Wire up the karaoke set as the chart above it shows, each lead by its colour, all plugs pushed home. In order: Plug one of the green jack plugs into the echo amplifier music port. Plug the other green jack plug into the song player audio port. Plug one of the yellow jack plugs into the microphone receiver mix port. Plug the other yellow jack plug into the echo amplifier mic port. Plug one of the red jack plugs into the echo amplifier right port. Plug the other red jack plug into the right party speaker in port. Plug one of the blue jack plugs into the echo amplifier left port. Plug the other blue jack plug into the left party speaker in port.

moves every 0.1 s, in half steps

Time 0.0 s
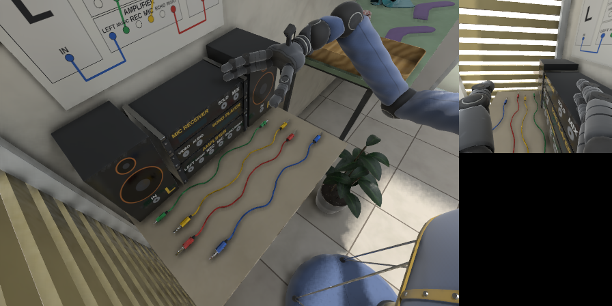C555 R507585365424511436436503577152t500408677i515590678m485590678e654643404

R501498497
E495492
E484474
E473457
E472455
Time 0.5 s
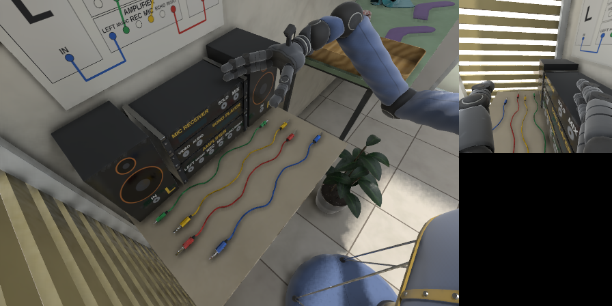C555 R507585365424511436436503577152t500408677i515590678m485590678e654644404

hold
hold
hold
hold
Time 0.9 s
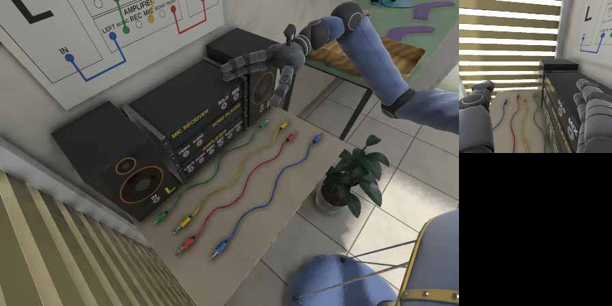C555 R507585365424511436436503577152t500408677i515590678m485590678e654644404

hold
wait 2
B498501500
B490505500
B477510500
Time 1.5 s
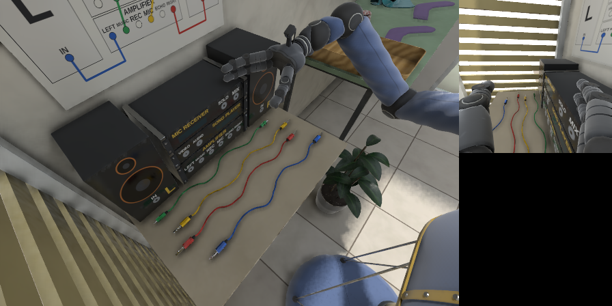C555 R508585364424511436436503577152t500408677i515590678m485590678e655643403

B463516500
B453521500
B447524500
B445525499
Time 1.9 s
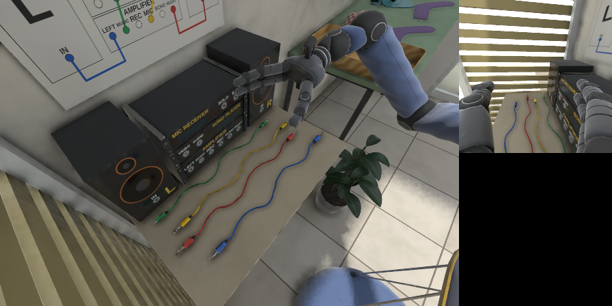C555 R517584345424511436436503577152t500408677i515590678m485590678e664643385

B447524499
B453521500
B464516500
B477510499
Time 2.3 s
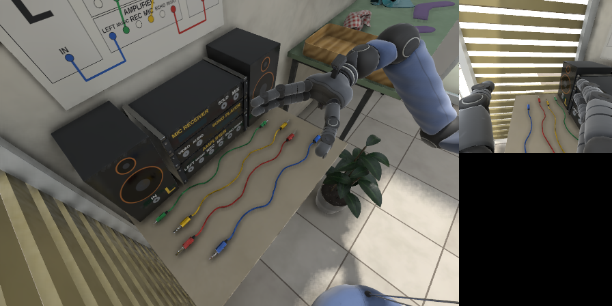C555 R526584327424511436436503577152t500408677i515590678m485590678e673644366

hold
hold
R499498498
hold
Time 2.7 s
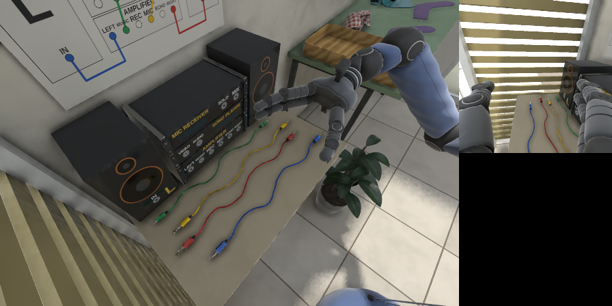C555 R527585326424511436436504577152t500408677i515590678m485590678e675644364

hold
hold
hold
hold
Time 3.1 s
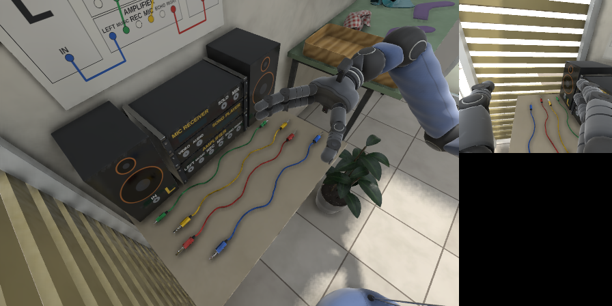C555 R528585325424511436436503577152t500408677i515590678m485590678e675644364

hold
hold
hold
hold
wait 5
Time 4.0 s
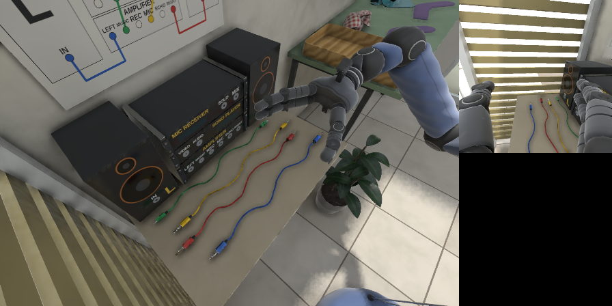C555 R528585325424511436436503577152t500408677i515590678m485590678e675644364

R484508493504500499500t500506500i500494500m500494500
R467518489510502499500t500512500i500488500m500488500
R457522486519502497500t500511500i500489500m500489500
R458522488526504494500t500509499i500490499m500490499
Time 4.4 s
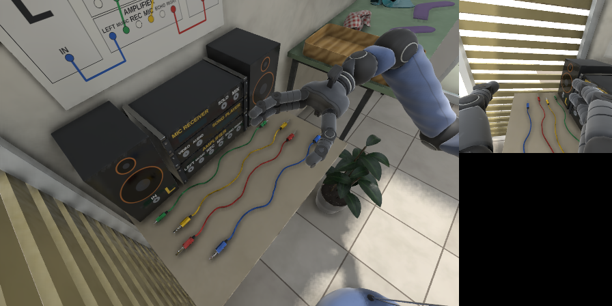C555 R522588324424516437436499577138t500419677i515579679m485579679e670642365

R463518490532504491500t500507499i500490499m500490499
R468518490536504490500t500506500i500489500m500489500
R472514492541504489500t500506500i500488500m500488500
R474512491541502489500t500507500i500488500m500488500e466418544
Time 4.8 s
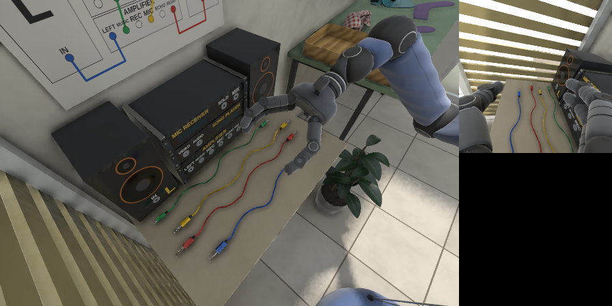C555 R515593322424535446438483576117t500427677i515566678m485566678e661632372

R475510492541502489500t500508500i500488500m500488500e474406547
R476510494541500489500t500508500i500488500m500488500e464416538
R477510491541498489500t500508500i500488500m500488500e447432526
R477510491538498489500t500509500i500488495m500488495
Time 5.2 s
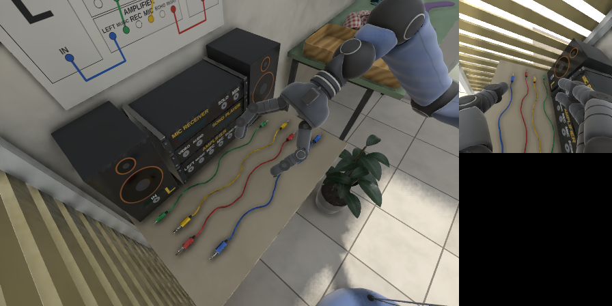C555 R509597321427554458436466569092t500437677i515551678m485551678e653615380

R477508491538498489500t500510500i500488489m500488489e439434517
R477508491538496489500t500510500i500487483m500487483e451414523
R477508491538496489500t500510499i500489487m500489487e451408520
R478508492537496488500t500512492i500490493m500490493e452402517
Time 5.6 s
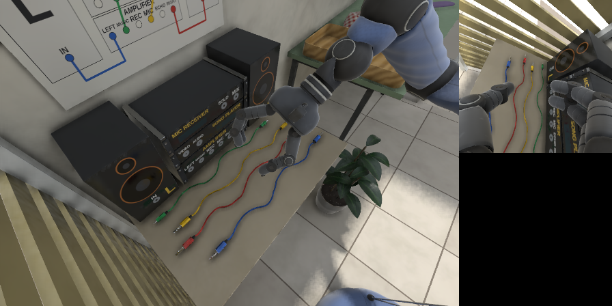C555 R504600320432568472431454556062t500449676i515534662m485534662e641599384

R477508491537494488500t500512487i500490498m500490498e446408511
R476508494538494486500t500512484i500495500m500495500e444400508
R476508494535494486500t500511489i500495500m500495500e440400500
R478506492534494485500t500508495i500496500m500496500e443396498
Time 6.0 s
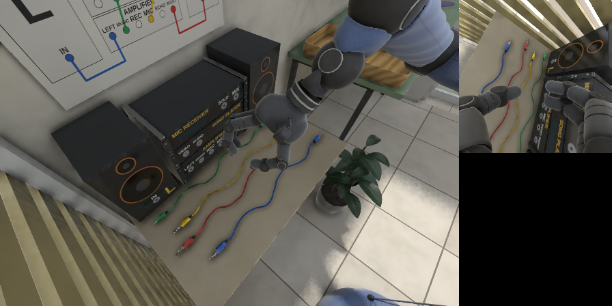C555 R499603320440579488425448540038t500466660i515526660m485526660e629578385

R477508491534494485500t500506499i500497500m500497500
R475510489537492485500t500505500
R471510490535488486500t500506500e442378478
R468510490535486486500t500504499i500499499m500499499e439386470
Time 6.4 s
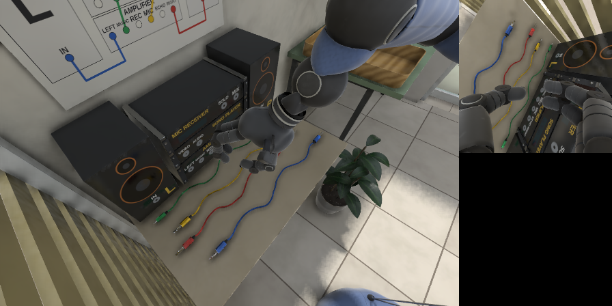C555 R494606319448585505417448522027t500473659i515523660m485523660e616554382

R465512490532484486500t500503500i500499500m500499500e436402465
R458516488531478487500t500501499i500498499m500498499e442410462
R454520489525474489500t500504499i500496499m500496499e454416463
R450520487522470492500t500501500i500501500m500501500e465426467
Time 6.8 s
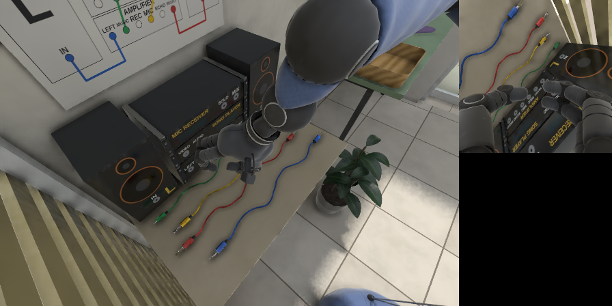C555 R485610317454587517411454498022t500476658i515521659m485521659e604534374

R447522487519466495500t500500501e472434469
R446522485517464496500e473448471
R446520485517464496500e468474474
R446522482519464495500e461494475
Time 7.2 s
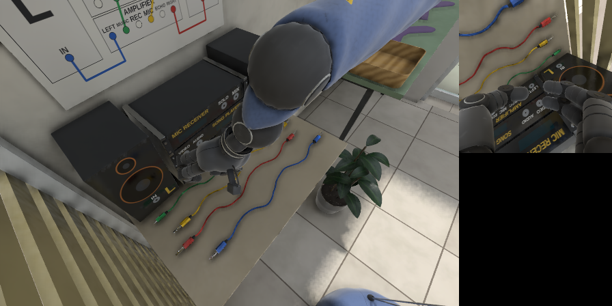C555 R474615315454587517413460470024t500477659i515523660m485523660e596522367

R449524483519468492500
R452522486523472486500
R453520484523474484500
R456518485524474482500
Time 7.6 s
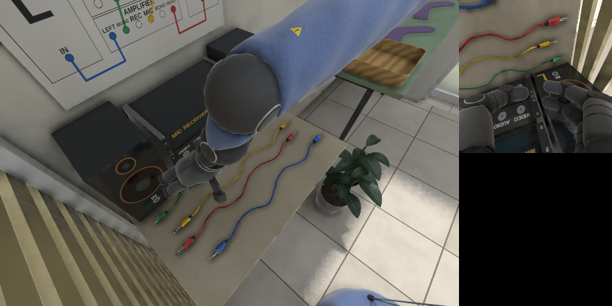C555 R464621312458588521420474447024t500477659i515523660m485523660e584521358

R457520486526476481500
R458520488525478479500e426480427
R457524486525480479500e423466411
R454524486525482479500e421468402
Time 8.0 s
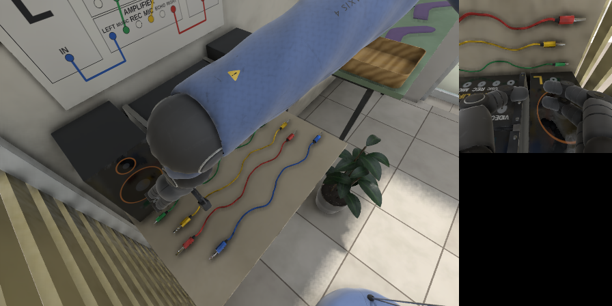C555 R455626310466589530428496431024t500476659i515523660m485523660e569516343

R454532486522484479500e420496408
R456538488519488482500
R465542490513492487500
R478536492508496494500
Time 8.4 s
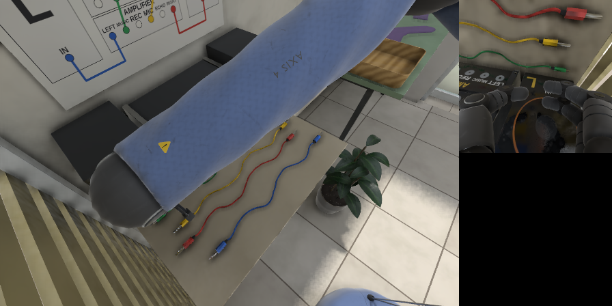C555 R446635308475589538436514425024t500476659i515523660m485523660e555517327

R489524496
R496514495
R500504497
R500500497
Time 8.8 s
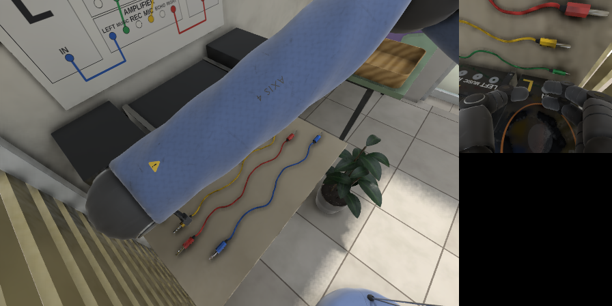C555 R445639308476589539436516425024t500476659i515523660m485523660e552520325

hold
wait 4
R502496496
hold
R502496496
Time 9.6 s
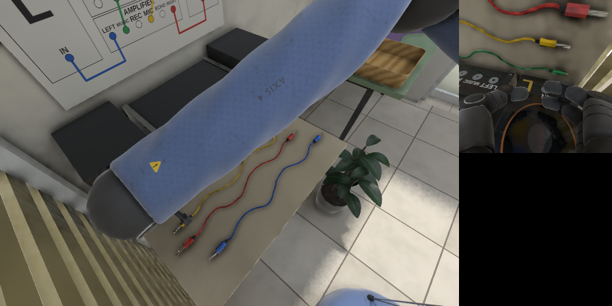C555 R445639308475589539436516425024t500476659i515523660m485523660e552520325

hold
hold
R497498497497500497500
R496500495494502492500
R493502495490504488500e482504476
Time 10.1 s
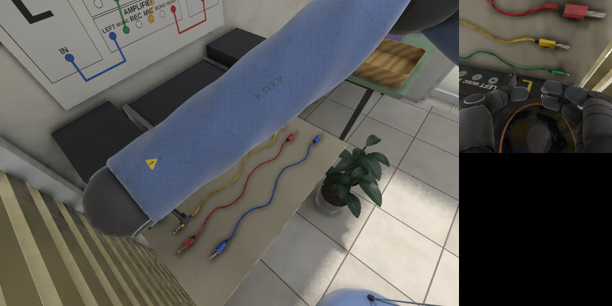C555 R444639307478590537436515425024t500476659i515523660m485523660e552520324

R491506495487504485500e478492461
R489506493487504485500e474506462
R491512492487504485500e472526469
R491522495486504483500
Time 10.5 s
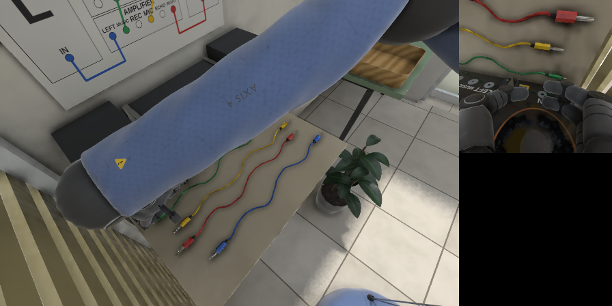C555 R443641306489595530436516425024t500476659i515523660m485523660e548521318

R489528496486506483500
R492540496489506483500
R492550494491504486500
R496552495495502491500
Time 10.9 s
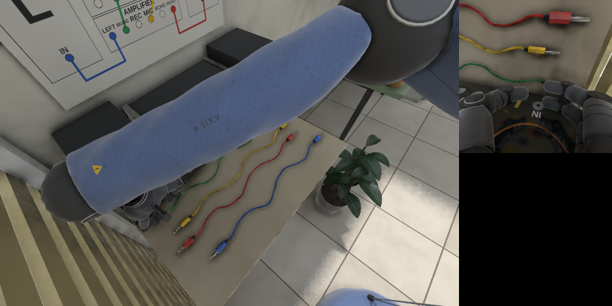C555 R441650306502598521435517426024t500476659i515523660m485523660e541531311

R497548497497502497500
R500536500
R503522497500500500500
R509510489
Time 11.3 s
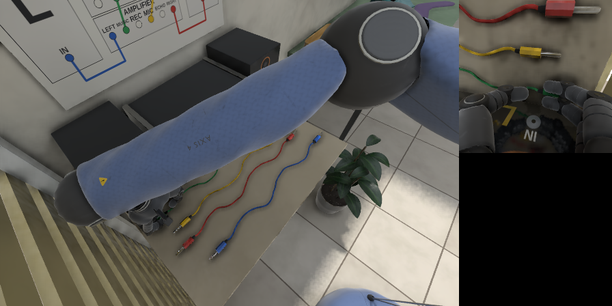C555 R441658306504598520435517426024t500476659i515523660m485523660e539537310

R520502481
R528498474e506492510
R534500469m500500501e507490512
R536500468i500500501
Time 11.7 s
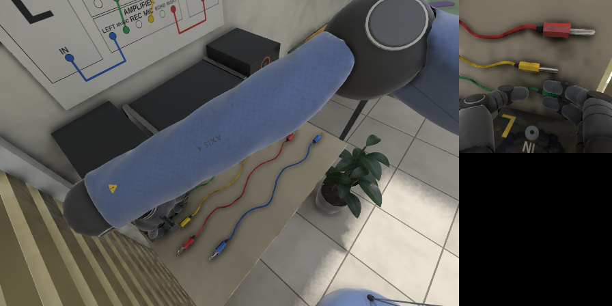C555 R446659301503598520435517426024t500476659i515523660m485522659e541534313

R536500468
R534498466e505486503
R536500468e503474495
R532500470e502476493
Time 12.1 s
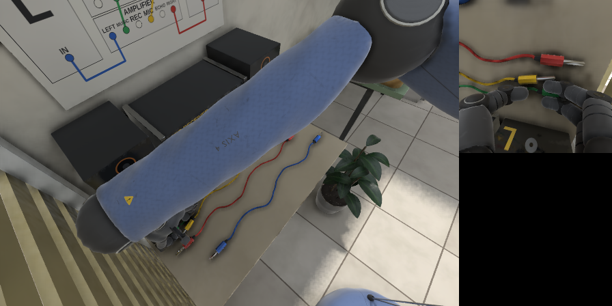C555 R453659294503598520435517426023t500476659i515522660m485522660e543530315

R526500475m500502502
R514500486
hold
Rm500502501
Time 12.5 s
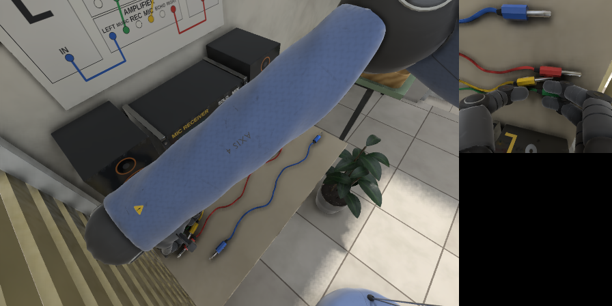C555 R456658292503598520435517426023t500476659i515522660m485522661e544528316

Ri500501501
R500498497
R500486497
R500476497500498500500i500502500
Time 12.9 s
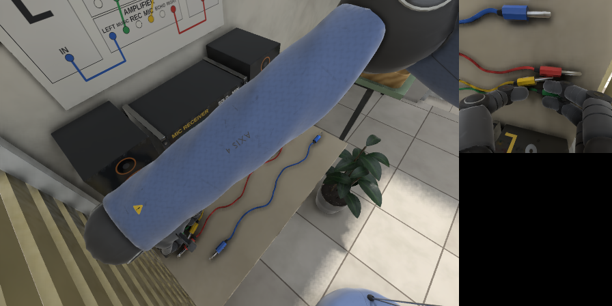C555 R456658291504598520435517426024t500476659i515522661m485523661e544527316

R500472497499492498500i500501500
R500476497495484497500i500500499m500499499
R500482497492476496500
R500488500489472496500
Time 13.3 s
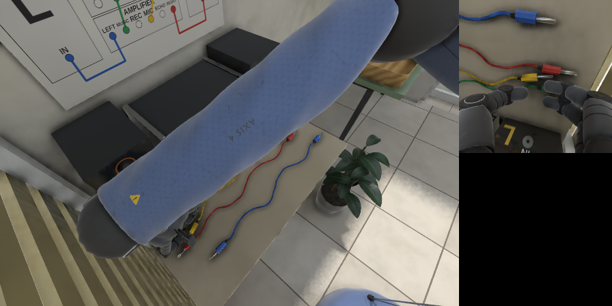C555 R456653291503599517443516419024t500476659i515523660m485523660e546524317

R500490500489468496500
R500490500489466496500
R500490497487464497500e510492512
R500492497487464497500e510492512
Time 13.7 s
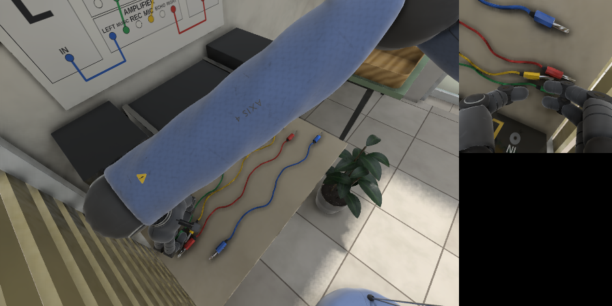C555 R456652291502600509465509407024t500476659i515523660m485523660e549522320

R499490498489464499500e512494514
R499490498487466500500e511498517
R502490499487466500500
R500490497488464502500
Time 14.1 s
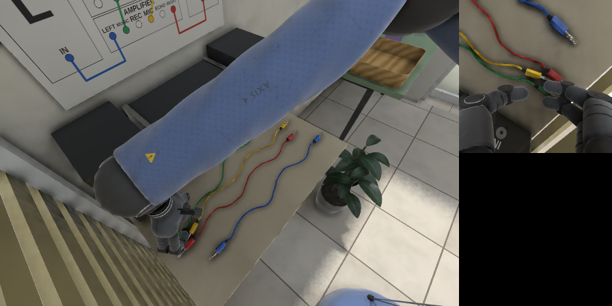C555 R456650291501600501490501401024t500476659i515523660m485523660e552519323

R500492497488464502500
R500492497488464502500
R497492497490464503500
R497490497488464505500
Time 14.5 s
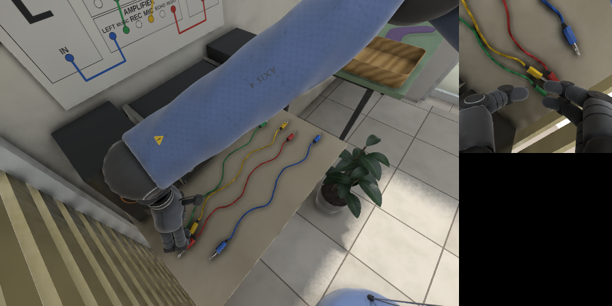C555 R456649291500600493516493402024t500476659i515523660m485523660e554518326

R497490497488466505500
R497492497488466505500e506498508
R496494495490464506500
R496492495489464509500
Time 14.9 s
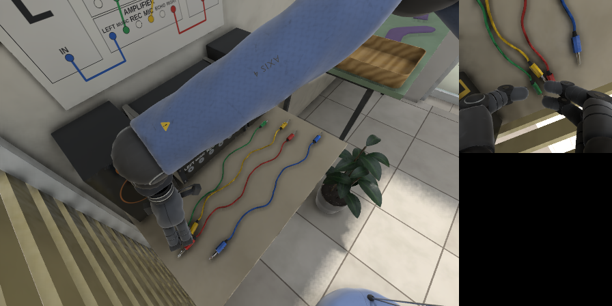C555 R455648290499599485541486410024t500476659i515523660m485523660e556517328

R495494494489468509500
R496496495491470508500
R495498494492474506500
R493496495494478505500
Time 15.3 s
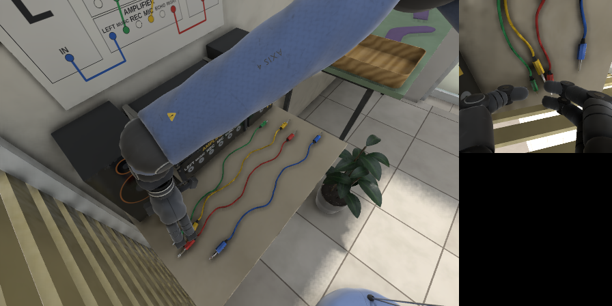C555 R454647289498597478561483422024t500476659i515523660m485523660e558517331

R492498494495486504500
R492500491497492503500
R495502491498496501500
R496500495498496501500
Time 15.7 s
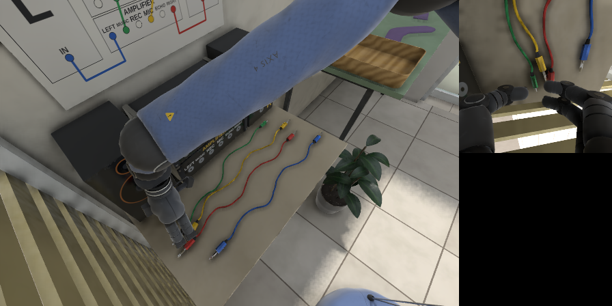C555 R452648288498597475567483428024t500476659i515523660m485523660e557517330

hold
hold
hold
R491504486499504498500
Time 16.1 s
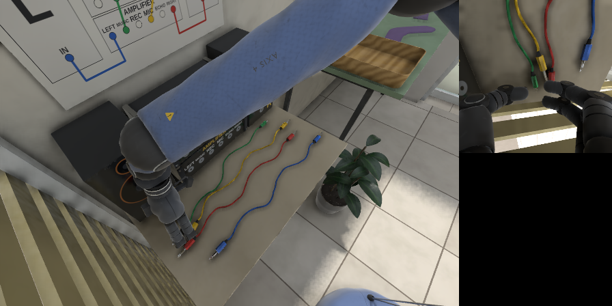C555 R452648288498597474568483428024t500476659i515523660m485523660e557518330

R484514477497506497500
R481532474497506497500
R486542480497504497500
R492540491
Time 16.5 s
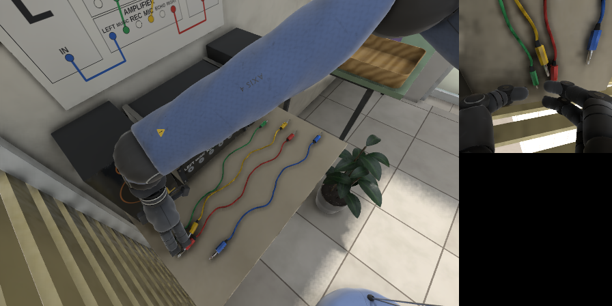C555 R449654284499596472564479426024t500476659i515523660m485523660e553524328

R499532496
R500516497
hold
hold
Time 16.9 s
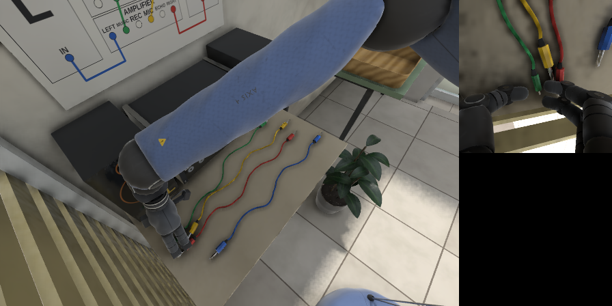C555 R448658284499596472564479426024t500476659i515523660m485523660e552527327

hold
R497498503501504502500e497502497
R491498508504508505500
R489496512506514508500
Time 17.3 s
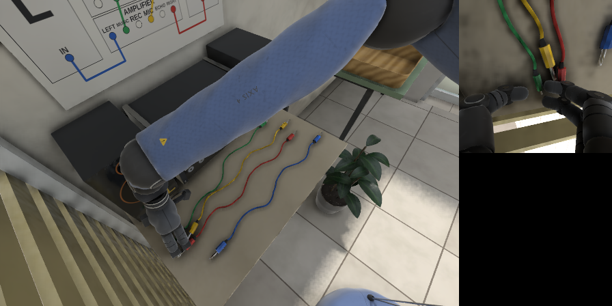C555 R447658285497596473562481424024t500476659i515523660m485523660e552526328

R487496513508518509500
R489496515512520511500
R487496516515520511500
R486496514516520513500
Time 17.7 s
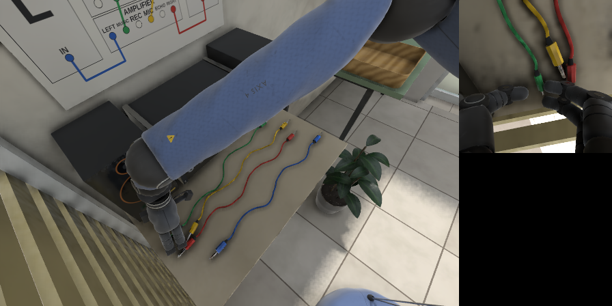C555 R444658288487597482552491415024t500476659i515523660m485523660e554526330

R485496513517520514500
R488498510517518511500
R491498508514514507500
R497498503508508504500
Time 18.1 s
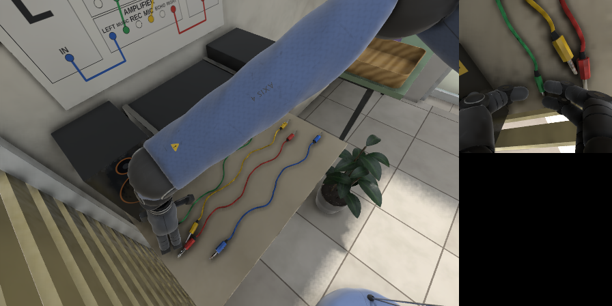C555 R441658291478597494541504409024t500476659i515523660m485523660e554524330

R502496499
hold
hold
hold
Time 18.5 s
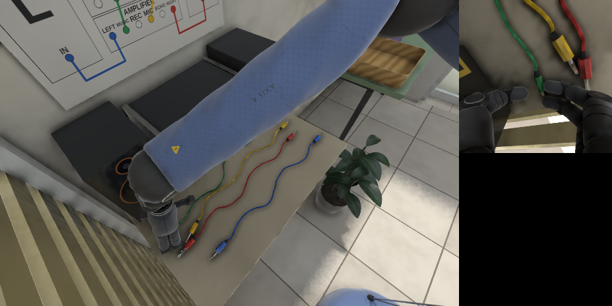C555 R442658292478597496540506409024t500476659i515523660m485523660e554524329

hold
hold
R503496497499494498500
R505496496496488495500
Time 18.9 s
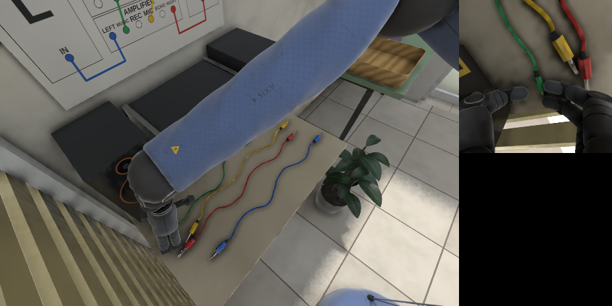C555 R442658291478597495542505409024t500476659i515523660m485523660e554524329

R506496498494484492500
R509498498492482491500
R510498499491480492500
R511498501491480492500e496502495
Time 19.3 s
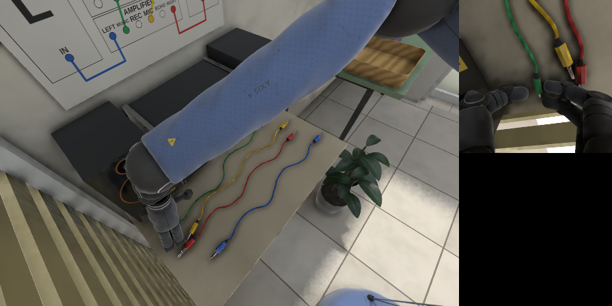C555 R443658291484598488553498415024t500476659i515523660m485523660e554524330

R514498504491480492500e496502495
R513500503491480492500e493510495
R512506505492484494500
R509510505493490495500
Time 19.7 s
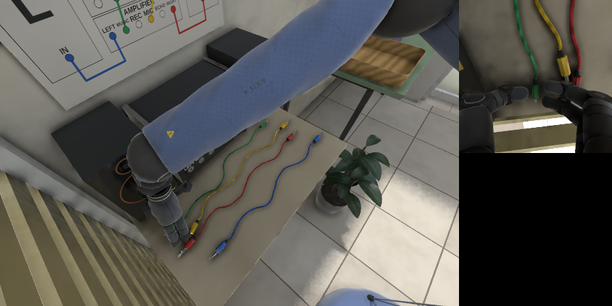C555 R446658292492598480564490424024t500476659i515523660m485523660e554524329

R507504505497494497500
hold
R502498496
hold
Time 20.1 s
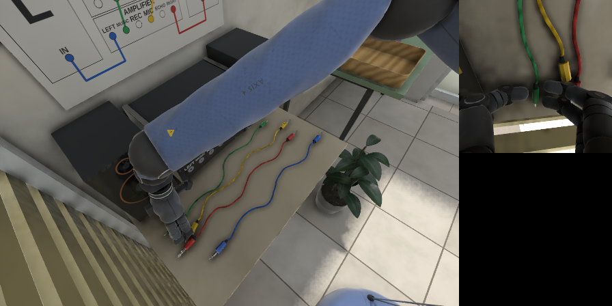C555 R447659293493597478566488426024t500476659i515523660m485523660e554525330

hold
Rt500499500
Rt500504500i500495500m500495500
R500500497501502502500
Rt500504500i500495500m500495500
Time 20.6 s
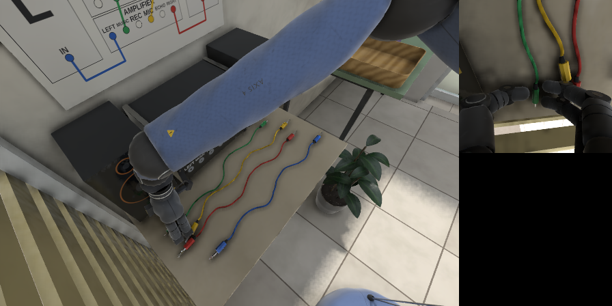C555 R447659293493597479565488425018t500479658i515520660m485519660e554525330

R500500497501502502500t500503500i500495500m500495500
Rt500503500i500495500m500495500
R500500497501500502500t500503500m500495500
Rt500503500i500496501m500495500
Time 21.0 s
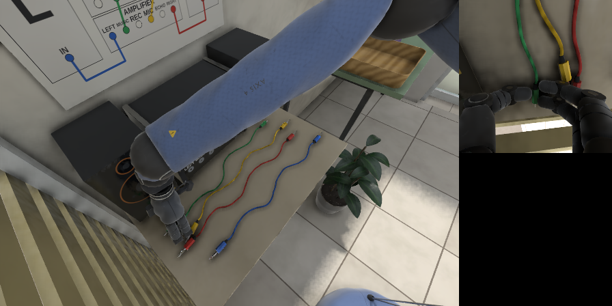C555 R447659293492598479565489425009t500483658i515514659m485514660e554525330

Rt500500501i500496501m500498500
Rt500498500i500496501m500501500
Ri500496501
Ri500496501
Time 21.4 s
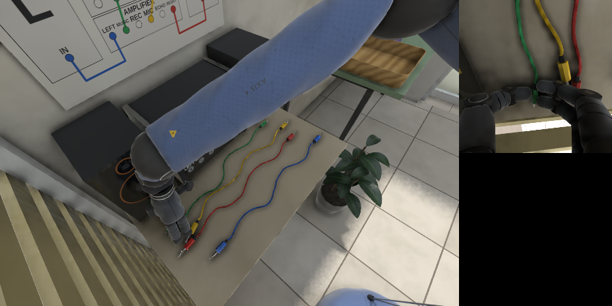C555 R447659293492598480565490425007t500482659i515510660m485513660e555525330

Ri500499501
Rt500504499i500500499m500497499
R499500498t500506498i500498499m500495498
Rt500507497i500497498m500494497
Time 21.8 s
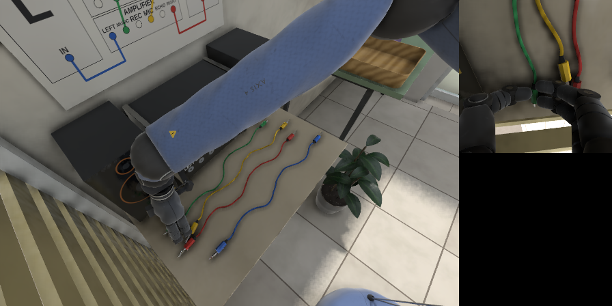C555 R447659293492598480565490425005t500483658i515509659m485513660e554525330

Rt500506497
Rt500506497
R500494497t500509495i500493497m500492496
R502484496t500512494i500491496m500490495
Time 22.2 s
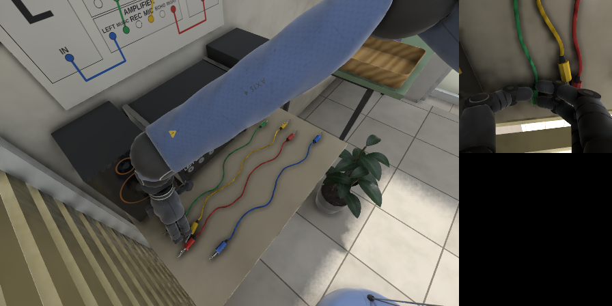C555 R447659293492598480565490425004t500484658i515509659m485512660e555525330

R503468495t500511494m500491495
R506450492500502500500t500509496i500493497m500492496
R509438492503510500500t500509495
R510432494504522502500
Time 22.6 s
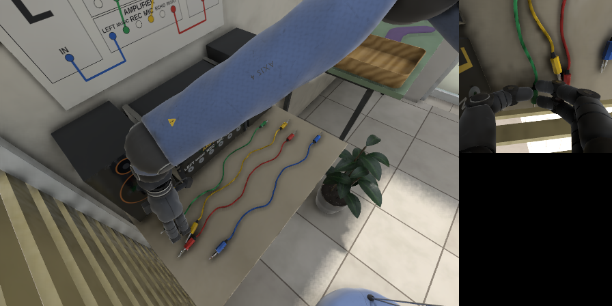C555 R448650292491598481563490423004t500484659i515509660m485513660e557519331

R510436494504530505500m500491496
R510444497502536506500t500510495i500492496
R509452495502538509500t500511494i500491496m500490495e524480519
R509456495503538510500t500513493i500490495m500489494
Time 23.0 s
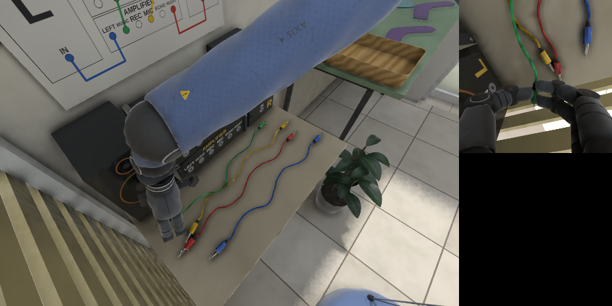C555 R450639292482597486542495410004t500484659i515509660m485512661e564513336

R510456494503538510500t500513492i500489494m500488493
R510454497502538512500
R513456500500538513500
R514456501500536513500
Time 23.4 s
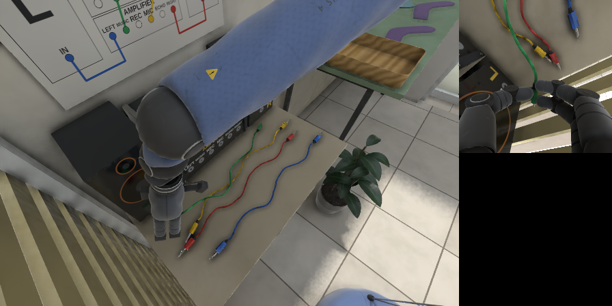C555 R451630292472596494516499401003t500485659i515508660m485512661e570509341

R516456500500536516500
R517456502500536516500e527484517
R519460505497536515500e530482517
R521460506497536515500e528486518
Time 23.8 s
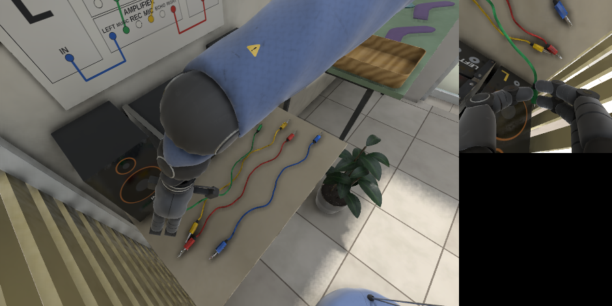C555 R455621293461592502490498401003t500485659i515508660m485512661e577504344

R525464511496536517500e528494521
R526466515494536515500
R529470520492536512500
R532476523488536510500
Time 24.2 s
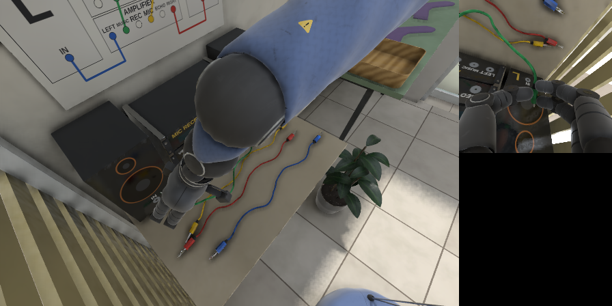C555 R460614297453588510464491407003t500485659i515508660m485512661e584502349

R535486526488536507500
R537494529487536506500e530508527
R539504535487532503500e533510530
R546514542490526503500e537518535
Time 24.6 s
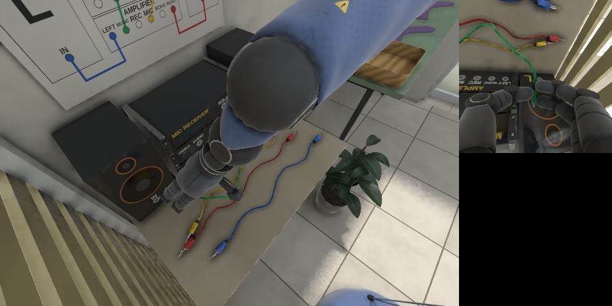C555 R467613304452587513443480420003t500485659i515508660m485512661e591503355

R551534551494520499500t500512493i500490495m500489494e538526539
R552556559500510497500t500510494i500492496m500491495e536536540
R544572559499502490500e527542535
R537582557496500480500
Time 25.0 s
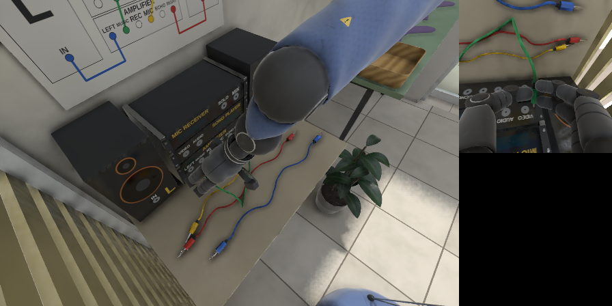C555 R477624317455588515436480426004t500484659i515509660m485512661e599509363

R524582553490500472500t500511494m500490495
R512580552486500467500
R500572550486500470500t500510494m500491495e469546500
R486560548490500479500t500511494m500490495e466538494
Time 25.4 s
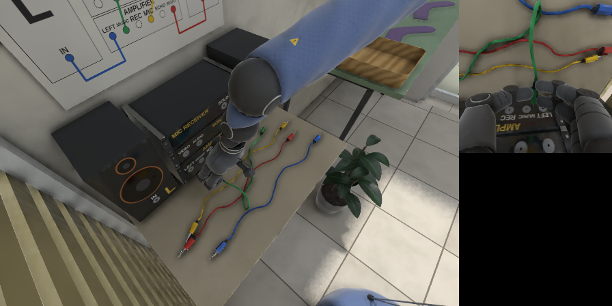C555 R481641328474596507433487427003t500484659i515509660m485512661e595519365

R479542544497500490500t500510494m500491495
R479524531t500511494m500490495
R484508518
R489502509t500510494m500491495
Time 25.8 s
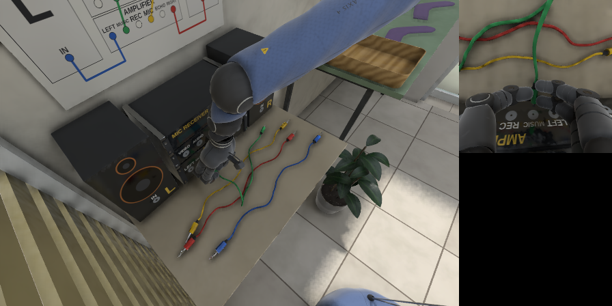C555 R477648335479598505432489427003t500484659i515509660m485512661e592523364

R494500502
hold
hold
hold
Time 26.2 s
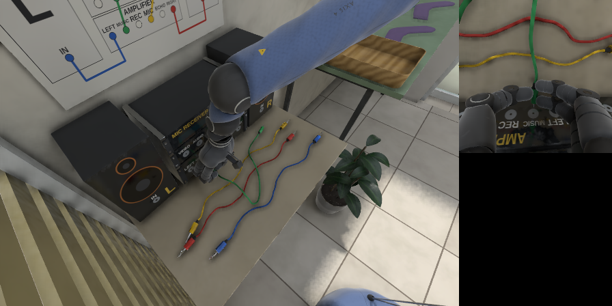C555 R476648336479598505432489427003t500484659i515509660m485512661e591524364

R502498499502500499500
hold
R499496498
R496496501500502500500
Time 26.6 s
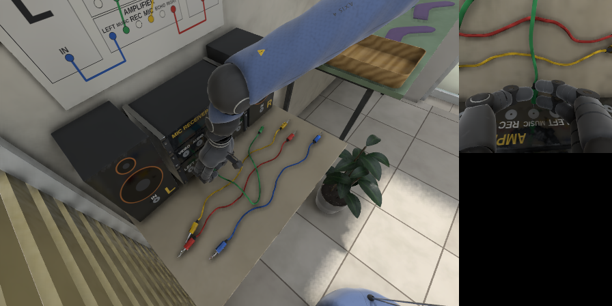C555 R476648336479598506432490427003t500484659i515509660m485512661e591524364

R494496502499502498500
R493498504
R493496504499502498500
R493496504497502497500
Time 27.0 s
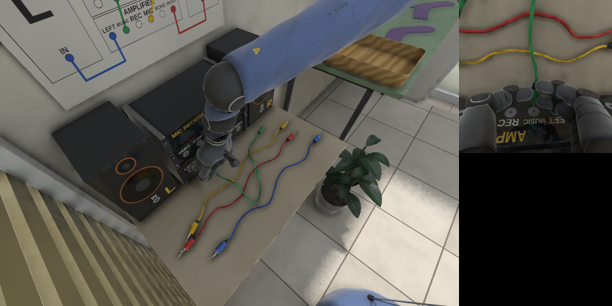C555 R474648337480598505431490428003t500484659i515509660m485512661e589524363

R493496504
R493496504499502498500
R493496504499502498500
R493496504
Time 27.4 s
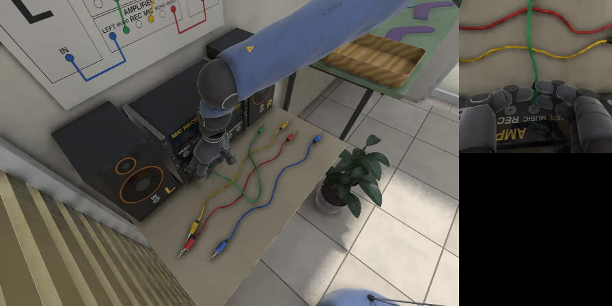C555 R473648338482598504430490429003t500484659i515509660m485512661e588525362

R494498502
R497498503
R497500503
R494502502
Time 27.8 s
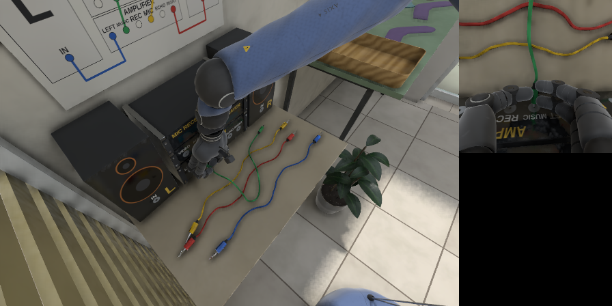C555 R472648339482598503430490429003t500484659i515509660m485512661e587525362

R494502502
R496500501
R497496503t500511493i500491495m500490494e489500493
R497496503t500513493i500490495m500489494
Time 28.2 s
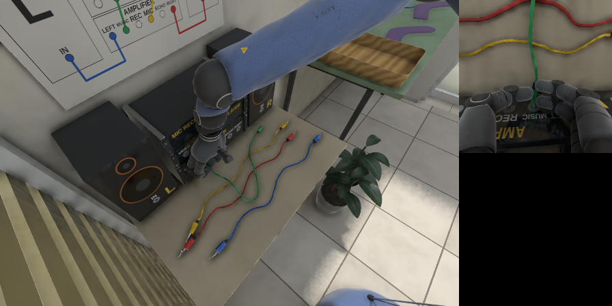C555 R471649340482598504430490429003t500485659i515508660m485512661e586525361

Rt500514492i500489494m500488493
hold
Rm500487493
hold
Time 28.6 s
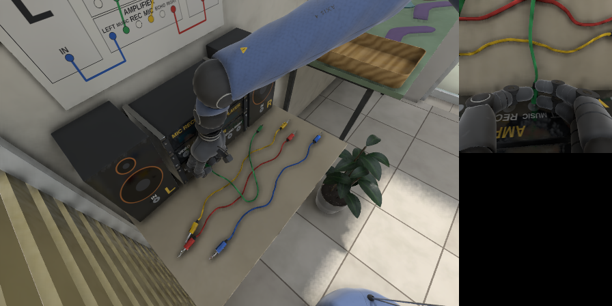C555 R471649340482598503430490429003t500485659i515508661m485512661e586525361

hold
hold
R496496501
R493494504
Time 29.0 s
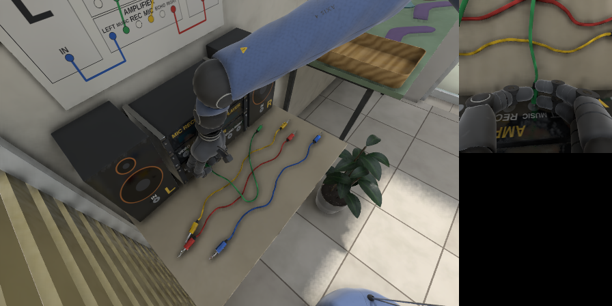C555 R470649340482598504430490429003t500485659i515509661m485512661e586525361

R491494508
R491494508
R488494510
R486494512
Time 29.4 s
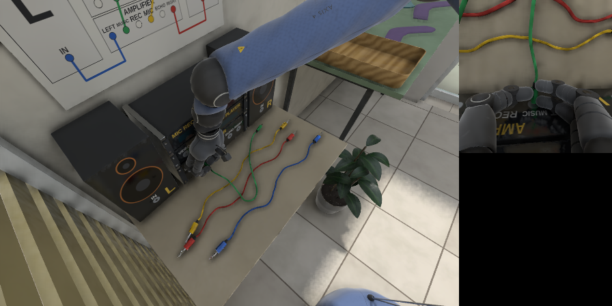C555 R470649341482598503430490429003t500485659i515508661m485512661e585526361

R486494512
R488496510
R486496512
R485496513
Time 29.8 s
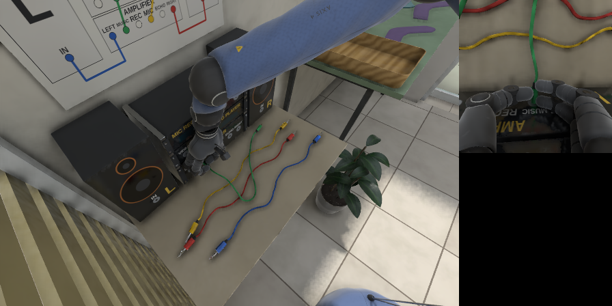C555 R469649342482598503431490429003t500485660i515508661m485512661e585526360

hold
R499498498
hold
hold
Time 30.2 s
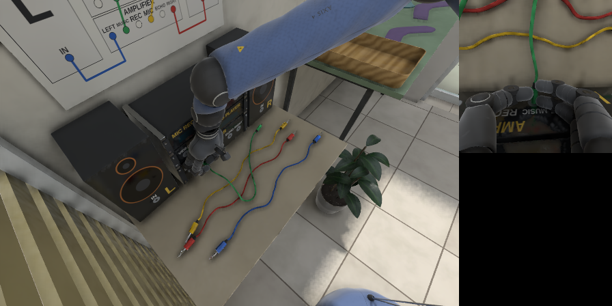C555 R469649342482598504430490429003t500485660i515508661m485512661e585526361

hold
hold
hold
R499496498t500513492i500490494m500488493
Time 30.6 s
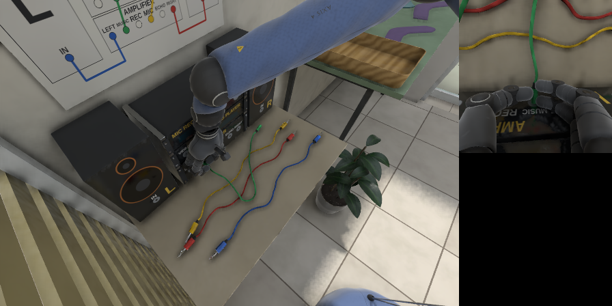C555 R469649342482598504430490429003t500485660i515508661m485512661e585526361

R500496497t500506495i500498497m500496496
R502496496t500496499i500509499m500506498
Rt500491501i500514500m500510499
Rt500490502i500514501m500511500
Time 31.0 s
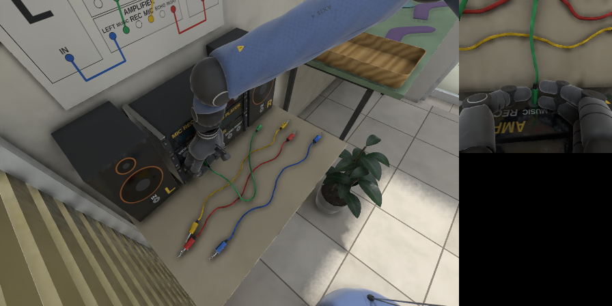C555 R469649342482598504430490429016t500479659i515518660m485518660e586526361

Rt500494500i500508500m500510500
R502496496i500503500m500507500
Rt500500499
Rm500501500
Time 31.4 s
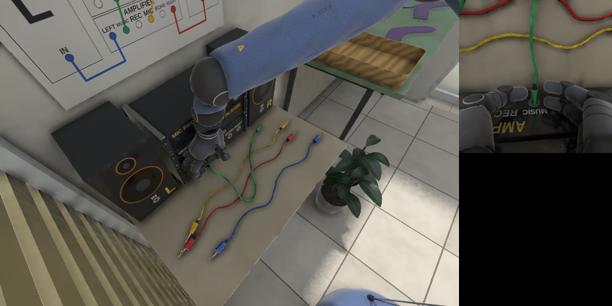C555 R469649341482598504430490429027t500475659i515523660m485526660e586526361

Rm500498500
Rm500497500
R505494496m500497500
R516484492
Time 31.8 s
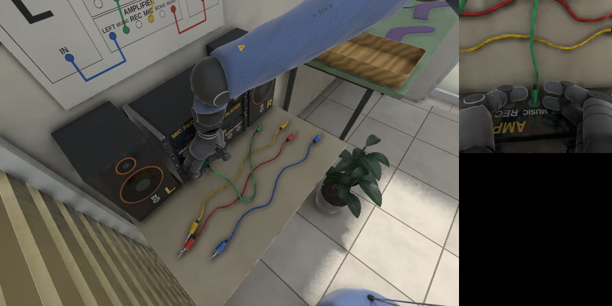C555 R470648341482598504430490429025t500475659i515523660m485523660e586526361

R531472490
R548464501502500499500
R558466519506500501500
R562472537513498510500e569476533
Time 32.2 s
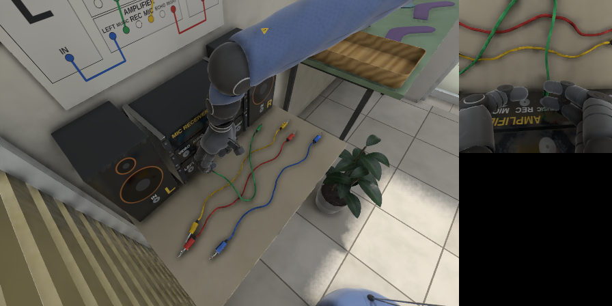C555 R480642344481598507430491429025t500476659i515523660m485523660e594521365

R562480550520496517500e585480539
R561486561524496522500e593490542
R557490565525494524500e594498541
R558492569525494521500
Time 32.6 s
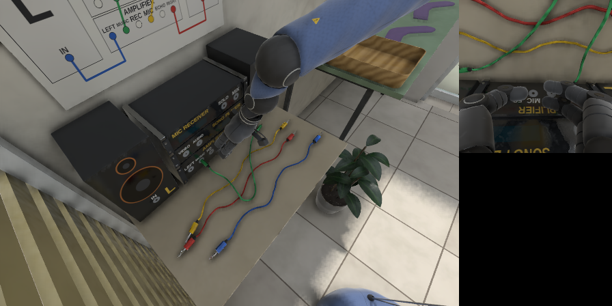C555 R492639357465591521434492425025t500476659i515523660m485523660e613517373

R557492572524494516500
R560494578519492507500e581508529
R561494579514492498500e573504522
R564494582512494493500e565506519
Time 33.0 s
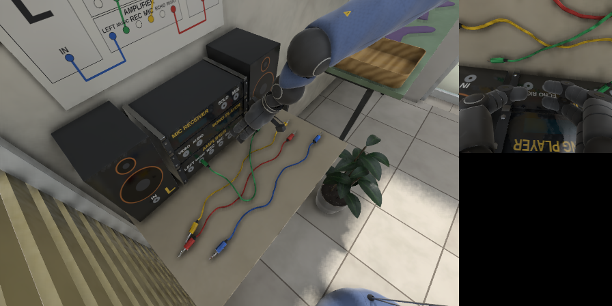C555 R504638374460586531439500421025t500476659i515523660m485523660e631518379

R561498579509496489500e563528523
R558504579508496485500e545534520
R555510572509498482500
R543514558509500482500
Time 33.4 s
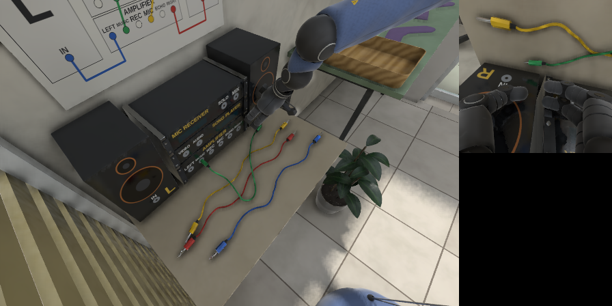C555 R516640391468588535441510420025t500476659i515523660m485523660e641522383

R533522543507500486500
R519522526
R512520511502502496500
R505514503
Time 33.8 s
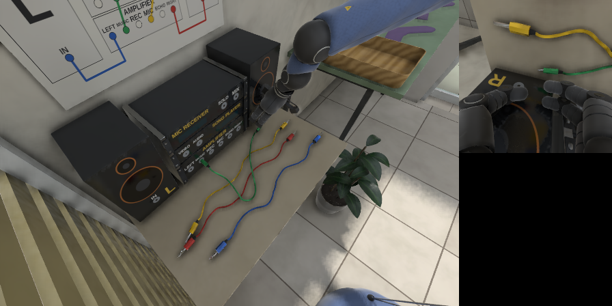C555 R520645396473589537442515420025t500476659i515523660m485523660e642524383

R502508499
hold
hold
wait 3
R499496498
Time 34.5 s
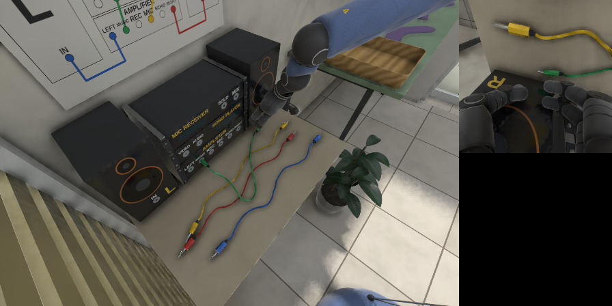C555 R520646396473589537441515420025t500476659i515523660m485523660e641524384

hold
hold
R499496496
hold
hold
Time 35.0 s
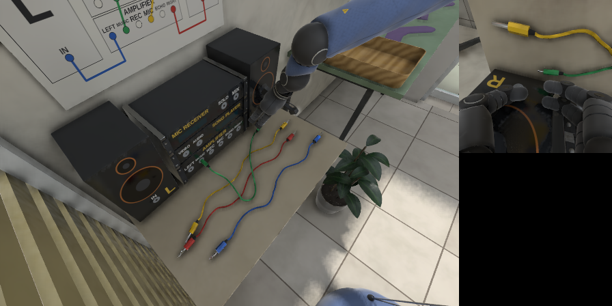C555 R519646396473589537441515420025t500476659i515523660m485523660e641524383

R500498497500500497500
R502498496496498493500
R499500493493498485500
R499502493490498482500e467520499
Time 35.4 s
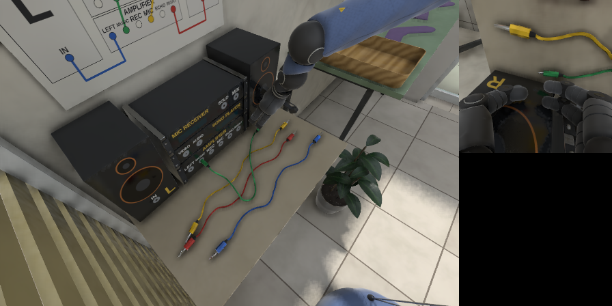C555 R520646396477591534443516419025t500476659i515523660m485523660e638524383

R498504491489498481500
R499508493488498479500
R498510491488498479500
R498516491489498481500
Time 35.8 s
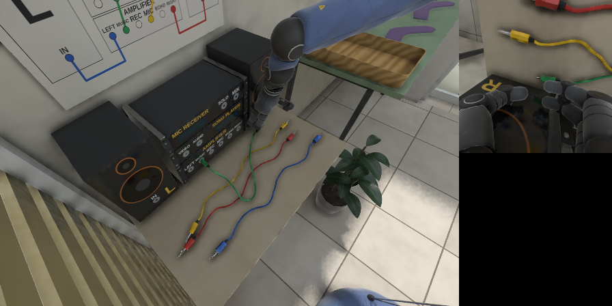C555 R520649395490596526447517417025t500476659i515523660m485523660e629526381

R499528493490498482500
R502538496493498485500
R500538497
R500528497
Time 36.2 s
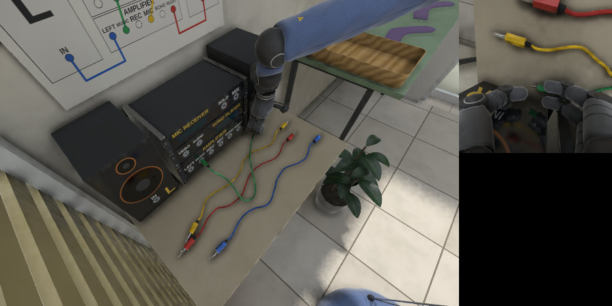C555 R520656394499598521450518415025t500476659i515523660m485523660e621530380

R505514491500500500500
R511502483
R517500473
R521500466m500501501
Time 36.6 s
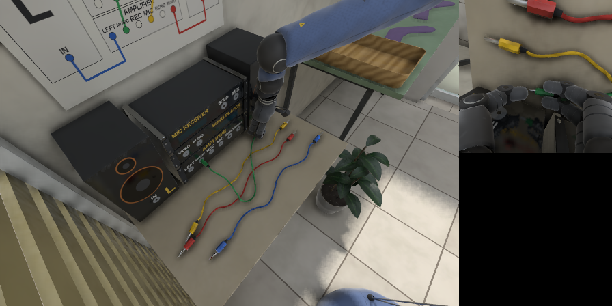C555 R522658391499598520450517415024t500476659i515522660m485522659e622531381

R523500462i500500501
R526500463
R525500461i500501501
R525500461m500502502e510498502
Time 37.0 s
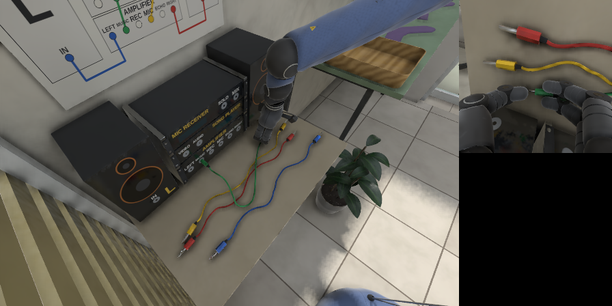C555 R527658384499598521450517415023t500476659i515521659m485521659e626531382

R521500466m500503502
R518500472i500503502
R513500481
hold
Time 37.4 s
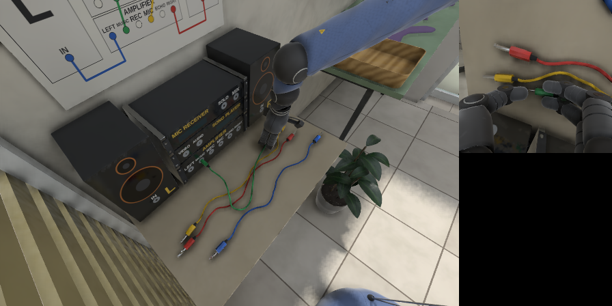C555 R530658379499598520450517415024t500476659i515521660m485522660e628530382

Rm500503501
R502500496i500503502
hold
R502490496
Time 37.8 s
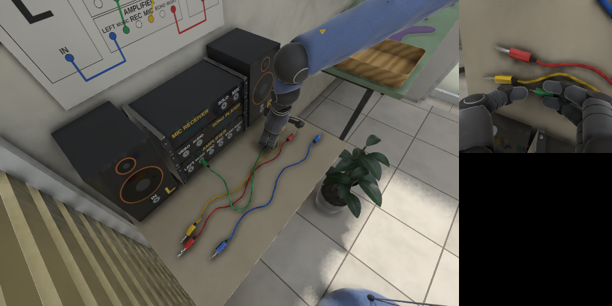C555 R530658379499598520450517415024t500476659i515522660m485523660e628530382

R500478497
R500470497500506500500i500502501
R499472496500514500500i500500499m500499500
R499480496500522503500i500499499m500498499
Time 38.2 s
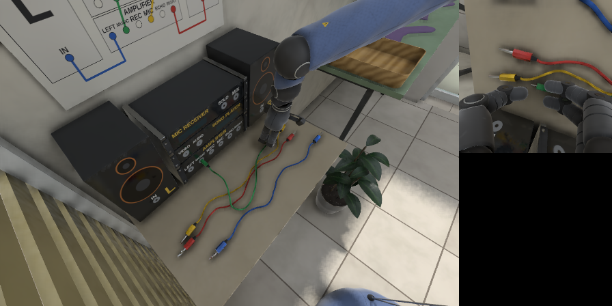C555 R531654378500598520446517418026t500476659i515524661m485525661e629528382

R500486497500528503500i500498499
R502490499500534503500e490498498
R497490497500538503500e480476488
R497488497498538504500e483474489
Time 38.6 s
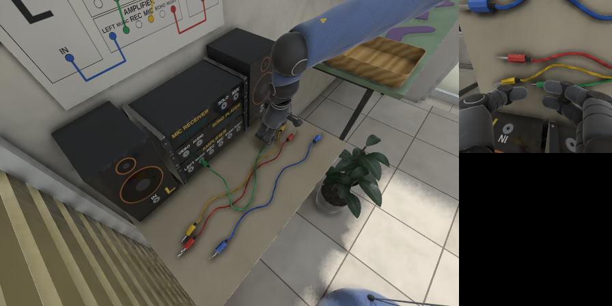C555 R530652378503598519428515432025t500475659i515523661m485523660e627525381

R499488496498538504500e489490493
R500488497501538504500
R500490497501538504500
R500490497500538503500e488492495
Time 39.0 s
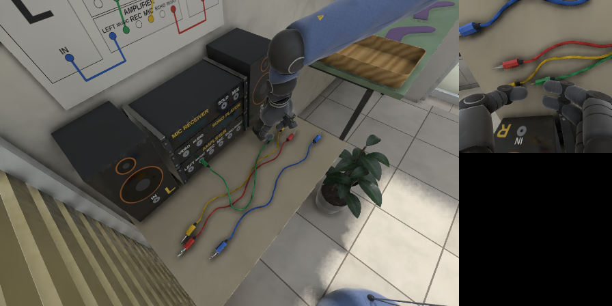C555 R530650378505598518412512455025t500475659i515523661m485523660e625524380

R500490497500538503500e481476487
R498488494503540503500e483480489
R499490493503540503500
R498490494500538503500
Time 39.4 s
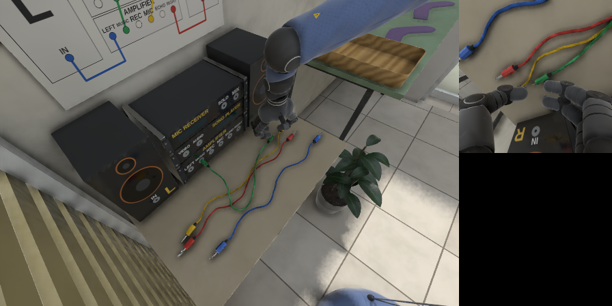C555 R530649377508598517402511482025t500475659i515523661m485523660e622520378

R499490496500538503500e490502498
R498490494503538503500e481480487
R497492490504538502500e478482487
R497494490504538502500e482500494
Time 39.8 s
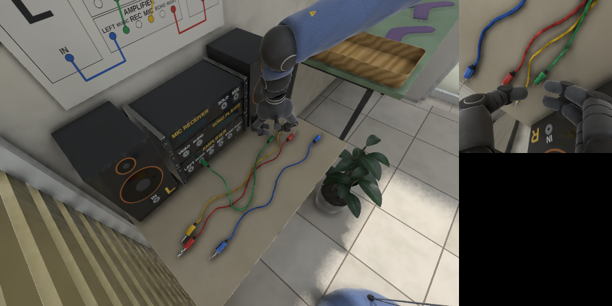C555 R530648377510598515401509510025t500475659i515523661m485523660e619517376

R498498491503538503500e487514500
R498498494503536503500e487514500
R496498493503536503500
R494496490503532503500e482502494
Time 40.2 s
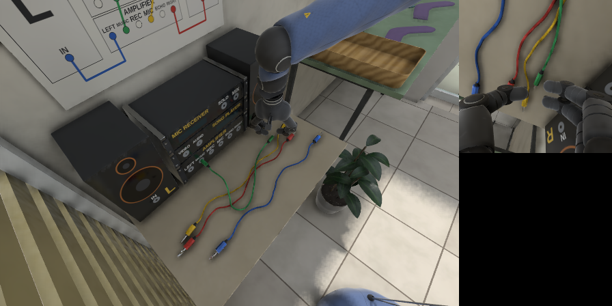C555 R529648375513598514407507536025t500475659i515523661m485523660e618519376

R497498490503526500500e478486487
R497498490503518500500e478486487
R495500488501512502500e484498493
R498502491500506500500
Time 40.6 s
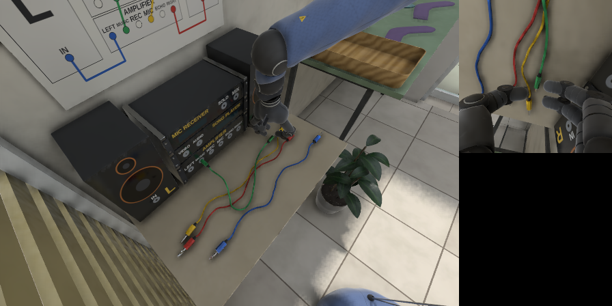C555 R528648374514598513413506549025t500475659i515523661m485523660e614516373

R498502494500504500500
hold
hold
hold
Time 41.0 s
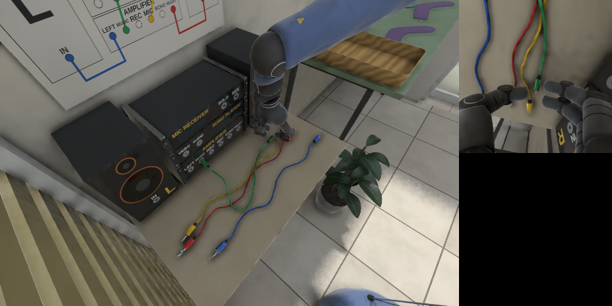C555 R528649373515598513414506551025t500475659i515523661m485523660e613517373

R499500496500504500500
R497504497500508500500
R494512499500510500500
R494518499500512500500
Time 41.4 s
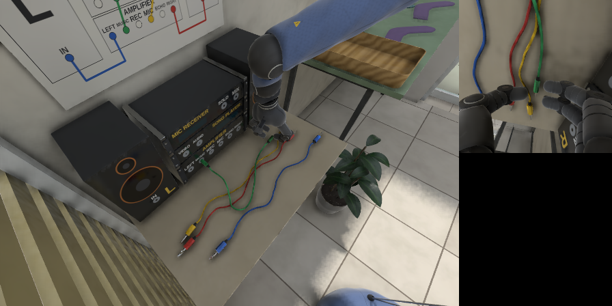C555 R527651373515598512417506556025t500475659i515523661m485523660e612518373

R496526498502510499500
R499532498
R499530498500502500500
R499522498
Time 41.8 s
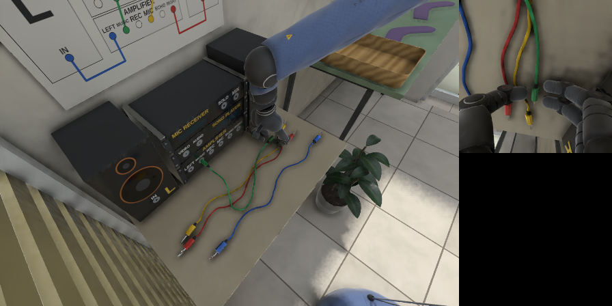C555 R527658373517598511420507559025t500475659i515523661m485523660e610523374

R496510501501500502500
R493502504503500503500e493504498
R490500506505500506500
R490500506508500509500
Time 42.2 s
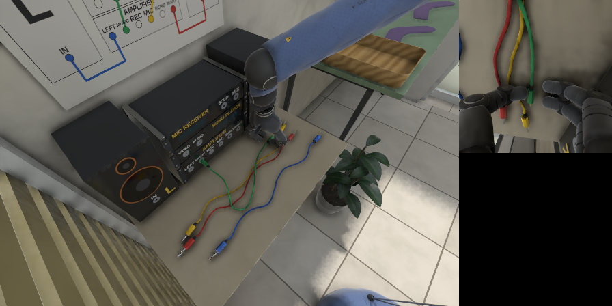C555 R525659375514598514419503559024t500475659i515521659m485523660e609523374

R490500506510500512500i500502501
R490502506510500515500
R494502502507500512500
Ri500503501
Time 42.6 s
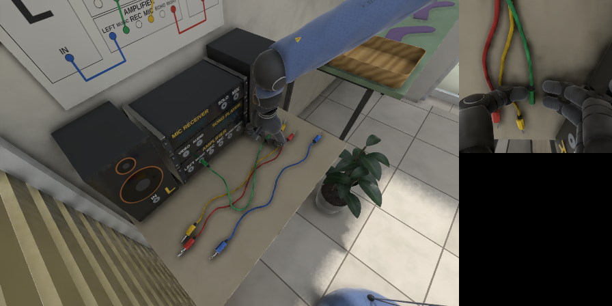C555 R523659376505598519420493559024t500476658i515522659m485523660e613524375

hold
R499500498i500503501
hold
R500500497502500499500i500502502
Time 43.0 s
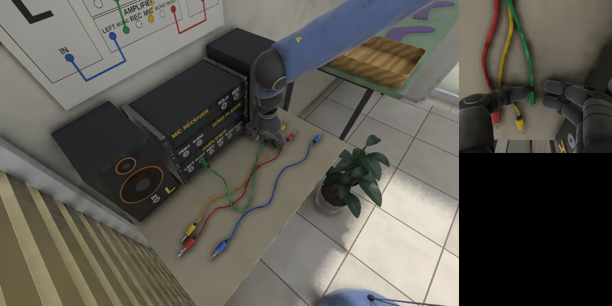C555 R523659376505598519420493559025t500476658i515523660m485523660e614524376

hold
Rt500500501
Rt500501501m500499500
R502500499t500505500i500496501m500495500
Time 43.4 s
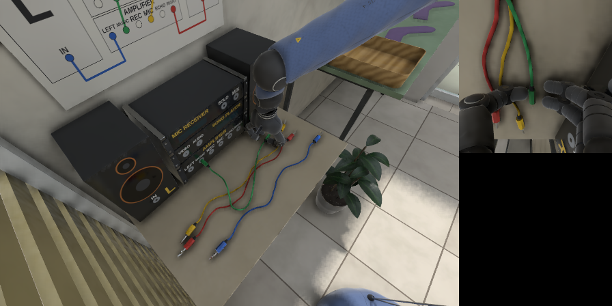C555 R523659376505598520420493559024t500477659i515523660m485522660e613524375

R500500500500500497500i500495500
R503500500499498496500t500504500i500495500m500495500
Rt500503500i500495500m500495500
R504500499t500503500i500496501m500495500
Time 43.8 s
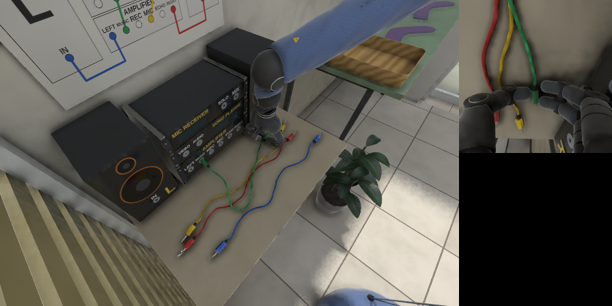C555 R523659377507598519419494558012t500482659i515517659m485516660e613524375

Rt500503500i500496501m500495500
Rt500504500i500496501m500495500
Rt500499500i500496501m500500499
Ri500496501m500501500
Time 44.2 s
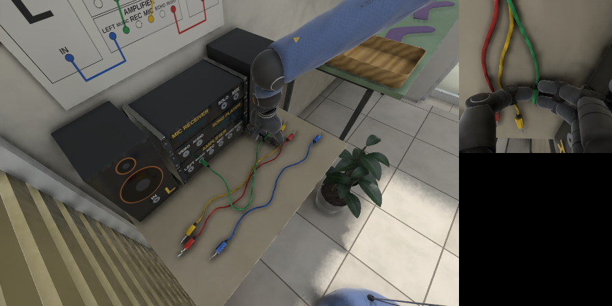C555 R523659377507598519419494558007t500483659i515513659m485513660e613524375

Ri500496501
Ri500496501m500501500
Ri500496501
Rt500503499i500501500m500498499
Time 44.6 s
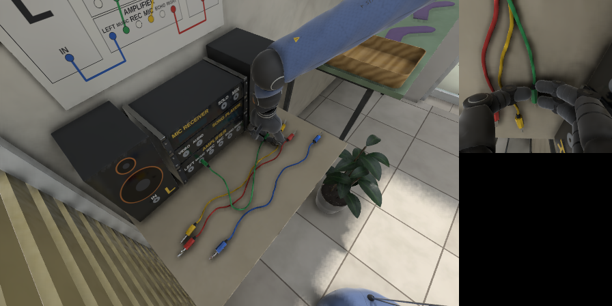C555 R523659377507598519419494558007t500482659i515509659m485514660e613524375

Rt500506497i500499499m500496498
Rt500508496i500497498m500494497
Ri500497499m500495498
hold
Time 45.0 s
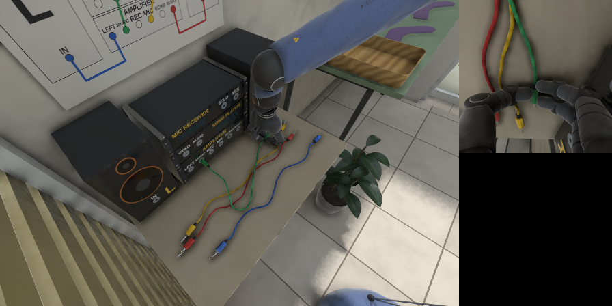C555 R523659377507598519419494558005t500484658i515510659m485513660e613524375

Rm500495498
R500498497t500507497i500496498m500494497
R502490496t500511495i500492497m500491496
R502480496t500512494i500491496m500490495
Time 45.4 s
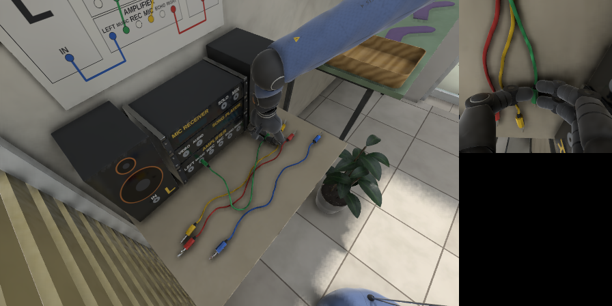C555 R523658377507598519419494558004t500485658i515510660m485513660e613523375

R502462493t500509495i500493497m500492496e503480495
R502446490500498500500
R501430489502492506500
R500424487503484510500
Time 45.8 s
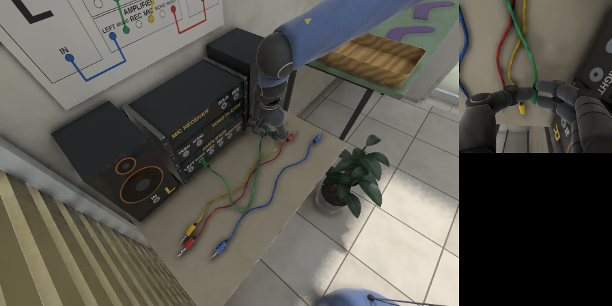C555 R523647375503598520417491555004t500485658i515510660m485513660e617517375

R496426485507476515500t500510495i500492496m500491496e555462506
R492436484508470516500e558468507
R487444482510466518500t500511494i500491496m500490495e555476506
R486450480510466515500t500512493i500490495m500489494e555484509
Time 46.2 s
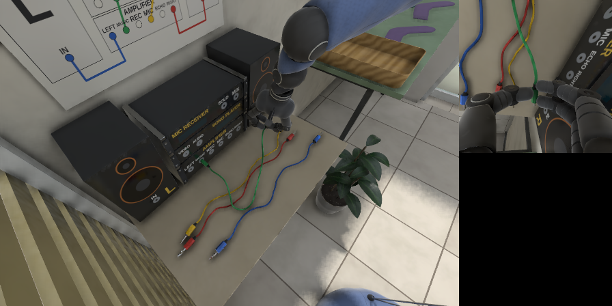C555 R521635372487596525409478535004t500485659i515510660m485513661e628510376

R484450477511466517500t500513492i500489494m500488493e546486506
R480454473513468515500
R477458470513468515500
R472464466513466513500t500512493i500490495m500489494
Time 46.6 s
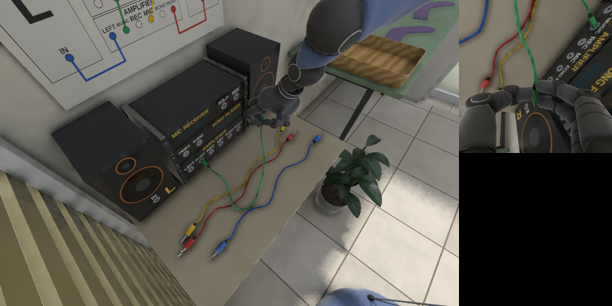C555 R516626367470591528407466510004t500485659i515510660m485513661e636506376

R466468463515466508500m500488494
R461470457514464504500t500513492i500489494e492488494
R459476451513464500500e477484488
R459480451512464495500t500512493i500490495m500489494e466484484
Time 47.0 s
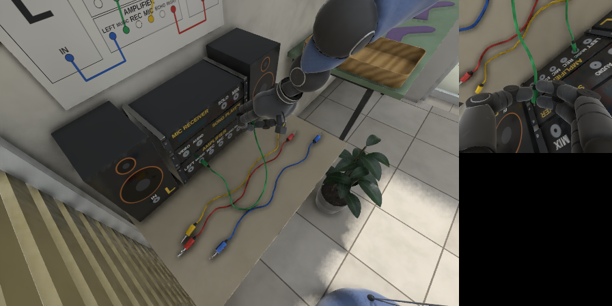C555 R508620359461588528408465483004t500485659i515509660m485513661e634503374

R456486451512464493500t500514492i500489494m500488493
R453488450512464493500
R456492451509464489500
R459494451506466485500t500513492i500490494e450488477
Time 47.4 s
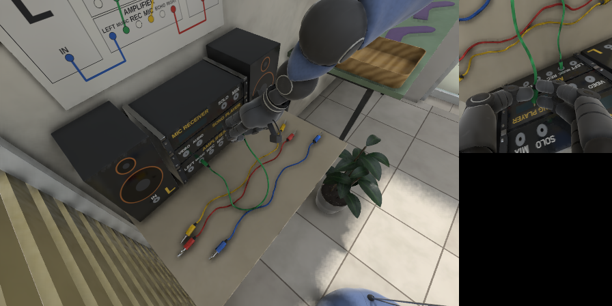C555 R499619349460588525414473457004t500485659i515509661m485513661e625500370

R461496454500468482500t500511494i500491495m500490495e444488474
R461498457498468478500t500512493i500490495m500489494e443490472
R463498458495470478500t500513492i500489494m500488494
R461500460493472480500t500512493i500490495m500489494
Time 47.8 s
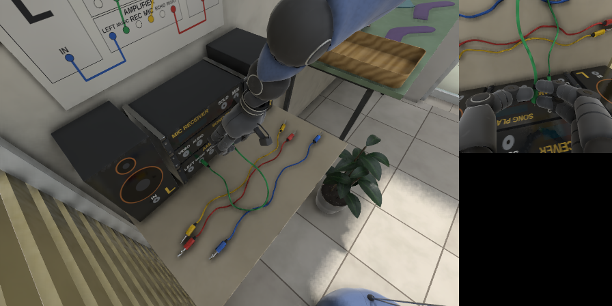C555 R491619340469594515423485439004t500485659i515509661m485513661e613496364

R461504465493476482500t500511494i500491495m500490495
R458510472493480482500
R456518488494486487500
R452526501496492493500e445524481
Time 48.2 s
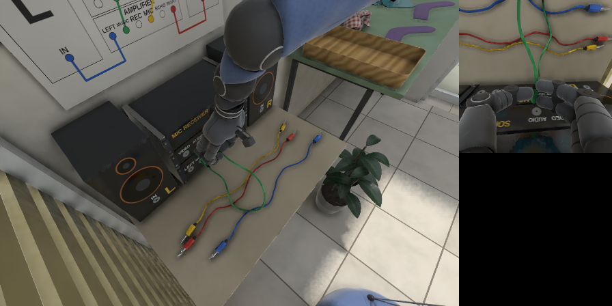C555 R482623336479597507430490429004t500485659i515509661m485513661e601498358

R463526512t500510494i500492495
R475518513t500511494i500491495
R486510509
R493504504t500510494i500492495
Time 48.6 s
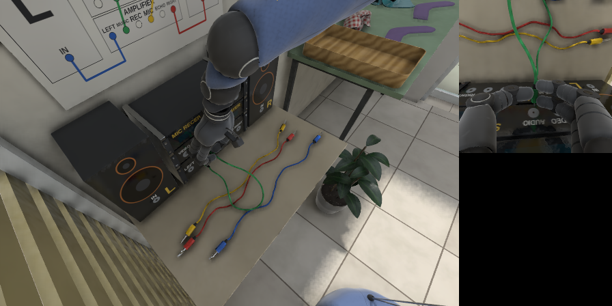C555 R477627338479598507430490429004t500485659i515509661m485513661e595502357

R496500501
R499498498
hold
hold
R499496498
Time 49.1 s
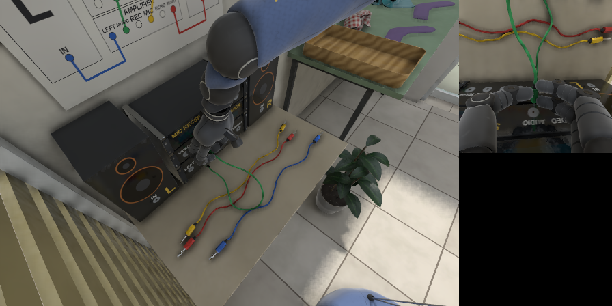C555 R476627339479598507430490429004t500485659i515510661m485513661e595502357

R497496503499500498500
R494494505497500497500
R491494505497502497500
R491494505497504497500
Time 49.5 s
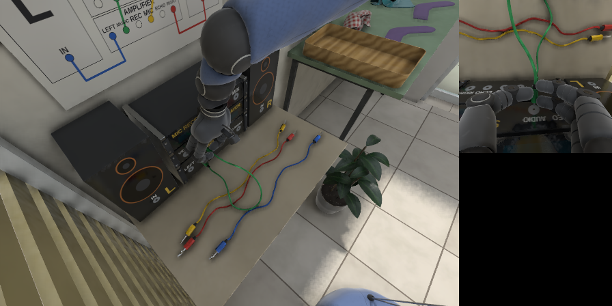C555 R475627340481598505429490430004t500485659i515510661m485513661e594503356

R493494504497502497500
R493494504497502497500
R494496502
R494498502
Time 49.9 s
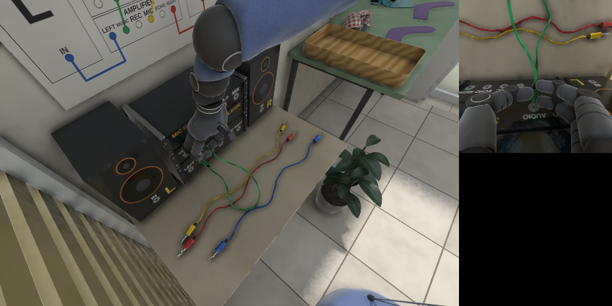C555 R474627341483598504428490431004t500485659i515510661m485513661e592503355

R495500504
R497502503
R496504501
R496502501t500511494i500491495
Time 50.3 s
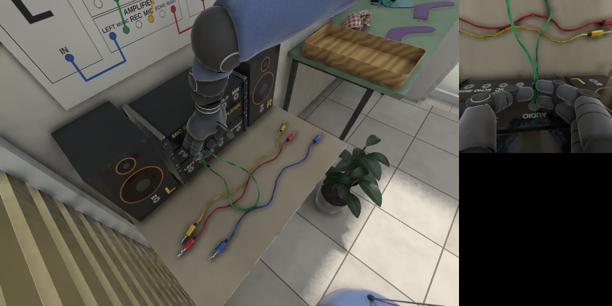C555 R473627342483598504428490431004t500485659i515510661m485512661e591504355

R494502502t500512493i500490494m500489494
R497500503t500513492i500489494m500488494
R500498497t500514491i500488493m500488493
R500498497
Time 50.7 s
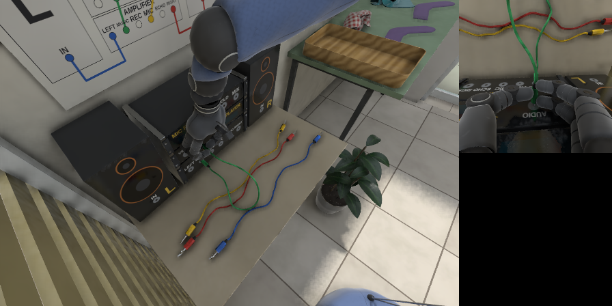C555 R472627342482598504428490431004t500485659i515509661m485512661e591504355

hold
hold
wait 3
R500500500500498500500
R500500503498496501500
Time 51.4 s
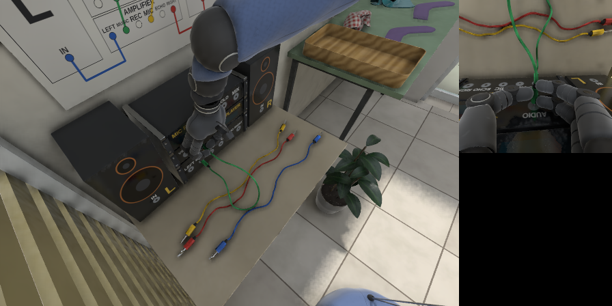C555 R472627342482598504429490430004t500485659i515509661m485512661e591504355

R497500505498496501500
R494500508
R492500506
R492498506
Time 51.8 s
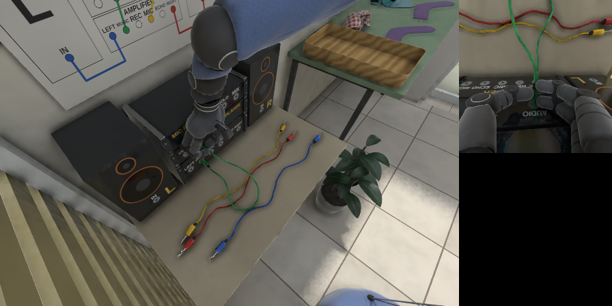C555 R472627343482598503430489429004t500485659i515509661m485513661e591505356

R489498509
R488500510
R486500512
R488498510
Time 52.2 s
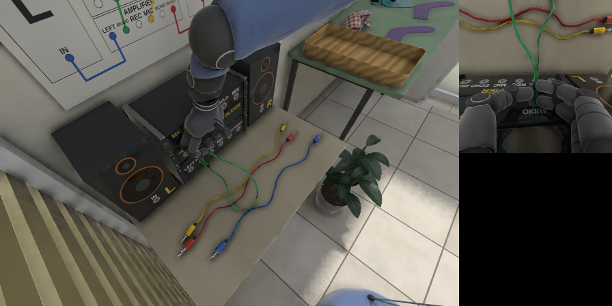C555 R471627344482598503430489429003t500485659i515509661m485513660e590506356

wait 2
R491498508t500513492i500490494m500488494
R492498506t500507495i500497496m500495496
R495500504t500497498i500507498m500504499
R497498503t500491500i500513500m500510500
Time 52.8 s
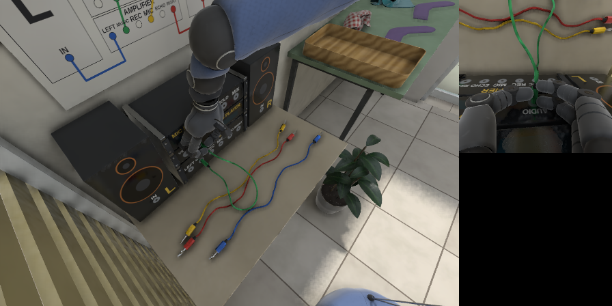C555 R471628344482598503431489429005t500485658i515511660m485513659e590506356

Rt500490501i500513501m500511501
R497496500i500508501m500511502
Rt500498500m500511502
Rm500511503
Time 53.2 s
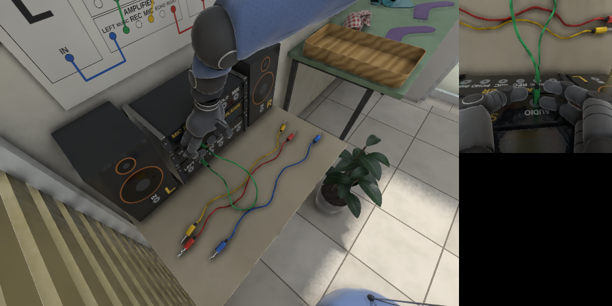C555 R471628345481598503431489429023t500475659i515523660m485519658e591506356

R496492495m500510503
R511482491m500509503
R529474488500502497500m500507502
R556472498502504499500m500501500e541478515
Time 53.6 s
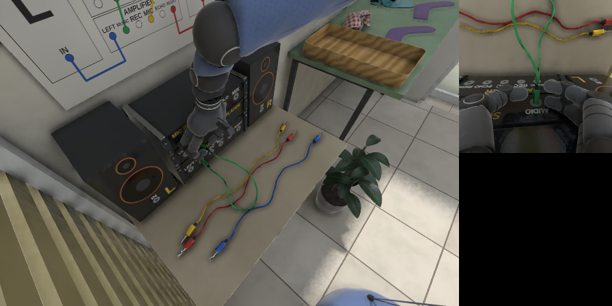C555 R474626344482598503430489429027t500476658i515523660m485528661e593504357

R574480511504508502500m500496499e562480527
R576490525508516509500m500494499e576490538
R567502530511522517500
R555508532511528519500
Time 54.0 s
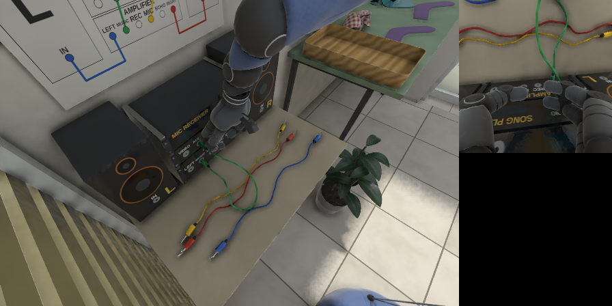C555 R488624349476597510424488436025t500476658i515523660m485524660e609501364

R550508531510530521500
R548510530508530522500e565518534
R548510533506532523500e564520533
R551512536504532523500e560524531
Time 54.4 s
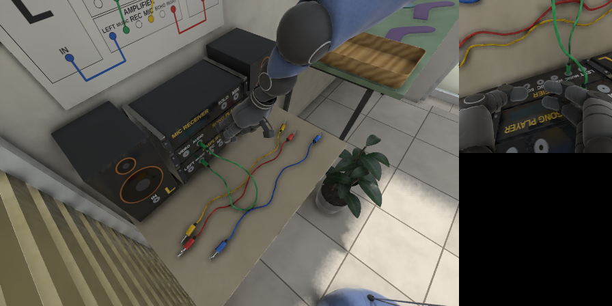C555 R498626356465591522414478454025t500476658i515523660m485523660e623504371

R553514539500534518500
R556516542494536515500
R554516543491536511500
R554516543487536503500
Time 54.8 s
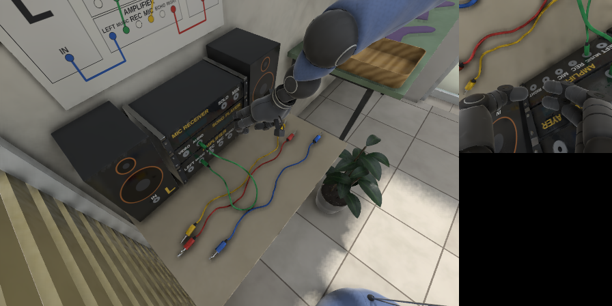C555 R509629366461588529408467478025t500476658i515523660m485523660e635509377

R552514540486536496500e533544524
R548514538485534489500e515540518
R544514534486532483500e495522507
R540510532486532480500e479504497
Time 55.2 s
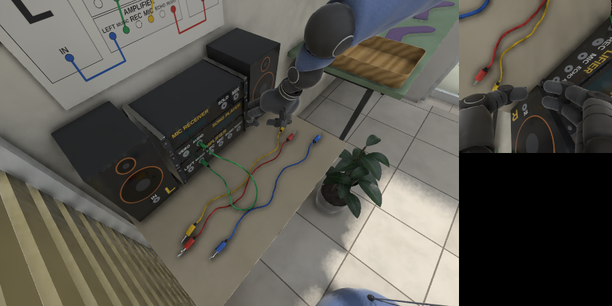C555 R519633375474593527404472504025t500476658i515523660m485523660e639515380

R539512528486532477500e472500495
R537512529486532477500e463494490
R538514530488532476500e454490486
R540516532491530474500
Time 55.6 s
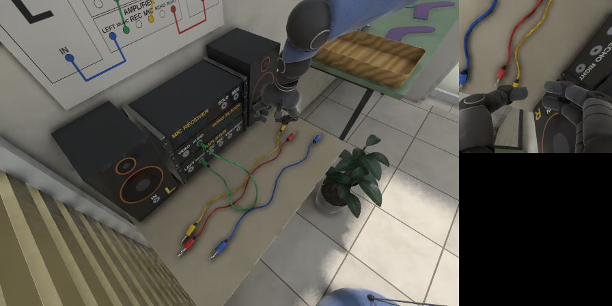C555 R528637381494597522405488528025t500476658i515523660m485523660e634513378

R538520530492526475500
R538528530494522477500
R537532529496518480500
R527532519500512487500
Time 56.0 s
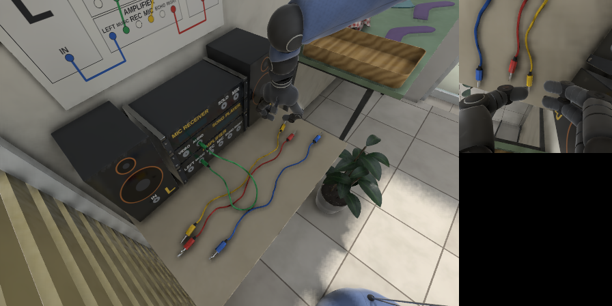C555 R536643388513598516410505544025t500476658i515523660m485523660e626516378

R516528510502506493500e482516500
R507516502
R503508497
hold
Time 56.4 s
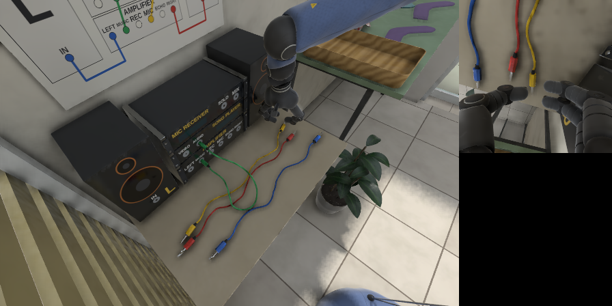C555 R539647390516597516412507546025t500476658i515523660m485523660e624518378

hold
hold
R502508490
R506520485502498499500
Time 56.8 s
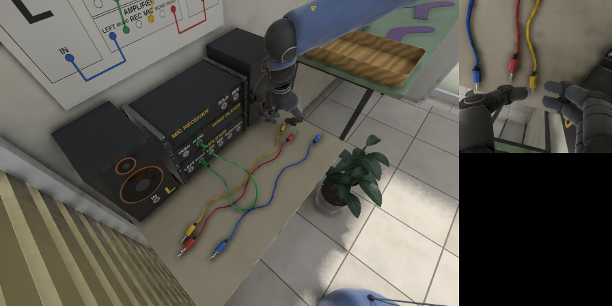C555 R539649389517597516411507546025t500476658i515523660m485523660e624519378

R507534484
R504540489
R502538493
R500528497
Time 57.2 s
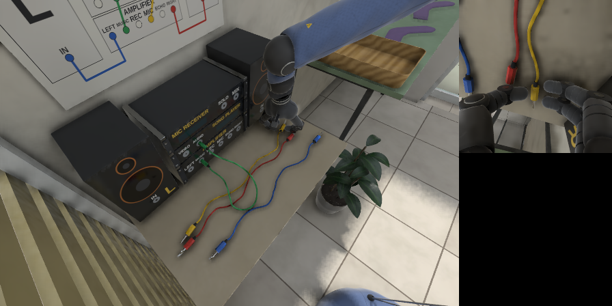C555 R540657387517597517411508545025t500476658i515523660m485523660e623523379

R496514501503500503500
R490502503502500506500e498504501
R488500502504500507500
R487502503506500510500
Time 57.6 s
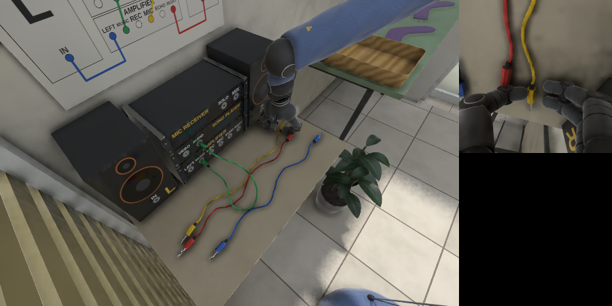C555 R538659388514597519411504545024t500476658i515522659m485523660e623524379

R487502503508500516500
R490502503510500518500
R494500502
R497500500i500503503
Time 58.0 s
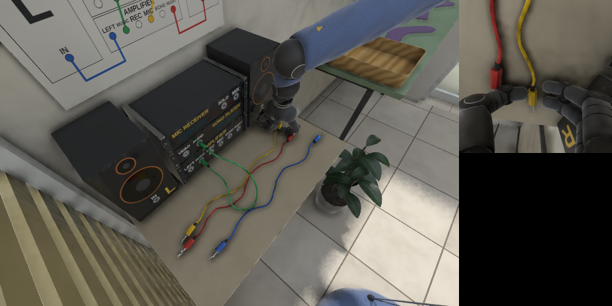C555 R536659389505597523411494545023t500476658i515521659m485523660e628525381

R497500500501500502500
Ri500504503
hold
Ri500505504
Rt500504501i500499503m500496500
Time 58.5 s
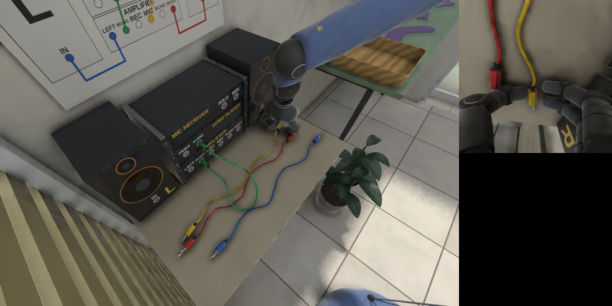C555 R536659389504597523411493545023t500476658i515520659m485523660e628525381

R502498499500498500500t500505501i500497502m500495500
R503498500500496497500t500505500i500496501m500495500
R503498500500496497500t500504500i500495501m500495500
R502498499500496497500t500504500i500496501m500495500
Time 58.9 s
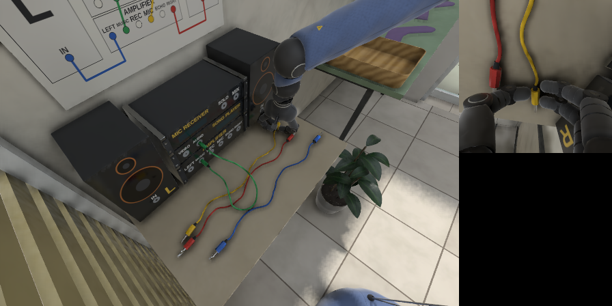C555 R536659389504597523410494543013t500481659i515516659m485517660e628525381

Ri500496501m500495500
Rt500499500i500496501m500500499
Rt500498499i500495500m500501499
Ri500495500
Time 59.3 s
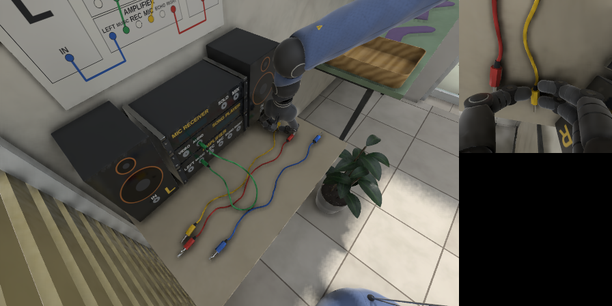C555 R536659389505597523410494542010t500481659i515512660m485515660e628525381

Ri500495500
R502498499i500496501
Ri500496501
Rt500503499i500501500
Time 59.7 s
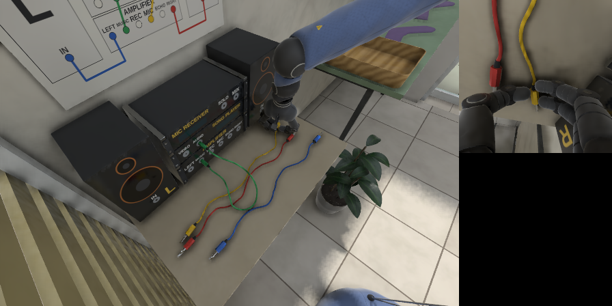C555 R536659390505597523410495542010t500480659i515508660m485516660e628525381

Rt500505498i500499499m500497499
Rt500507497i500497498m500495498
Rt500507497
hold
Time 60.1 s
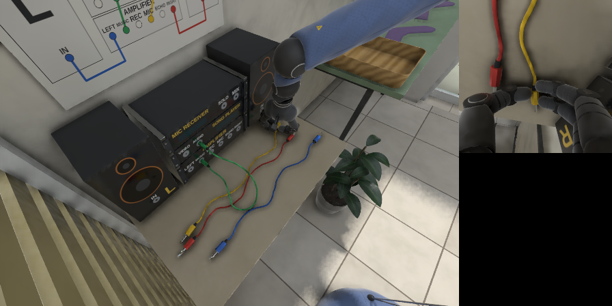C555 R536659390505597523410495542007t500482658i515509659m485515660e628525381

R502496499t500508497i500495498m500494498
R502488499t500512494i500491496m500491496
R500478497500498500500t500513493i500490495m500490495
R499460496t500510495i500491496m500492496
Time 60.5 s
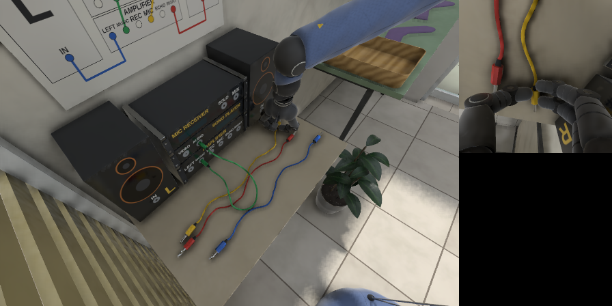C555 R536657390505597523409495542006t500483659i515509660m485515660e629524381

R499444493500496503500t500509495e515474496
R498436491502488506500e531468497
R498434488506478510500e548470501
R497440487507470512500e559478505
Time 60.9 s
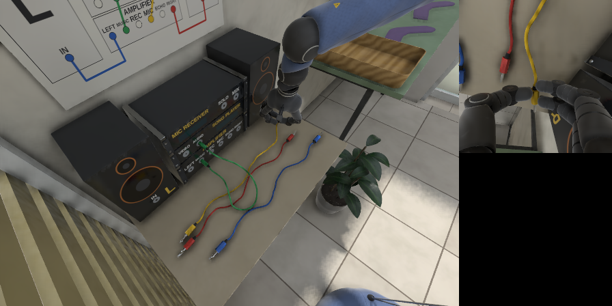C555 R535646389499597525406490534006t500483659i515509661m485515660e635517380

R494448487509466514500e560484507
R493454485510464512500t500511494i500490495m500491496e560500510
R493454485510464512500t500512493i500489494m500490495e565522516
R493454482512464511500t500513492i500488493m500489494e561522514
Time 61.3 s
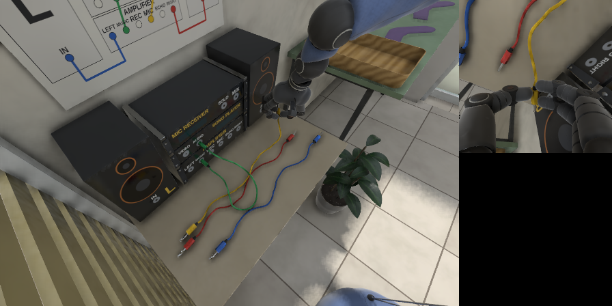C555 R534635386483594529402479508006t500483659i515509661m485515660e648516382

R492456481513466510500
R489452478512464505500
R487454475511464501500
R484454472510464497500t500512493i500489494m500490495
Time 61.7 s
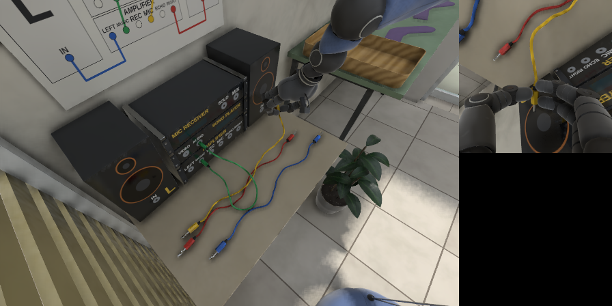C555 R531626382471590531405476481006t500483659i515509661m485515660e656515382

R482456469509462492500t500513492i500488493m500489494e498476491
R479460465505462488500
R478462464501464486500
R478466464497466484500
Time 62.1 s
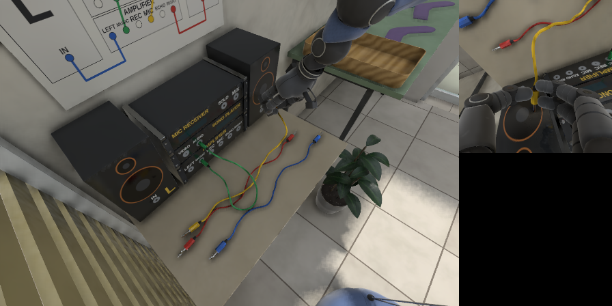C555 R527618376469591527412484455006t500483659i515509661m485515660e654509380

R476470465494466484500
R475474464493466485500
R473478465493468488500t500512493i500489494m500490495e467484489
R470480465491474489500t500511494i500490495m500491496
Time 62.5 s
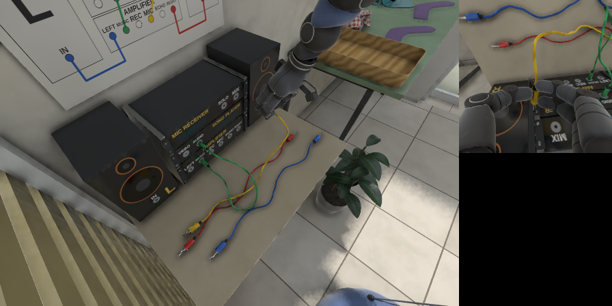C555 R522614369474595516424490436006t500483659i515509661m485515660e648505377

R467484470492482491500t500510495i500491495m500492496
R459490485492488494500
R454496502495494497500
R459500513497498500500
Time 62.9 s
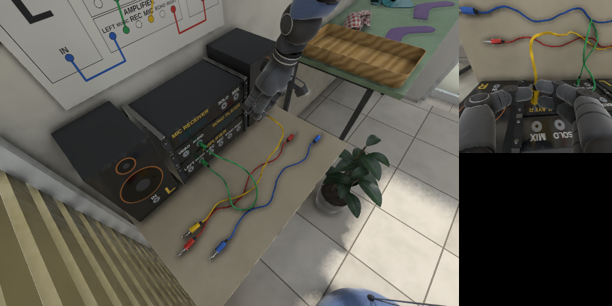C555 R514612366477597509430490429006t500483659i515509661m485515660e638503375

R472500516
R483498511e489504499
R491496505
hold
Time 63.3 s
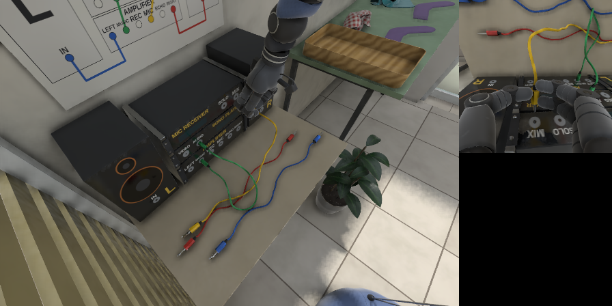C555 R509613369477597508430490429006t500483659i515509661m485515660e635504375

hold
hold
hold
hold
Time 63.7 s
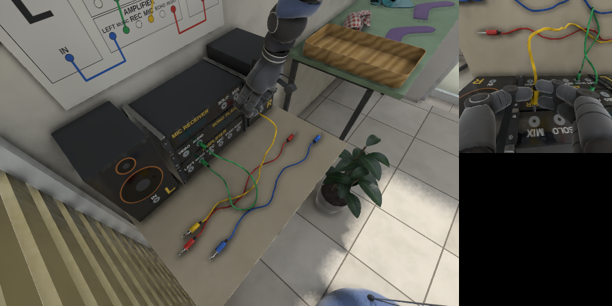C555 R509613369477597508430490429006t500483659i515509661m485515660e635504375

R500496497
R499492498500502500500
R496490498500506500500
R494488499500506500500
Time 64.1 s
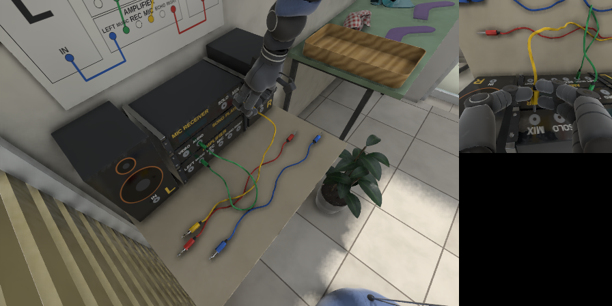C555 R509612369477597509429489431006t500483659i515509661m485515660e635504374

R494490499500506500500
R496488498500506500500
R496490498500506500500
R497488500500506500500
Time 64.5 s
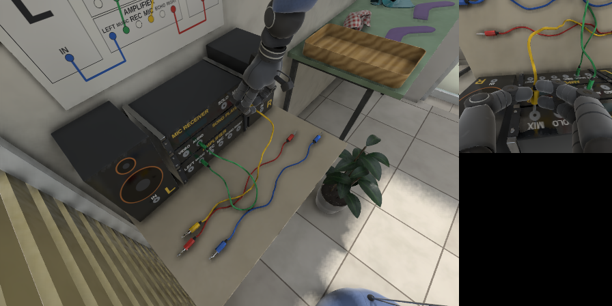C555 R508610369478597509426489434006t500483659i515509661m485515660e633503374

R496492501500506500500
R494494502
R493496504
R491496505
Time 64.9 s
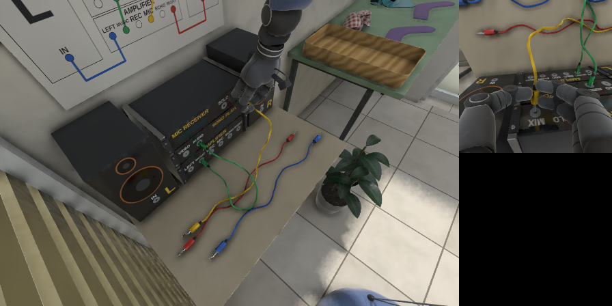C555 R506609370478597510424489435006t500483659i515509661m485515660e632503374

R491496505
R493496504
R494496505
R494496505
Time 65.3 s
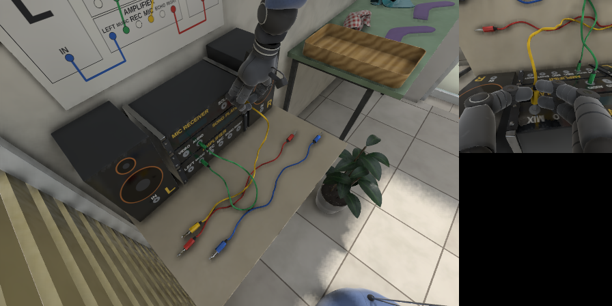C555 R505609372478597510424489435006t500483659i515509661m485515661e631503373

R494498505
R494498505t500511493i500490494m500491495
R491496508t500513493i500489494m500490495
R488498507t500514492i500488493m500489494e486500496
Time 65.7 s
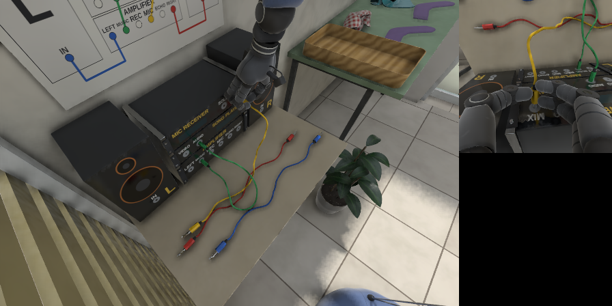C555 R503609373478597510425489435006t500483659i515509661m485515661e630504373

R488498507
R490498506
R490496506
R486498509
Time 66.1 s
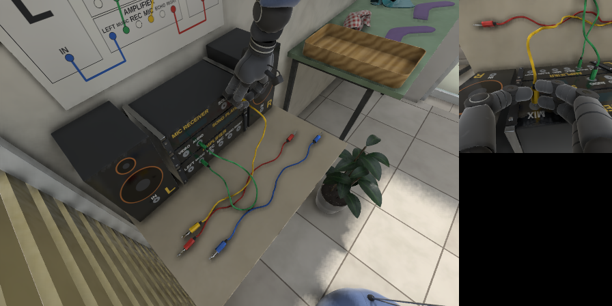C555 R502609374478597510425489435006t500483659i515508660m485515660e629503373

R485498510
R483498511
R483498511
R485496507
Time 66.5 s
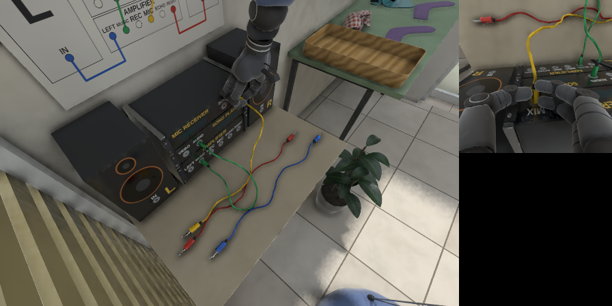C555 R501609376478597510425489435006t500483659i515508660m485515660e627503372

R487496506
hold
hold
R493498504t500512493i500491495m500491495
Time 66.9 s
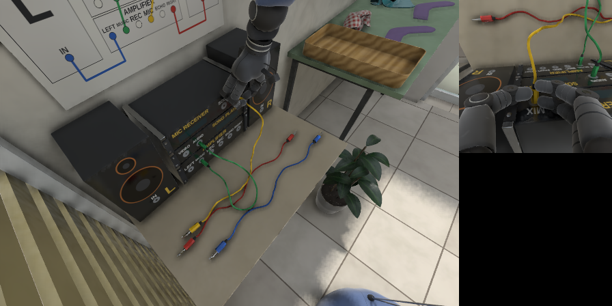C555 R500609376478597510425489434006t500483659i515508660m485514660e627504372

R493498501t500505496i500501497m500497497
R496498498t500496498i500511499m500505499
R497496497t500493499i500515500m500508500
R499496496t500493501i500513502m500510501
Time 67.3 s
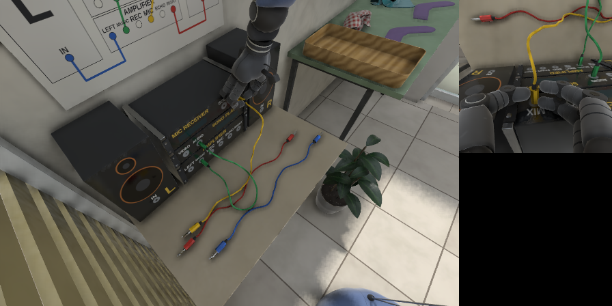C555 R501610376477597510425489435016t500478658i515519659m485515658e627504373

Rt500495501i500507501m500511502
Rt500499500m500511502
Rm500509502
R498492494
R504482483m500508503
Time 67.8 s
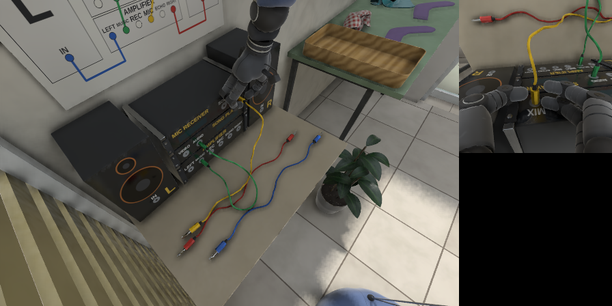C555 R501610376477597510425489435024t500476658i515523660m485522659e628504373

R513472468499500498500
R516472447500498500500m500501501e512484495
R509478433503496503500m500496499e509486495
R495492426511492509500m500495499e503492497
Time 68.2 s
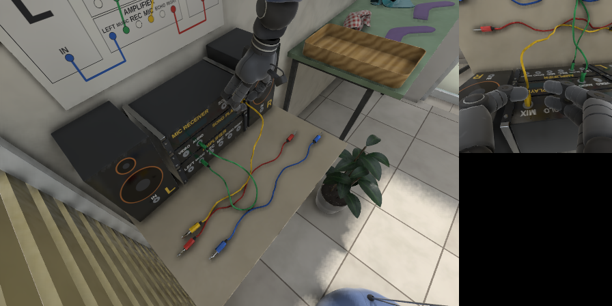C555 R503605367476597510426489434027t500476658i515523660m485527661e630500372

R484506428517486514500m500496499e497500500
R478514433523480515500e490502498
R474518438524476514500e483502496
R473520442525472511500e474502493
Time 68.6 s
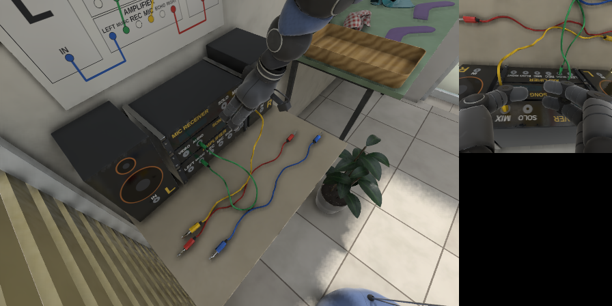C555 R499608353465591520436492423025t500476658i515523660m485523660e628499370

R470520442522470508500e468504493
R467524439520466502500e460506489
R467528439516464497500e453508487
R463528437513464494500e449508485
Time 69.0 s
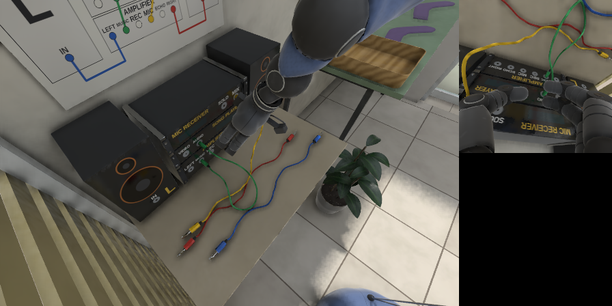C555 R492613341458587524456503410025t500476658i515523660m485523660e619498367

R464528439513464494500e449510486
R463528437513464494500e449510483
R463528437513462494500e449508480
R464530439513464494500
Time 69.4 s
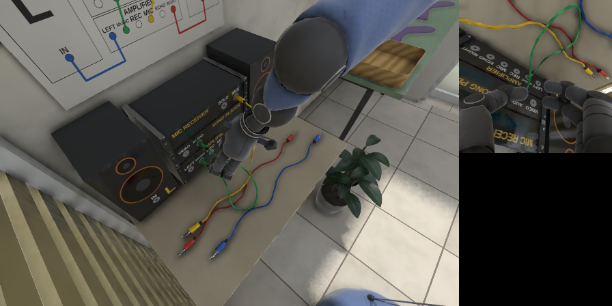C555 R484619329456587521481514403025t500476658i515523660m485523660e607499362

R461528438515464496500
R461528438515464496500
R463528440513464494500e448512476
R466530440508464491500e450512474
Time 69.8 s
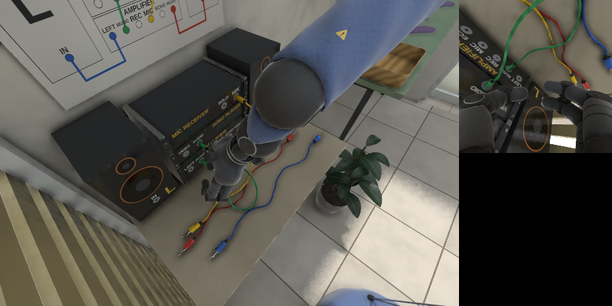C555 R476626317454587518508524403025t500476658i515523660m485523660e596501356

R468528443504464486500
R469528448499466480500
R470528452496468477500
R469530450494470477500
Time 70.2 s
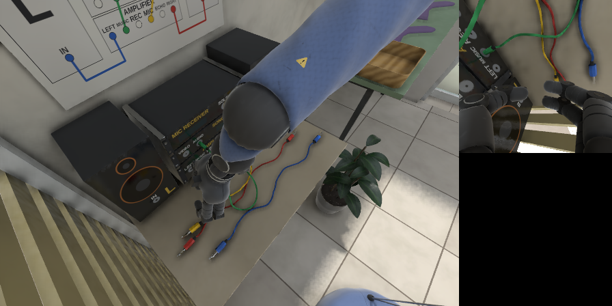C555 R470633305463592508534522409025t500476658i515523660m485523660e585503350

R470534449492474478500e443528469
R473538452490480482500e444534471
R474540457490484485500e450536474
R483538470492490491500
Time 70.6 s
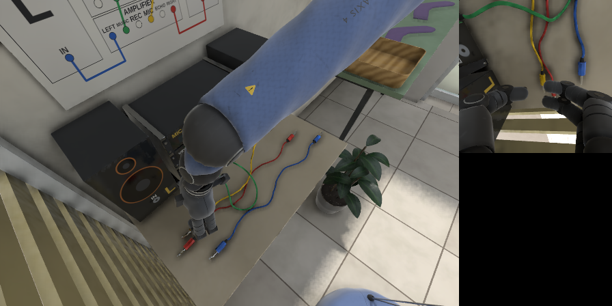C555 R465641296476597497551510415025t500476658i515523660m485523660e574509344

R490530482
R498520491
R499510496500500500500
hold
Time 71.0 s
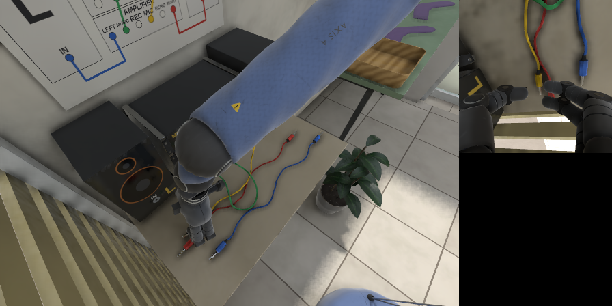C555 R463646293478597495553507415025t500476658i515523660m485523660e571513343

R500498497
hold
hold
R500500497499496498500
R502502499499490498500
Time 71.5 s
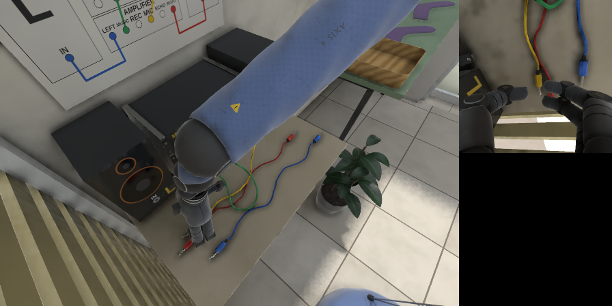C555 R463646293478597494554507416025t500476658i515523660m485523660e571513343

R503504497496486498500
R505506496495484497500
R504510499495482497500
R503516497495482497500
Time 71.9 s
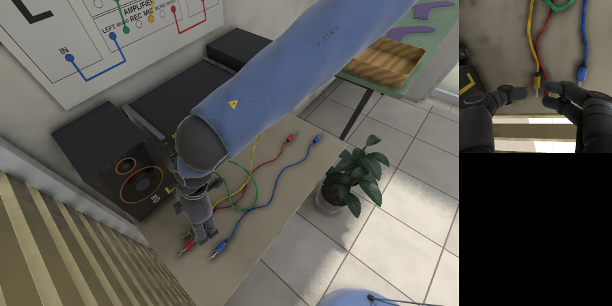C555 R464648293481597489563503422025t500476658i515523660m485523660e571514344

R503524497495484497500
R503532497496488498500e491522502
R503532497e489522499
R502526496500498500500
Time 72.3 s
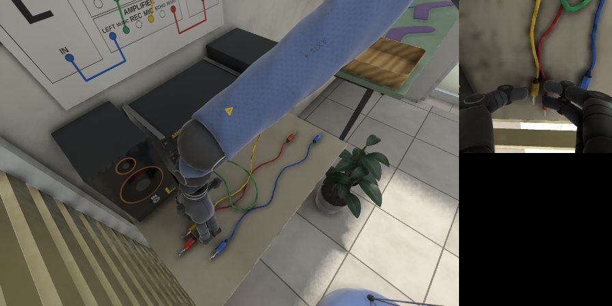C555 R465655293483597484569500428025t500476658i515523660m485523660e570518345

R504516492
R507506489499500498500
R511502488497500497500
R513504487497500497500
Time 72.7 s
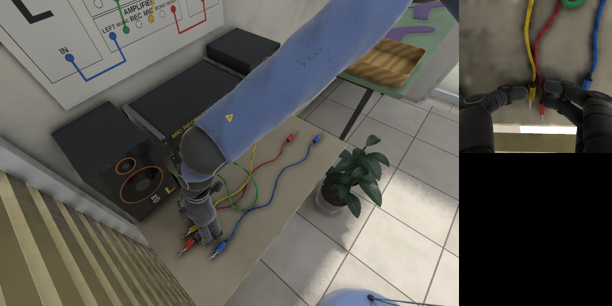C555 R466657292485597483570499428025t500476658i515523660m485523660e569520345

R511508485495500494500
R510510487492500494500
R505508493
R503504497499500498500
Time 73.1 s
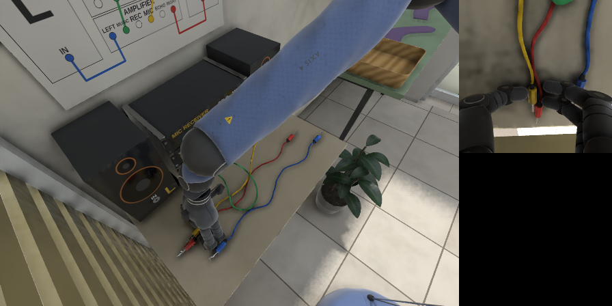C555 R468659290488597479569494428024t500476658i515522659m485523660e569522346

hold
Ri500501502
Rt500500501
Ri500502503
hold
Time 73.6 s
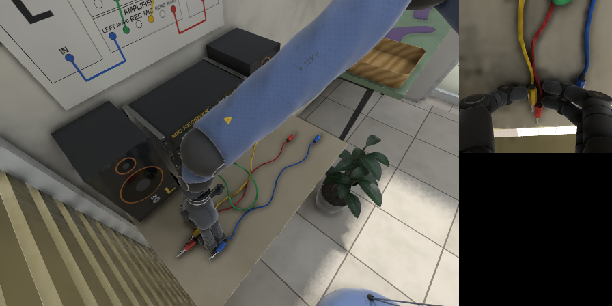C555 R468659289488597479569493428024t500476659i515521659m485523660e569522346

R502502499500498500500i500497502m500495500
R502502499501494502500i500496501
R502500499501492502500i500496501m500495500
R500500500501492502500i500496501m500495500
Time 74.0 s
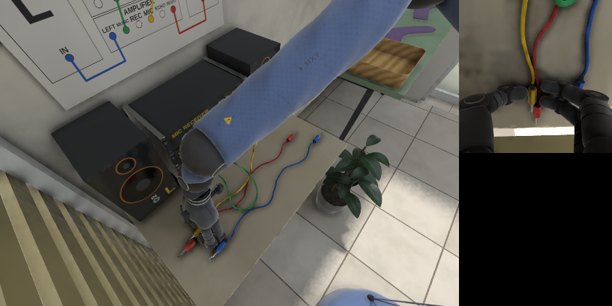C555 R468659289489597479572494431020t500476659i515517659m485518660e569522345

R500500500501492502500i500496501m500495500
Ri500496501m500495500
R500500500501498502500i500496501m500494499
Ri500496501m500494499
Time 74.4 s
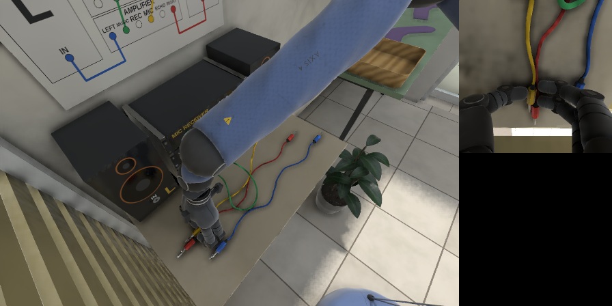C555 R468659290489597480574494433015t500476659i515512659m485513661e569521345

Ri500496501m500494499
Ri500496501m500494499
Rt500501499i500496501m500494499
Ri500496501m500493499
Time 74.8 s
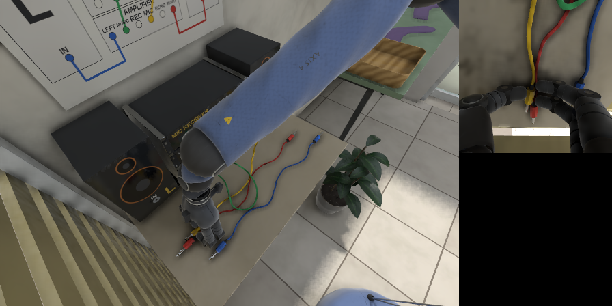C555 R468659290489597480574495433013t500474659i515509660m485510662e569521345

Ri500495500
Rm500498498
Ri500495500m500499498
Ri500495500
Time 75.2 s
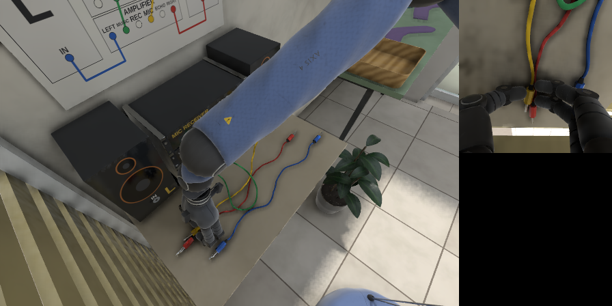C555 R468659290489597480574495433013t500473659i515507660m485509662e569521345

Rt500507499i500499500m500495498
Rt500508498i500498499m500494497
Rt500508498
R500502497m500494497
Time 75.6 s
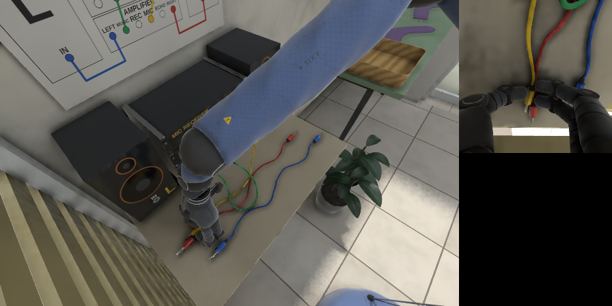C555 R468659290489597480574495433011t500475660i515508660m485509662e569521345

hold
hold
R500492497
R500480497
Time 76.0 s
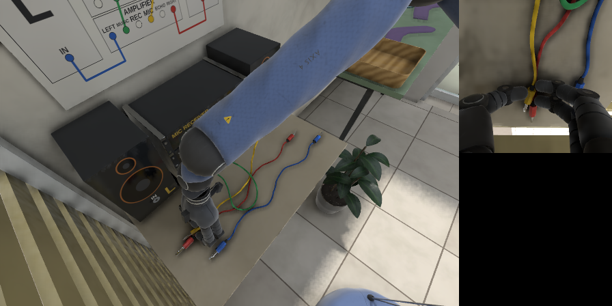C555 R468658290489597480574495433011t500476660i515509661m485509662e569521345

R502462499t500507497i500496498
R501444502501502502500t500507497i500495497m500493496
R502428506505506503500t500508497i500494497e520456499
R503416510509514508500m500492496e528444500
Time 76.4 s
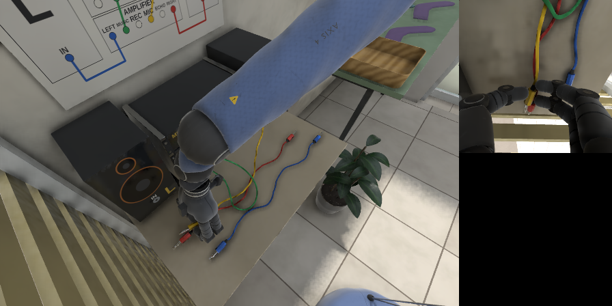C555 R468646291486597482572498431010t500477659i515509662m485509662e572514345

R506414513513522515500t500508497e539444506
R510422518514526520500t500509496i500493496m500491495e544452512
R512434524513530518500t500509496i500492495e543460514
R513440528510532518500t500509496m500490494e540466514
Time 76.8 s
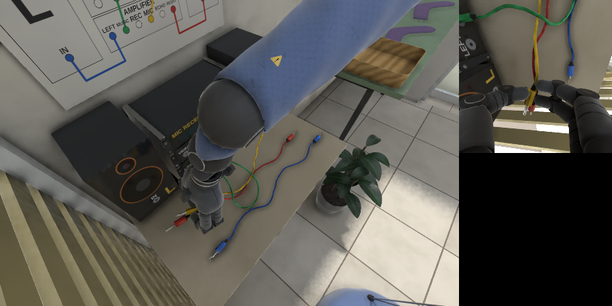C555 R470631296471596495556513418009t500478659i515509662m485509663e582502347

R516446528510532518500t500510496i500491495m500489494
R520450533510532521500
R526454538507532520500t500511495i500490494
R532460541505532519500m500488493
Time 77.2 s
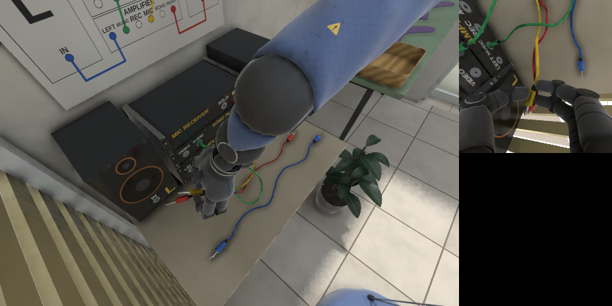C555 R474621305458591508533524409008t500478659i515509662m485509663e591497351

R538464549503534516500t500512495i500489494e550484523
R544470552497536513500m500487492e553488526
R546474555492536509500t500512494i500488493e557496531
R550480557490536506500t500513494m500486492e558502535
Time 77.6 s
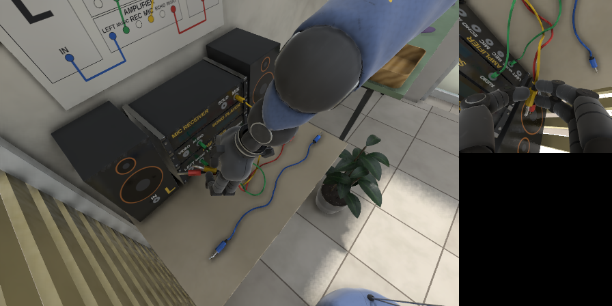C555 R483615317454587517507522403008t500479659i515509662m485509663e603493356

R553488557488536505500e558508535
R556492555487536503500t500514493i500487492m500485491e557510533
R558502553487536503500e555514535
R558510551488536505500t500514493i500486492e552520534
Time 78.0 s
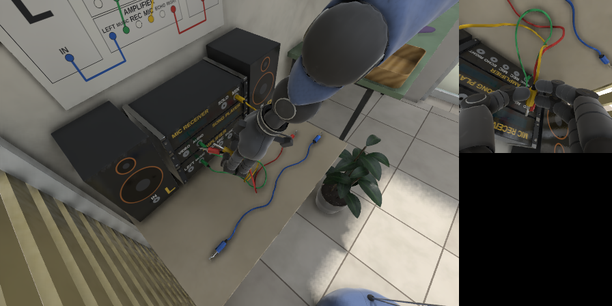C555 R494615329456588520481513403007t500479659i515508662m485509663e615495363

R554524549488536505500t500515492m500484490e544528534
R544538547488536505500e531538531
R526552541486534502500e517544530
R511562535482534500500e501552526
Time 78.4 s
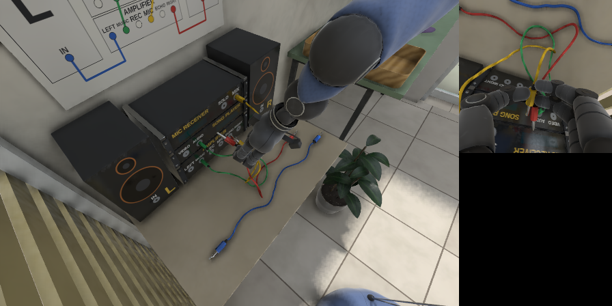C555 R502624339459589522457502410007t500479659i515508662m485509663e622501370

R496560529479530494500e488552520
R489560527475526489500e480552517
R482560528474520485500e471552512
R478560529476516484500e465552508
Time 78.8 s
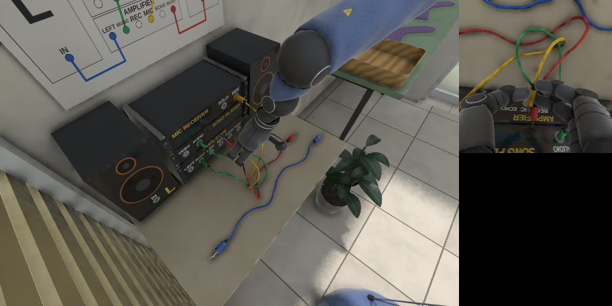C555 R500638345471595512441492420007t500479659i515508662m485509663e618511373

R475562526481512487500e463552505
R474558525489508491500
R478544521
R483528517
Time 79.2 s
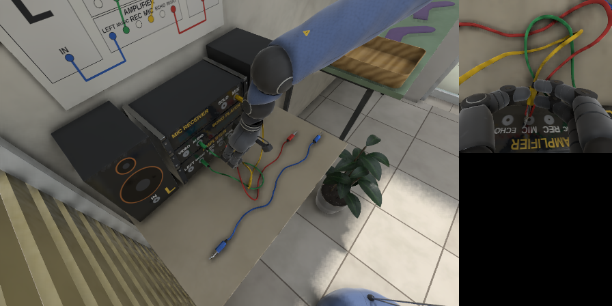C555 R496649349477597506436490423005t500480659i515507661m485508661e611520373

R487514516501500502500
R489506512
hold
hold
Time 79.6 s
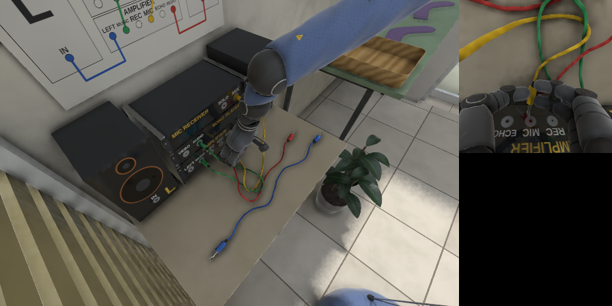C555 R494651351477597506437490423005t500479659i515506661m485507662e610522373

hold
hold
hold
hold
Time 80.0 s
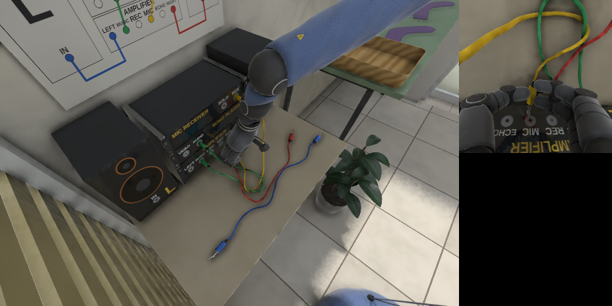C555 R494651351477597506437490423005t500479659i515506661m485507662e610522373

R500496497496498495500
R497494497492496491500
R497492497488494486500
R496492498487494482500
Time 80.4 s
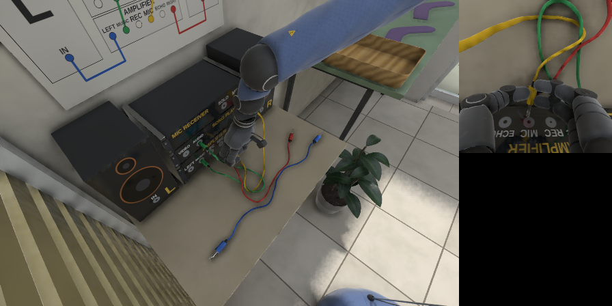C555 R494650351484599500438490422005t500479659i515506661m485507662e607522372

R496492498486494483500e462502482
R496492495487494485500e465500483
R499492498492496491500
R500496497496498493500
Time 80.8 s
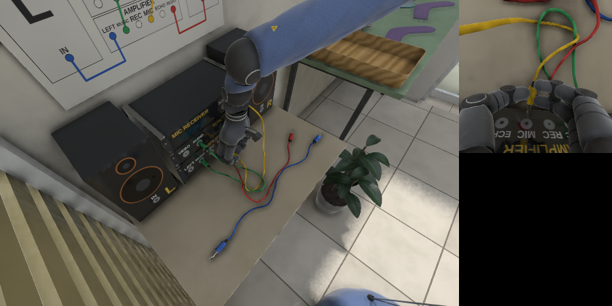C555 R493649350493599492440489421005t500479659i515506661m485507662e602521369

hold
hold
hold
hold
R500496500500498500500
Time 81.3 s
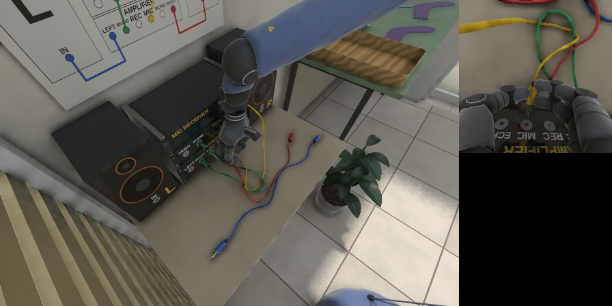C555 R493650350494599491440490421005t500479659i515506661m485507662e600521369

R495494504499498498500
R494492505
R493492504
R493490504
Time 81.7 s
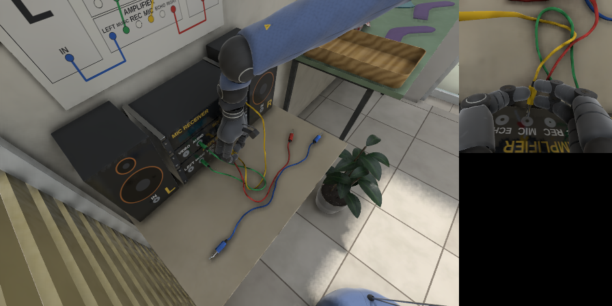C555 R492649352495599491441490420005t500479659i515506661m485507662e599521368

R492490506
R494494505
R494500502
R496502501
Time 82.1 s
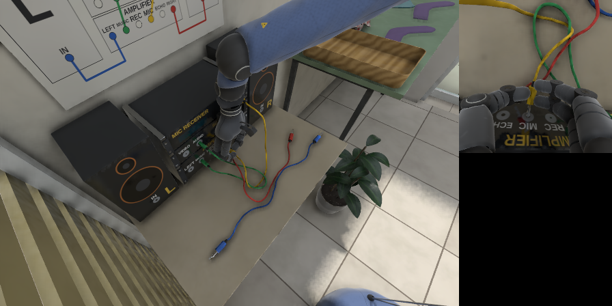C555 R491648353495599491441490420005t500479659i515506661m485507662e598521367

R494500502
R494498502
R494498502
R495498504
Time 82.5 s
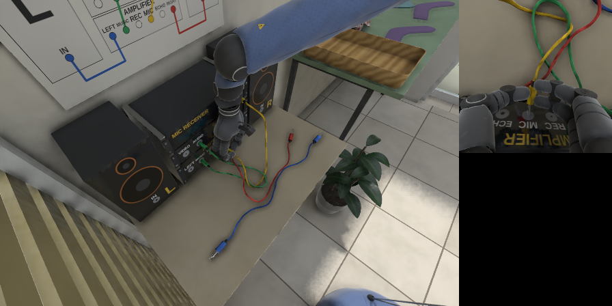C555 R489649354495599491441490420005t500479659i515506661m485508662e597522367

R494496505500500500500
R494494502499500498500
hold
hold
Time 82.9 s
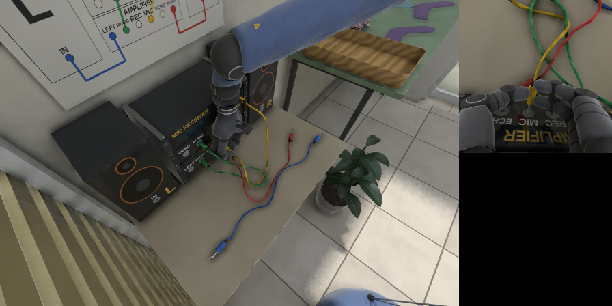C555 R488649355496599490441489420005t500479660i515506661m485507662e596522366

hold
R500496500503500503500
R500494500505500506500
R500494500506500508500
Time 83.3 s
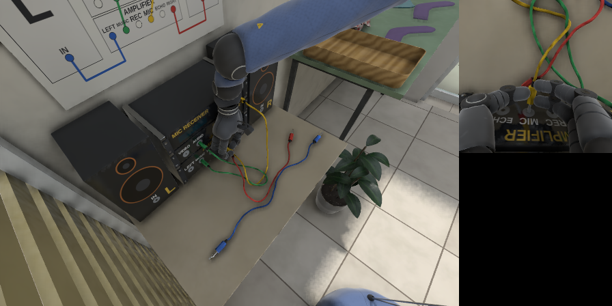C555 R488649355494599491441489420005t500479660i515506661m485508662e597522367

R498494501508502509500
R498494501509502511500
R497494503509502511500
R497494503509502511500
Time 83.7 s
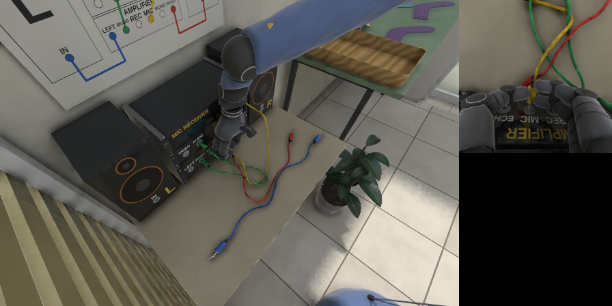C555 R488649356487599497441490420005t500479660i515506661m485507662e601522369

R497494503510502512500e516498507
R495492504510500512500
R494492505510500512500
R491492508509502514500
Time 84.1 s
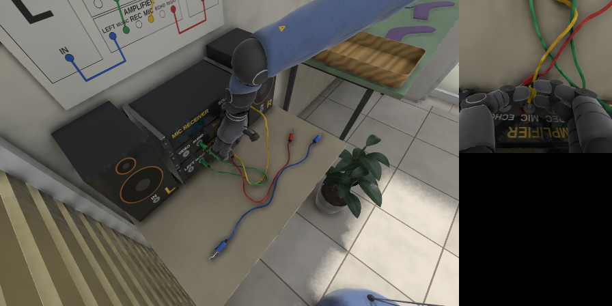C555 R488649356480598503441490420005t500479660i515506660m485507663e605521371

R489492509506502510500
R488494510
R486494512
R486494512504500502500
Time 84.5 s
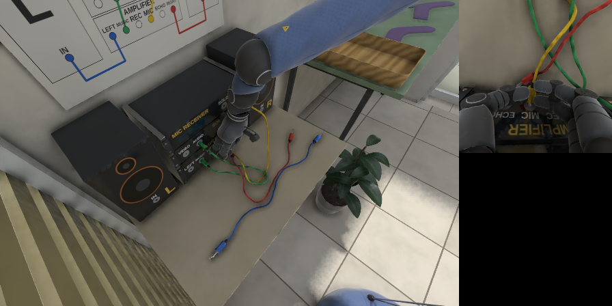C555 R487649357477597504440489420005t500479660i515506660m485507663e606522371

R483494514
R482494515503500503500
R499498498500500500500
R505498493501500502500
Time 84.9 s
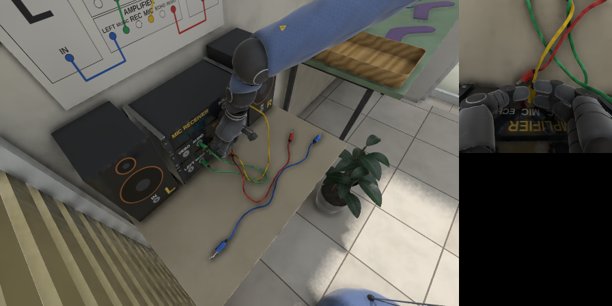C555 R486648358477597505440490421006t500479660i515506660m485507663e605522371

hold
R506498492
hold
hold
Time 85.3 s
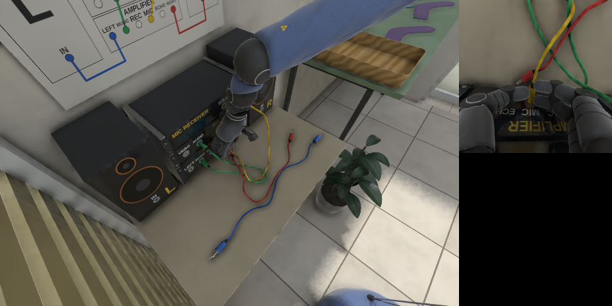C555 R486648358476597505440490421006t500479660i515506660m485507663e606522372

hold
R503498495
R502498496
R499498498
R498498501
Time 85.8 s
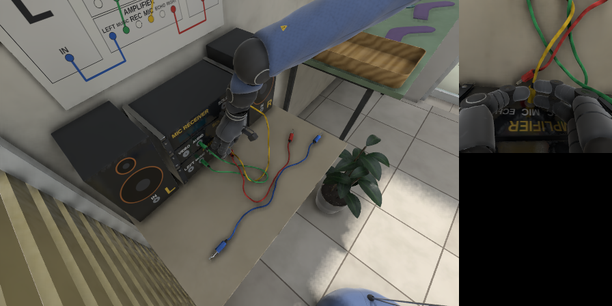C555 R486648358477597505440490421006t500479660i515506660m485507663e606522371

R495496504
R494496505
hold
R492498506
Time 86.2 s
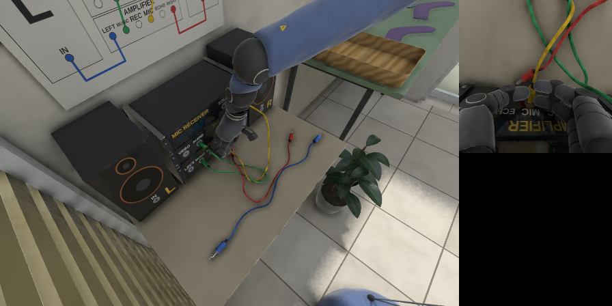C555 R485648358477597505440490421006t500479660i515506660m485507663e605522371

hold
R492496506
hold
hold
hold
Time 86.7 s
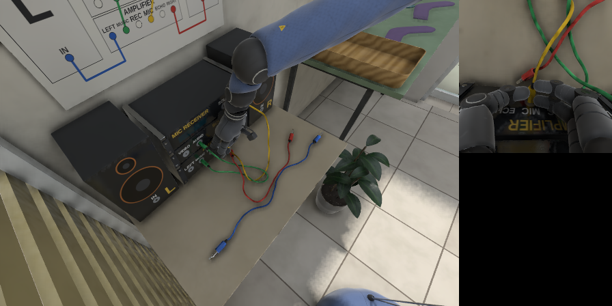C555 R485648358477597505440490421006t500479660i515506660m485507663e605522371

R497498503t500517491i500488494
R498498501t500514493i500493496m500490493
R500498497t500505497i500505499m500502496
R502498496501498502500t500498499i500514500m500513498
Rt500496500i500515501m500514498
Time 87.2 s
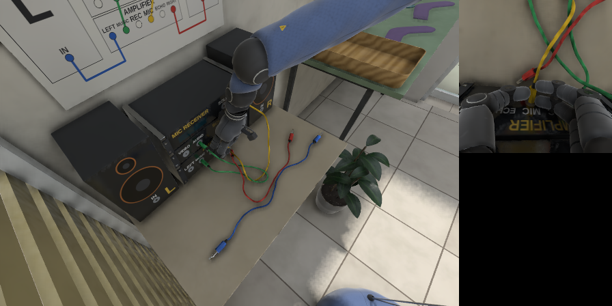C555 R485648359477597505440490421009t500480659i515511659m485511660e606522372

Rt500495500i500514501m500513499
Rt500497499i500506500m500506499
Rt500500499i500502500m500502500
hold
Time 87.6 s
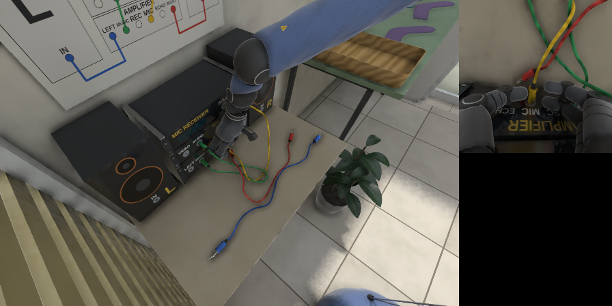C555 R485648358476597505441490420025t500475659i515523660m485523660e606522372

R502496499500502500500
R503496497500506500500
R506498498500508500500
R507498496500510500500
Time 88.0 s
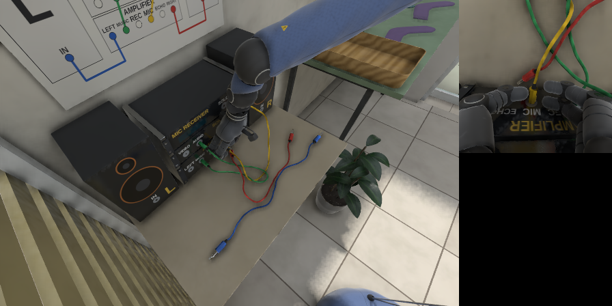C555 R486648358476597506438490422024t500476659i515523660m485523660e606522372

R506498498501510502500
R506498498501510502500
R506498498500508500500
hold
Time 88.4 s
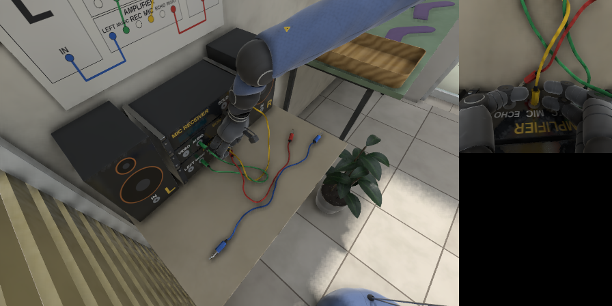C555 R487648358476597508433489427024t500476659i515523660m485523660e607523372

hold
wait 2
Rt500506500i500495500m500495500
hold
Ri500495500m500495500
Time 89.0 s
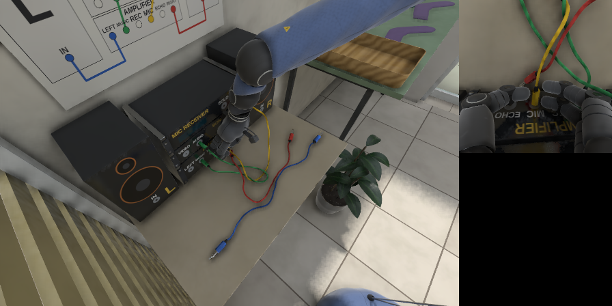C555 R487648358476597508432489427017t500480659i515520660m485520660e607523372

Rt500503500i500495500m500495500
Rt500502500i500495500m500495500
Rt500503500i500495500m500495500
Rt500503500i500495500m500498500
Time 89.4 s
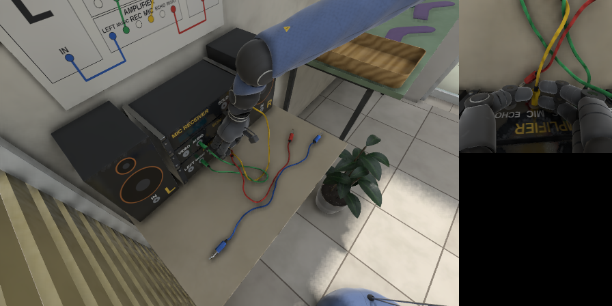C555 R487648358476597508433489427009t500483659i515514660m485515661e607523372

Rt500499500i500495500m500500499
Ri500495500
Rt500501499i500499499m500498499
Rt500504498i500498498m500496499
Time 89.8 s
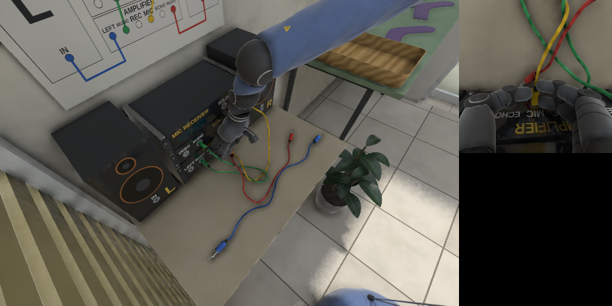C555 R487648358476597508433489427007t500483659i515511660m485515660e607523372

hold
Rt500504498
Rt500505498i500498499
Rt500505497i500497499m500495498
Rt500506497
Ri500496498m500494497
Rt500507496
Ri500495498m500493497
Rt500508496
R498500501502502499500i500495497
R495500504t500509495i500494497m500492496
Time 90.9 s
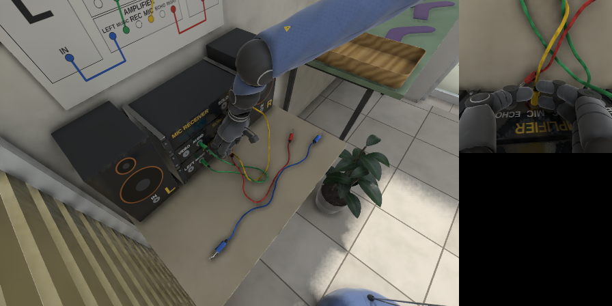C555 R487648358477597508432490427006t500484659i515510660m485515661e607523372

R491500505m500491496e489504496
R489500509t500509495e492502496
R488500510t500510494i500493496m500490495
R488498510
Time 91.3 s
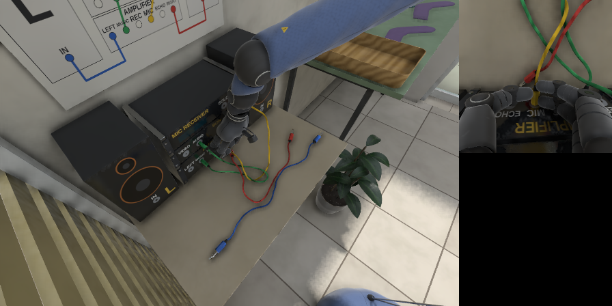C555 R487649359477597508432490427006t500484659i515510659m485515661e605522371

R491498508501500502500
Rt500511493i500492496m500489494
hold
Rt500512493i500491496
R494498505t500509494i500495497m500492495
R497498503t500500498i500503500m500499498
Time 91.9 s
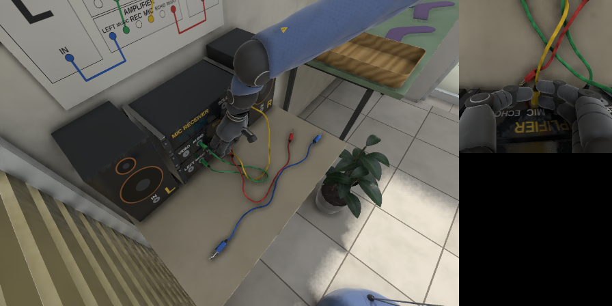C555 R486649359477597508432490427006t500484659i515510659m485515661e605522371

R498498501t500493501i500511501m500506499
R500496497t500491501i500512501m500507499
Rt500492501i500511501m500508500
Ri500505501m500504501
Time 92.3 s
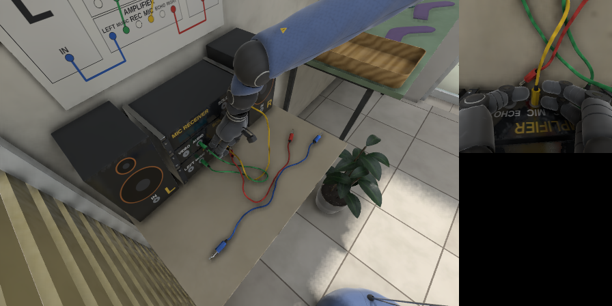C555 R486649359477597508432490427023t500477659i515522660m485522660e606522372

Rt500499499i500501500
hold
Rm500499500
R509488489
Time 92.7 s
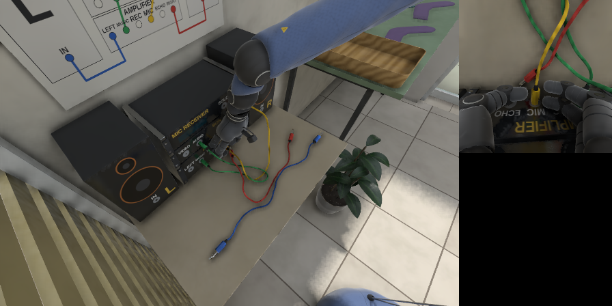C555 R486649359477597508432490427025t500476658i515523660m485523660e606522372

R522472476
R532456463500502500500
R536448452501506504500e531470503
R535450445502516509500
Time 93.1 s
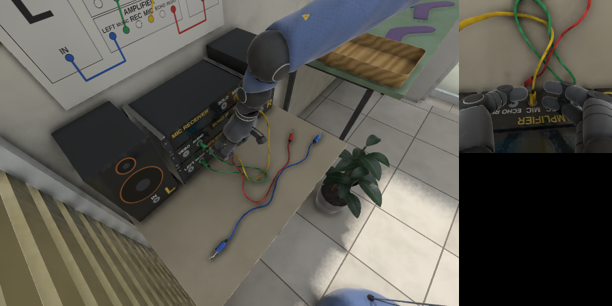C555 R493640352474596510430489430025t500476658i515523660m485523660e611517372

R531452440503524513500
R523460434503530516500
R516462429501532517500e505484496
R512468424496534511500e484482487
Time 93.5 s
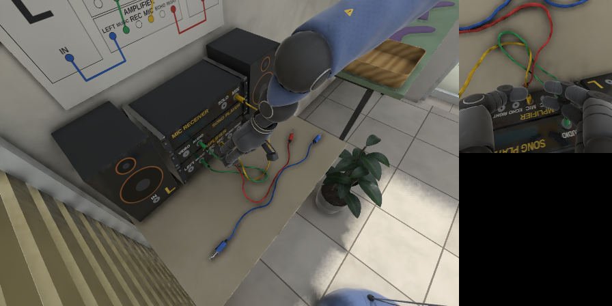C555 R497632338467593517418481446025t500476658i515523660m485523660e615513372

R510474421490534503500e473484483
R503496429488530495500e454496479
R496514446487526487500e443506475
R492536465487526482500
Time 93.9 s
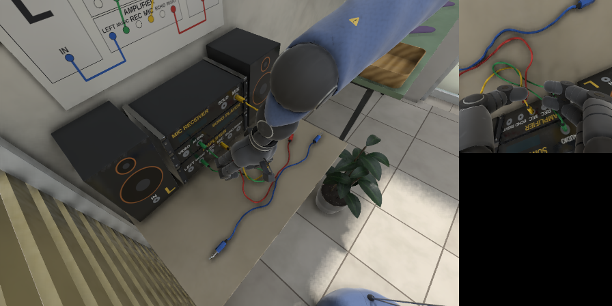C555 R498632326475595516408481467025t500476658i515523660m485523660e606510367

R487548482488526479500
R485554494490522479500
R484556500495518481500
R490548503497512487500e453532484
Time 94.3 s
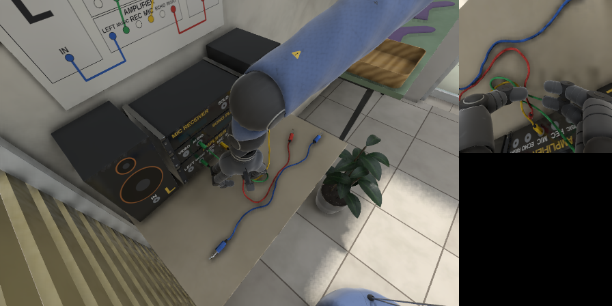C555 R496644325491599512402493482025t500476658i515523660m485523660e593517363

R493534504501506494500
R497518503502502499500
R497512500
hold
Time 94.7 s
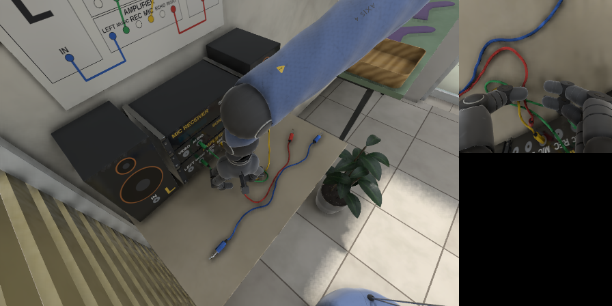C555 R495649326493599513401495484025t500476658i515523660m485523660e589520362

hold
hold
R505498496500504500500
R512502495500510500500
R518504493500516500500
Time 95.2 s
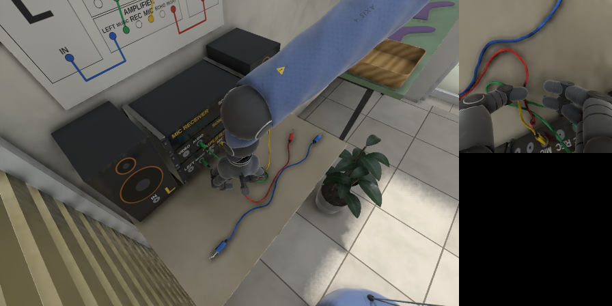C555 R496649325493599513401495487025t500476658i515523660m485523660e589521362

R519504492500518500500
R518506493501516502500
R516510492501514502500
R510514494500510500500
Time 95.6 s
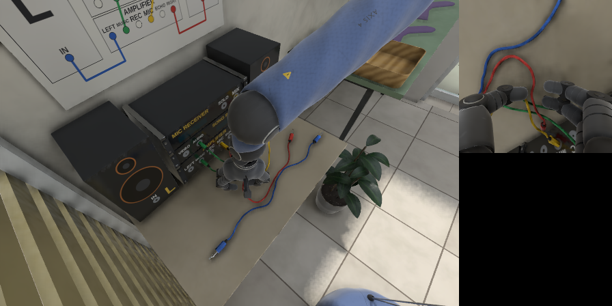C555 R500651324494599514400494499025t500476658i515523660m485523660e590523363

R506516495500506500500
R503512497
hold
hold
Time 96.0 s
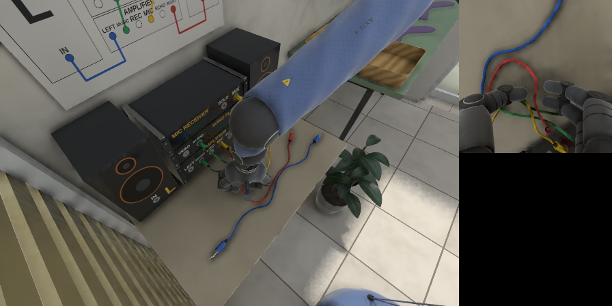C555 R500654324495599514400494502025t500476658i515523660m485523660e590525364

hold
Rt500505501i500495500m500495500
hold
Ri500495500m500495500
Rt500503500i500495500m500495500
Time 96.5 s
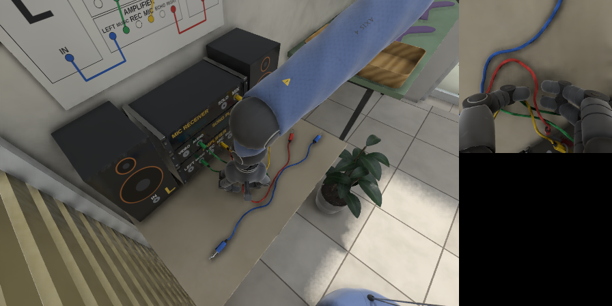C555 R500654324495599514400494501016t500480659i515518660m485518660e590525364

Rt500503500i500495500m500495500
Rt500504500i500495500m500495500
Rt500504500i500495500m500495500
Rt500504499i500495500m500495499
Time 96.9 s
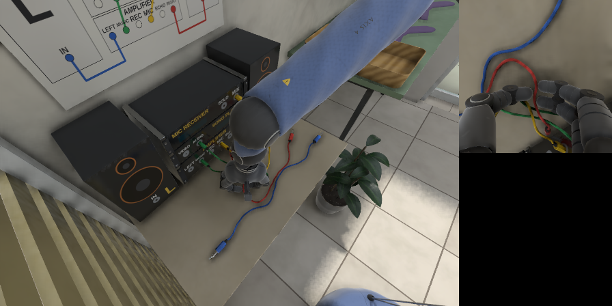C555 R500654324495599514400494501006t500484659i515513660m485512660e590525364

Rt500504499i500495500m500495499
Rt500505500i500495500m500495500
Ri500495500m500495500
Rt500500499i500494499m500494499
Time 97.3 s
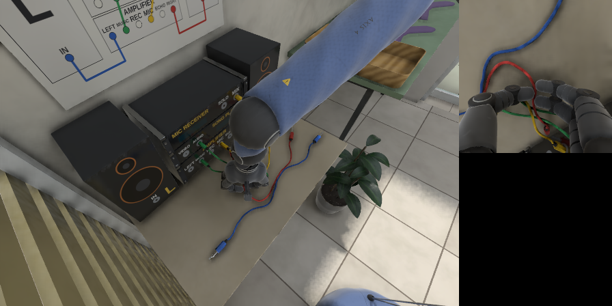C555 R500654324495599514400494501000t500487660i515509661m485509661e590525364

Rt500502498i500498498m500498498
Rt500505496i500496497m500496497
Rt500509496i500495497m500495497
Rt500510495i500493496m500493496
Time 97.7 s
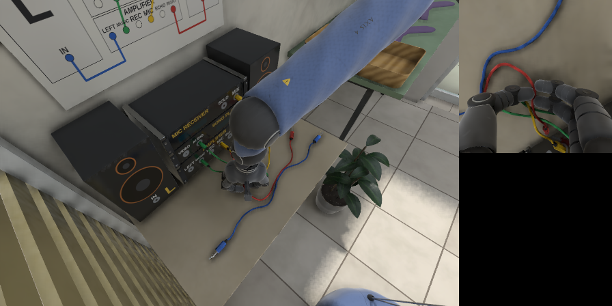C555 R500654324495599514400494501000t500487659i515507660m485507660e590525364

hold
hold
hold
R499486493t500509495i500493496m500493496e499492496
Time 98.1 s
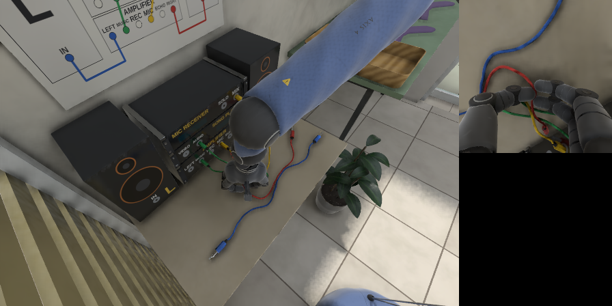C555 R500654324495599514400494501000t500489659i515507660m485507660e590525364

R500474487t500512493i500490495m500490495e499484493
R496458477t500512492i500490494m500490494e499480493
R496450470498500504500e503478495
R491446461499502511500i500489494
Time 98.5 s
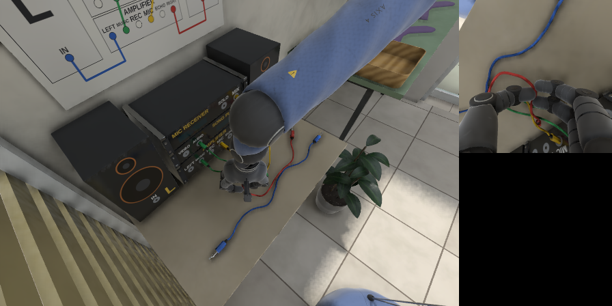C555 R500647321493599514400493501000t500489658i515507660m485505659e590520362

R488446455500506518500
R482450447501508526500
R475458445500508528500
R468472440499510527500e492500494
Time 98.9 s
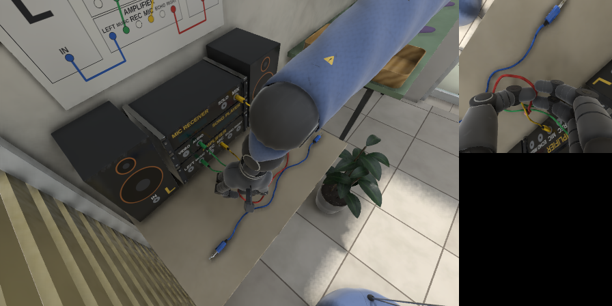C555 R496637311478596514403477506000t500489658i515507660m485505659e593516362

R463486440498510520500e478500487
R459502438498510507500
R458514441498512494500
R459526445499514483500
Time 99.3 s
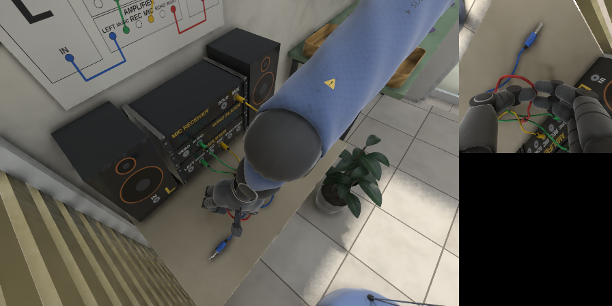C555 R487637299474595515405471515000t500489658i515507660m485505659e583517356

R460532450501514473500e398514418
R463538453503514469500e394492395
R464542457504512471500e402494392
R468544462503508482500e424514418
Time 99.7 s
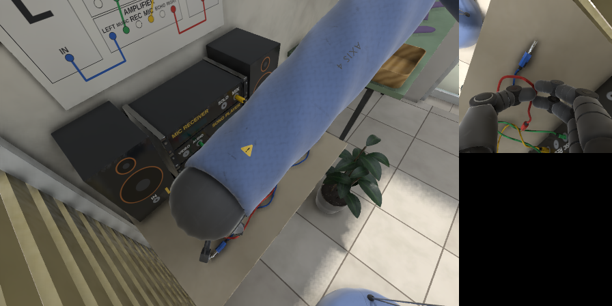C555 R480645289495598518403491524000t500489658i515507660m485505659e562516336

R474544469501504492500
R482534479500502497500
R488524486
R495512491
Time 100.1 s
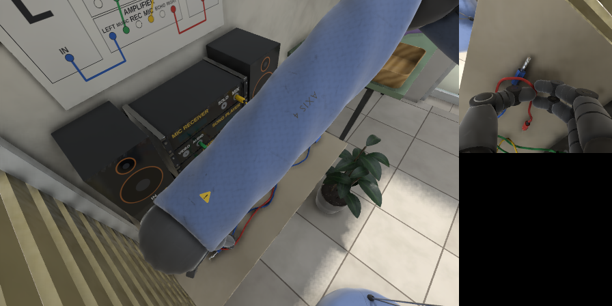C555 R476653285500598518403495526000t500489658i515507660m485505659e555522329

hold
R500498497
hold
Rt500511493i500490494m500492495
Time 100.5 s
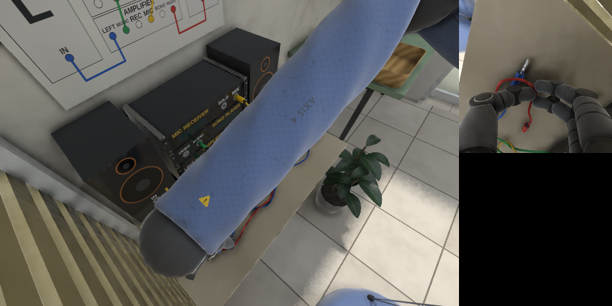C555 R476654284500598518403495525000t500489658i515507660m485505659e554522329

Rt500503498i500499499m500501500
R500496497t500485504i500517505m500519506
Rt500473507i500527507m500531508
R500494497t500472506i500530507m500529507
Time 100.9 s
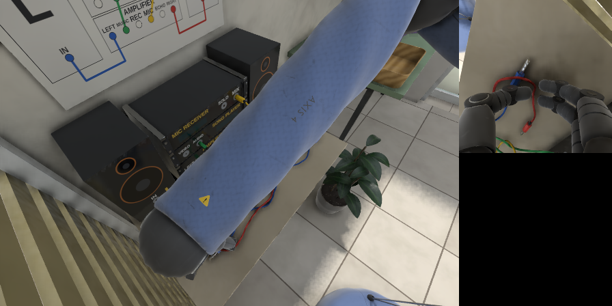C555 R476654284500598518403495525022t500477662i515520664m485521665e554522329

R500494497t500483503i500519503m500519503
R500492497
R502492499t500499500m500503500
R502492499
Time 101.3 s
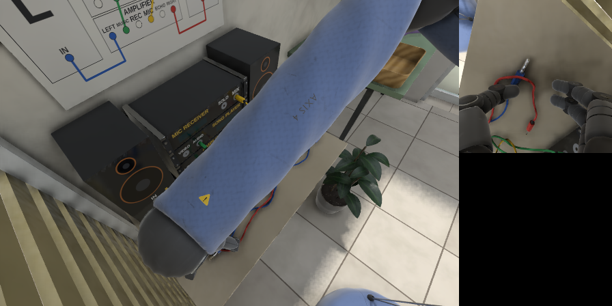C555 R476653284500598518403495526057t500460665i515539667m485539667e555522329

R500490497
R500488497
R500486497t500499501
R500486497
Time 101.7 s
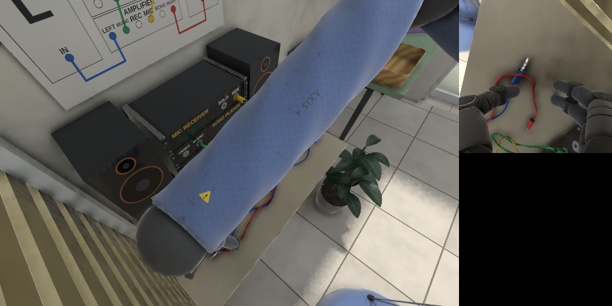C555 R476651284500598518403495526056t500460665i515539667m485539667e555521329

R500484497
R500484497
hold
hold
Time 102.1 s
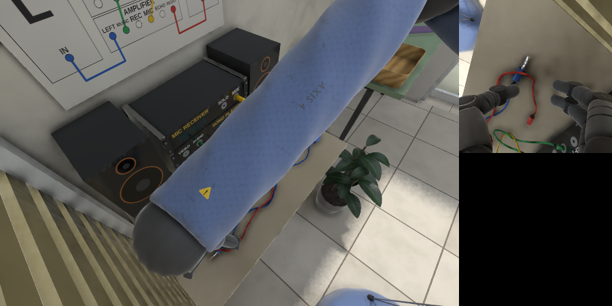C555 R476648284500598518403495525057t500460666i515539667m485539667e556519329

hold
hold
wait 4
R516496513t500507494i500492493m500492493e511480504
R533496530503500503500t500512493i500488493m500488493e528472521
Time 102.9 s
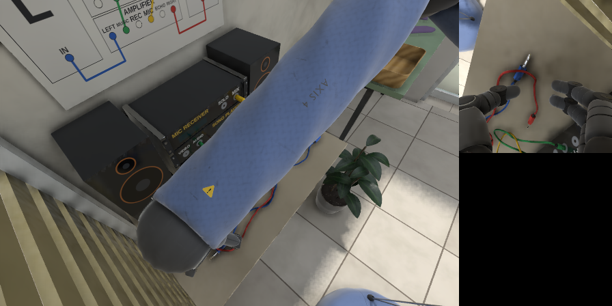C555 R478648286500598519403495525048t500464663i515535664m485534664e556518329

R550490547502500512500i500489494e555476556
R559488558500500518500i500492498m500492498e579488585
R566484567499500527500t500502499i500494499m500494499e602490603
R568486566499500533500t500502500e615496607
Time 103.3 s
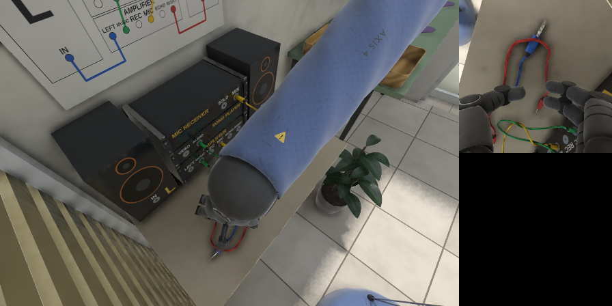C555 R489646299484597519405480525030t500472658i515524660m485524660e572513344

R568480563498500535500t500503500e627498605
R567476559498502535500t500504500i500501500e633506600
R570472562499502530500t500506498i500498499m500497499e635508590
R576468566499502524500t500500499i500499500m500499500e639508579
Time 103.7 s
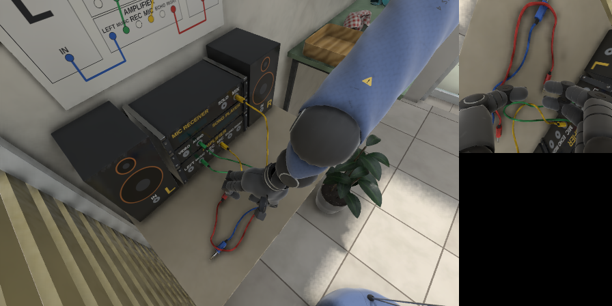C555 R503641312462591518413458527023t500477658i515523659m485522660e598512364

R581462568500504513500t500503499i500495499m500496499e634498563
R581456568501506502500t500500501i500500501m500499500e617486543
R578456565501508489500t500500501m500501500e592474522
R574460563502510475500e559464505
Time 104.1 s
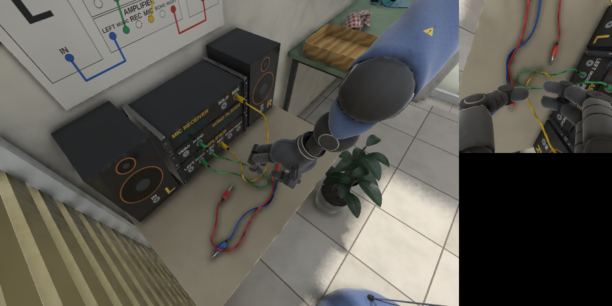C555 R520633327463591520414458530023t500477658i515522660m485521660e623509373

R568472560502510465500e529466494
R559484558501510460500e504472489
R546506555499510462500e481486487
R532532551499508462500
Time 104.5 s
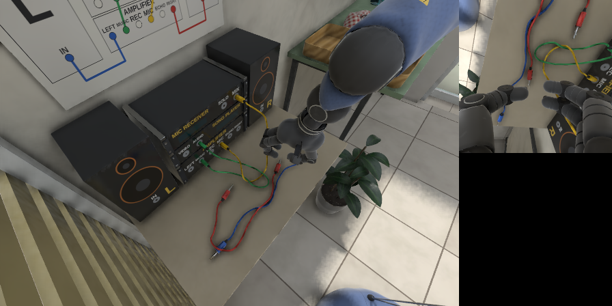C555 R532632340488597522409481536024t500476658i515522660m485522660e627503372

R517552543500508466500
R503564531501506473500
R495560519502504483500e442534493
R493546511501502492500e461528497
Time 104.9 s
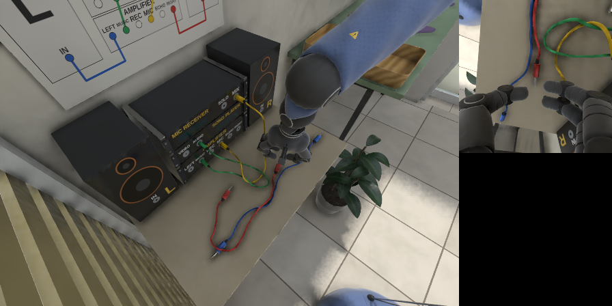C555 R533645346505598522408496539024t500476658i515522660m485522660e615509370

R495526507
R497514500502500499500
R499506498
hold
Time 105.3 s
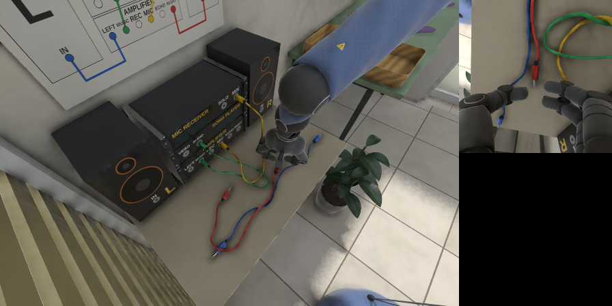C555 R532648347506597522408497539024t500476658i515522660m485522660e612511370

hold
hold
R495498491497502497500
R492502484495504491500
R487506475494506487500
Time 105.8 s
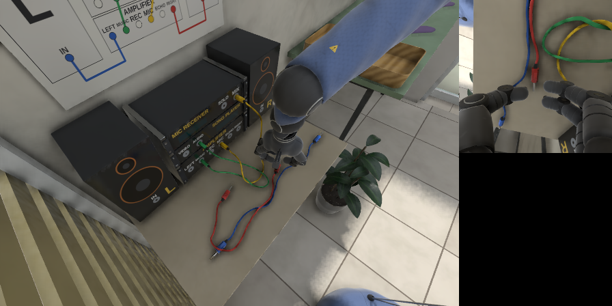C555 R531649345510598520409501541024t500476658i515522660m485522660e610512369

R486512470493508485500
R488520473493508485500
R492528481495506488500
R497532490e467524491
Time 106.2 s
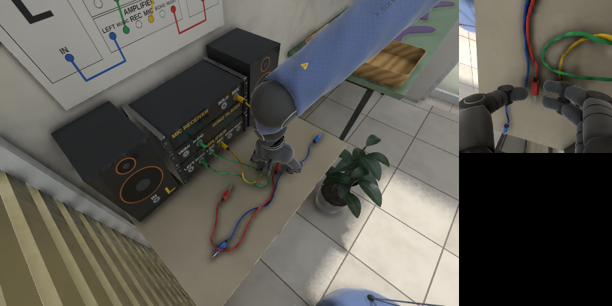C555 R529654341520597515411511545024t500476658i515522660m485522660e600516366

R498528494
R496514498500500500500
R493504501
R491500502503500503500
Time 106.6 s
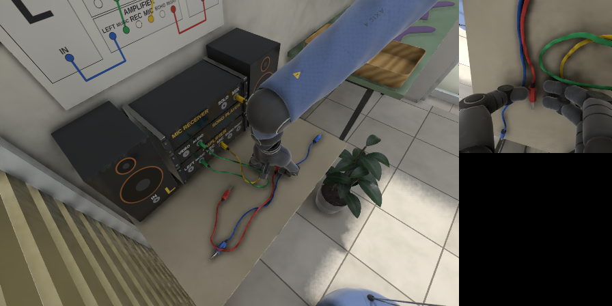C555 R528657341520597515411511545024t500476658i515523660m485522660e597518365

R491502502505500509500m500500501
R493504501508500516500
R494502502510500521500
R497500500
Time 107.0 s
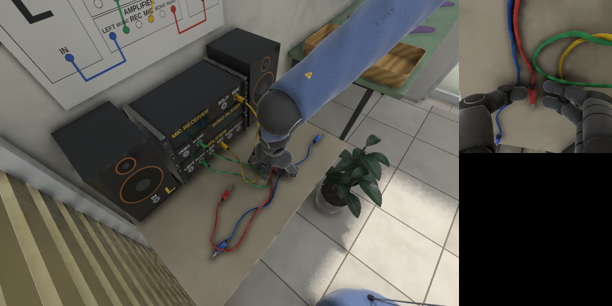C555 R526658342509598520411499545024t500476658i515522660m485522661e601518368

R499500498504498505500m500500499
hold
hold
hold
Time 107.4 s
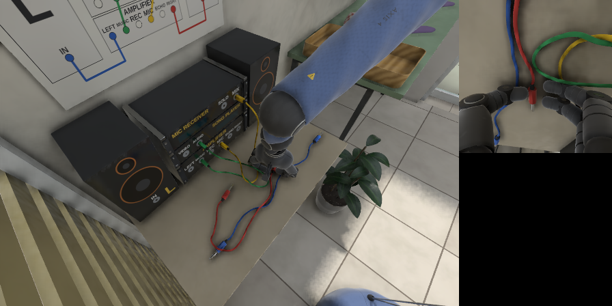C555 R526658342508597521411498545024t500476658i515522660m485522660e601518368

R500500497501500502500t500505500i500495500m500495500
R500500497501502504500
hold
R502500499503500503500t500503500i500496500m500495500
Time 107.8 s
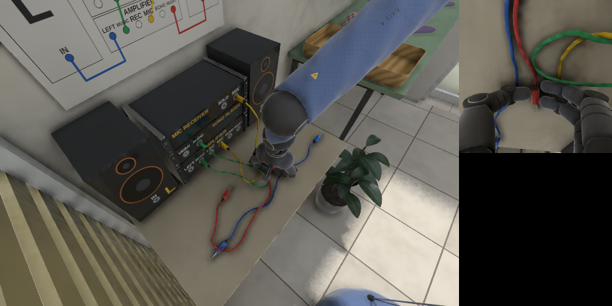C555 R526659342506597521411496546014t500481658i515518659m485518660e602518368

Rt500503500i500496500m500495500
Rt500503500i500496501
Rt500498500i500496501m500501500
Ri500496501
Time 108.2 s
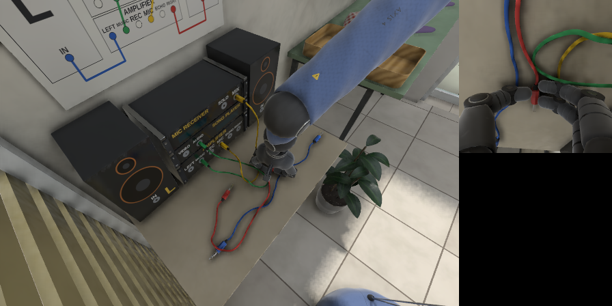C555 R526659342505597522411494545010t500481659i515513660m485515660e602518368

Ri500496501
Ri500496500
Ri500496501
Ri500496501
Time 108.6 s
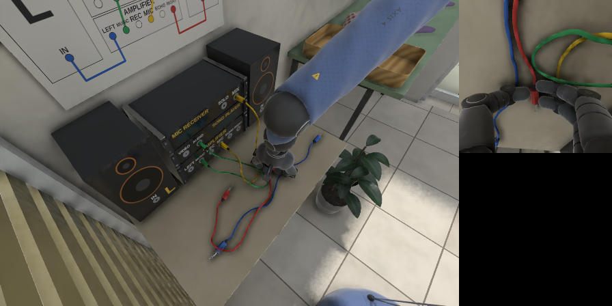C555 R526659342505597522411494545011t500480659i515509660m485517660e602518369

Ri500496501
Ri500495500
Rt500503500i500499500m500499500
Rt500505498i500498499m500497499
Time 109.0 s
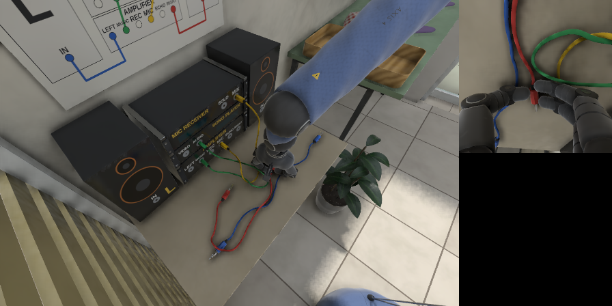C555 R526659342505597522411495545009t500480659i515507660m485516660e602518369

R503500497t500508497i500496498m500495498
R504492499t500512494i500493496m500492496
R507482502t500514493i500490495m500490495
R513468510i500489494m500490495e525478505
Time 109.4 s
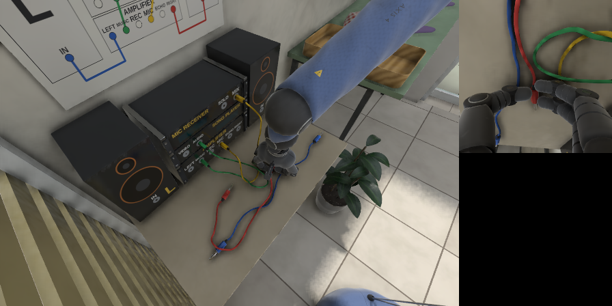C555 R527657342506597522411495545006t500483659i515508660m485514659e603517369

R520458517501496502500t500513493
R525458524499488506500
R528468524498480510500m500490495
R526476525496474514500t500513492i500488493
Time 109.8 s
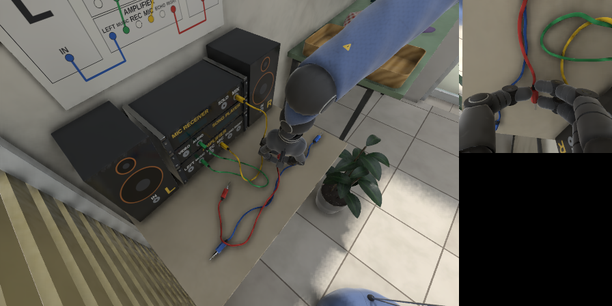C555 R532649348498598522407490536006t500483659i515507660m485514659e616513372

R523484525497470515500
R522486526498466517500e611540545
R522488526498466517500e621554548
R522490529500466516500
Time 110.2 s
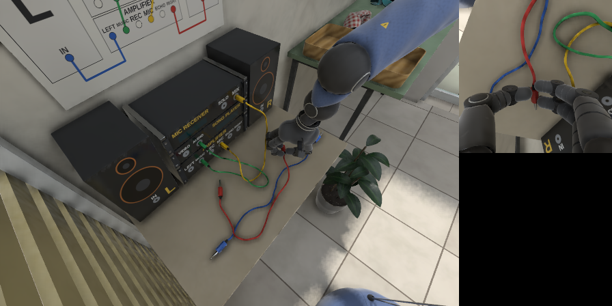C555 R536647354482597518403479513006t500483659i515507660m485514659e638518381

R518488531503464516500
R514488533503464516500
R511490535503464513500
R505490537501462510500
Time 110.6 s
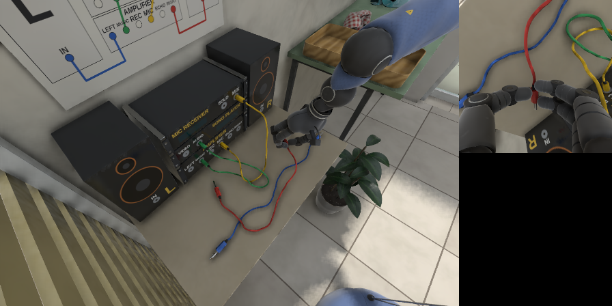C555 R538645361468594513405470488006t500483659i515507660m485514659e658524385

R500490537498462510500e577530508
R494492536495464512500e576532507
R490494532492466515500e568538506
R485496528490466516500e559540505
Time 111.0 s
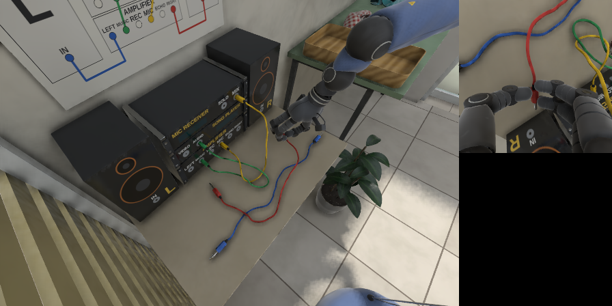C555 R536644368459591500415461466006t500483659i515507660m485514659e672530387

R478496524490466519500e548538504
R473498517488468520500e538538505
R470498514490470522500e528540505
R468502509490472522500e515538506
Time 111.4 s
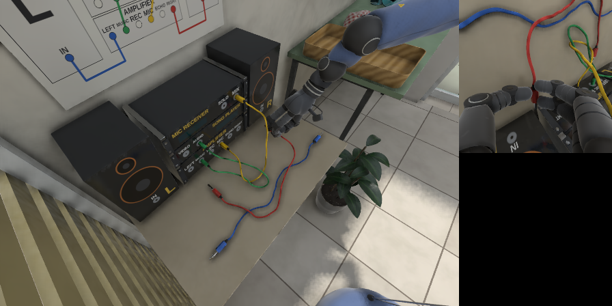C555 R530644372448584483431447451006t500483659i515507660m485514659e679536387

R464506504490476522500e502536506
R456510498491482518500
R445512491493488514500
R438514482
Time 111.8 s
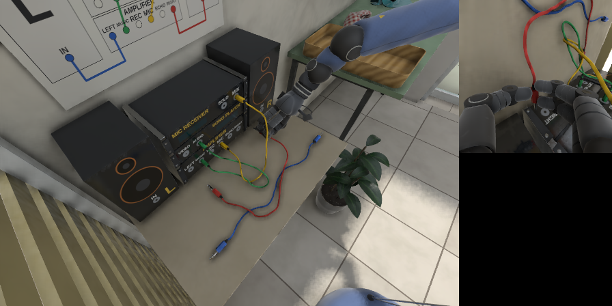C555 R520646372442577471443437447006t500483659i515507660m485514659e676542389

R437518477498498504500
R451514476e454514504
R466510481500502503500e467508501
R483502489
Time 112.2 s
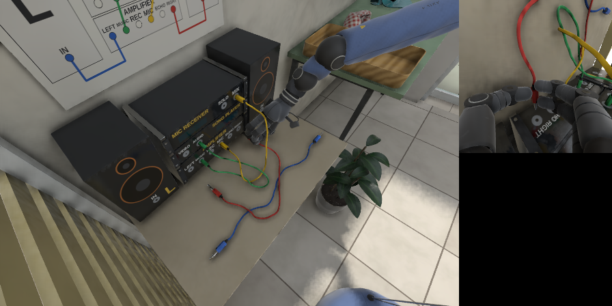C555 R511650368441576471444436447006t500483659i515507660m485514659e666544389

R492500491
R498498494
R499500496
hold
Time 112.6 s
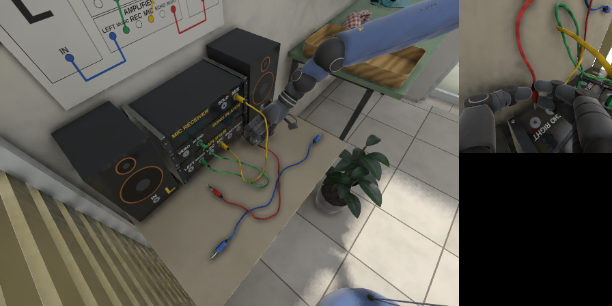C555 R510650367441575471444436448006t500483659i515507660m485514659e664544389

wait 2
R502494499
R500492500500502500500
R500490503500504500500
R500490503500504500500
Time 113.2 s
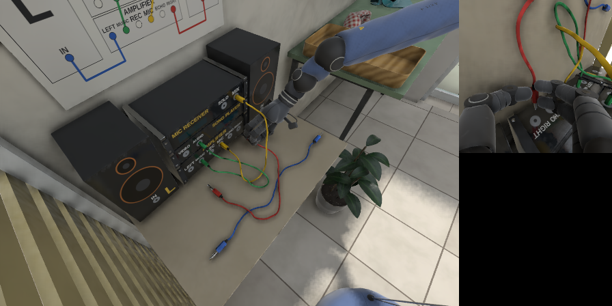C555 R510649368441575472443436448006t500483659i515507660m485514659e665544389

R500490503500504500500
R500490503501506502500
R498490504501506502500
R498490504500504500500
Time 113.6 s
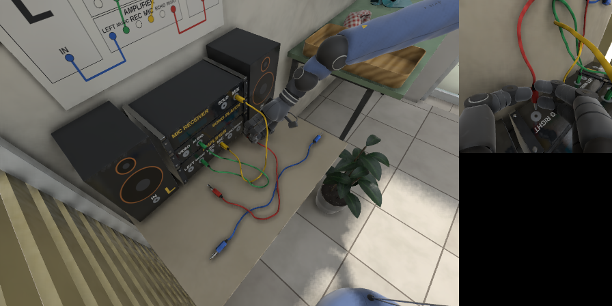C555 R510648369439575474442436450006t500483659i515507660m485514659e666544389

R498492504500504500500
R495494504
R494496505
R491496505
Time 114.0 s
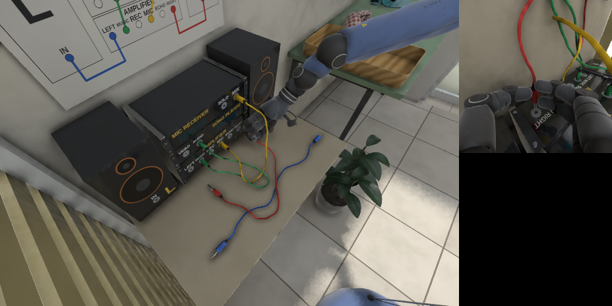C555 R509647371439575475441436452006t500483659i515507660m485514659e666544389

R491496505
R491496505
R492496506
R494498505
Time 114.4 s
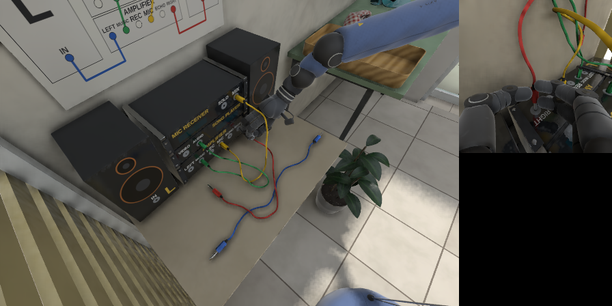C555 R507647372439575475441436452005t500483659i515507660m485514659e664544389

R494498505
R491496505
R491496505
R491498505
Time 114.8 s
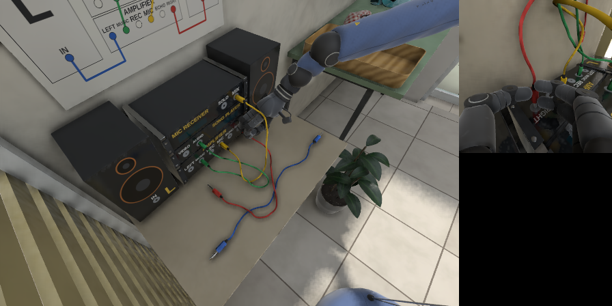C555 R505647374439575475441436452005t500483659i515507660m485514659e663544389

R492496506e486494499
R491496508e486494499
R488496507e487502500
R490498506
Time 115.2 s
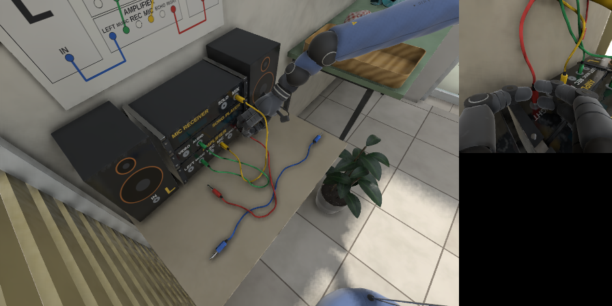C555 R504647375439575475441436452005t500483659i515507660m485514659e661543389

R491496508
R489496509
R486496512
R485498513
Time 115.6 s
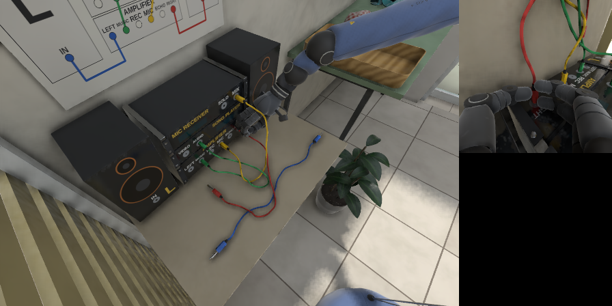C555 R503647376439575475441436452005t500483659i515507660m485514659e659543389

R486496512
R489496509
R489496509
hold
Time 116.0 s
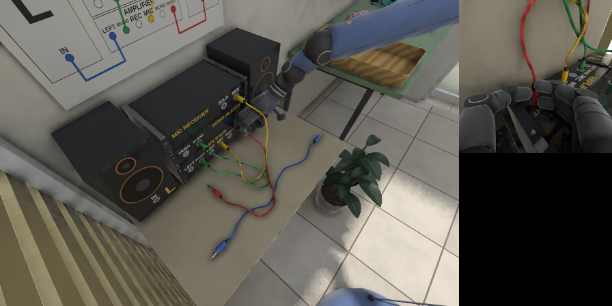C555 R502647377439575475441436451005t500483659i515507660m485514659e658544389

hold
R492496506t500512493i500491495m500492497
R495496504t500505496i500501497m500498499
R497496503t500496500i500512500m500506501
R499496498t500493501i500514500m500509501
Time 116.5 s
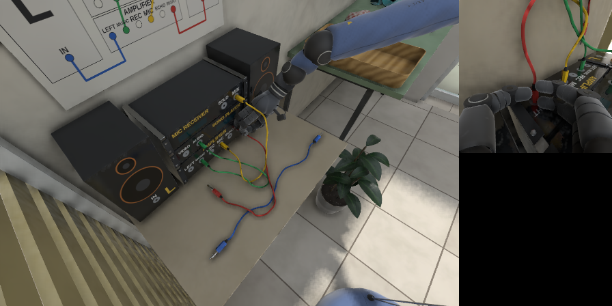C555 R502647377439575475441436451007t500482658i515510659m485515659e659544389

Rt500492501i500515501m500509501
Rt500496500m500509502
Ri500503500m500508502
Rm500507502
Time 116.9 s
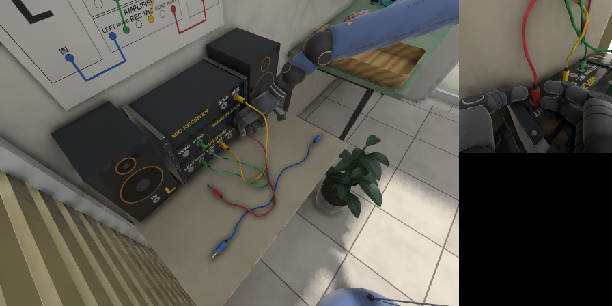C555 R502648377439575475441436451024t500476659i515524660m485521659e659544389

R500492497m500506502
R515486493m500505502
R532478486500500497500m500504502
R552472475m500499500e546486498
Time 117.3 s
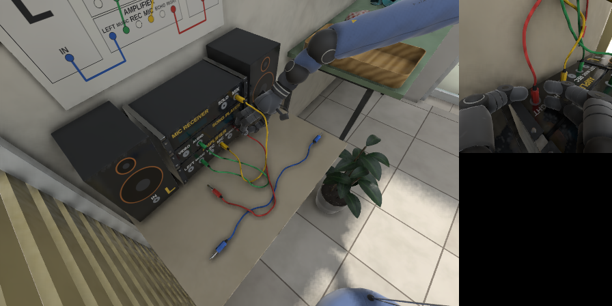C555 R505646376439575475441436451027t500476659i515523660m485527661e662543389

R563468463499498496500m500497499e554480496
R575464453502500493500m500496499e563478494
R579464442509500489500e559476492
R575466437520502486500e542466491
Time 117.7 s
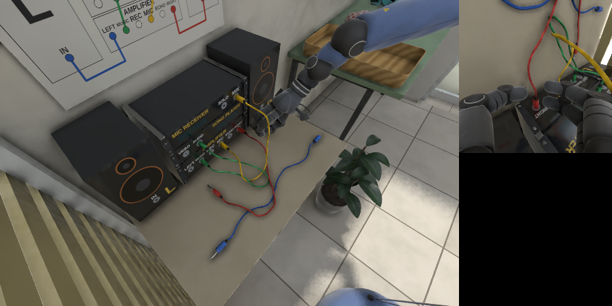C555 R520639368442578478438440450025t500476659i515523660m485523660e675538388

R565470435528502484500e514454488
R553470432533504480500e487444490
R542470431535504479500e457436489
R529468429534504482500e432424484
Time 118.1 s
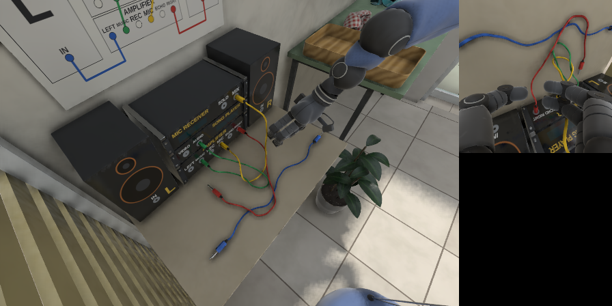C555 R532634355451587497431459440025t500476659i515523660m485523660e675527386

R518468425534502482500
R503468422533502483500
R483472423530502486500e362440472
R456480425521500490500e358470473
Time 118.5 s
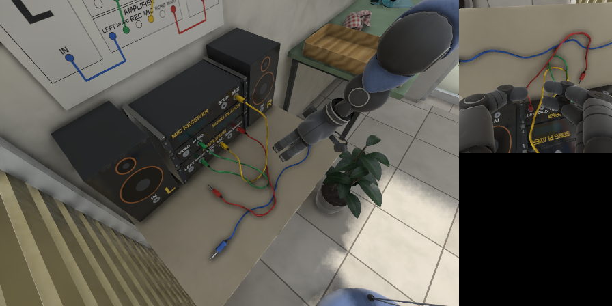C555 R534628341460590518427480435025t500476659i515523660m485523660e653511381

R431488427515498496500
R416500437507494499500
R404506447501492502500e399504475
R400516461500492503500e411516481
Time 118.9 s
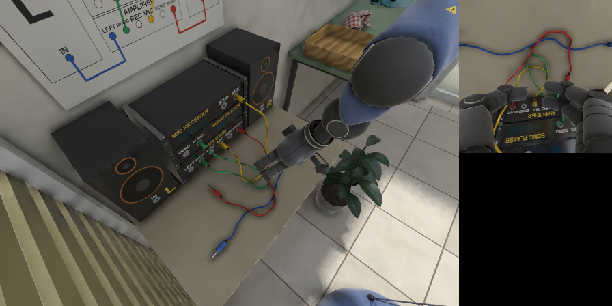C555 R518628328461589521429485431025t500476659i515523660m485523660e627509375

R398520468498492504500e416524481
R398526471497492500500e415528480
R399532475496492493500e409530472
R404534481493494482500e402528464
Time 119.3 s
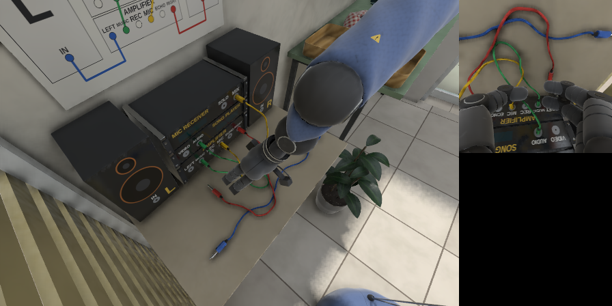C555 R496634322462591518432485428025t500476659i515523660m485523660e607513369

R413536484491496474500e399528457
R429538487491498476500e409532459
R444540489492498481500e425530464
R465532495497500490500e451530479
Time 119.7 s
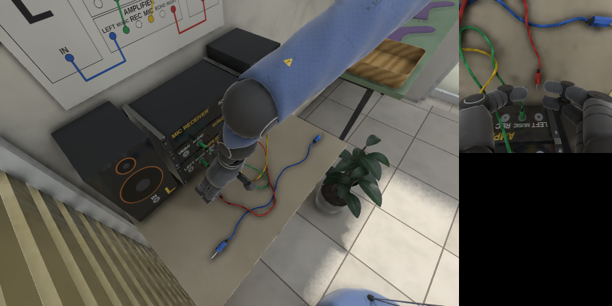C555 R481643320478597511432493427025t500476659i515523660m485523660e588518360

R482524497499500496500e475524492
R493516498
R497508497
R497502497
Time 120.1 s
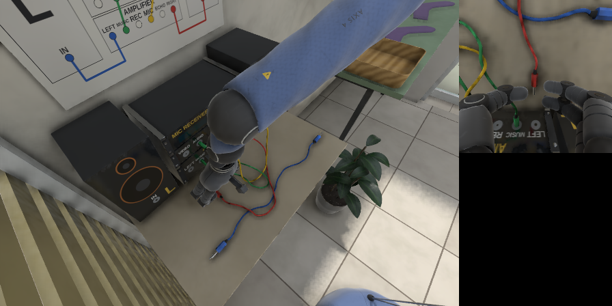C555 R479648319480597510432494427025t500476659i515523660m485523660e584521358

hold
hold
hold
R505508493501498502500
R509522489501496502500
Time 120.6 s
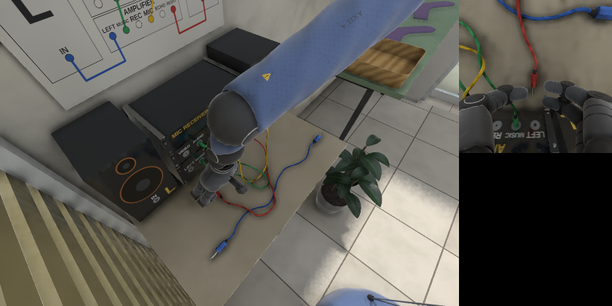C555 R479648319479597510432493427025t500476659i515523660m485523660e584521358

R509536489
R505542493500498500500
R503540495
R502528496
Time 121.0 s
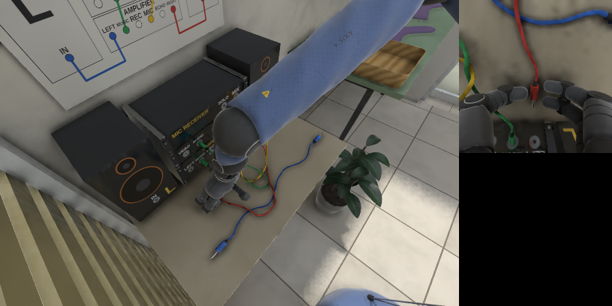C555 R480657318479597510434493426025t500476659i515523660m485523660e583527360

R500514497e500508503
R502506499
Ri500500501
hold
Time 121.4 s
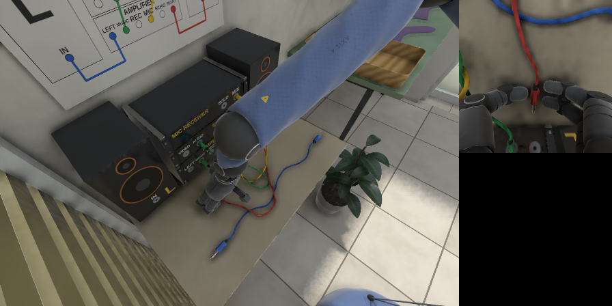C555 R480659318479597510434493426025t500476659i515523659m485523660e583527359

hold
Rt500505500i500496501m500495500
R500500497
R500500497503498500500i500496501m500495500
R500500497504498499500t500503500i500496501m500495500
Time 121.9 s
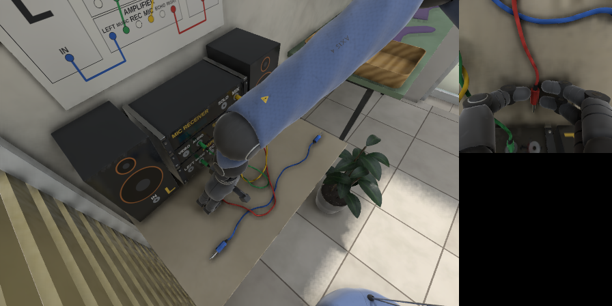C555 R480659318479597510434493425015t500480659i515519659m485518660e583527359

Rt500503500i500496501m500495500
Rt500503500i500496501m500495500
R502500499t500501500i500496501m500499500
Rt500498499i500496501
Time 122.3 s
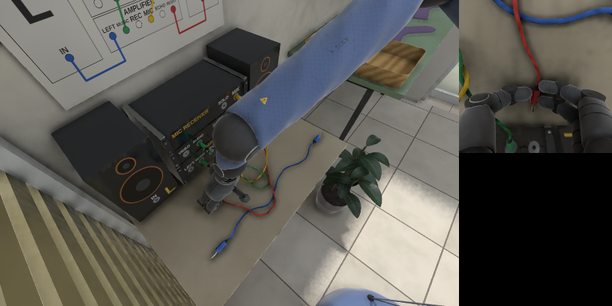C555 R480659318479597511434494425010t500482659i515514659m485515661e582527359

Ri500496501
Ri500496501
Ri500496501
Ri500496501
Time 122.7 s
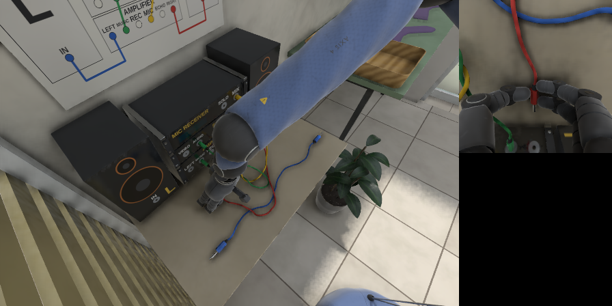C555 R480659318479597511434494425010t500480658i515510659m485515661e582527359

Rt500501500i500496501
Ri500496501
Rt500504499i500499500m500497499
Rt500506498i500498499m500495498
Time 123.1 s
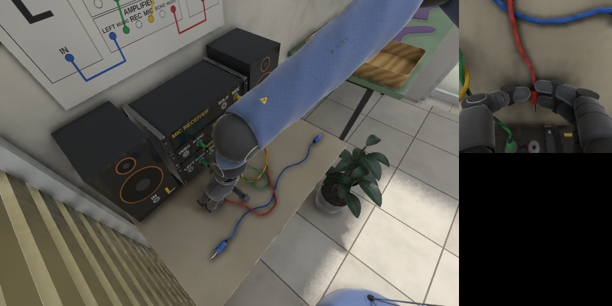C555 R480659318479597511434494425008t500480659i515508659m485514660e582527359

Rt500508497i500497498m500494497
R500498497t500510495i500495497m500492496
R502490496t500513493i500491495m500489494
R503476495t500513493
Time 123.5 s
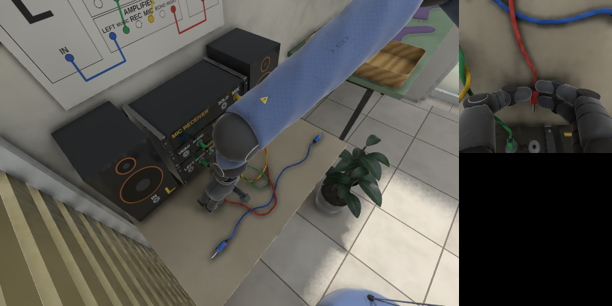C555 R480658318479597511434495425006t500482658i515509659m485514660e582527359

R506458492t500511494i500492496m500491495
R508442491501500504500t500509495i500493497m500491496
R511428491503500513500e536462512
R515418493505500522500e554456520
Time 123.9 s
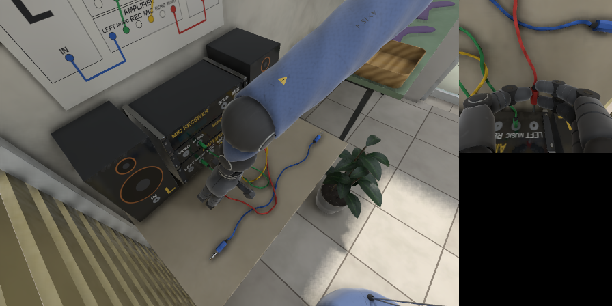C555 R482646317473595513435492425006t500482658i515509660m485514661e587520360

R517408496509500529500t500510495i500492496e568460529
R520404502509500532500e577462530
R522400510506500523500e573456522
R524396519505500512500t500511494i500491495m500490495e570450515
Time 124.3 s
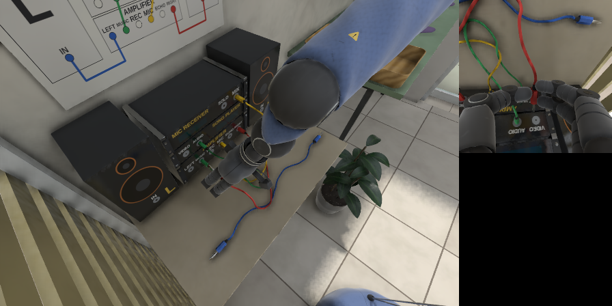C555 R486625319456588517437483424006t500483659i515509660m485514661e602510365

R531400534504502505500t500510495i500491496m500491495e567454512
R541412549504504499500t500511494i500490495m500490495e572460515
R550428565505504496500t500513493m500489494e577468517
R556446573503502495500t500514492i500489493m500488493e579480520
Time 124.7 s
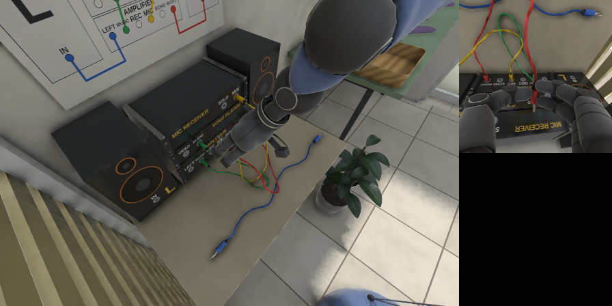C555 R494609331456587521435485425006t500483659i515509660m485513661e617501367

R563460578506504495500e582490523
R567472580506504495500t500512494i500490495m500489495e580498524
R568484581506504495500t500511494i500491495m500490495e579504523
R569490583508504494500t500510495i500492496e579508523
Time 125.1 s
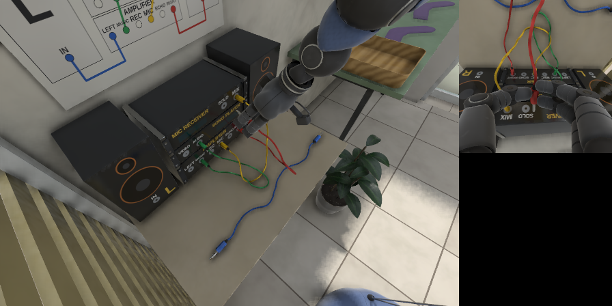C555 R508604348459588525433490426006t500483659i515509661m485513661e635499372

R571496582508504494500e576514522
R571502579506504495500t500511494i500491495e573520522
R570512577506504495500e572524521
R569528576506504495500e566532520
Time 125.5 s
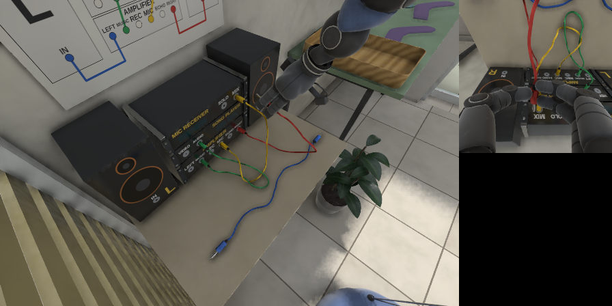C555 R523606366463588530432496427006t500483659i515509661m485513661e651502376

R563546570506504495500e558540522
R558562563506504495500e548546523
R551576554503504495500e536550522
R541584546498502494500e529556522
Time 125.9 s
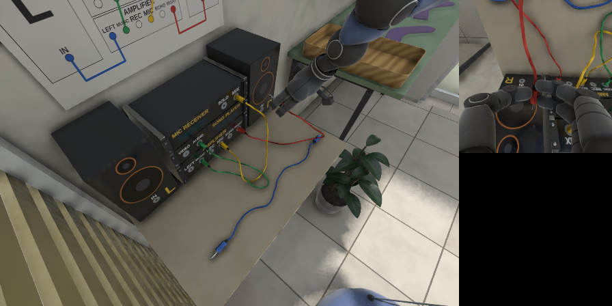C555 R534620379467588533430500429006t500483659i515509661m485513661e661510381

R532590541488500492500e524560522
R524588538477498488500e517558520
R516586538470498486500e504556517
R505580535470498489500t500512493i500490494m500489494e489550515
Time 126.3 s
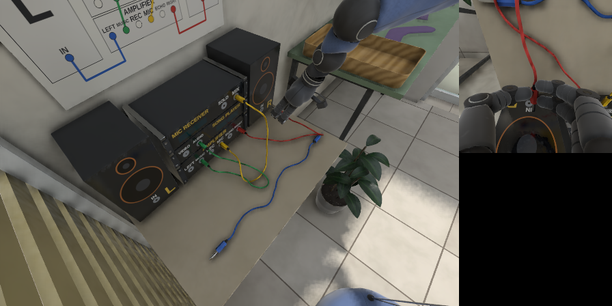C555 R539639387474595517430494429006t500483659i515509661m485513661e664521384

R494572534478498492500e479544512
R487556532489498496500e476534509
R485536523t500513493i500489494m500488494
R487520513t500514492m500487493
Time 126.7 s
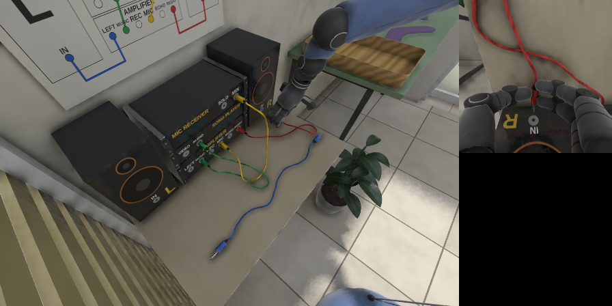C555 R536651393477597508431490429006t500483659i515509661m485513661e659528386

R492508506m500488493
R495504504t500511494i500491495m500490494
hold
Rm500490495
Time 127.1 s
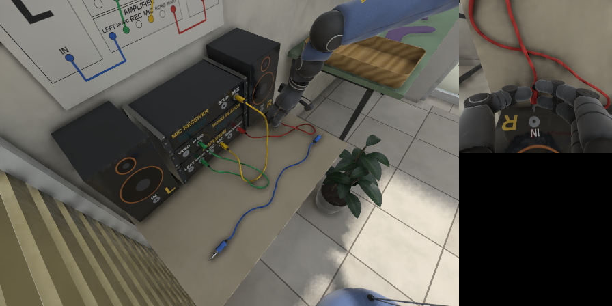C555 R535652394477597509431490429006t500483659i515509661m485513661e657529386

hold
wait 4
R500494497
hold
hold
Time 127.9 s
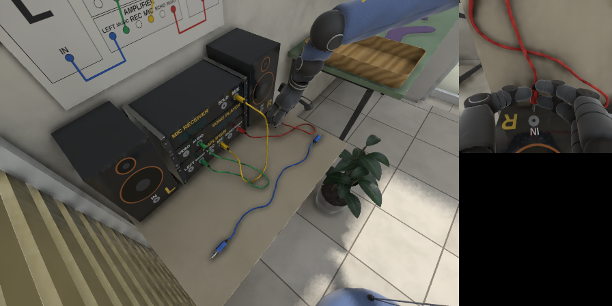C555 R535652394477597509431490429006t500483659i515509661m485513661e658529386

hold
R499496498
R497494500
R496490501500502500500
R496488501
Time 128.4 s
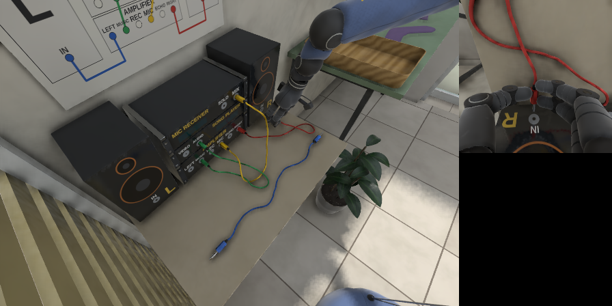C555 R535651395477597509430490429006t500483659i515509661m485513661e657529386

R496488501
R496488501
R496488501
R494492502
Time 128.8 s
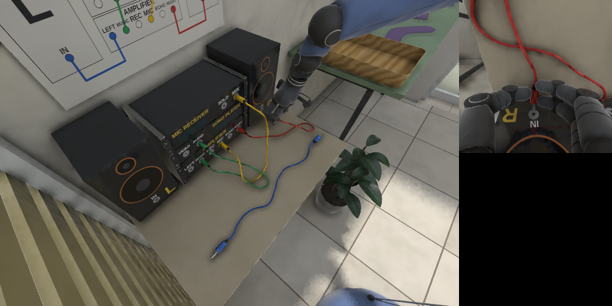C555 R533649396477597509430490429006t500483659i515509661m485513661e657528386

R494496505
R492498506
R492496506
R493496504
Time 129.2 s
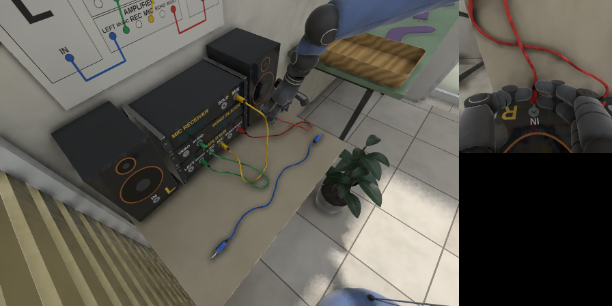C555 R532649397477597509430490429006t500483659i515509661m485513661e655528386

R493496504
R492496506
R492496506
R492496506
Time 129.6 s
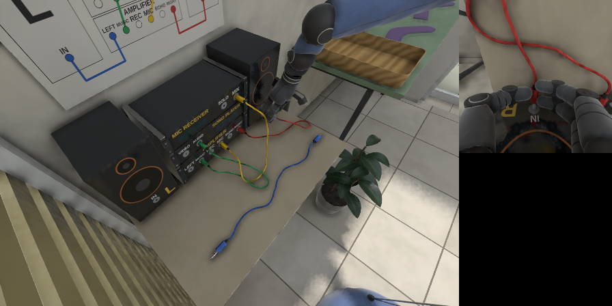C555 R530649399477597509430490429006t500483659i515509661m485513662e653528386

R493496504
R493496504
R491496505
R490496506i500490495m500489494e489500499
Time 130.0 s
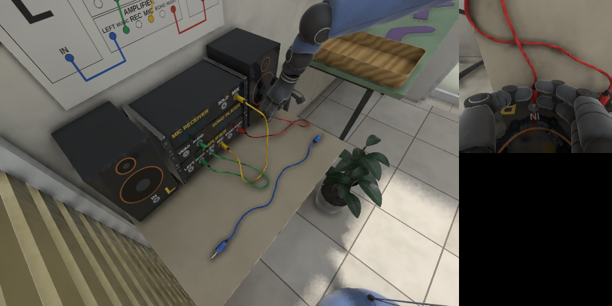C555 R529649400477597509430490429006t500483659i515509661m485513662e652529386

R491496508t500513492i500489494e489500499
R491496508t500514492m500487493e489502499
R491496505i500488494
R488496507
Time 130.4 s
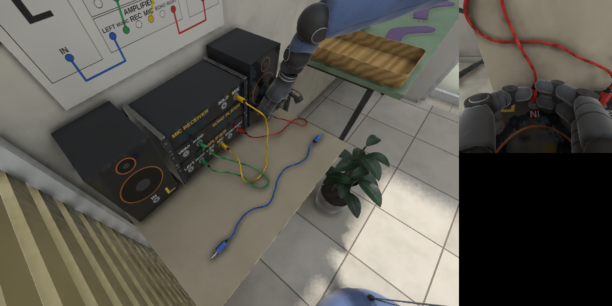C555 R528649401477597509430490429006t500483659i515508661m485513661e650528386

R488496510i500488493
R486496512
R486496512
R488496510
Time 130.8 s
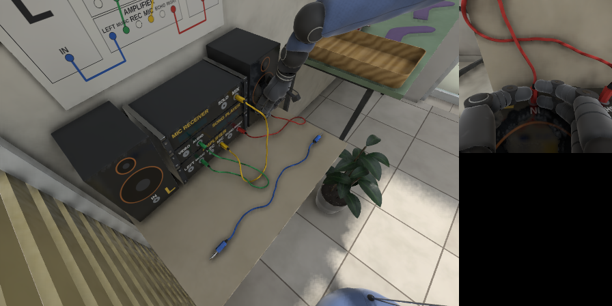C555 R526649403477597509430490429005t500483660i515508661m485513661e648528385

R490494506
R490494506
hold
hold
R494496505498502501500i500489494m500488493
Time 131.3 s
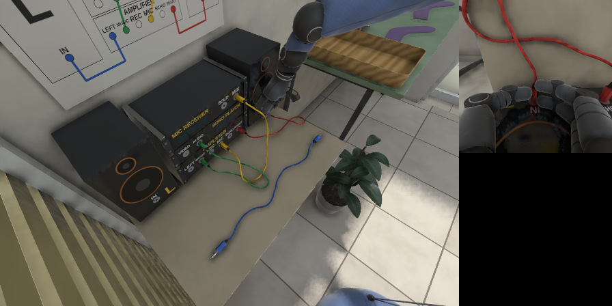C555 R525649403477597509430490429005t500482660i515508661m485513661e648528385

R497496503t500508494i500497496m500494495
R499496498t500499499i500508499m500504498
R500494497t500493501i500514500m500509499
Rt500492501i500514500m500510499
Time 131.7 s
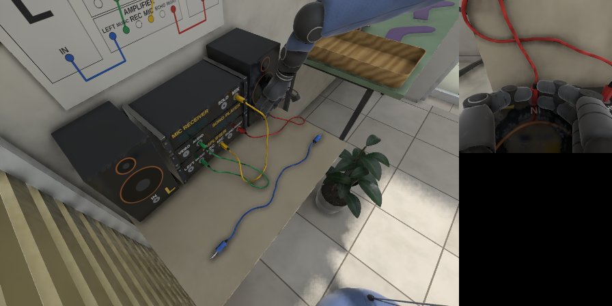C555 R526649403477597508430489430011t500481659i515514659m485516659e649529386

R501494494t500494500i500511501m500509501
Rt500498499i500504500m500507501
Rt500500499
Ri500499500m500501500
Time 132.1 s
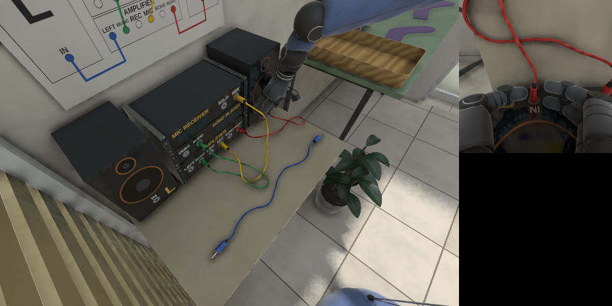C555 R526649403477597508430489430026t500475659i515523660m485525660e649529386

Rm500499500
Rm500498500
R500498497m500498500
hold
Rm500499500
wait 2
R511480488
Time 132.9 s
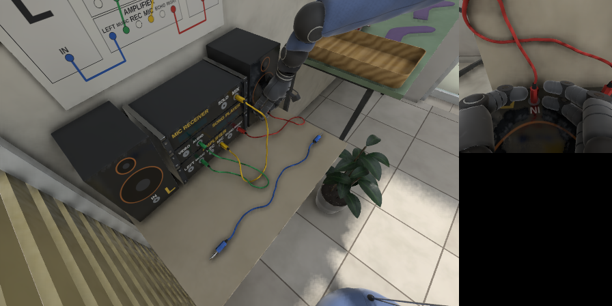C555 R526649403477597508430489430025t500475659i515523660m485523660e649529386

R519462476
R526442460503498500500e530472496
R523436447508496501500e535468495
R516438432519492505500e530466493
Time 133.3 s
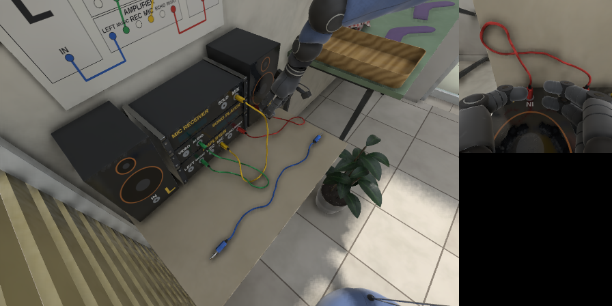C555 R531638394475596512431491428025t500475659i515523660m485523660e656523385

R508446423528490508500e522470492
R497454419532484510500e508470491
R489464418532480507500e489472491
R481474412528474503500e470472489
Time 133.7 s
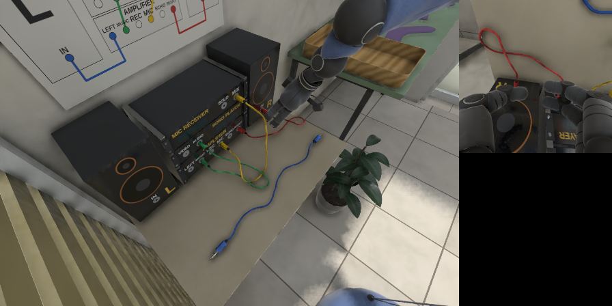C555 R530629378466589530441504420025t500475659i515523660m485523660e657516383

R474478407522468498500e459474488
R468484402513464494500e450476487
R464488397509464492500e444480487
R460494396508462491500e437482484
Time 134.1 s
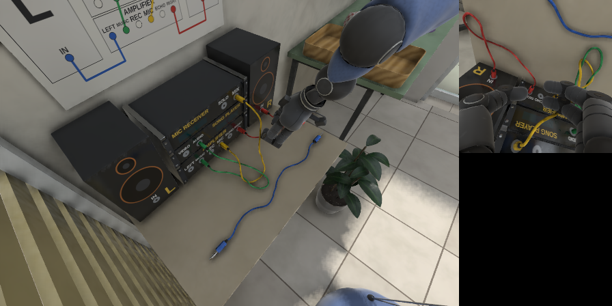C555 R523627358462588530463515408025t500475659i515523660m485523660e646510379

R457498398508462491500e433486483
R455502399509462492500e431490482
R453504401508460494500e432492481
R453506401508460494500e431494480
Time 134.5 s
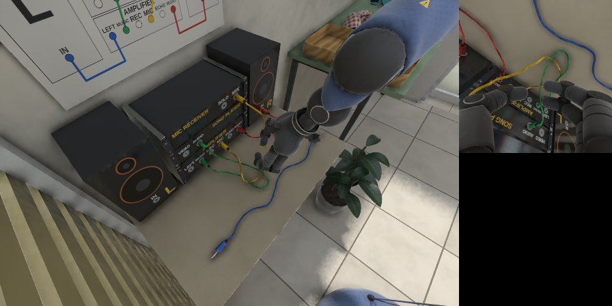C555 R514628338460588524491522403025t500475659i515523660m485523660e631506374

R453508401508462494500e428496477
R452510402509462495500e426500474
R450510403509460495500e427502472
R453512406506462492500e433504476
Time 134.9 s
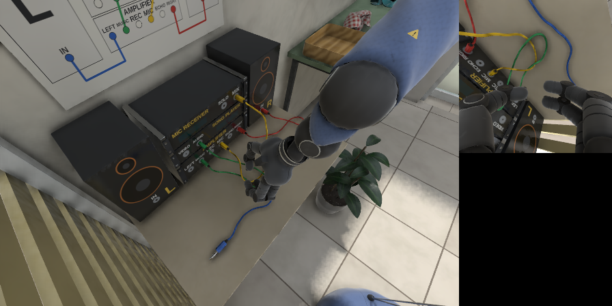C555 R504630317457589518519529406025t500475659i515523660m485523660e614504368

R456514409501464489500e434510474
R459514420494466484500e444514479
R462514430489468481500e451516481
R465514433485470479500
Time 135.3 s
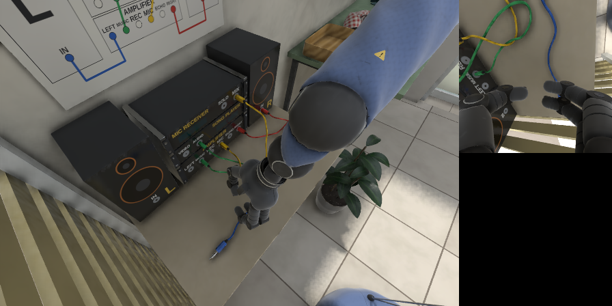C555 R496634301466594505544521413025t500475659i515523660m485523660e600505361

R465518433484472477500
R464522431481474477500
R462526433479478478500e441540479
R464536439480482483500e445542481
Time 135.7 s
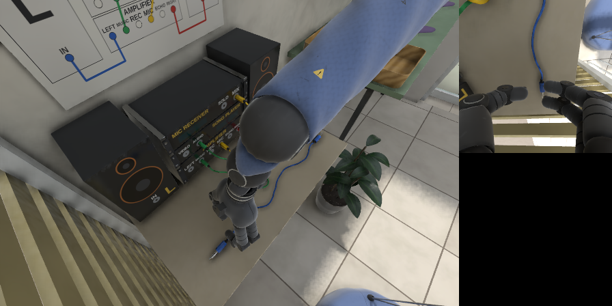C555 R489640287482598487561501421025t500475659i515523660m485523660e588511357

R469540445483488489500
R479536463489494493500
R489530481
R495518491
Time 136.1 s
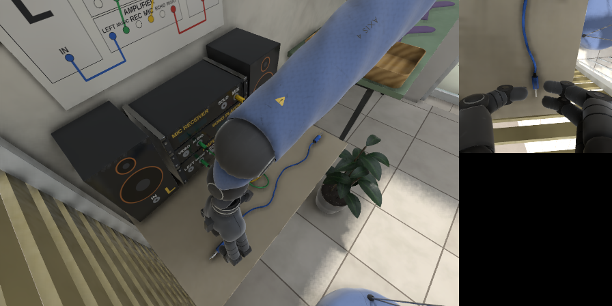C555 R485647280487597481564493423025t500475659i515523660m485523660e580518354

R498510494
hold
hold
hold
R502502499500496500500
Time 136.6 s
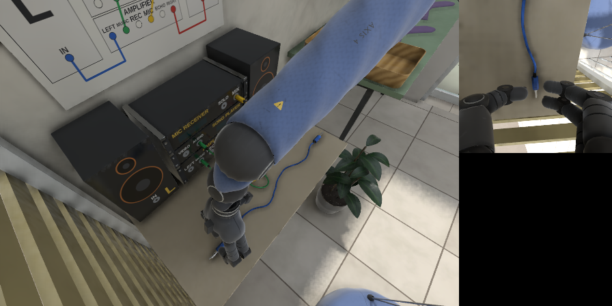C555 R485648280487597481564493423025t500475659i515523660m485523660e579519354

R502506499500490500500
R502512496500484500500
R502516496500484500500
R502528499500486500500
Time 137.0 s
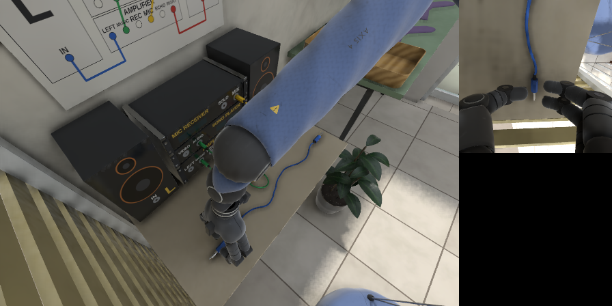C555 R485651280489597479571493430025t500475659i515523660m485523660e578520353

R500536500500490500500e486522496
R500536497500494500500
R502530496
R500516497
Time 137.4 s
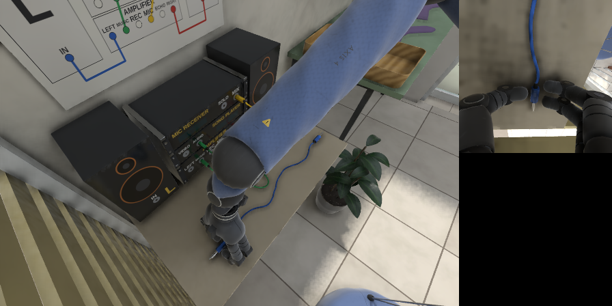C555 R485658280490597478574493433025t500475659i515523660m485523660e576524353

R502506499
hold
hold
Rt500504500i500498502m500496500
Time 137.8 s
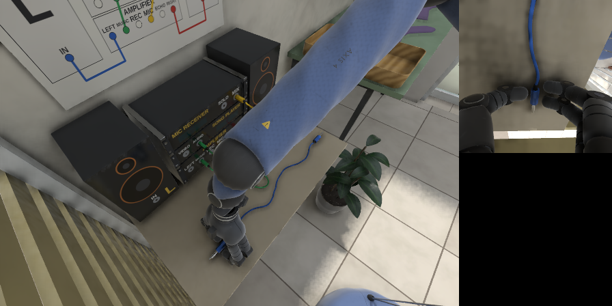C555 R485659280490597478574493433024t500476658i515522659m485523660e576525353

R500502497503500500500t500505500i500497501m500495500
R500500497504500502500m500495500
Rt500503500i500497501m500495500
Rt500503500i500497502m500495500
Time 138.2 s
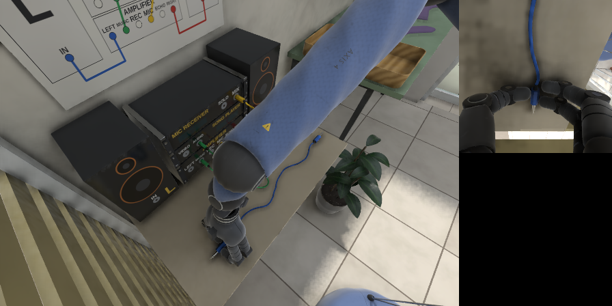C555 R485659280489597480574494433014t500481658i515518658m485516660e576524352

Rt500503500i500497502m500495500
Rt500503500i500497502m500495500
R499500498501500502500t500498500i500496501m500501500
Ri500496501
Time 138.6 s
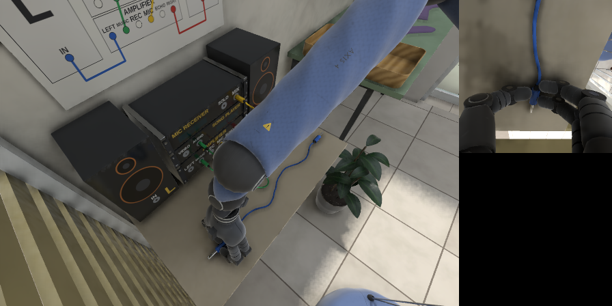C555 R485658280489597480574495433011t500481659i515514659m485514661e576524352

Ri500496501
Ri500496501
Ri500496501
Ri500496501
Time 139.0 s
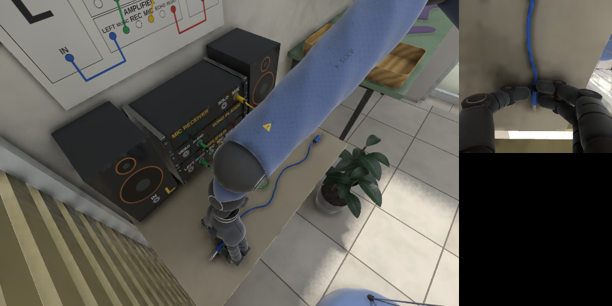C555 R485658280489597481574495433010t500480659i515510659m485516660e575524352

Ri500496501
Rt500503499i500501500m500499499
Rt500505498i500499500m500497498
R502500499t500508497i500497499m500494498
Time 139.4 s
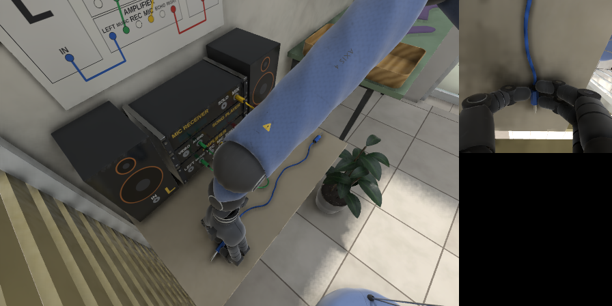C555 R485659280489597481574495433009t500481658i515509659m485515660e575524352

R502490499t500511494i500494497m500492496
R502480499t500513493i500491496m500490495
R496464501500502500500t500513493m500490495
R492452506503506500500t500509496i500493497m500492497
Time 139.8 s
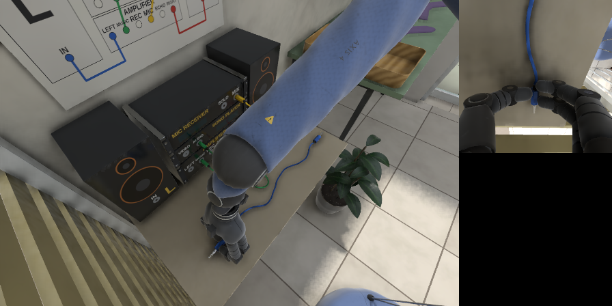C555 R484654281489597481574495432006t500483658i515510660m485514660e577522352

R489454512506514501500
R489464515507522499500i500492496e497474487
R487474516510528499500
R486478514513532500500t500511495i500491495m500490495
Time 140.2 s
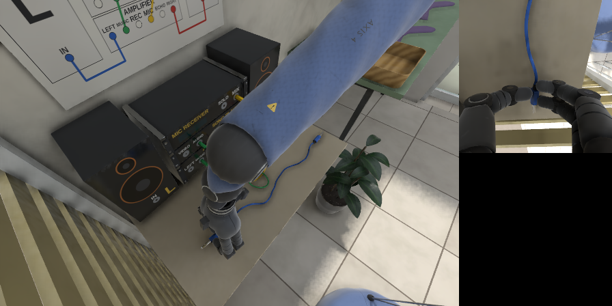C555 R482647285486598489561499421006t500483658i515510660m485514661e577516350

R487482516513536500500t500512494i500490495
R487484516511538501500t500513493i500489494m500488494
R486484517513538503500
R486486517513536503500i500488494
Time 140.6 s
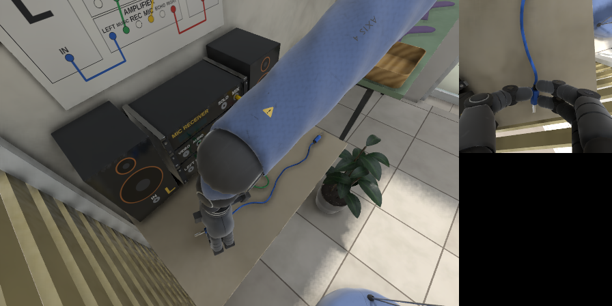C555 R479644289484599501538507408006t500483659i515510660m485514661e574514347

R486486517513536503500e479490475
R485488520511538504500e481492477
R485488520511538504500e479496478
R487490519510538502500e478504480
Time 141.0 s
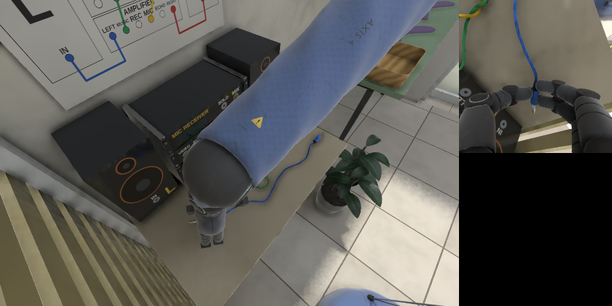C555 R476642294484598512512514402006t500483659i515509661m485514661e570512342

R485490520510538502500e477500475
R487492522508538501500
R488492520512536498500
R488494520513536497500t500512493i500490494m500489494e461502457
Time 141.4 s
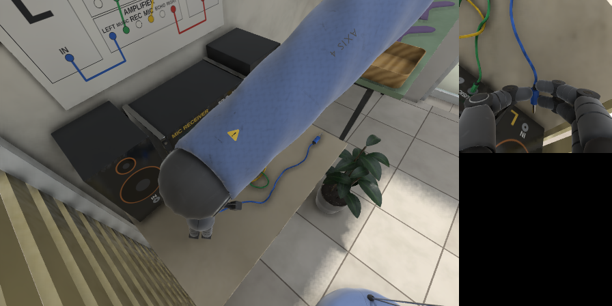C555 R473642299489597522485520403006t500483659i515509661m485514661e565512337

R490494519515536496500t500511494i500491495m500490495e456482435
R491494521515536496500t500510495m500491495e455478428
R491496521516534494500t500511494i500490495m500490494e453484425
R491498521517534496500i500491495m500490495e450488419
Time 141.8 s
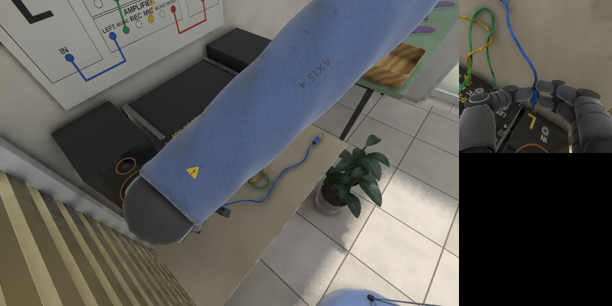C555 R471641304500594533463531412006t500483659i515509661m485514661e557508323

R491498521519534497500i500490495e451498423
R494500521519534497500t500513493i500489494m500489494e454514432
R496502524519532497500t500512493i500490494e456516432
R496506527519528497500t500513493i500489494e457514427
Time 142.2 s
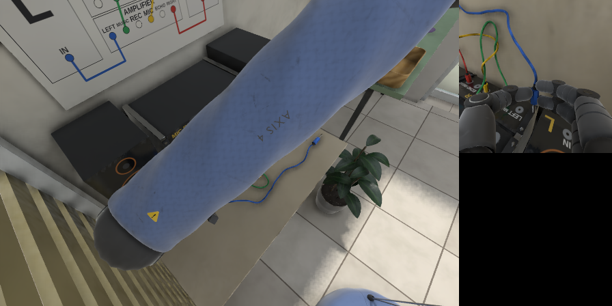C555 R470643310511589544444542428006t500483659i515509661m485514661e549507309

R496508529517520499500t500511494i500490495e465518446
R498514535514514498500i500491495m500490495e474528472
R503522547t500510495e484534500
R507528555504502499500e496530517
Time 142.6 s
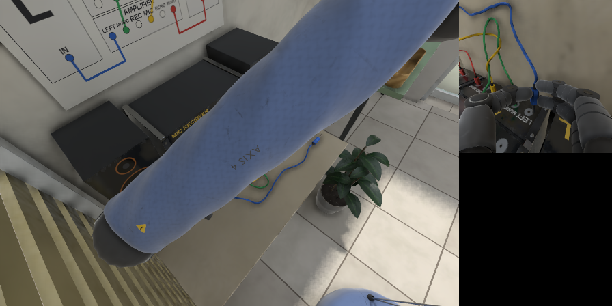C555 R470647319516585549439548437006t500483659i515509661m485514661e544511303

R509522548
R506514532t500511494
R504508517
R502504509t500510494
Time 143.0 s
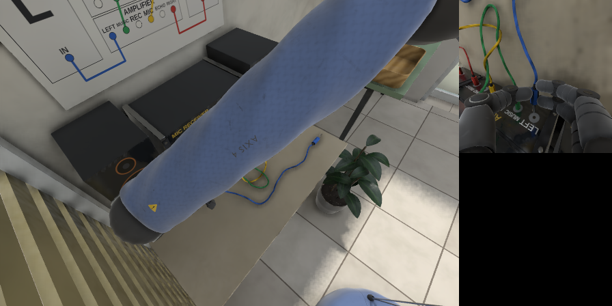C555 R471650325516585550439548437006t500483659i515509661m485514661e545514306

hold
hold
hold
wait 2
R496496498499502498500
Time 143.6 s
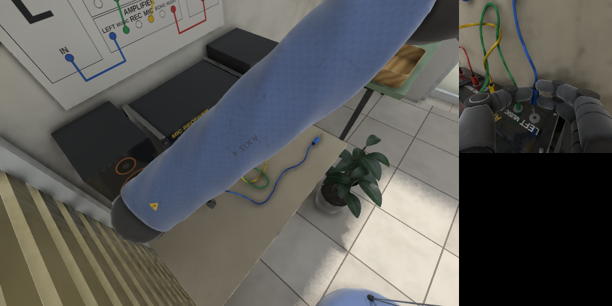C555 R471650326516585550439548437006t500483659i515509661m485514661e545514307

R492496499497504497500
R490496501497504497500
R490494501497504497500
R491494505
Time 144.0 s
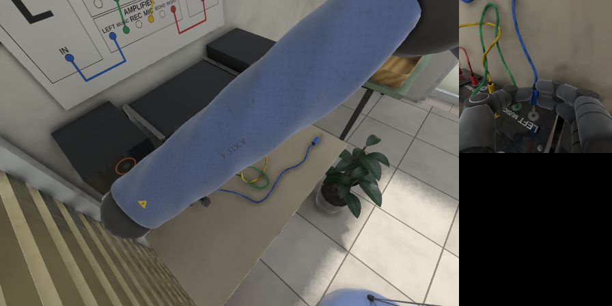C555 R469650326519586547438548438006t500483659i515509661m485514661e543516305

R492496506
R494498505
R494496505
R492496506
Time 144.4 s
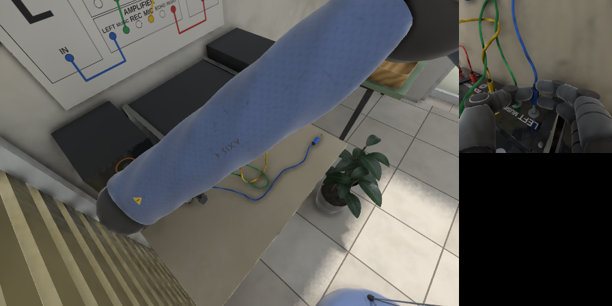C555 R467650328520586547438548438006t500483659i515509661m485514661e543517305

R492498506
R494498505
R492496506500498500500t500511494
R491496505499494498500
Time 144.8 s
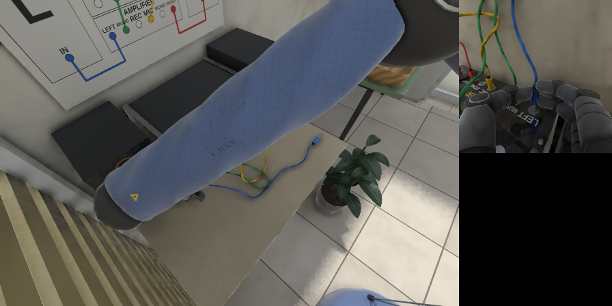C555 R465650329520586547439548437006t500483659i515509661m485514662e542518305

R491496505497492497500
R493496504497490497500
R492498506496488495500t500512493i500490494m500490494
R491498508496486495500t500513493i500489494m500489494
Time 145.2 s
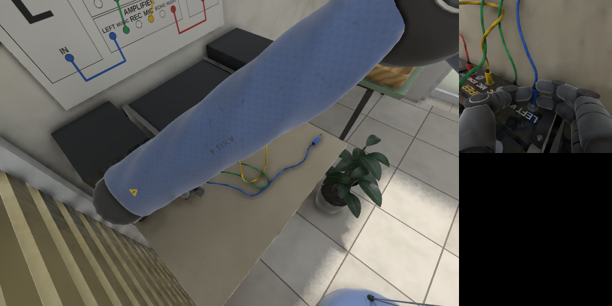C555 R464650331519586547445549432006t500483660i515510661m485513661e542518305

R490498506495486494500t500515491i500488493m500488493
R488498505495486494500
R487498506496488495500i500487493
R486498509
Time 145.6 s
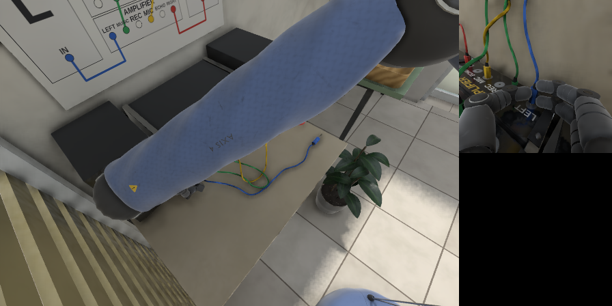C555 R463650332518587546452548427006t500482660i515510661m485511661e542519305

R485498510
R485498510
R486498509
hold
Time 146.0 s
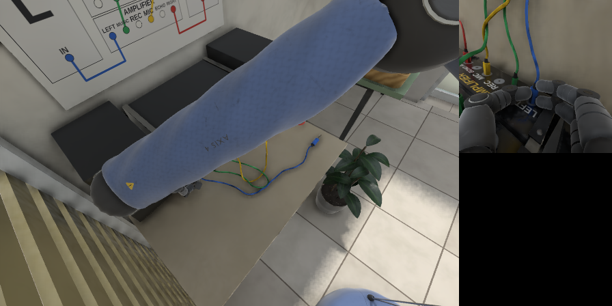C555 R461650333518587545452548427006t500482660i515510661m485511661e541520304

hold
R493498501i500487493m500490494
R496498498t500510493i500494495m500495496e496502493
R499498496t500500497i500505498m500505498
R501498494499498498500t500494500i500512499m500511500
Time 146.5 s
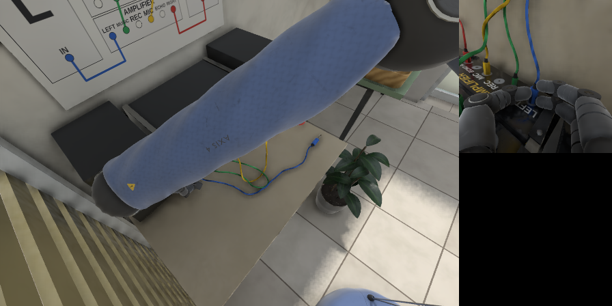C555 R461650333518587546453548426008t500482660i515511660m485512660e541519304

Rt500493500i500512500m500512500
R501496494t500494500i500510500m500511501
Rt500498499i500504500m500508501
Ri500501500m500505501
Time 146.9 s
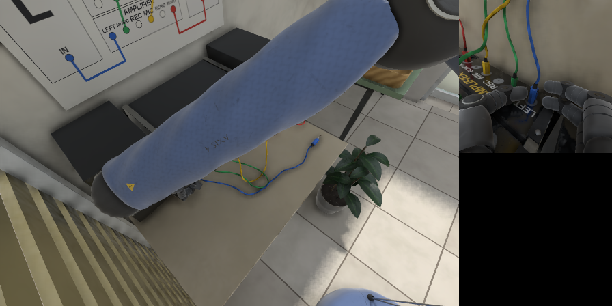C555 R461650333518587545453548426026t500475659i515523660m485524660e541519304

Rt500501500
R505494493i500499500m500498500
R513484478m500497500
R522474461497500500500m500497500
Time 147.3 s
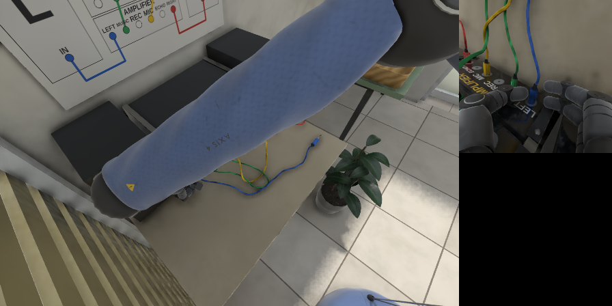C555 R462649331518587545453548426025t500476659i515523660m485524660e542517304

R532466445m500498500
R544462434496502501500e521458506
R558462426494506505500e534448521
R566462426492508512500e550444544
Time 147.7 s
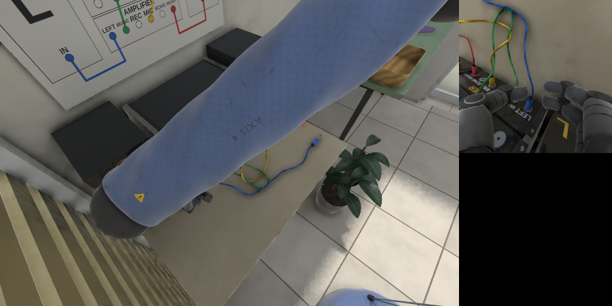C555 R471642319517589543452545425024t500476659i515523660m485523660e548507306

R570466434490512522500e566450573
R569472448488516529500e577460589
R563474460486520533500e581470594
R558476470486520533500
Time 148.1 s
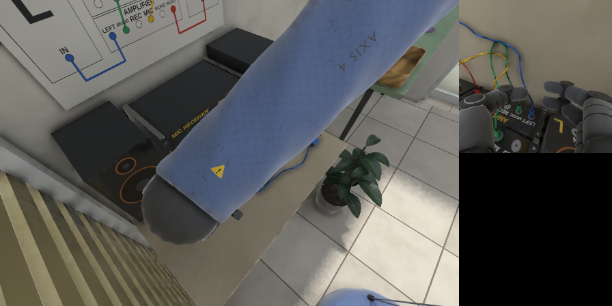C555 R484636307503593535437529428024t500476659i515523660m485523660e563496322

R556478479486522530500
R558480488487524529500
R559482495487524529500
R559480502486522530500
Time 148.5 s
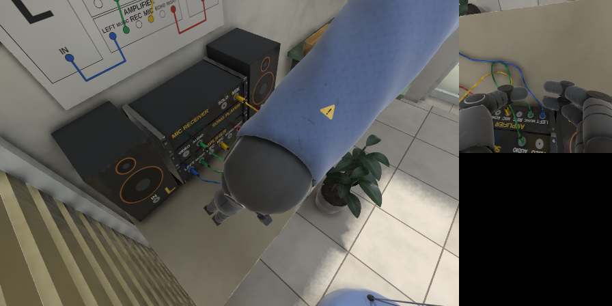C555 R496631304487595528422507438024t500476659i515523660m485523660e580493339

R559482511486522530500e594502581
R555484516486522530500e595506577
R555488522486524527500e597516575
R557490528485524526500e603524576
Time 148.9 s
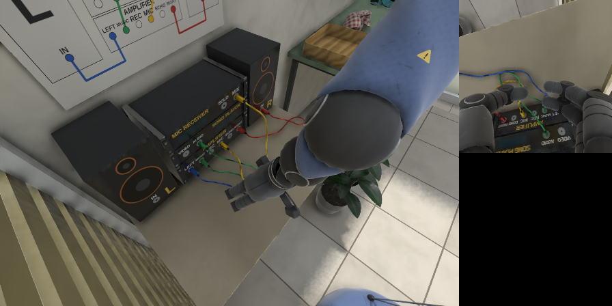C555 R507628308471593523413484452024t500476659i515523660m485523660e599494355

R559492534484526524500e607528572
R562494540484528521500e608528566
R563498544486532517500
R564498551487534513500
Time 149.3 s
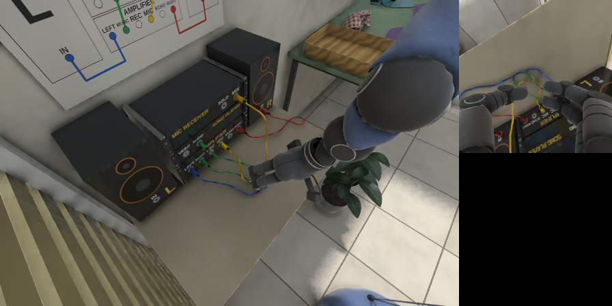C555 R519627317461590520410466474024t500476659i515523660m485523660e621499368

R563502554488536507500e582522536
R563506557491538505500
R562508558491538505500
R560510559491538505500e576524528
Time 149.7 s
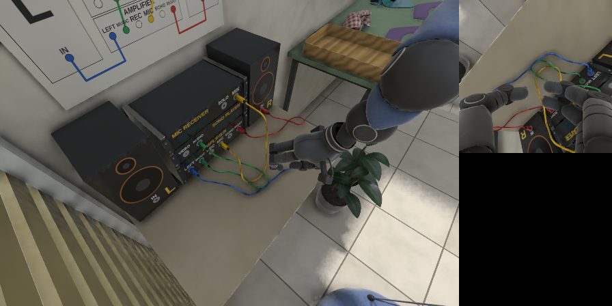C555 R532628329462589523408460502024t500476659i515523660m485523660e637503375

R560512562491538505500e570524522
R557512562491538502500e566524520
R554514559492536499500
R552514556491536495500e554536520
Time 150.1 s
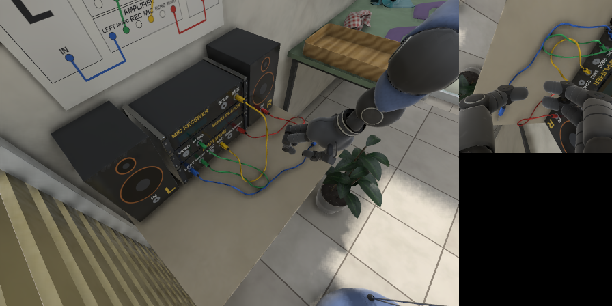C555 R544631343466591526413460529024t500476659i515523660m485523660e651507379

R549516553490536488500
R544516549489534483500
R541518546490532479500
R543520548492530475500e487502500
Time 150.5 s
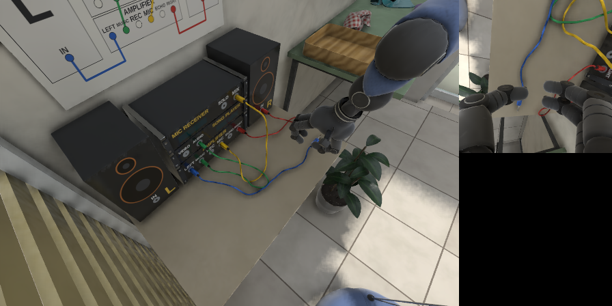C555 R554636354482595525420471552024t500476659i515523660m485523660e656511381

R544522552493526472500e477500498
R542524551494522471500
R541530549497516474500
R535534541499512480500
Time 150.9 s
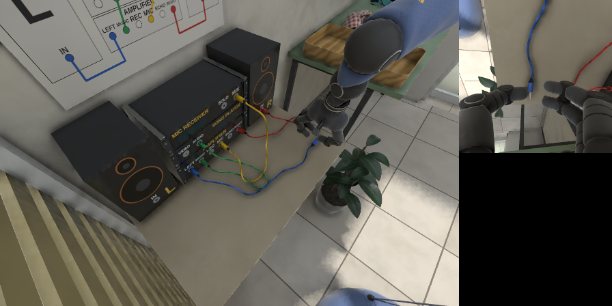C555 R564642365504598521425489566024t500476659i515523660m485523660e652512381

R524530529
R513524513501502494500
R507514505e494508502
R503506500502500499500
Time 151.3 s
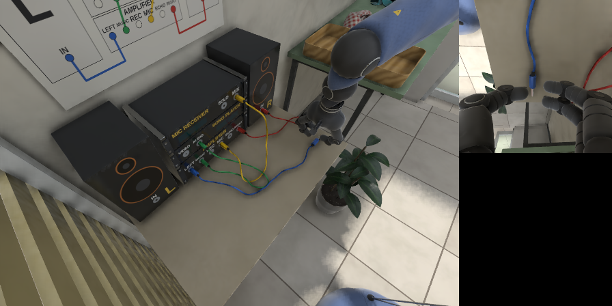C555 R567648369511597520427494568024t500476659i515522660m485523660e650515382

hold
R500498497
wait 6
R499496498
hold
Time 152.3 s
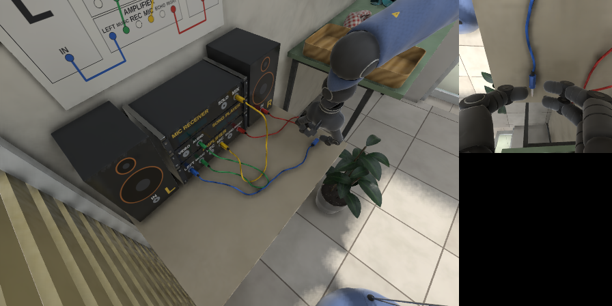C555 R567648370511597521427493568024t500476659i515523660m485523660e650515382

hold
R501508492
R500522487501498502500
R500534487
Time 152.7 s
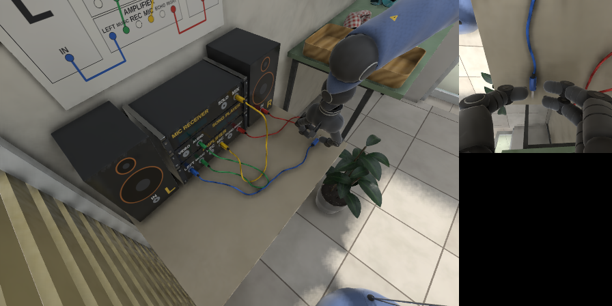C555 R567650369510597521427493567024t500476659i515523660m485523660e649516382

R501540492500498500500
R502536496
R500526497e493516504
R500512497
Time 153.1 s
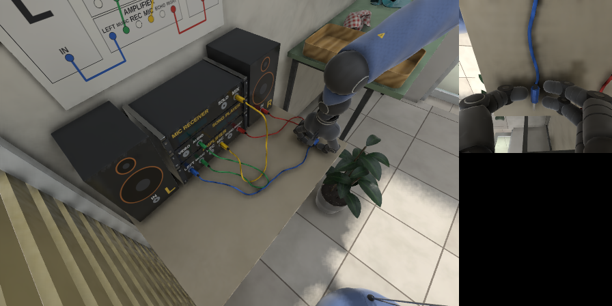C555 R567658368510597521426493567024t500476659i515522660m485523660e646521383

R499504496
hold
Ri500500501
hold
Rt500499500i500501502
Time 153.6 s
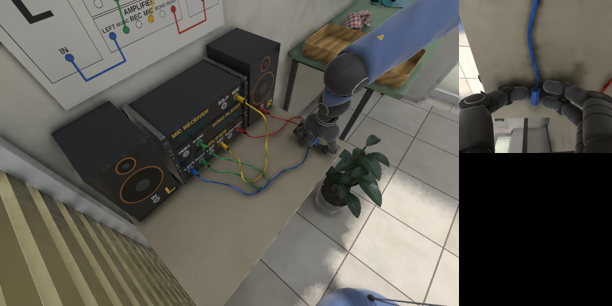C555 R567659368510597521426493567023t500476658i515522659m485523660e646521383

Rt500503500i500497501m500496500
R502498499t500504500i500496501m500495500
Rt500504500m500495500
R503498497500500497500t500504500i500496501m500495500
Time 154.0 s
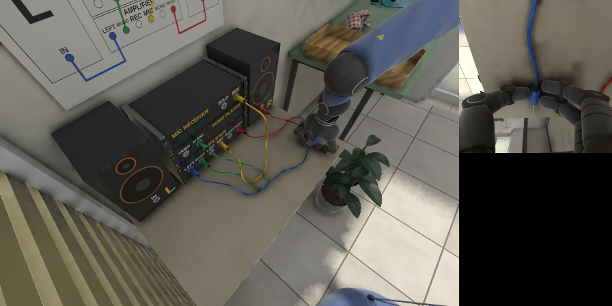C555 R567659368510597521426493567015t500480658i515518659m485518660e647521383

Ri500496501m500495500
R502498499t500503500i500496501m500495500
R502498499499500498500t500503500i500496501m500499500
Rt500499500i500496501m500501500
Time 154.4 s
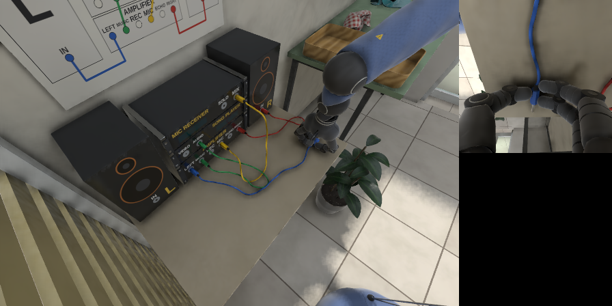C555 R567658368511597520426494567009t500483659i515514660m485515660e646520383

Ri500496501
Ri500496501
Ri500496501
Ri500495501
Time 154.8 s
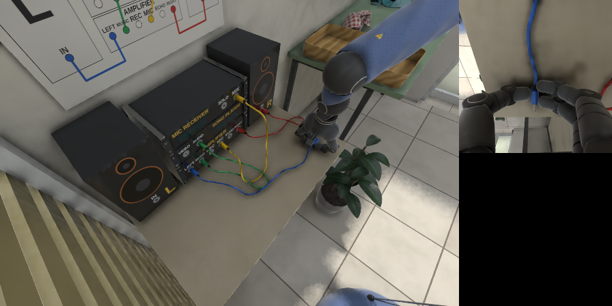C555 R567658368511597520426494567010t500481659i515510660m485515660e646521383

hold
Rt500503499i500499500m500498499
Rt500506498i500498499m500496499
Rt500508497i500497498m500494498
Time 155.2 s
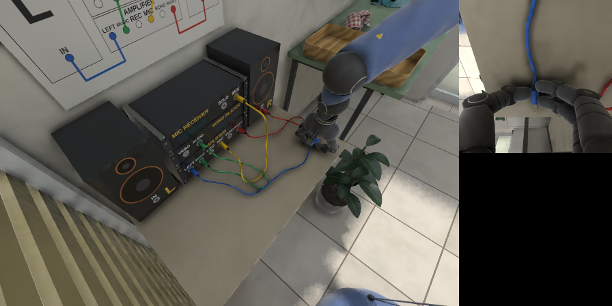C555 R567658368511597520426495567008t500482659i515509660m485515660e646521383

Ri500496498
R500498497t500508496i500495498m500493497
R500490497t500512494i500491496m500490495
R500478497t500513493i500490495m500489494
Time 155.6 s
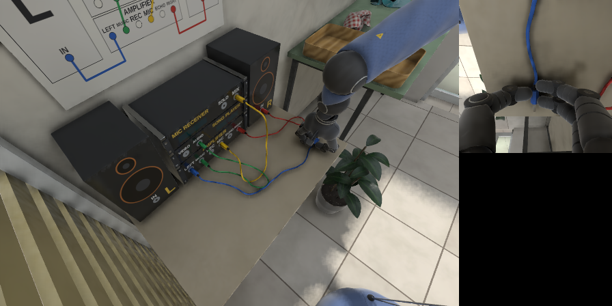C555 R568658368511597520426495567006t500483659i515509660m485514660e646520383

R497460497t500512494i500491495m500490495
R492444496501498502500t500510495i500492496m500492496
R485430494504496507500e529468494
R478420492506494516500m500491496e546466493
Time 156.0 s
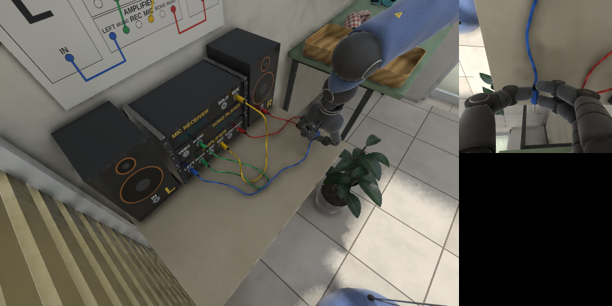C555 R565646368507597522425491565006t500483659i515509661m485514661e650515382

R471418490508490525500e560472494
R464420488512486529500
R457426486513482531500t500511494i500491495m500491495
R451432481513480531500
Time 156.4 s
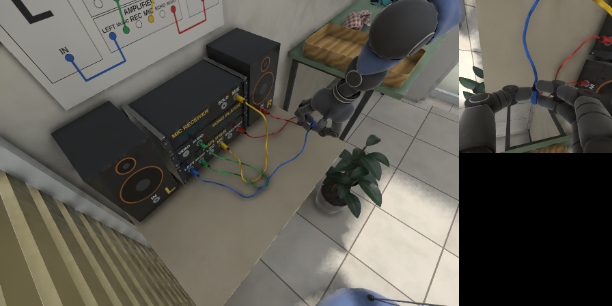C555 R556630366484594529422470556006t500483659i515509661m485514661e661510380

R441434476512476527500t500512493i500490494m500490494e537494498
R434436471512472521500t500513493i500489494m500489494e513486494
R424438462510470512500t500512493i500490494e482478491
R419444453508470504500t500513493i500489494e456474488
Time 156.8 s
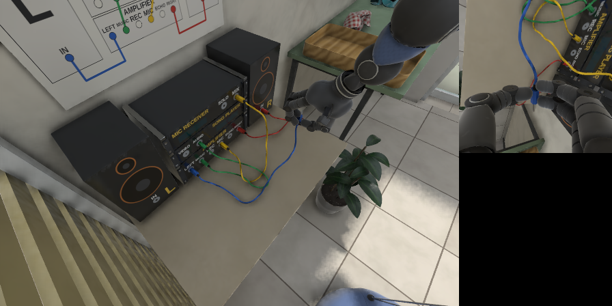C555 R542617359467589531418457537006t500484659i515509661m485514661e663506379

R414450447507470499500t500512493e439472483
R413458443506468498500t500511494i500491495m500490495e433474483
R412464438506468498500t500510494m500491495e428478482
R412470435507468496500t500511494m500490495e424480480
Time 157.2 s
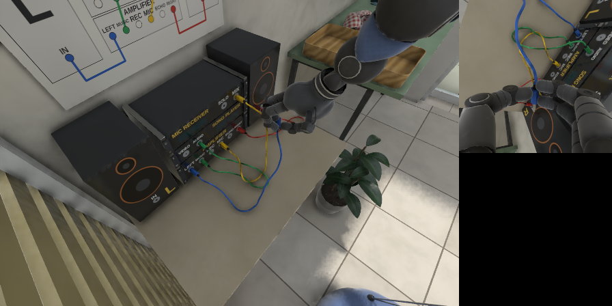C555 R523610348462589527411457516006t500483659i515509661m485514661e647498374

R414478431506468498500e424484478
R414480428507468499500t500510494m500491495e425486476
R418484427507470499500t500511494m500490495e425490476
R417488426507470499500t500510494m500491495e424494475
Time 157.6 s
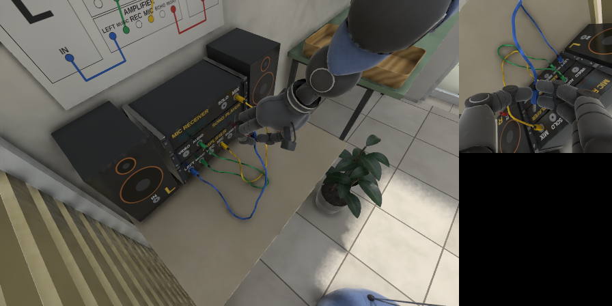C555 R506606333459588523409459493006t500484659i515509661m485514661e630494368

R419492425507468499500e424496472
R420496423507468499500t500511494i500490495m500490495e424502472
R420500423508470501500t500513493i500489494m500489494e423504470
R420510423508470501500t500514492m500488493e419510469
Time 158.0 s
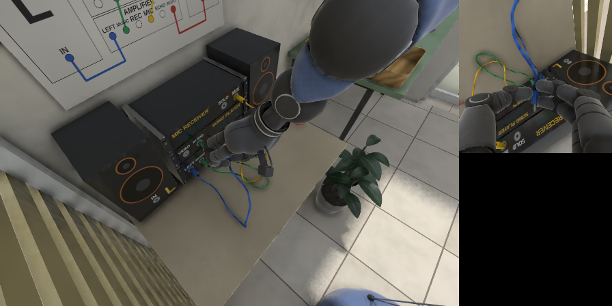C555 R489607317455587518413461471006t500484659i515509661m485514661e613492361

R422524425510468499500i500488493e419518469
R424538431510468499500e420526470
R427550438510470499500e420534473
R430562444510470499500e421542475
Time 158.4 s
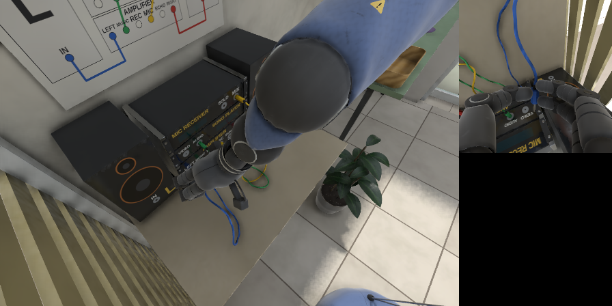C555 R473615303453587514421465450006t500484659i515509661m485514661e595495353

R433572451510472499500e424548475
R438580460510474497500e426552474
R443580469507478486500e421552465
R446578480505482475500e413550453
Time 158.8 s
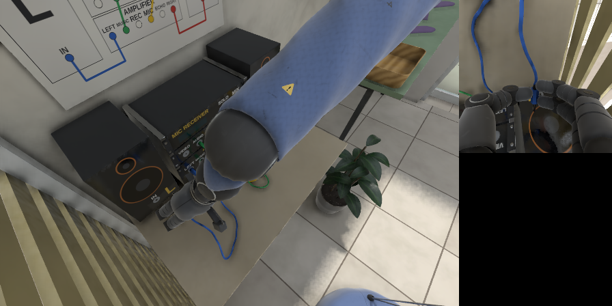C555 R460632296457590511429474435006t500484659i515509661m485514661e578504345

R450578487501488467500e410552442
R450572493499492467500e415552438
R454566502499494474500t500512493i500489494m500489494e428556448
R461554509501496486500t500511494i500490495m500490495e446552464
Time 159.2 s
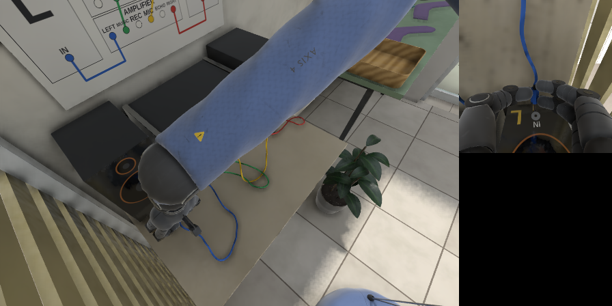C555 R450648295476597508430489430006t500484659i515509661m485514661e561514333

R472540513t500510494i500491495m500491495e466538479
R479524512
R488512507t500512493i500490494m500490494
R494506502t500510494i500491495m500491495
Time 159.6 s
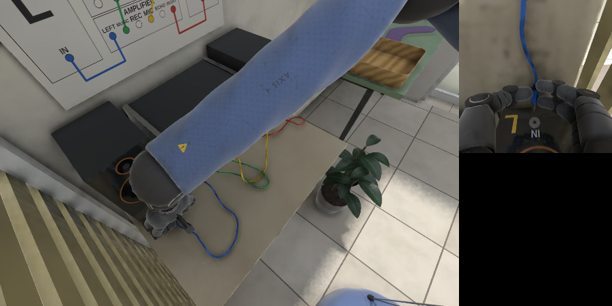C555 R447653298477597509430490430006t500484659i515510661m485514661e557520330

R497502500
hold
hold
hold
R499494498
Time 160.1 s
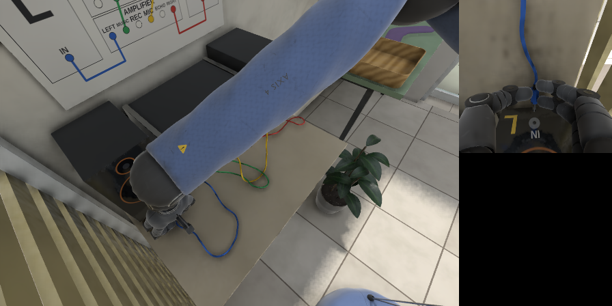C555 R446654298477597509430489430006t500484659i515510661m485514661e556520330

R497490500
R497488503501500502500
R497488503
R497488503
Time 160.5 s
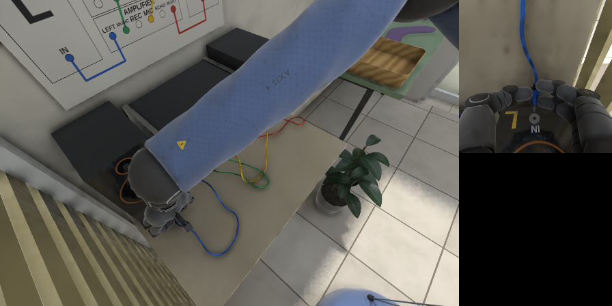C555 R445652299476597509430489430006t500484659i515510661m485514661e557519330

R496488501
R494490502
R493494504
R492498506
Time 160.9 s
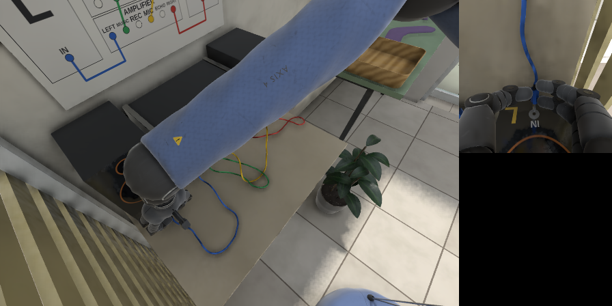C555 R444650300476597509430489430006t500484659i515509661m485514661e557519330

R492498506
R492498506
R493496504501498502500
R493498504
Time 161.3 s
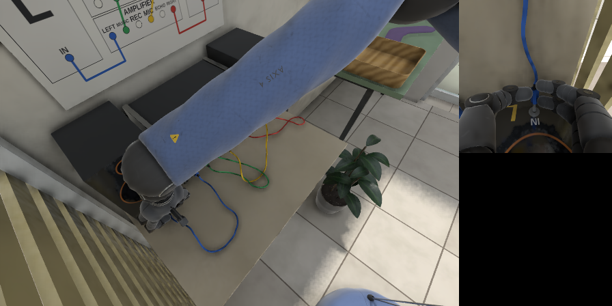C555 R442650301476597509430489429006t500484659i515509661m485514661e556520330

R492496506
R492498506
R491498505
R491498505
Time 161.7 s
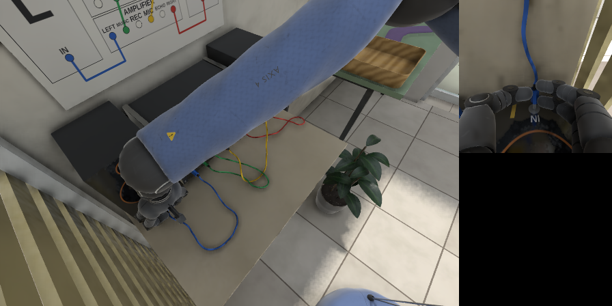C555 R440651303476597509430489429006t500483659i515509661m485514661e556520330

R491496505
R492496506
R491496508t500512494i500490495m500490495e491502489
R491498508t500513493i500489494m500489494e491502489
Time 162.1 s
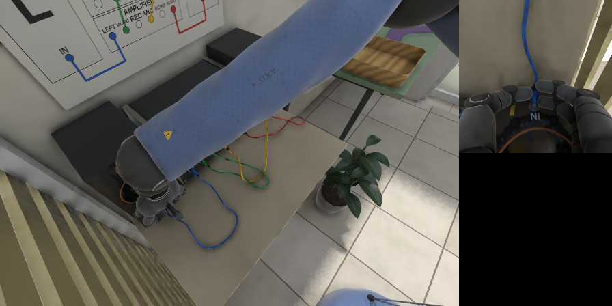C555 R439651304476597509430489429006t500483659i515509661m485514661e555520329

R491496508t500514492i500488493m500488494e491508492
R489496509
R488498510
R486498512
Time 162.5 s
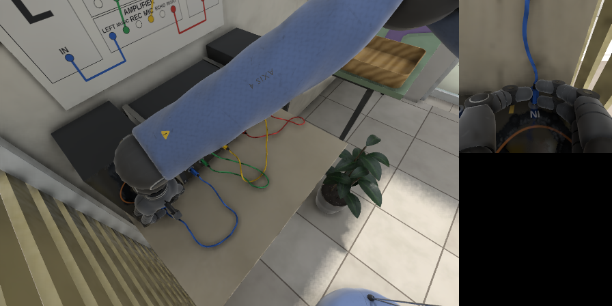C555 R438650305476597509430489429006t500483659i515509661m485514661e555521328

R485498513
R486498512
R486498512
R489498509
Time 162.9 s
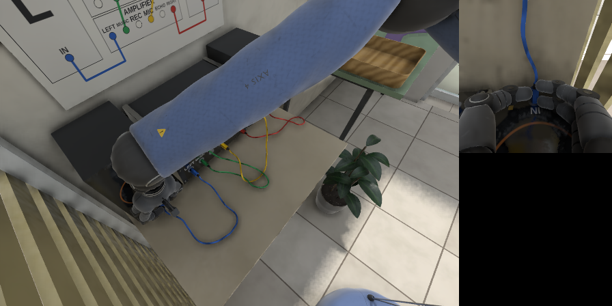C555 R436650307476597509430489429006t500483659i515509661m485514661e554522328

R489498509
hold
R499498498500500500500
hold
hold
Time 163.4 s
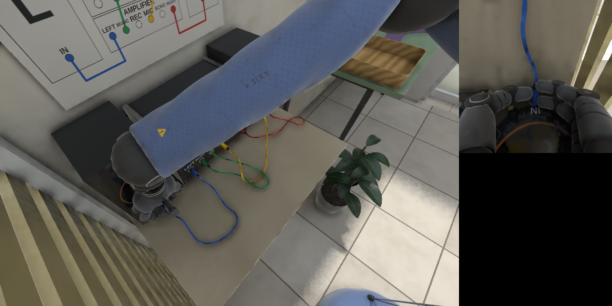C555 R436650307476597509430489429006t500483659i515509661m485514661e554522328

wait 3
R500498500
Rt500512492i500491494m500490494
R500498497t500504496i500501497m500498497
R502498496t500495499i500510499m500506499
Rt500493500i500513500m500508500
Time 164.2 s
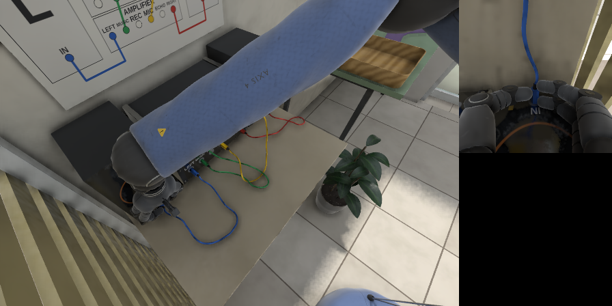C555 R437651307476597509430489429008t500483658i515512659m485515660e554521328

Rt500492501i500513501m500509501
Ri500506500m500505500
Rt500499500i500502500
hold
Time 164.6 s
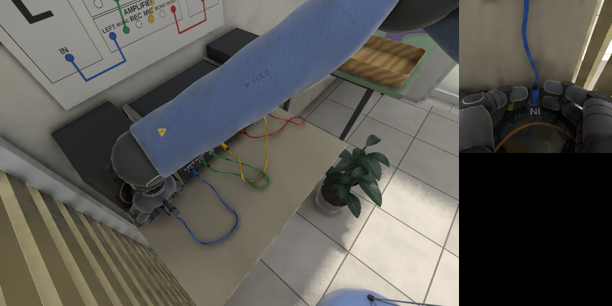C555 R437650307476597509430489429025t500476659i515523660m485523660e554521328

R505496496
R515486487i500499500
R528472477
R540460467500500503500
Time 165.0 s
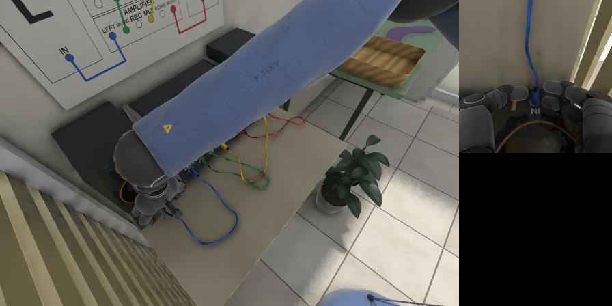C555 R440647304475596509430489429024t500476659i515522660m485523660e556519329

R553454458501500507500e536462525
R565450450503500519500e556454542
R573446444502500527500e570456556
R579444442499498527500e569460552
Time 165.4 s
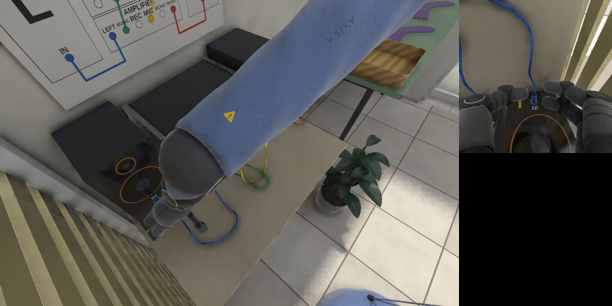C555 R454636294461591510433479429024t500476659i515522660m485523660e568509338

R581446440498498520500e559462537
R578448440497498513500e548462523
R573450444e539464512
R564456449497500500500e531468506
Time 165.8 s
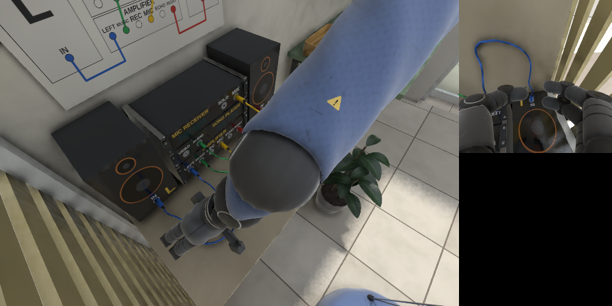C555 R470625283453588509435473429024t500476659i515522660m485523660e579500343

R554460455497500500500e524472501
R541470465e516478500
R528476474e510486499
R513488484497500497500e504496502
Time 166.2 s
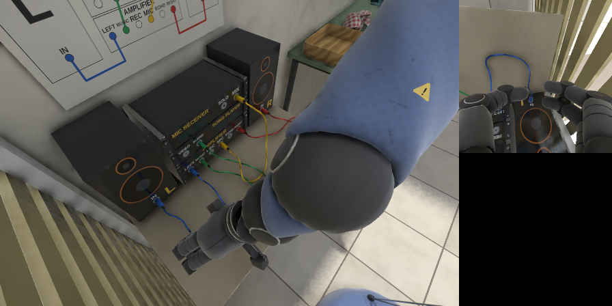C555 R478619276453588508436472429024t500476659i515522660m485523660e583494342

R504496492
R500498497
hold
hold
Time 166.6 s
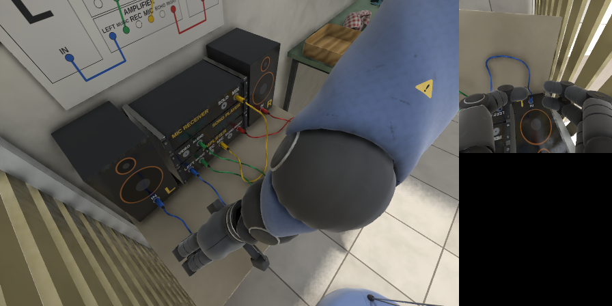C555 R478619276454588507435472429024t500476659i515522660m485523660e583493342

hold
hold
hold
hold
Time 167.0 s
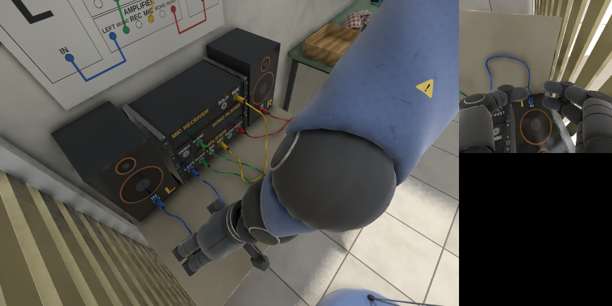C555 R478619276454588507435472429024t500476659i515522660m485523660e583493342

hold
hold
hold
hold
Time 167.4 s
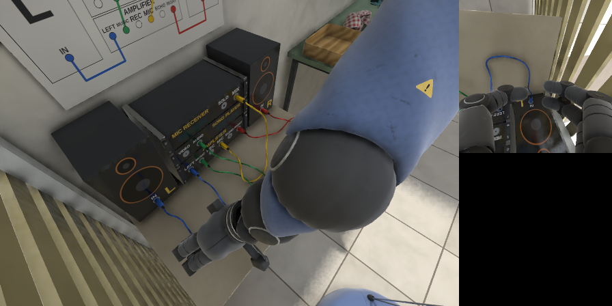C555 R478619276454588507435472429024t500476659i515522660m485523660e583493342

done
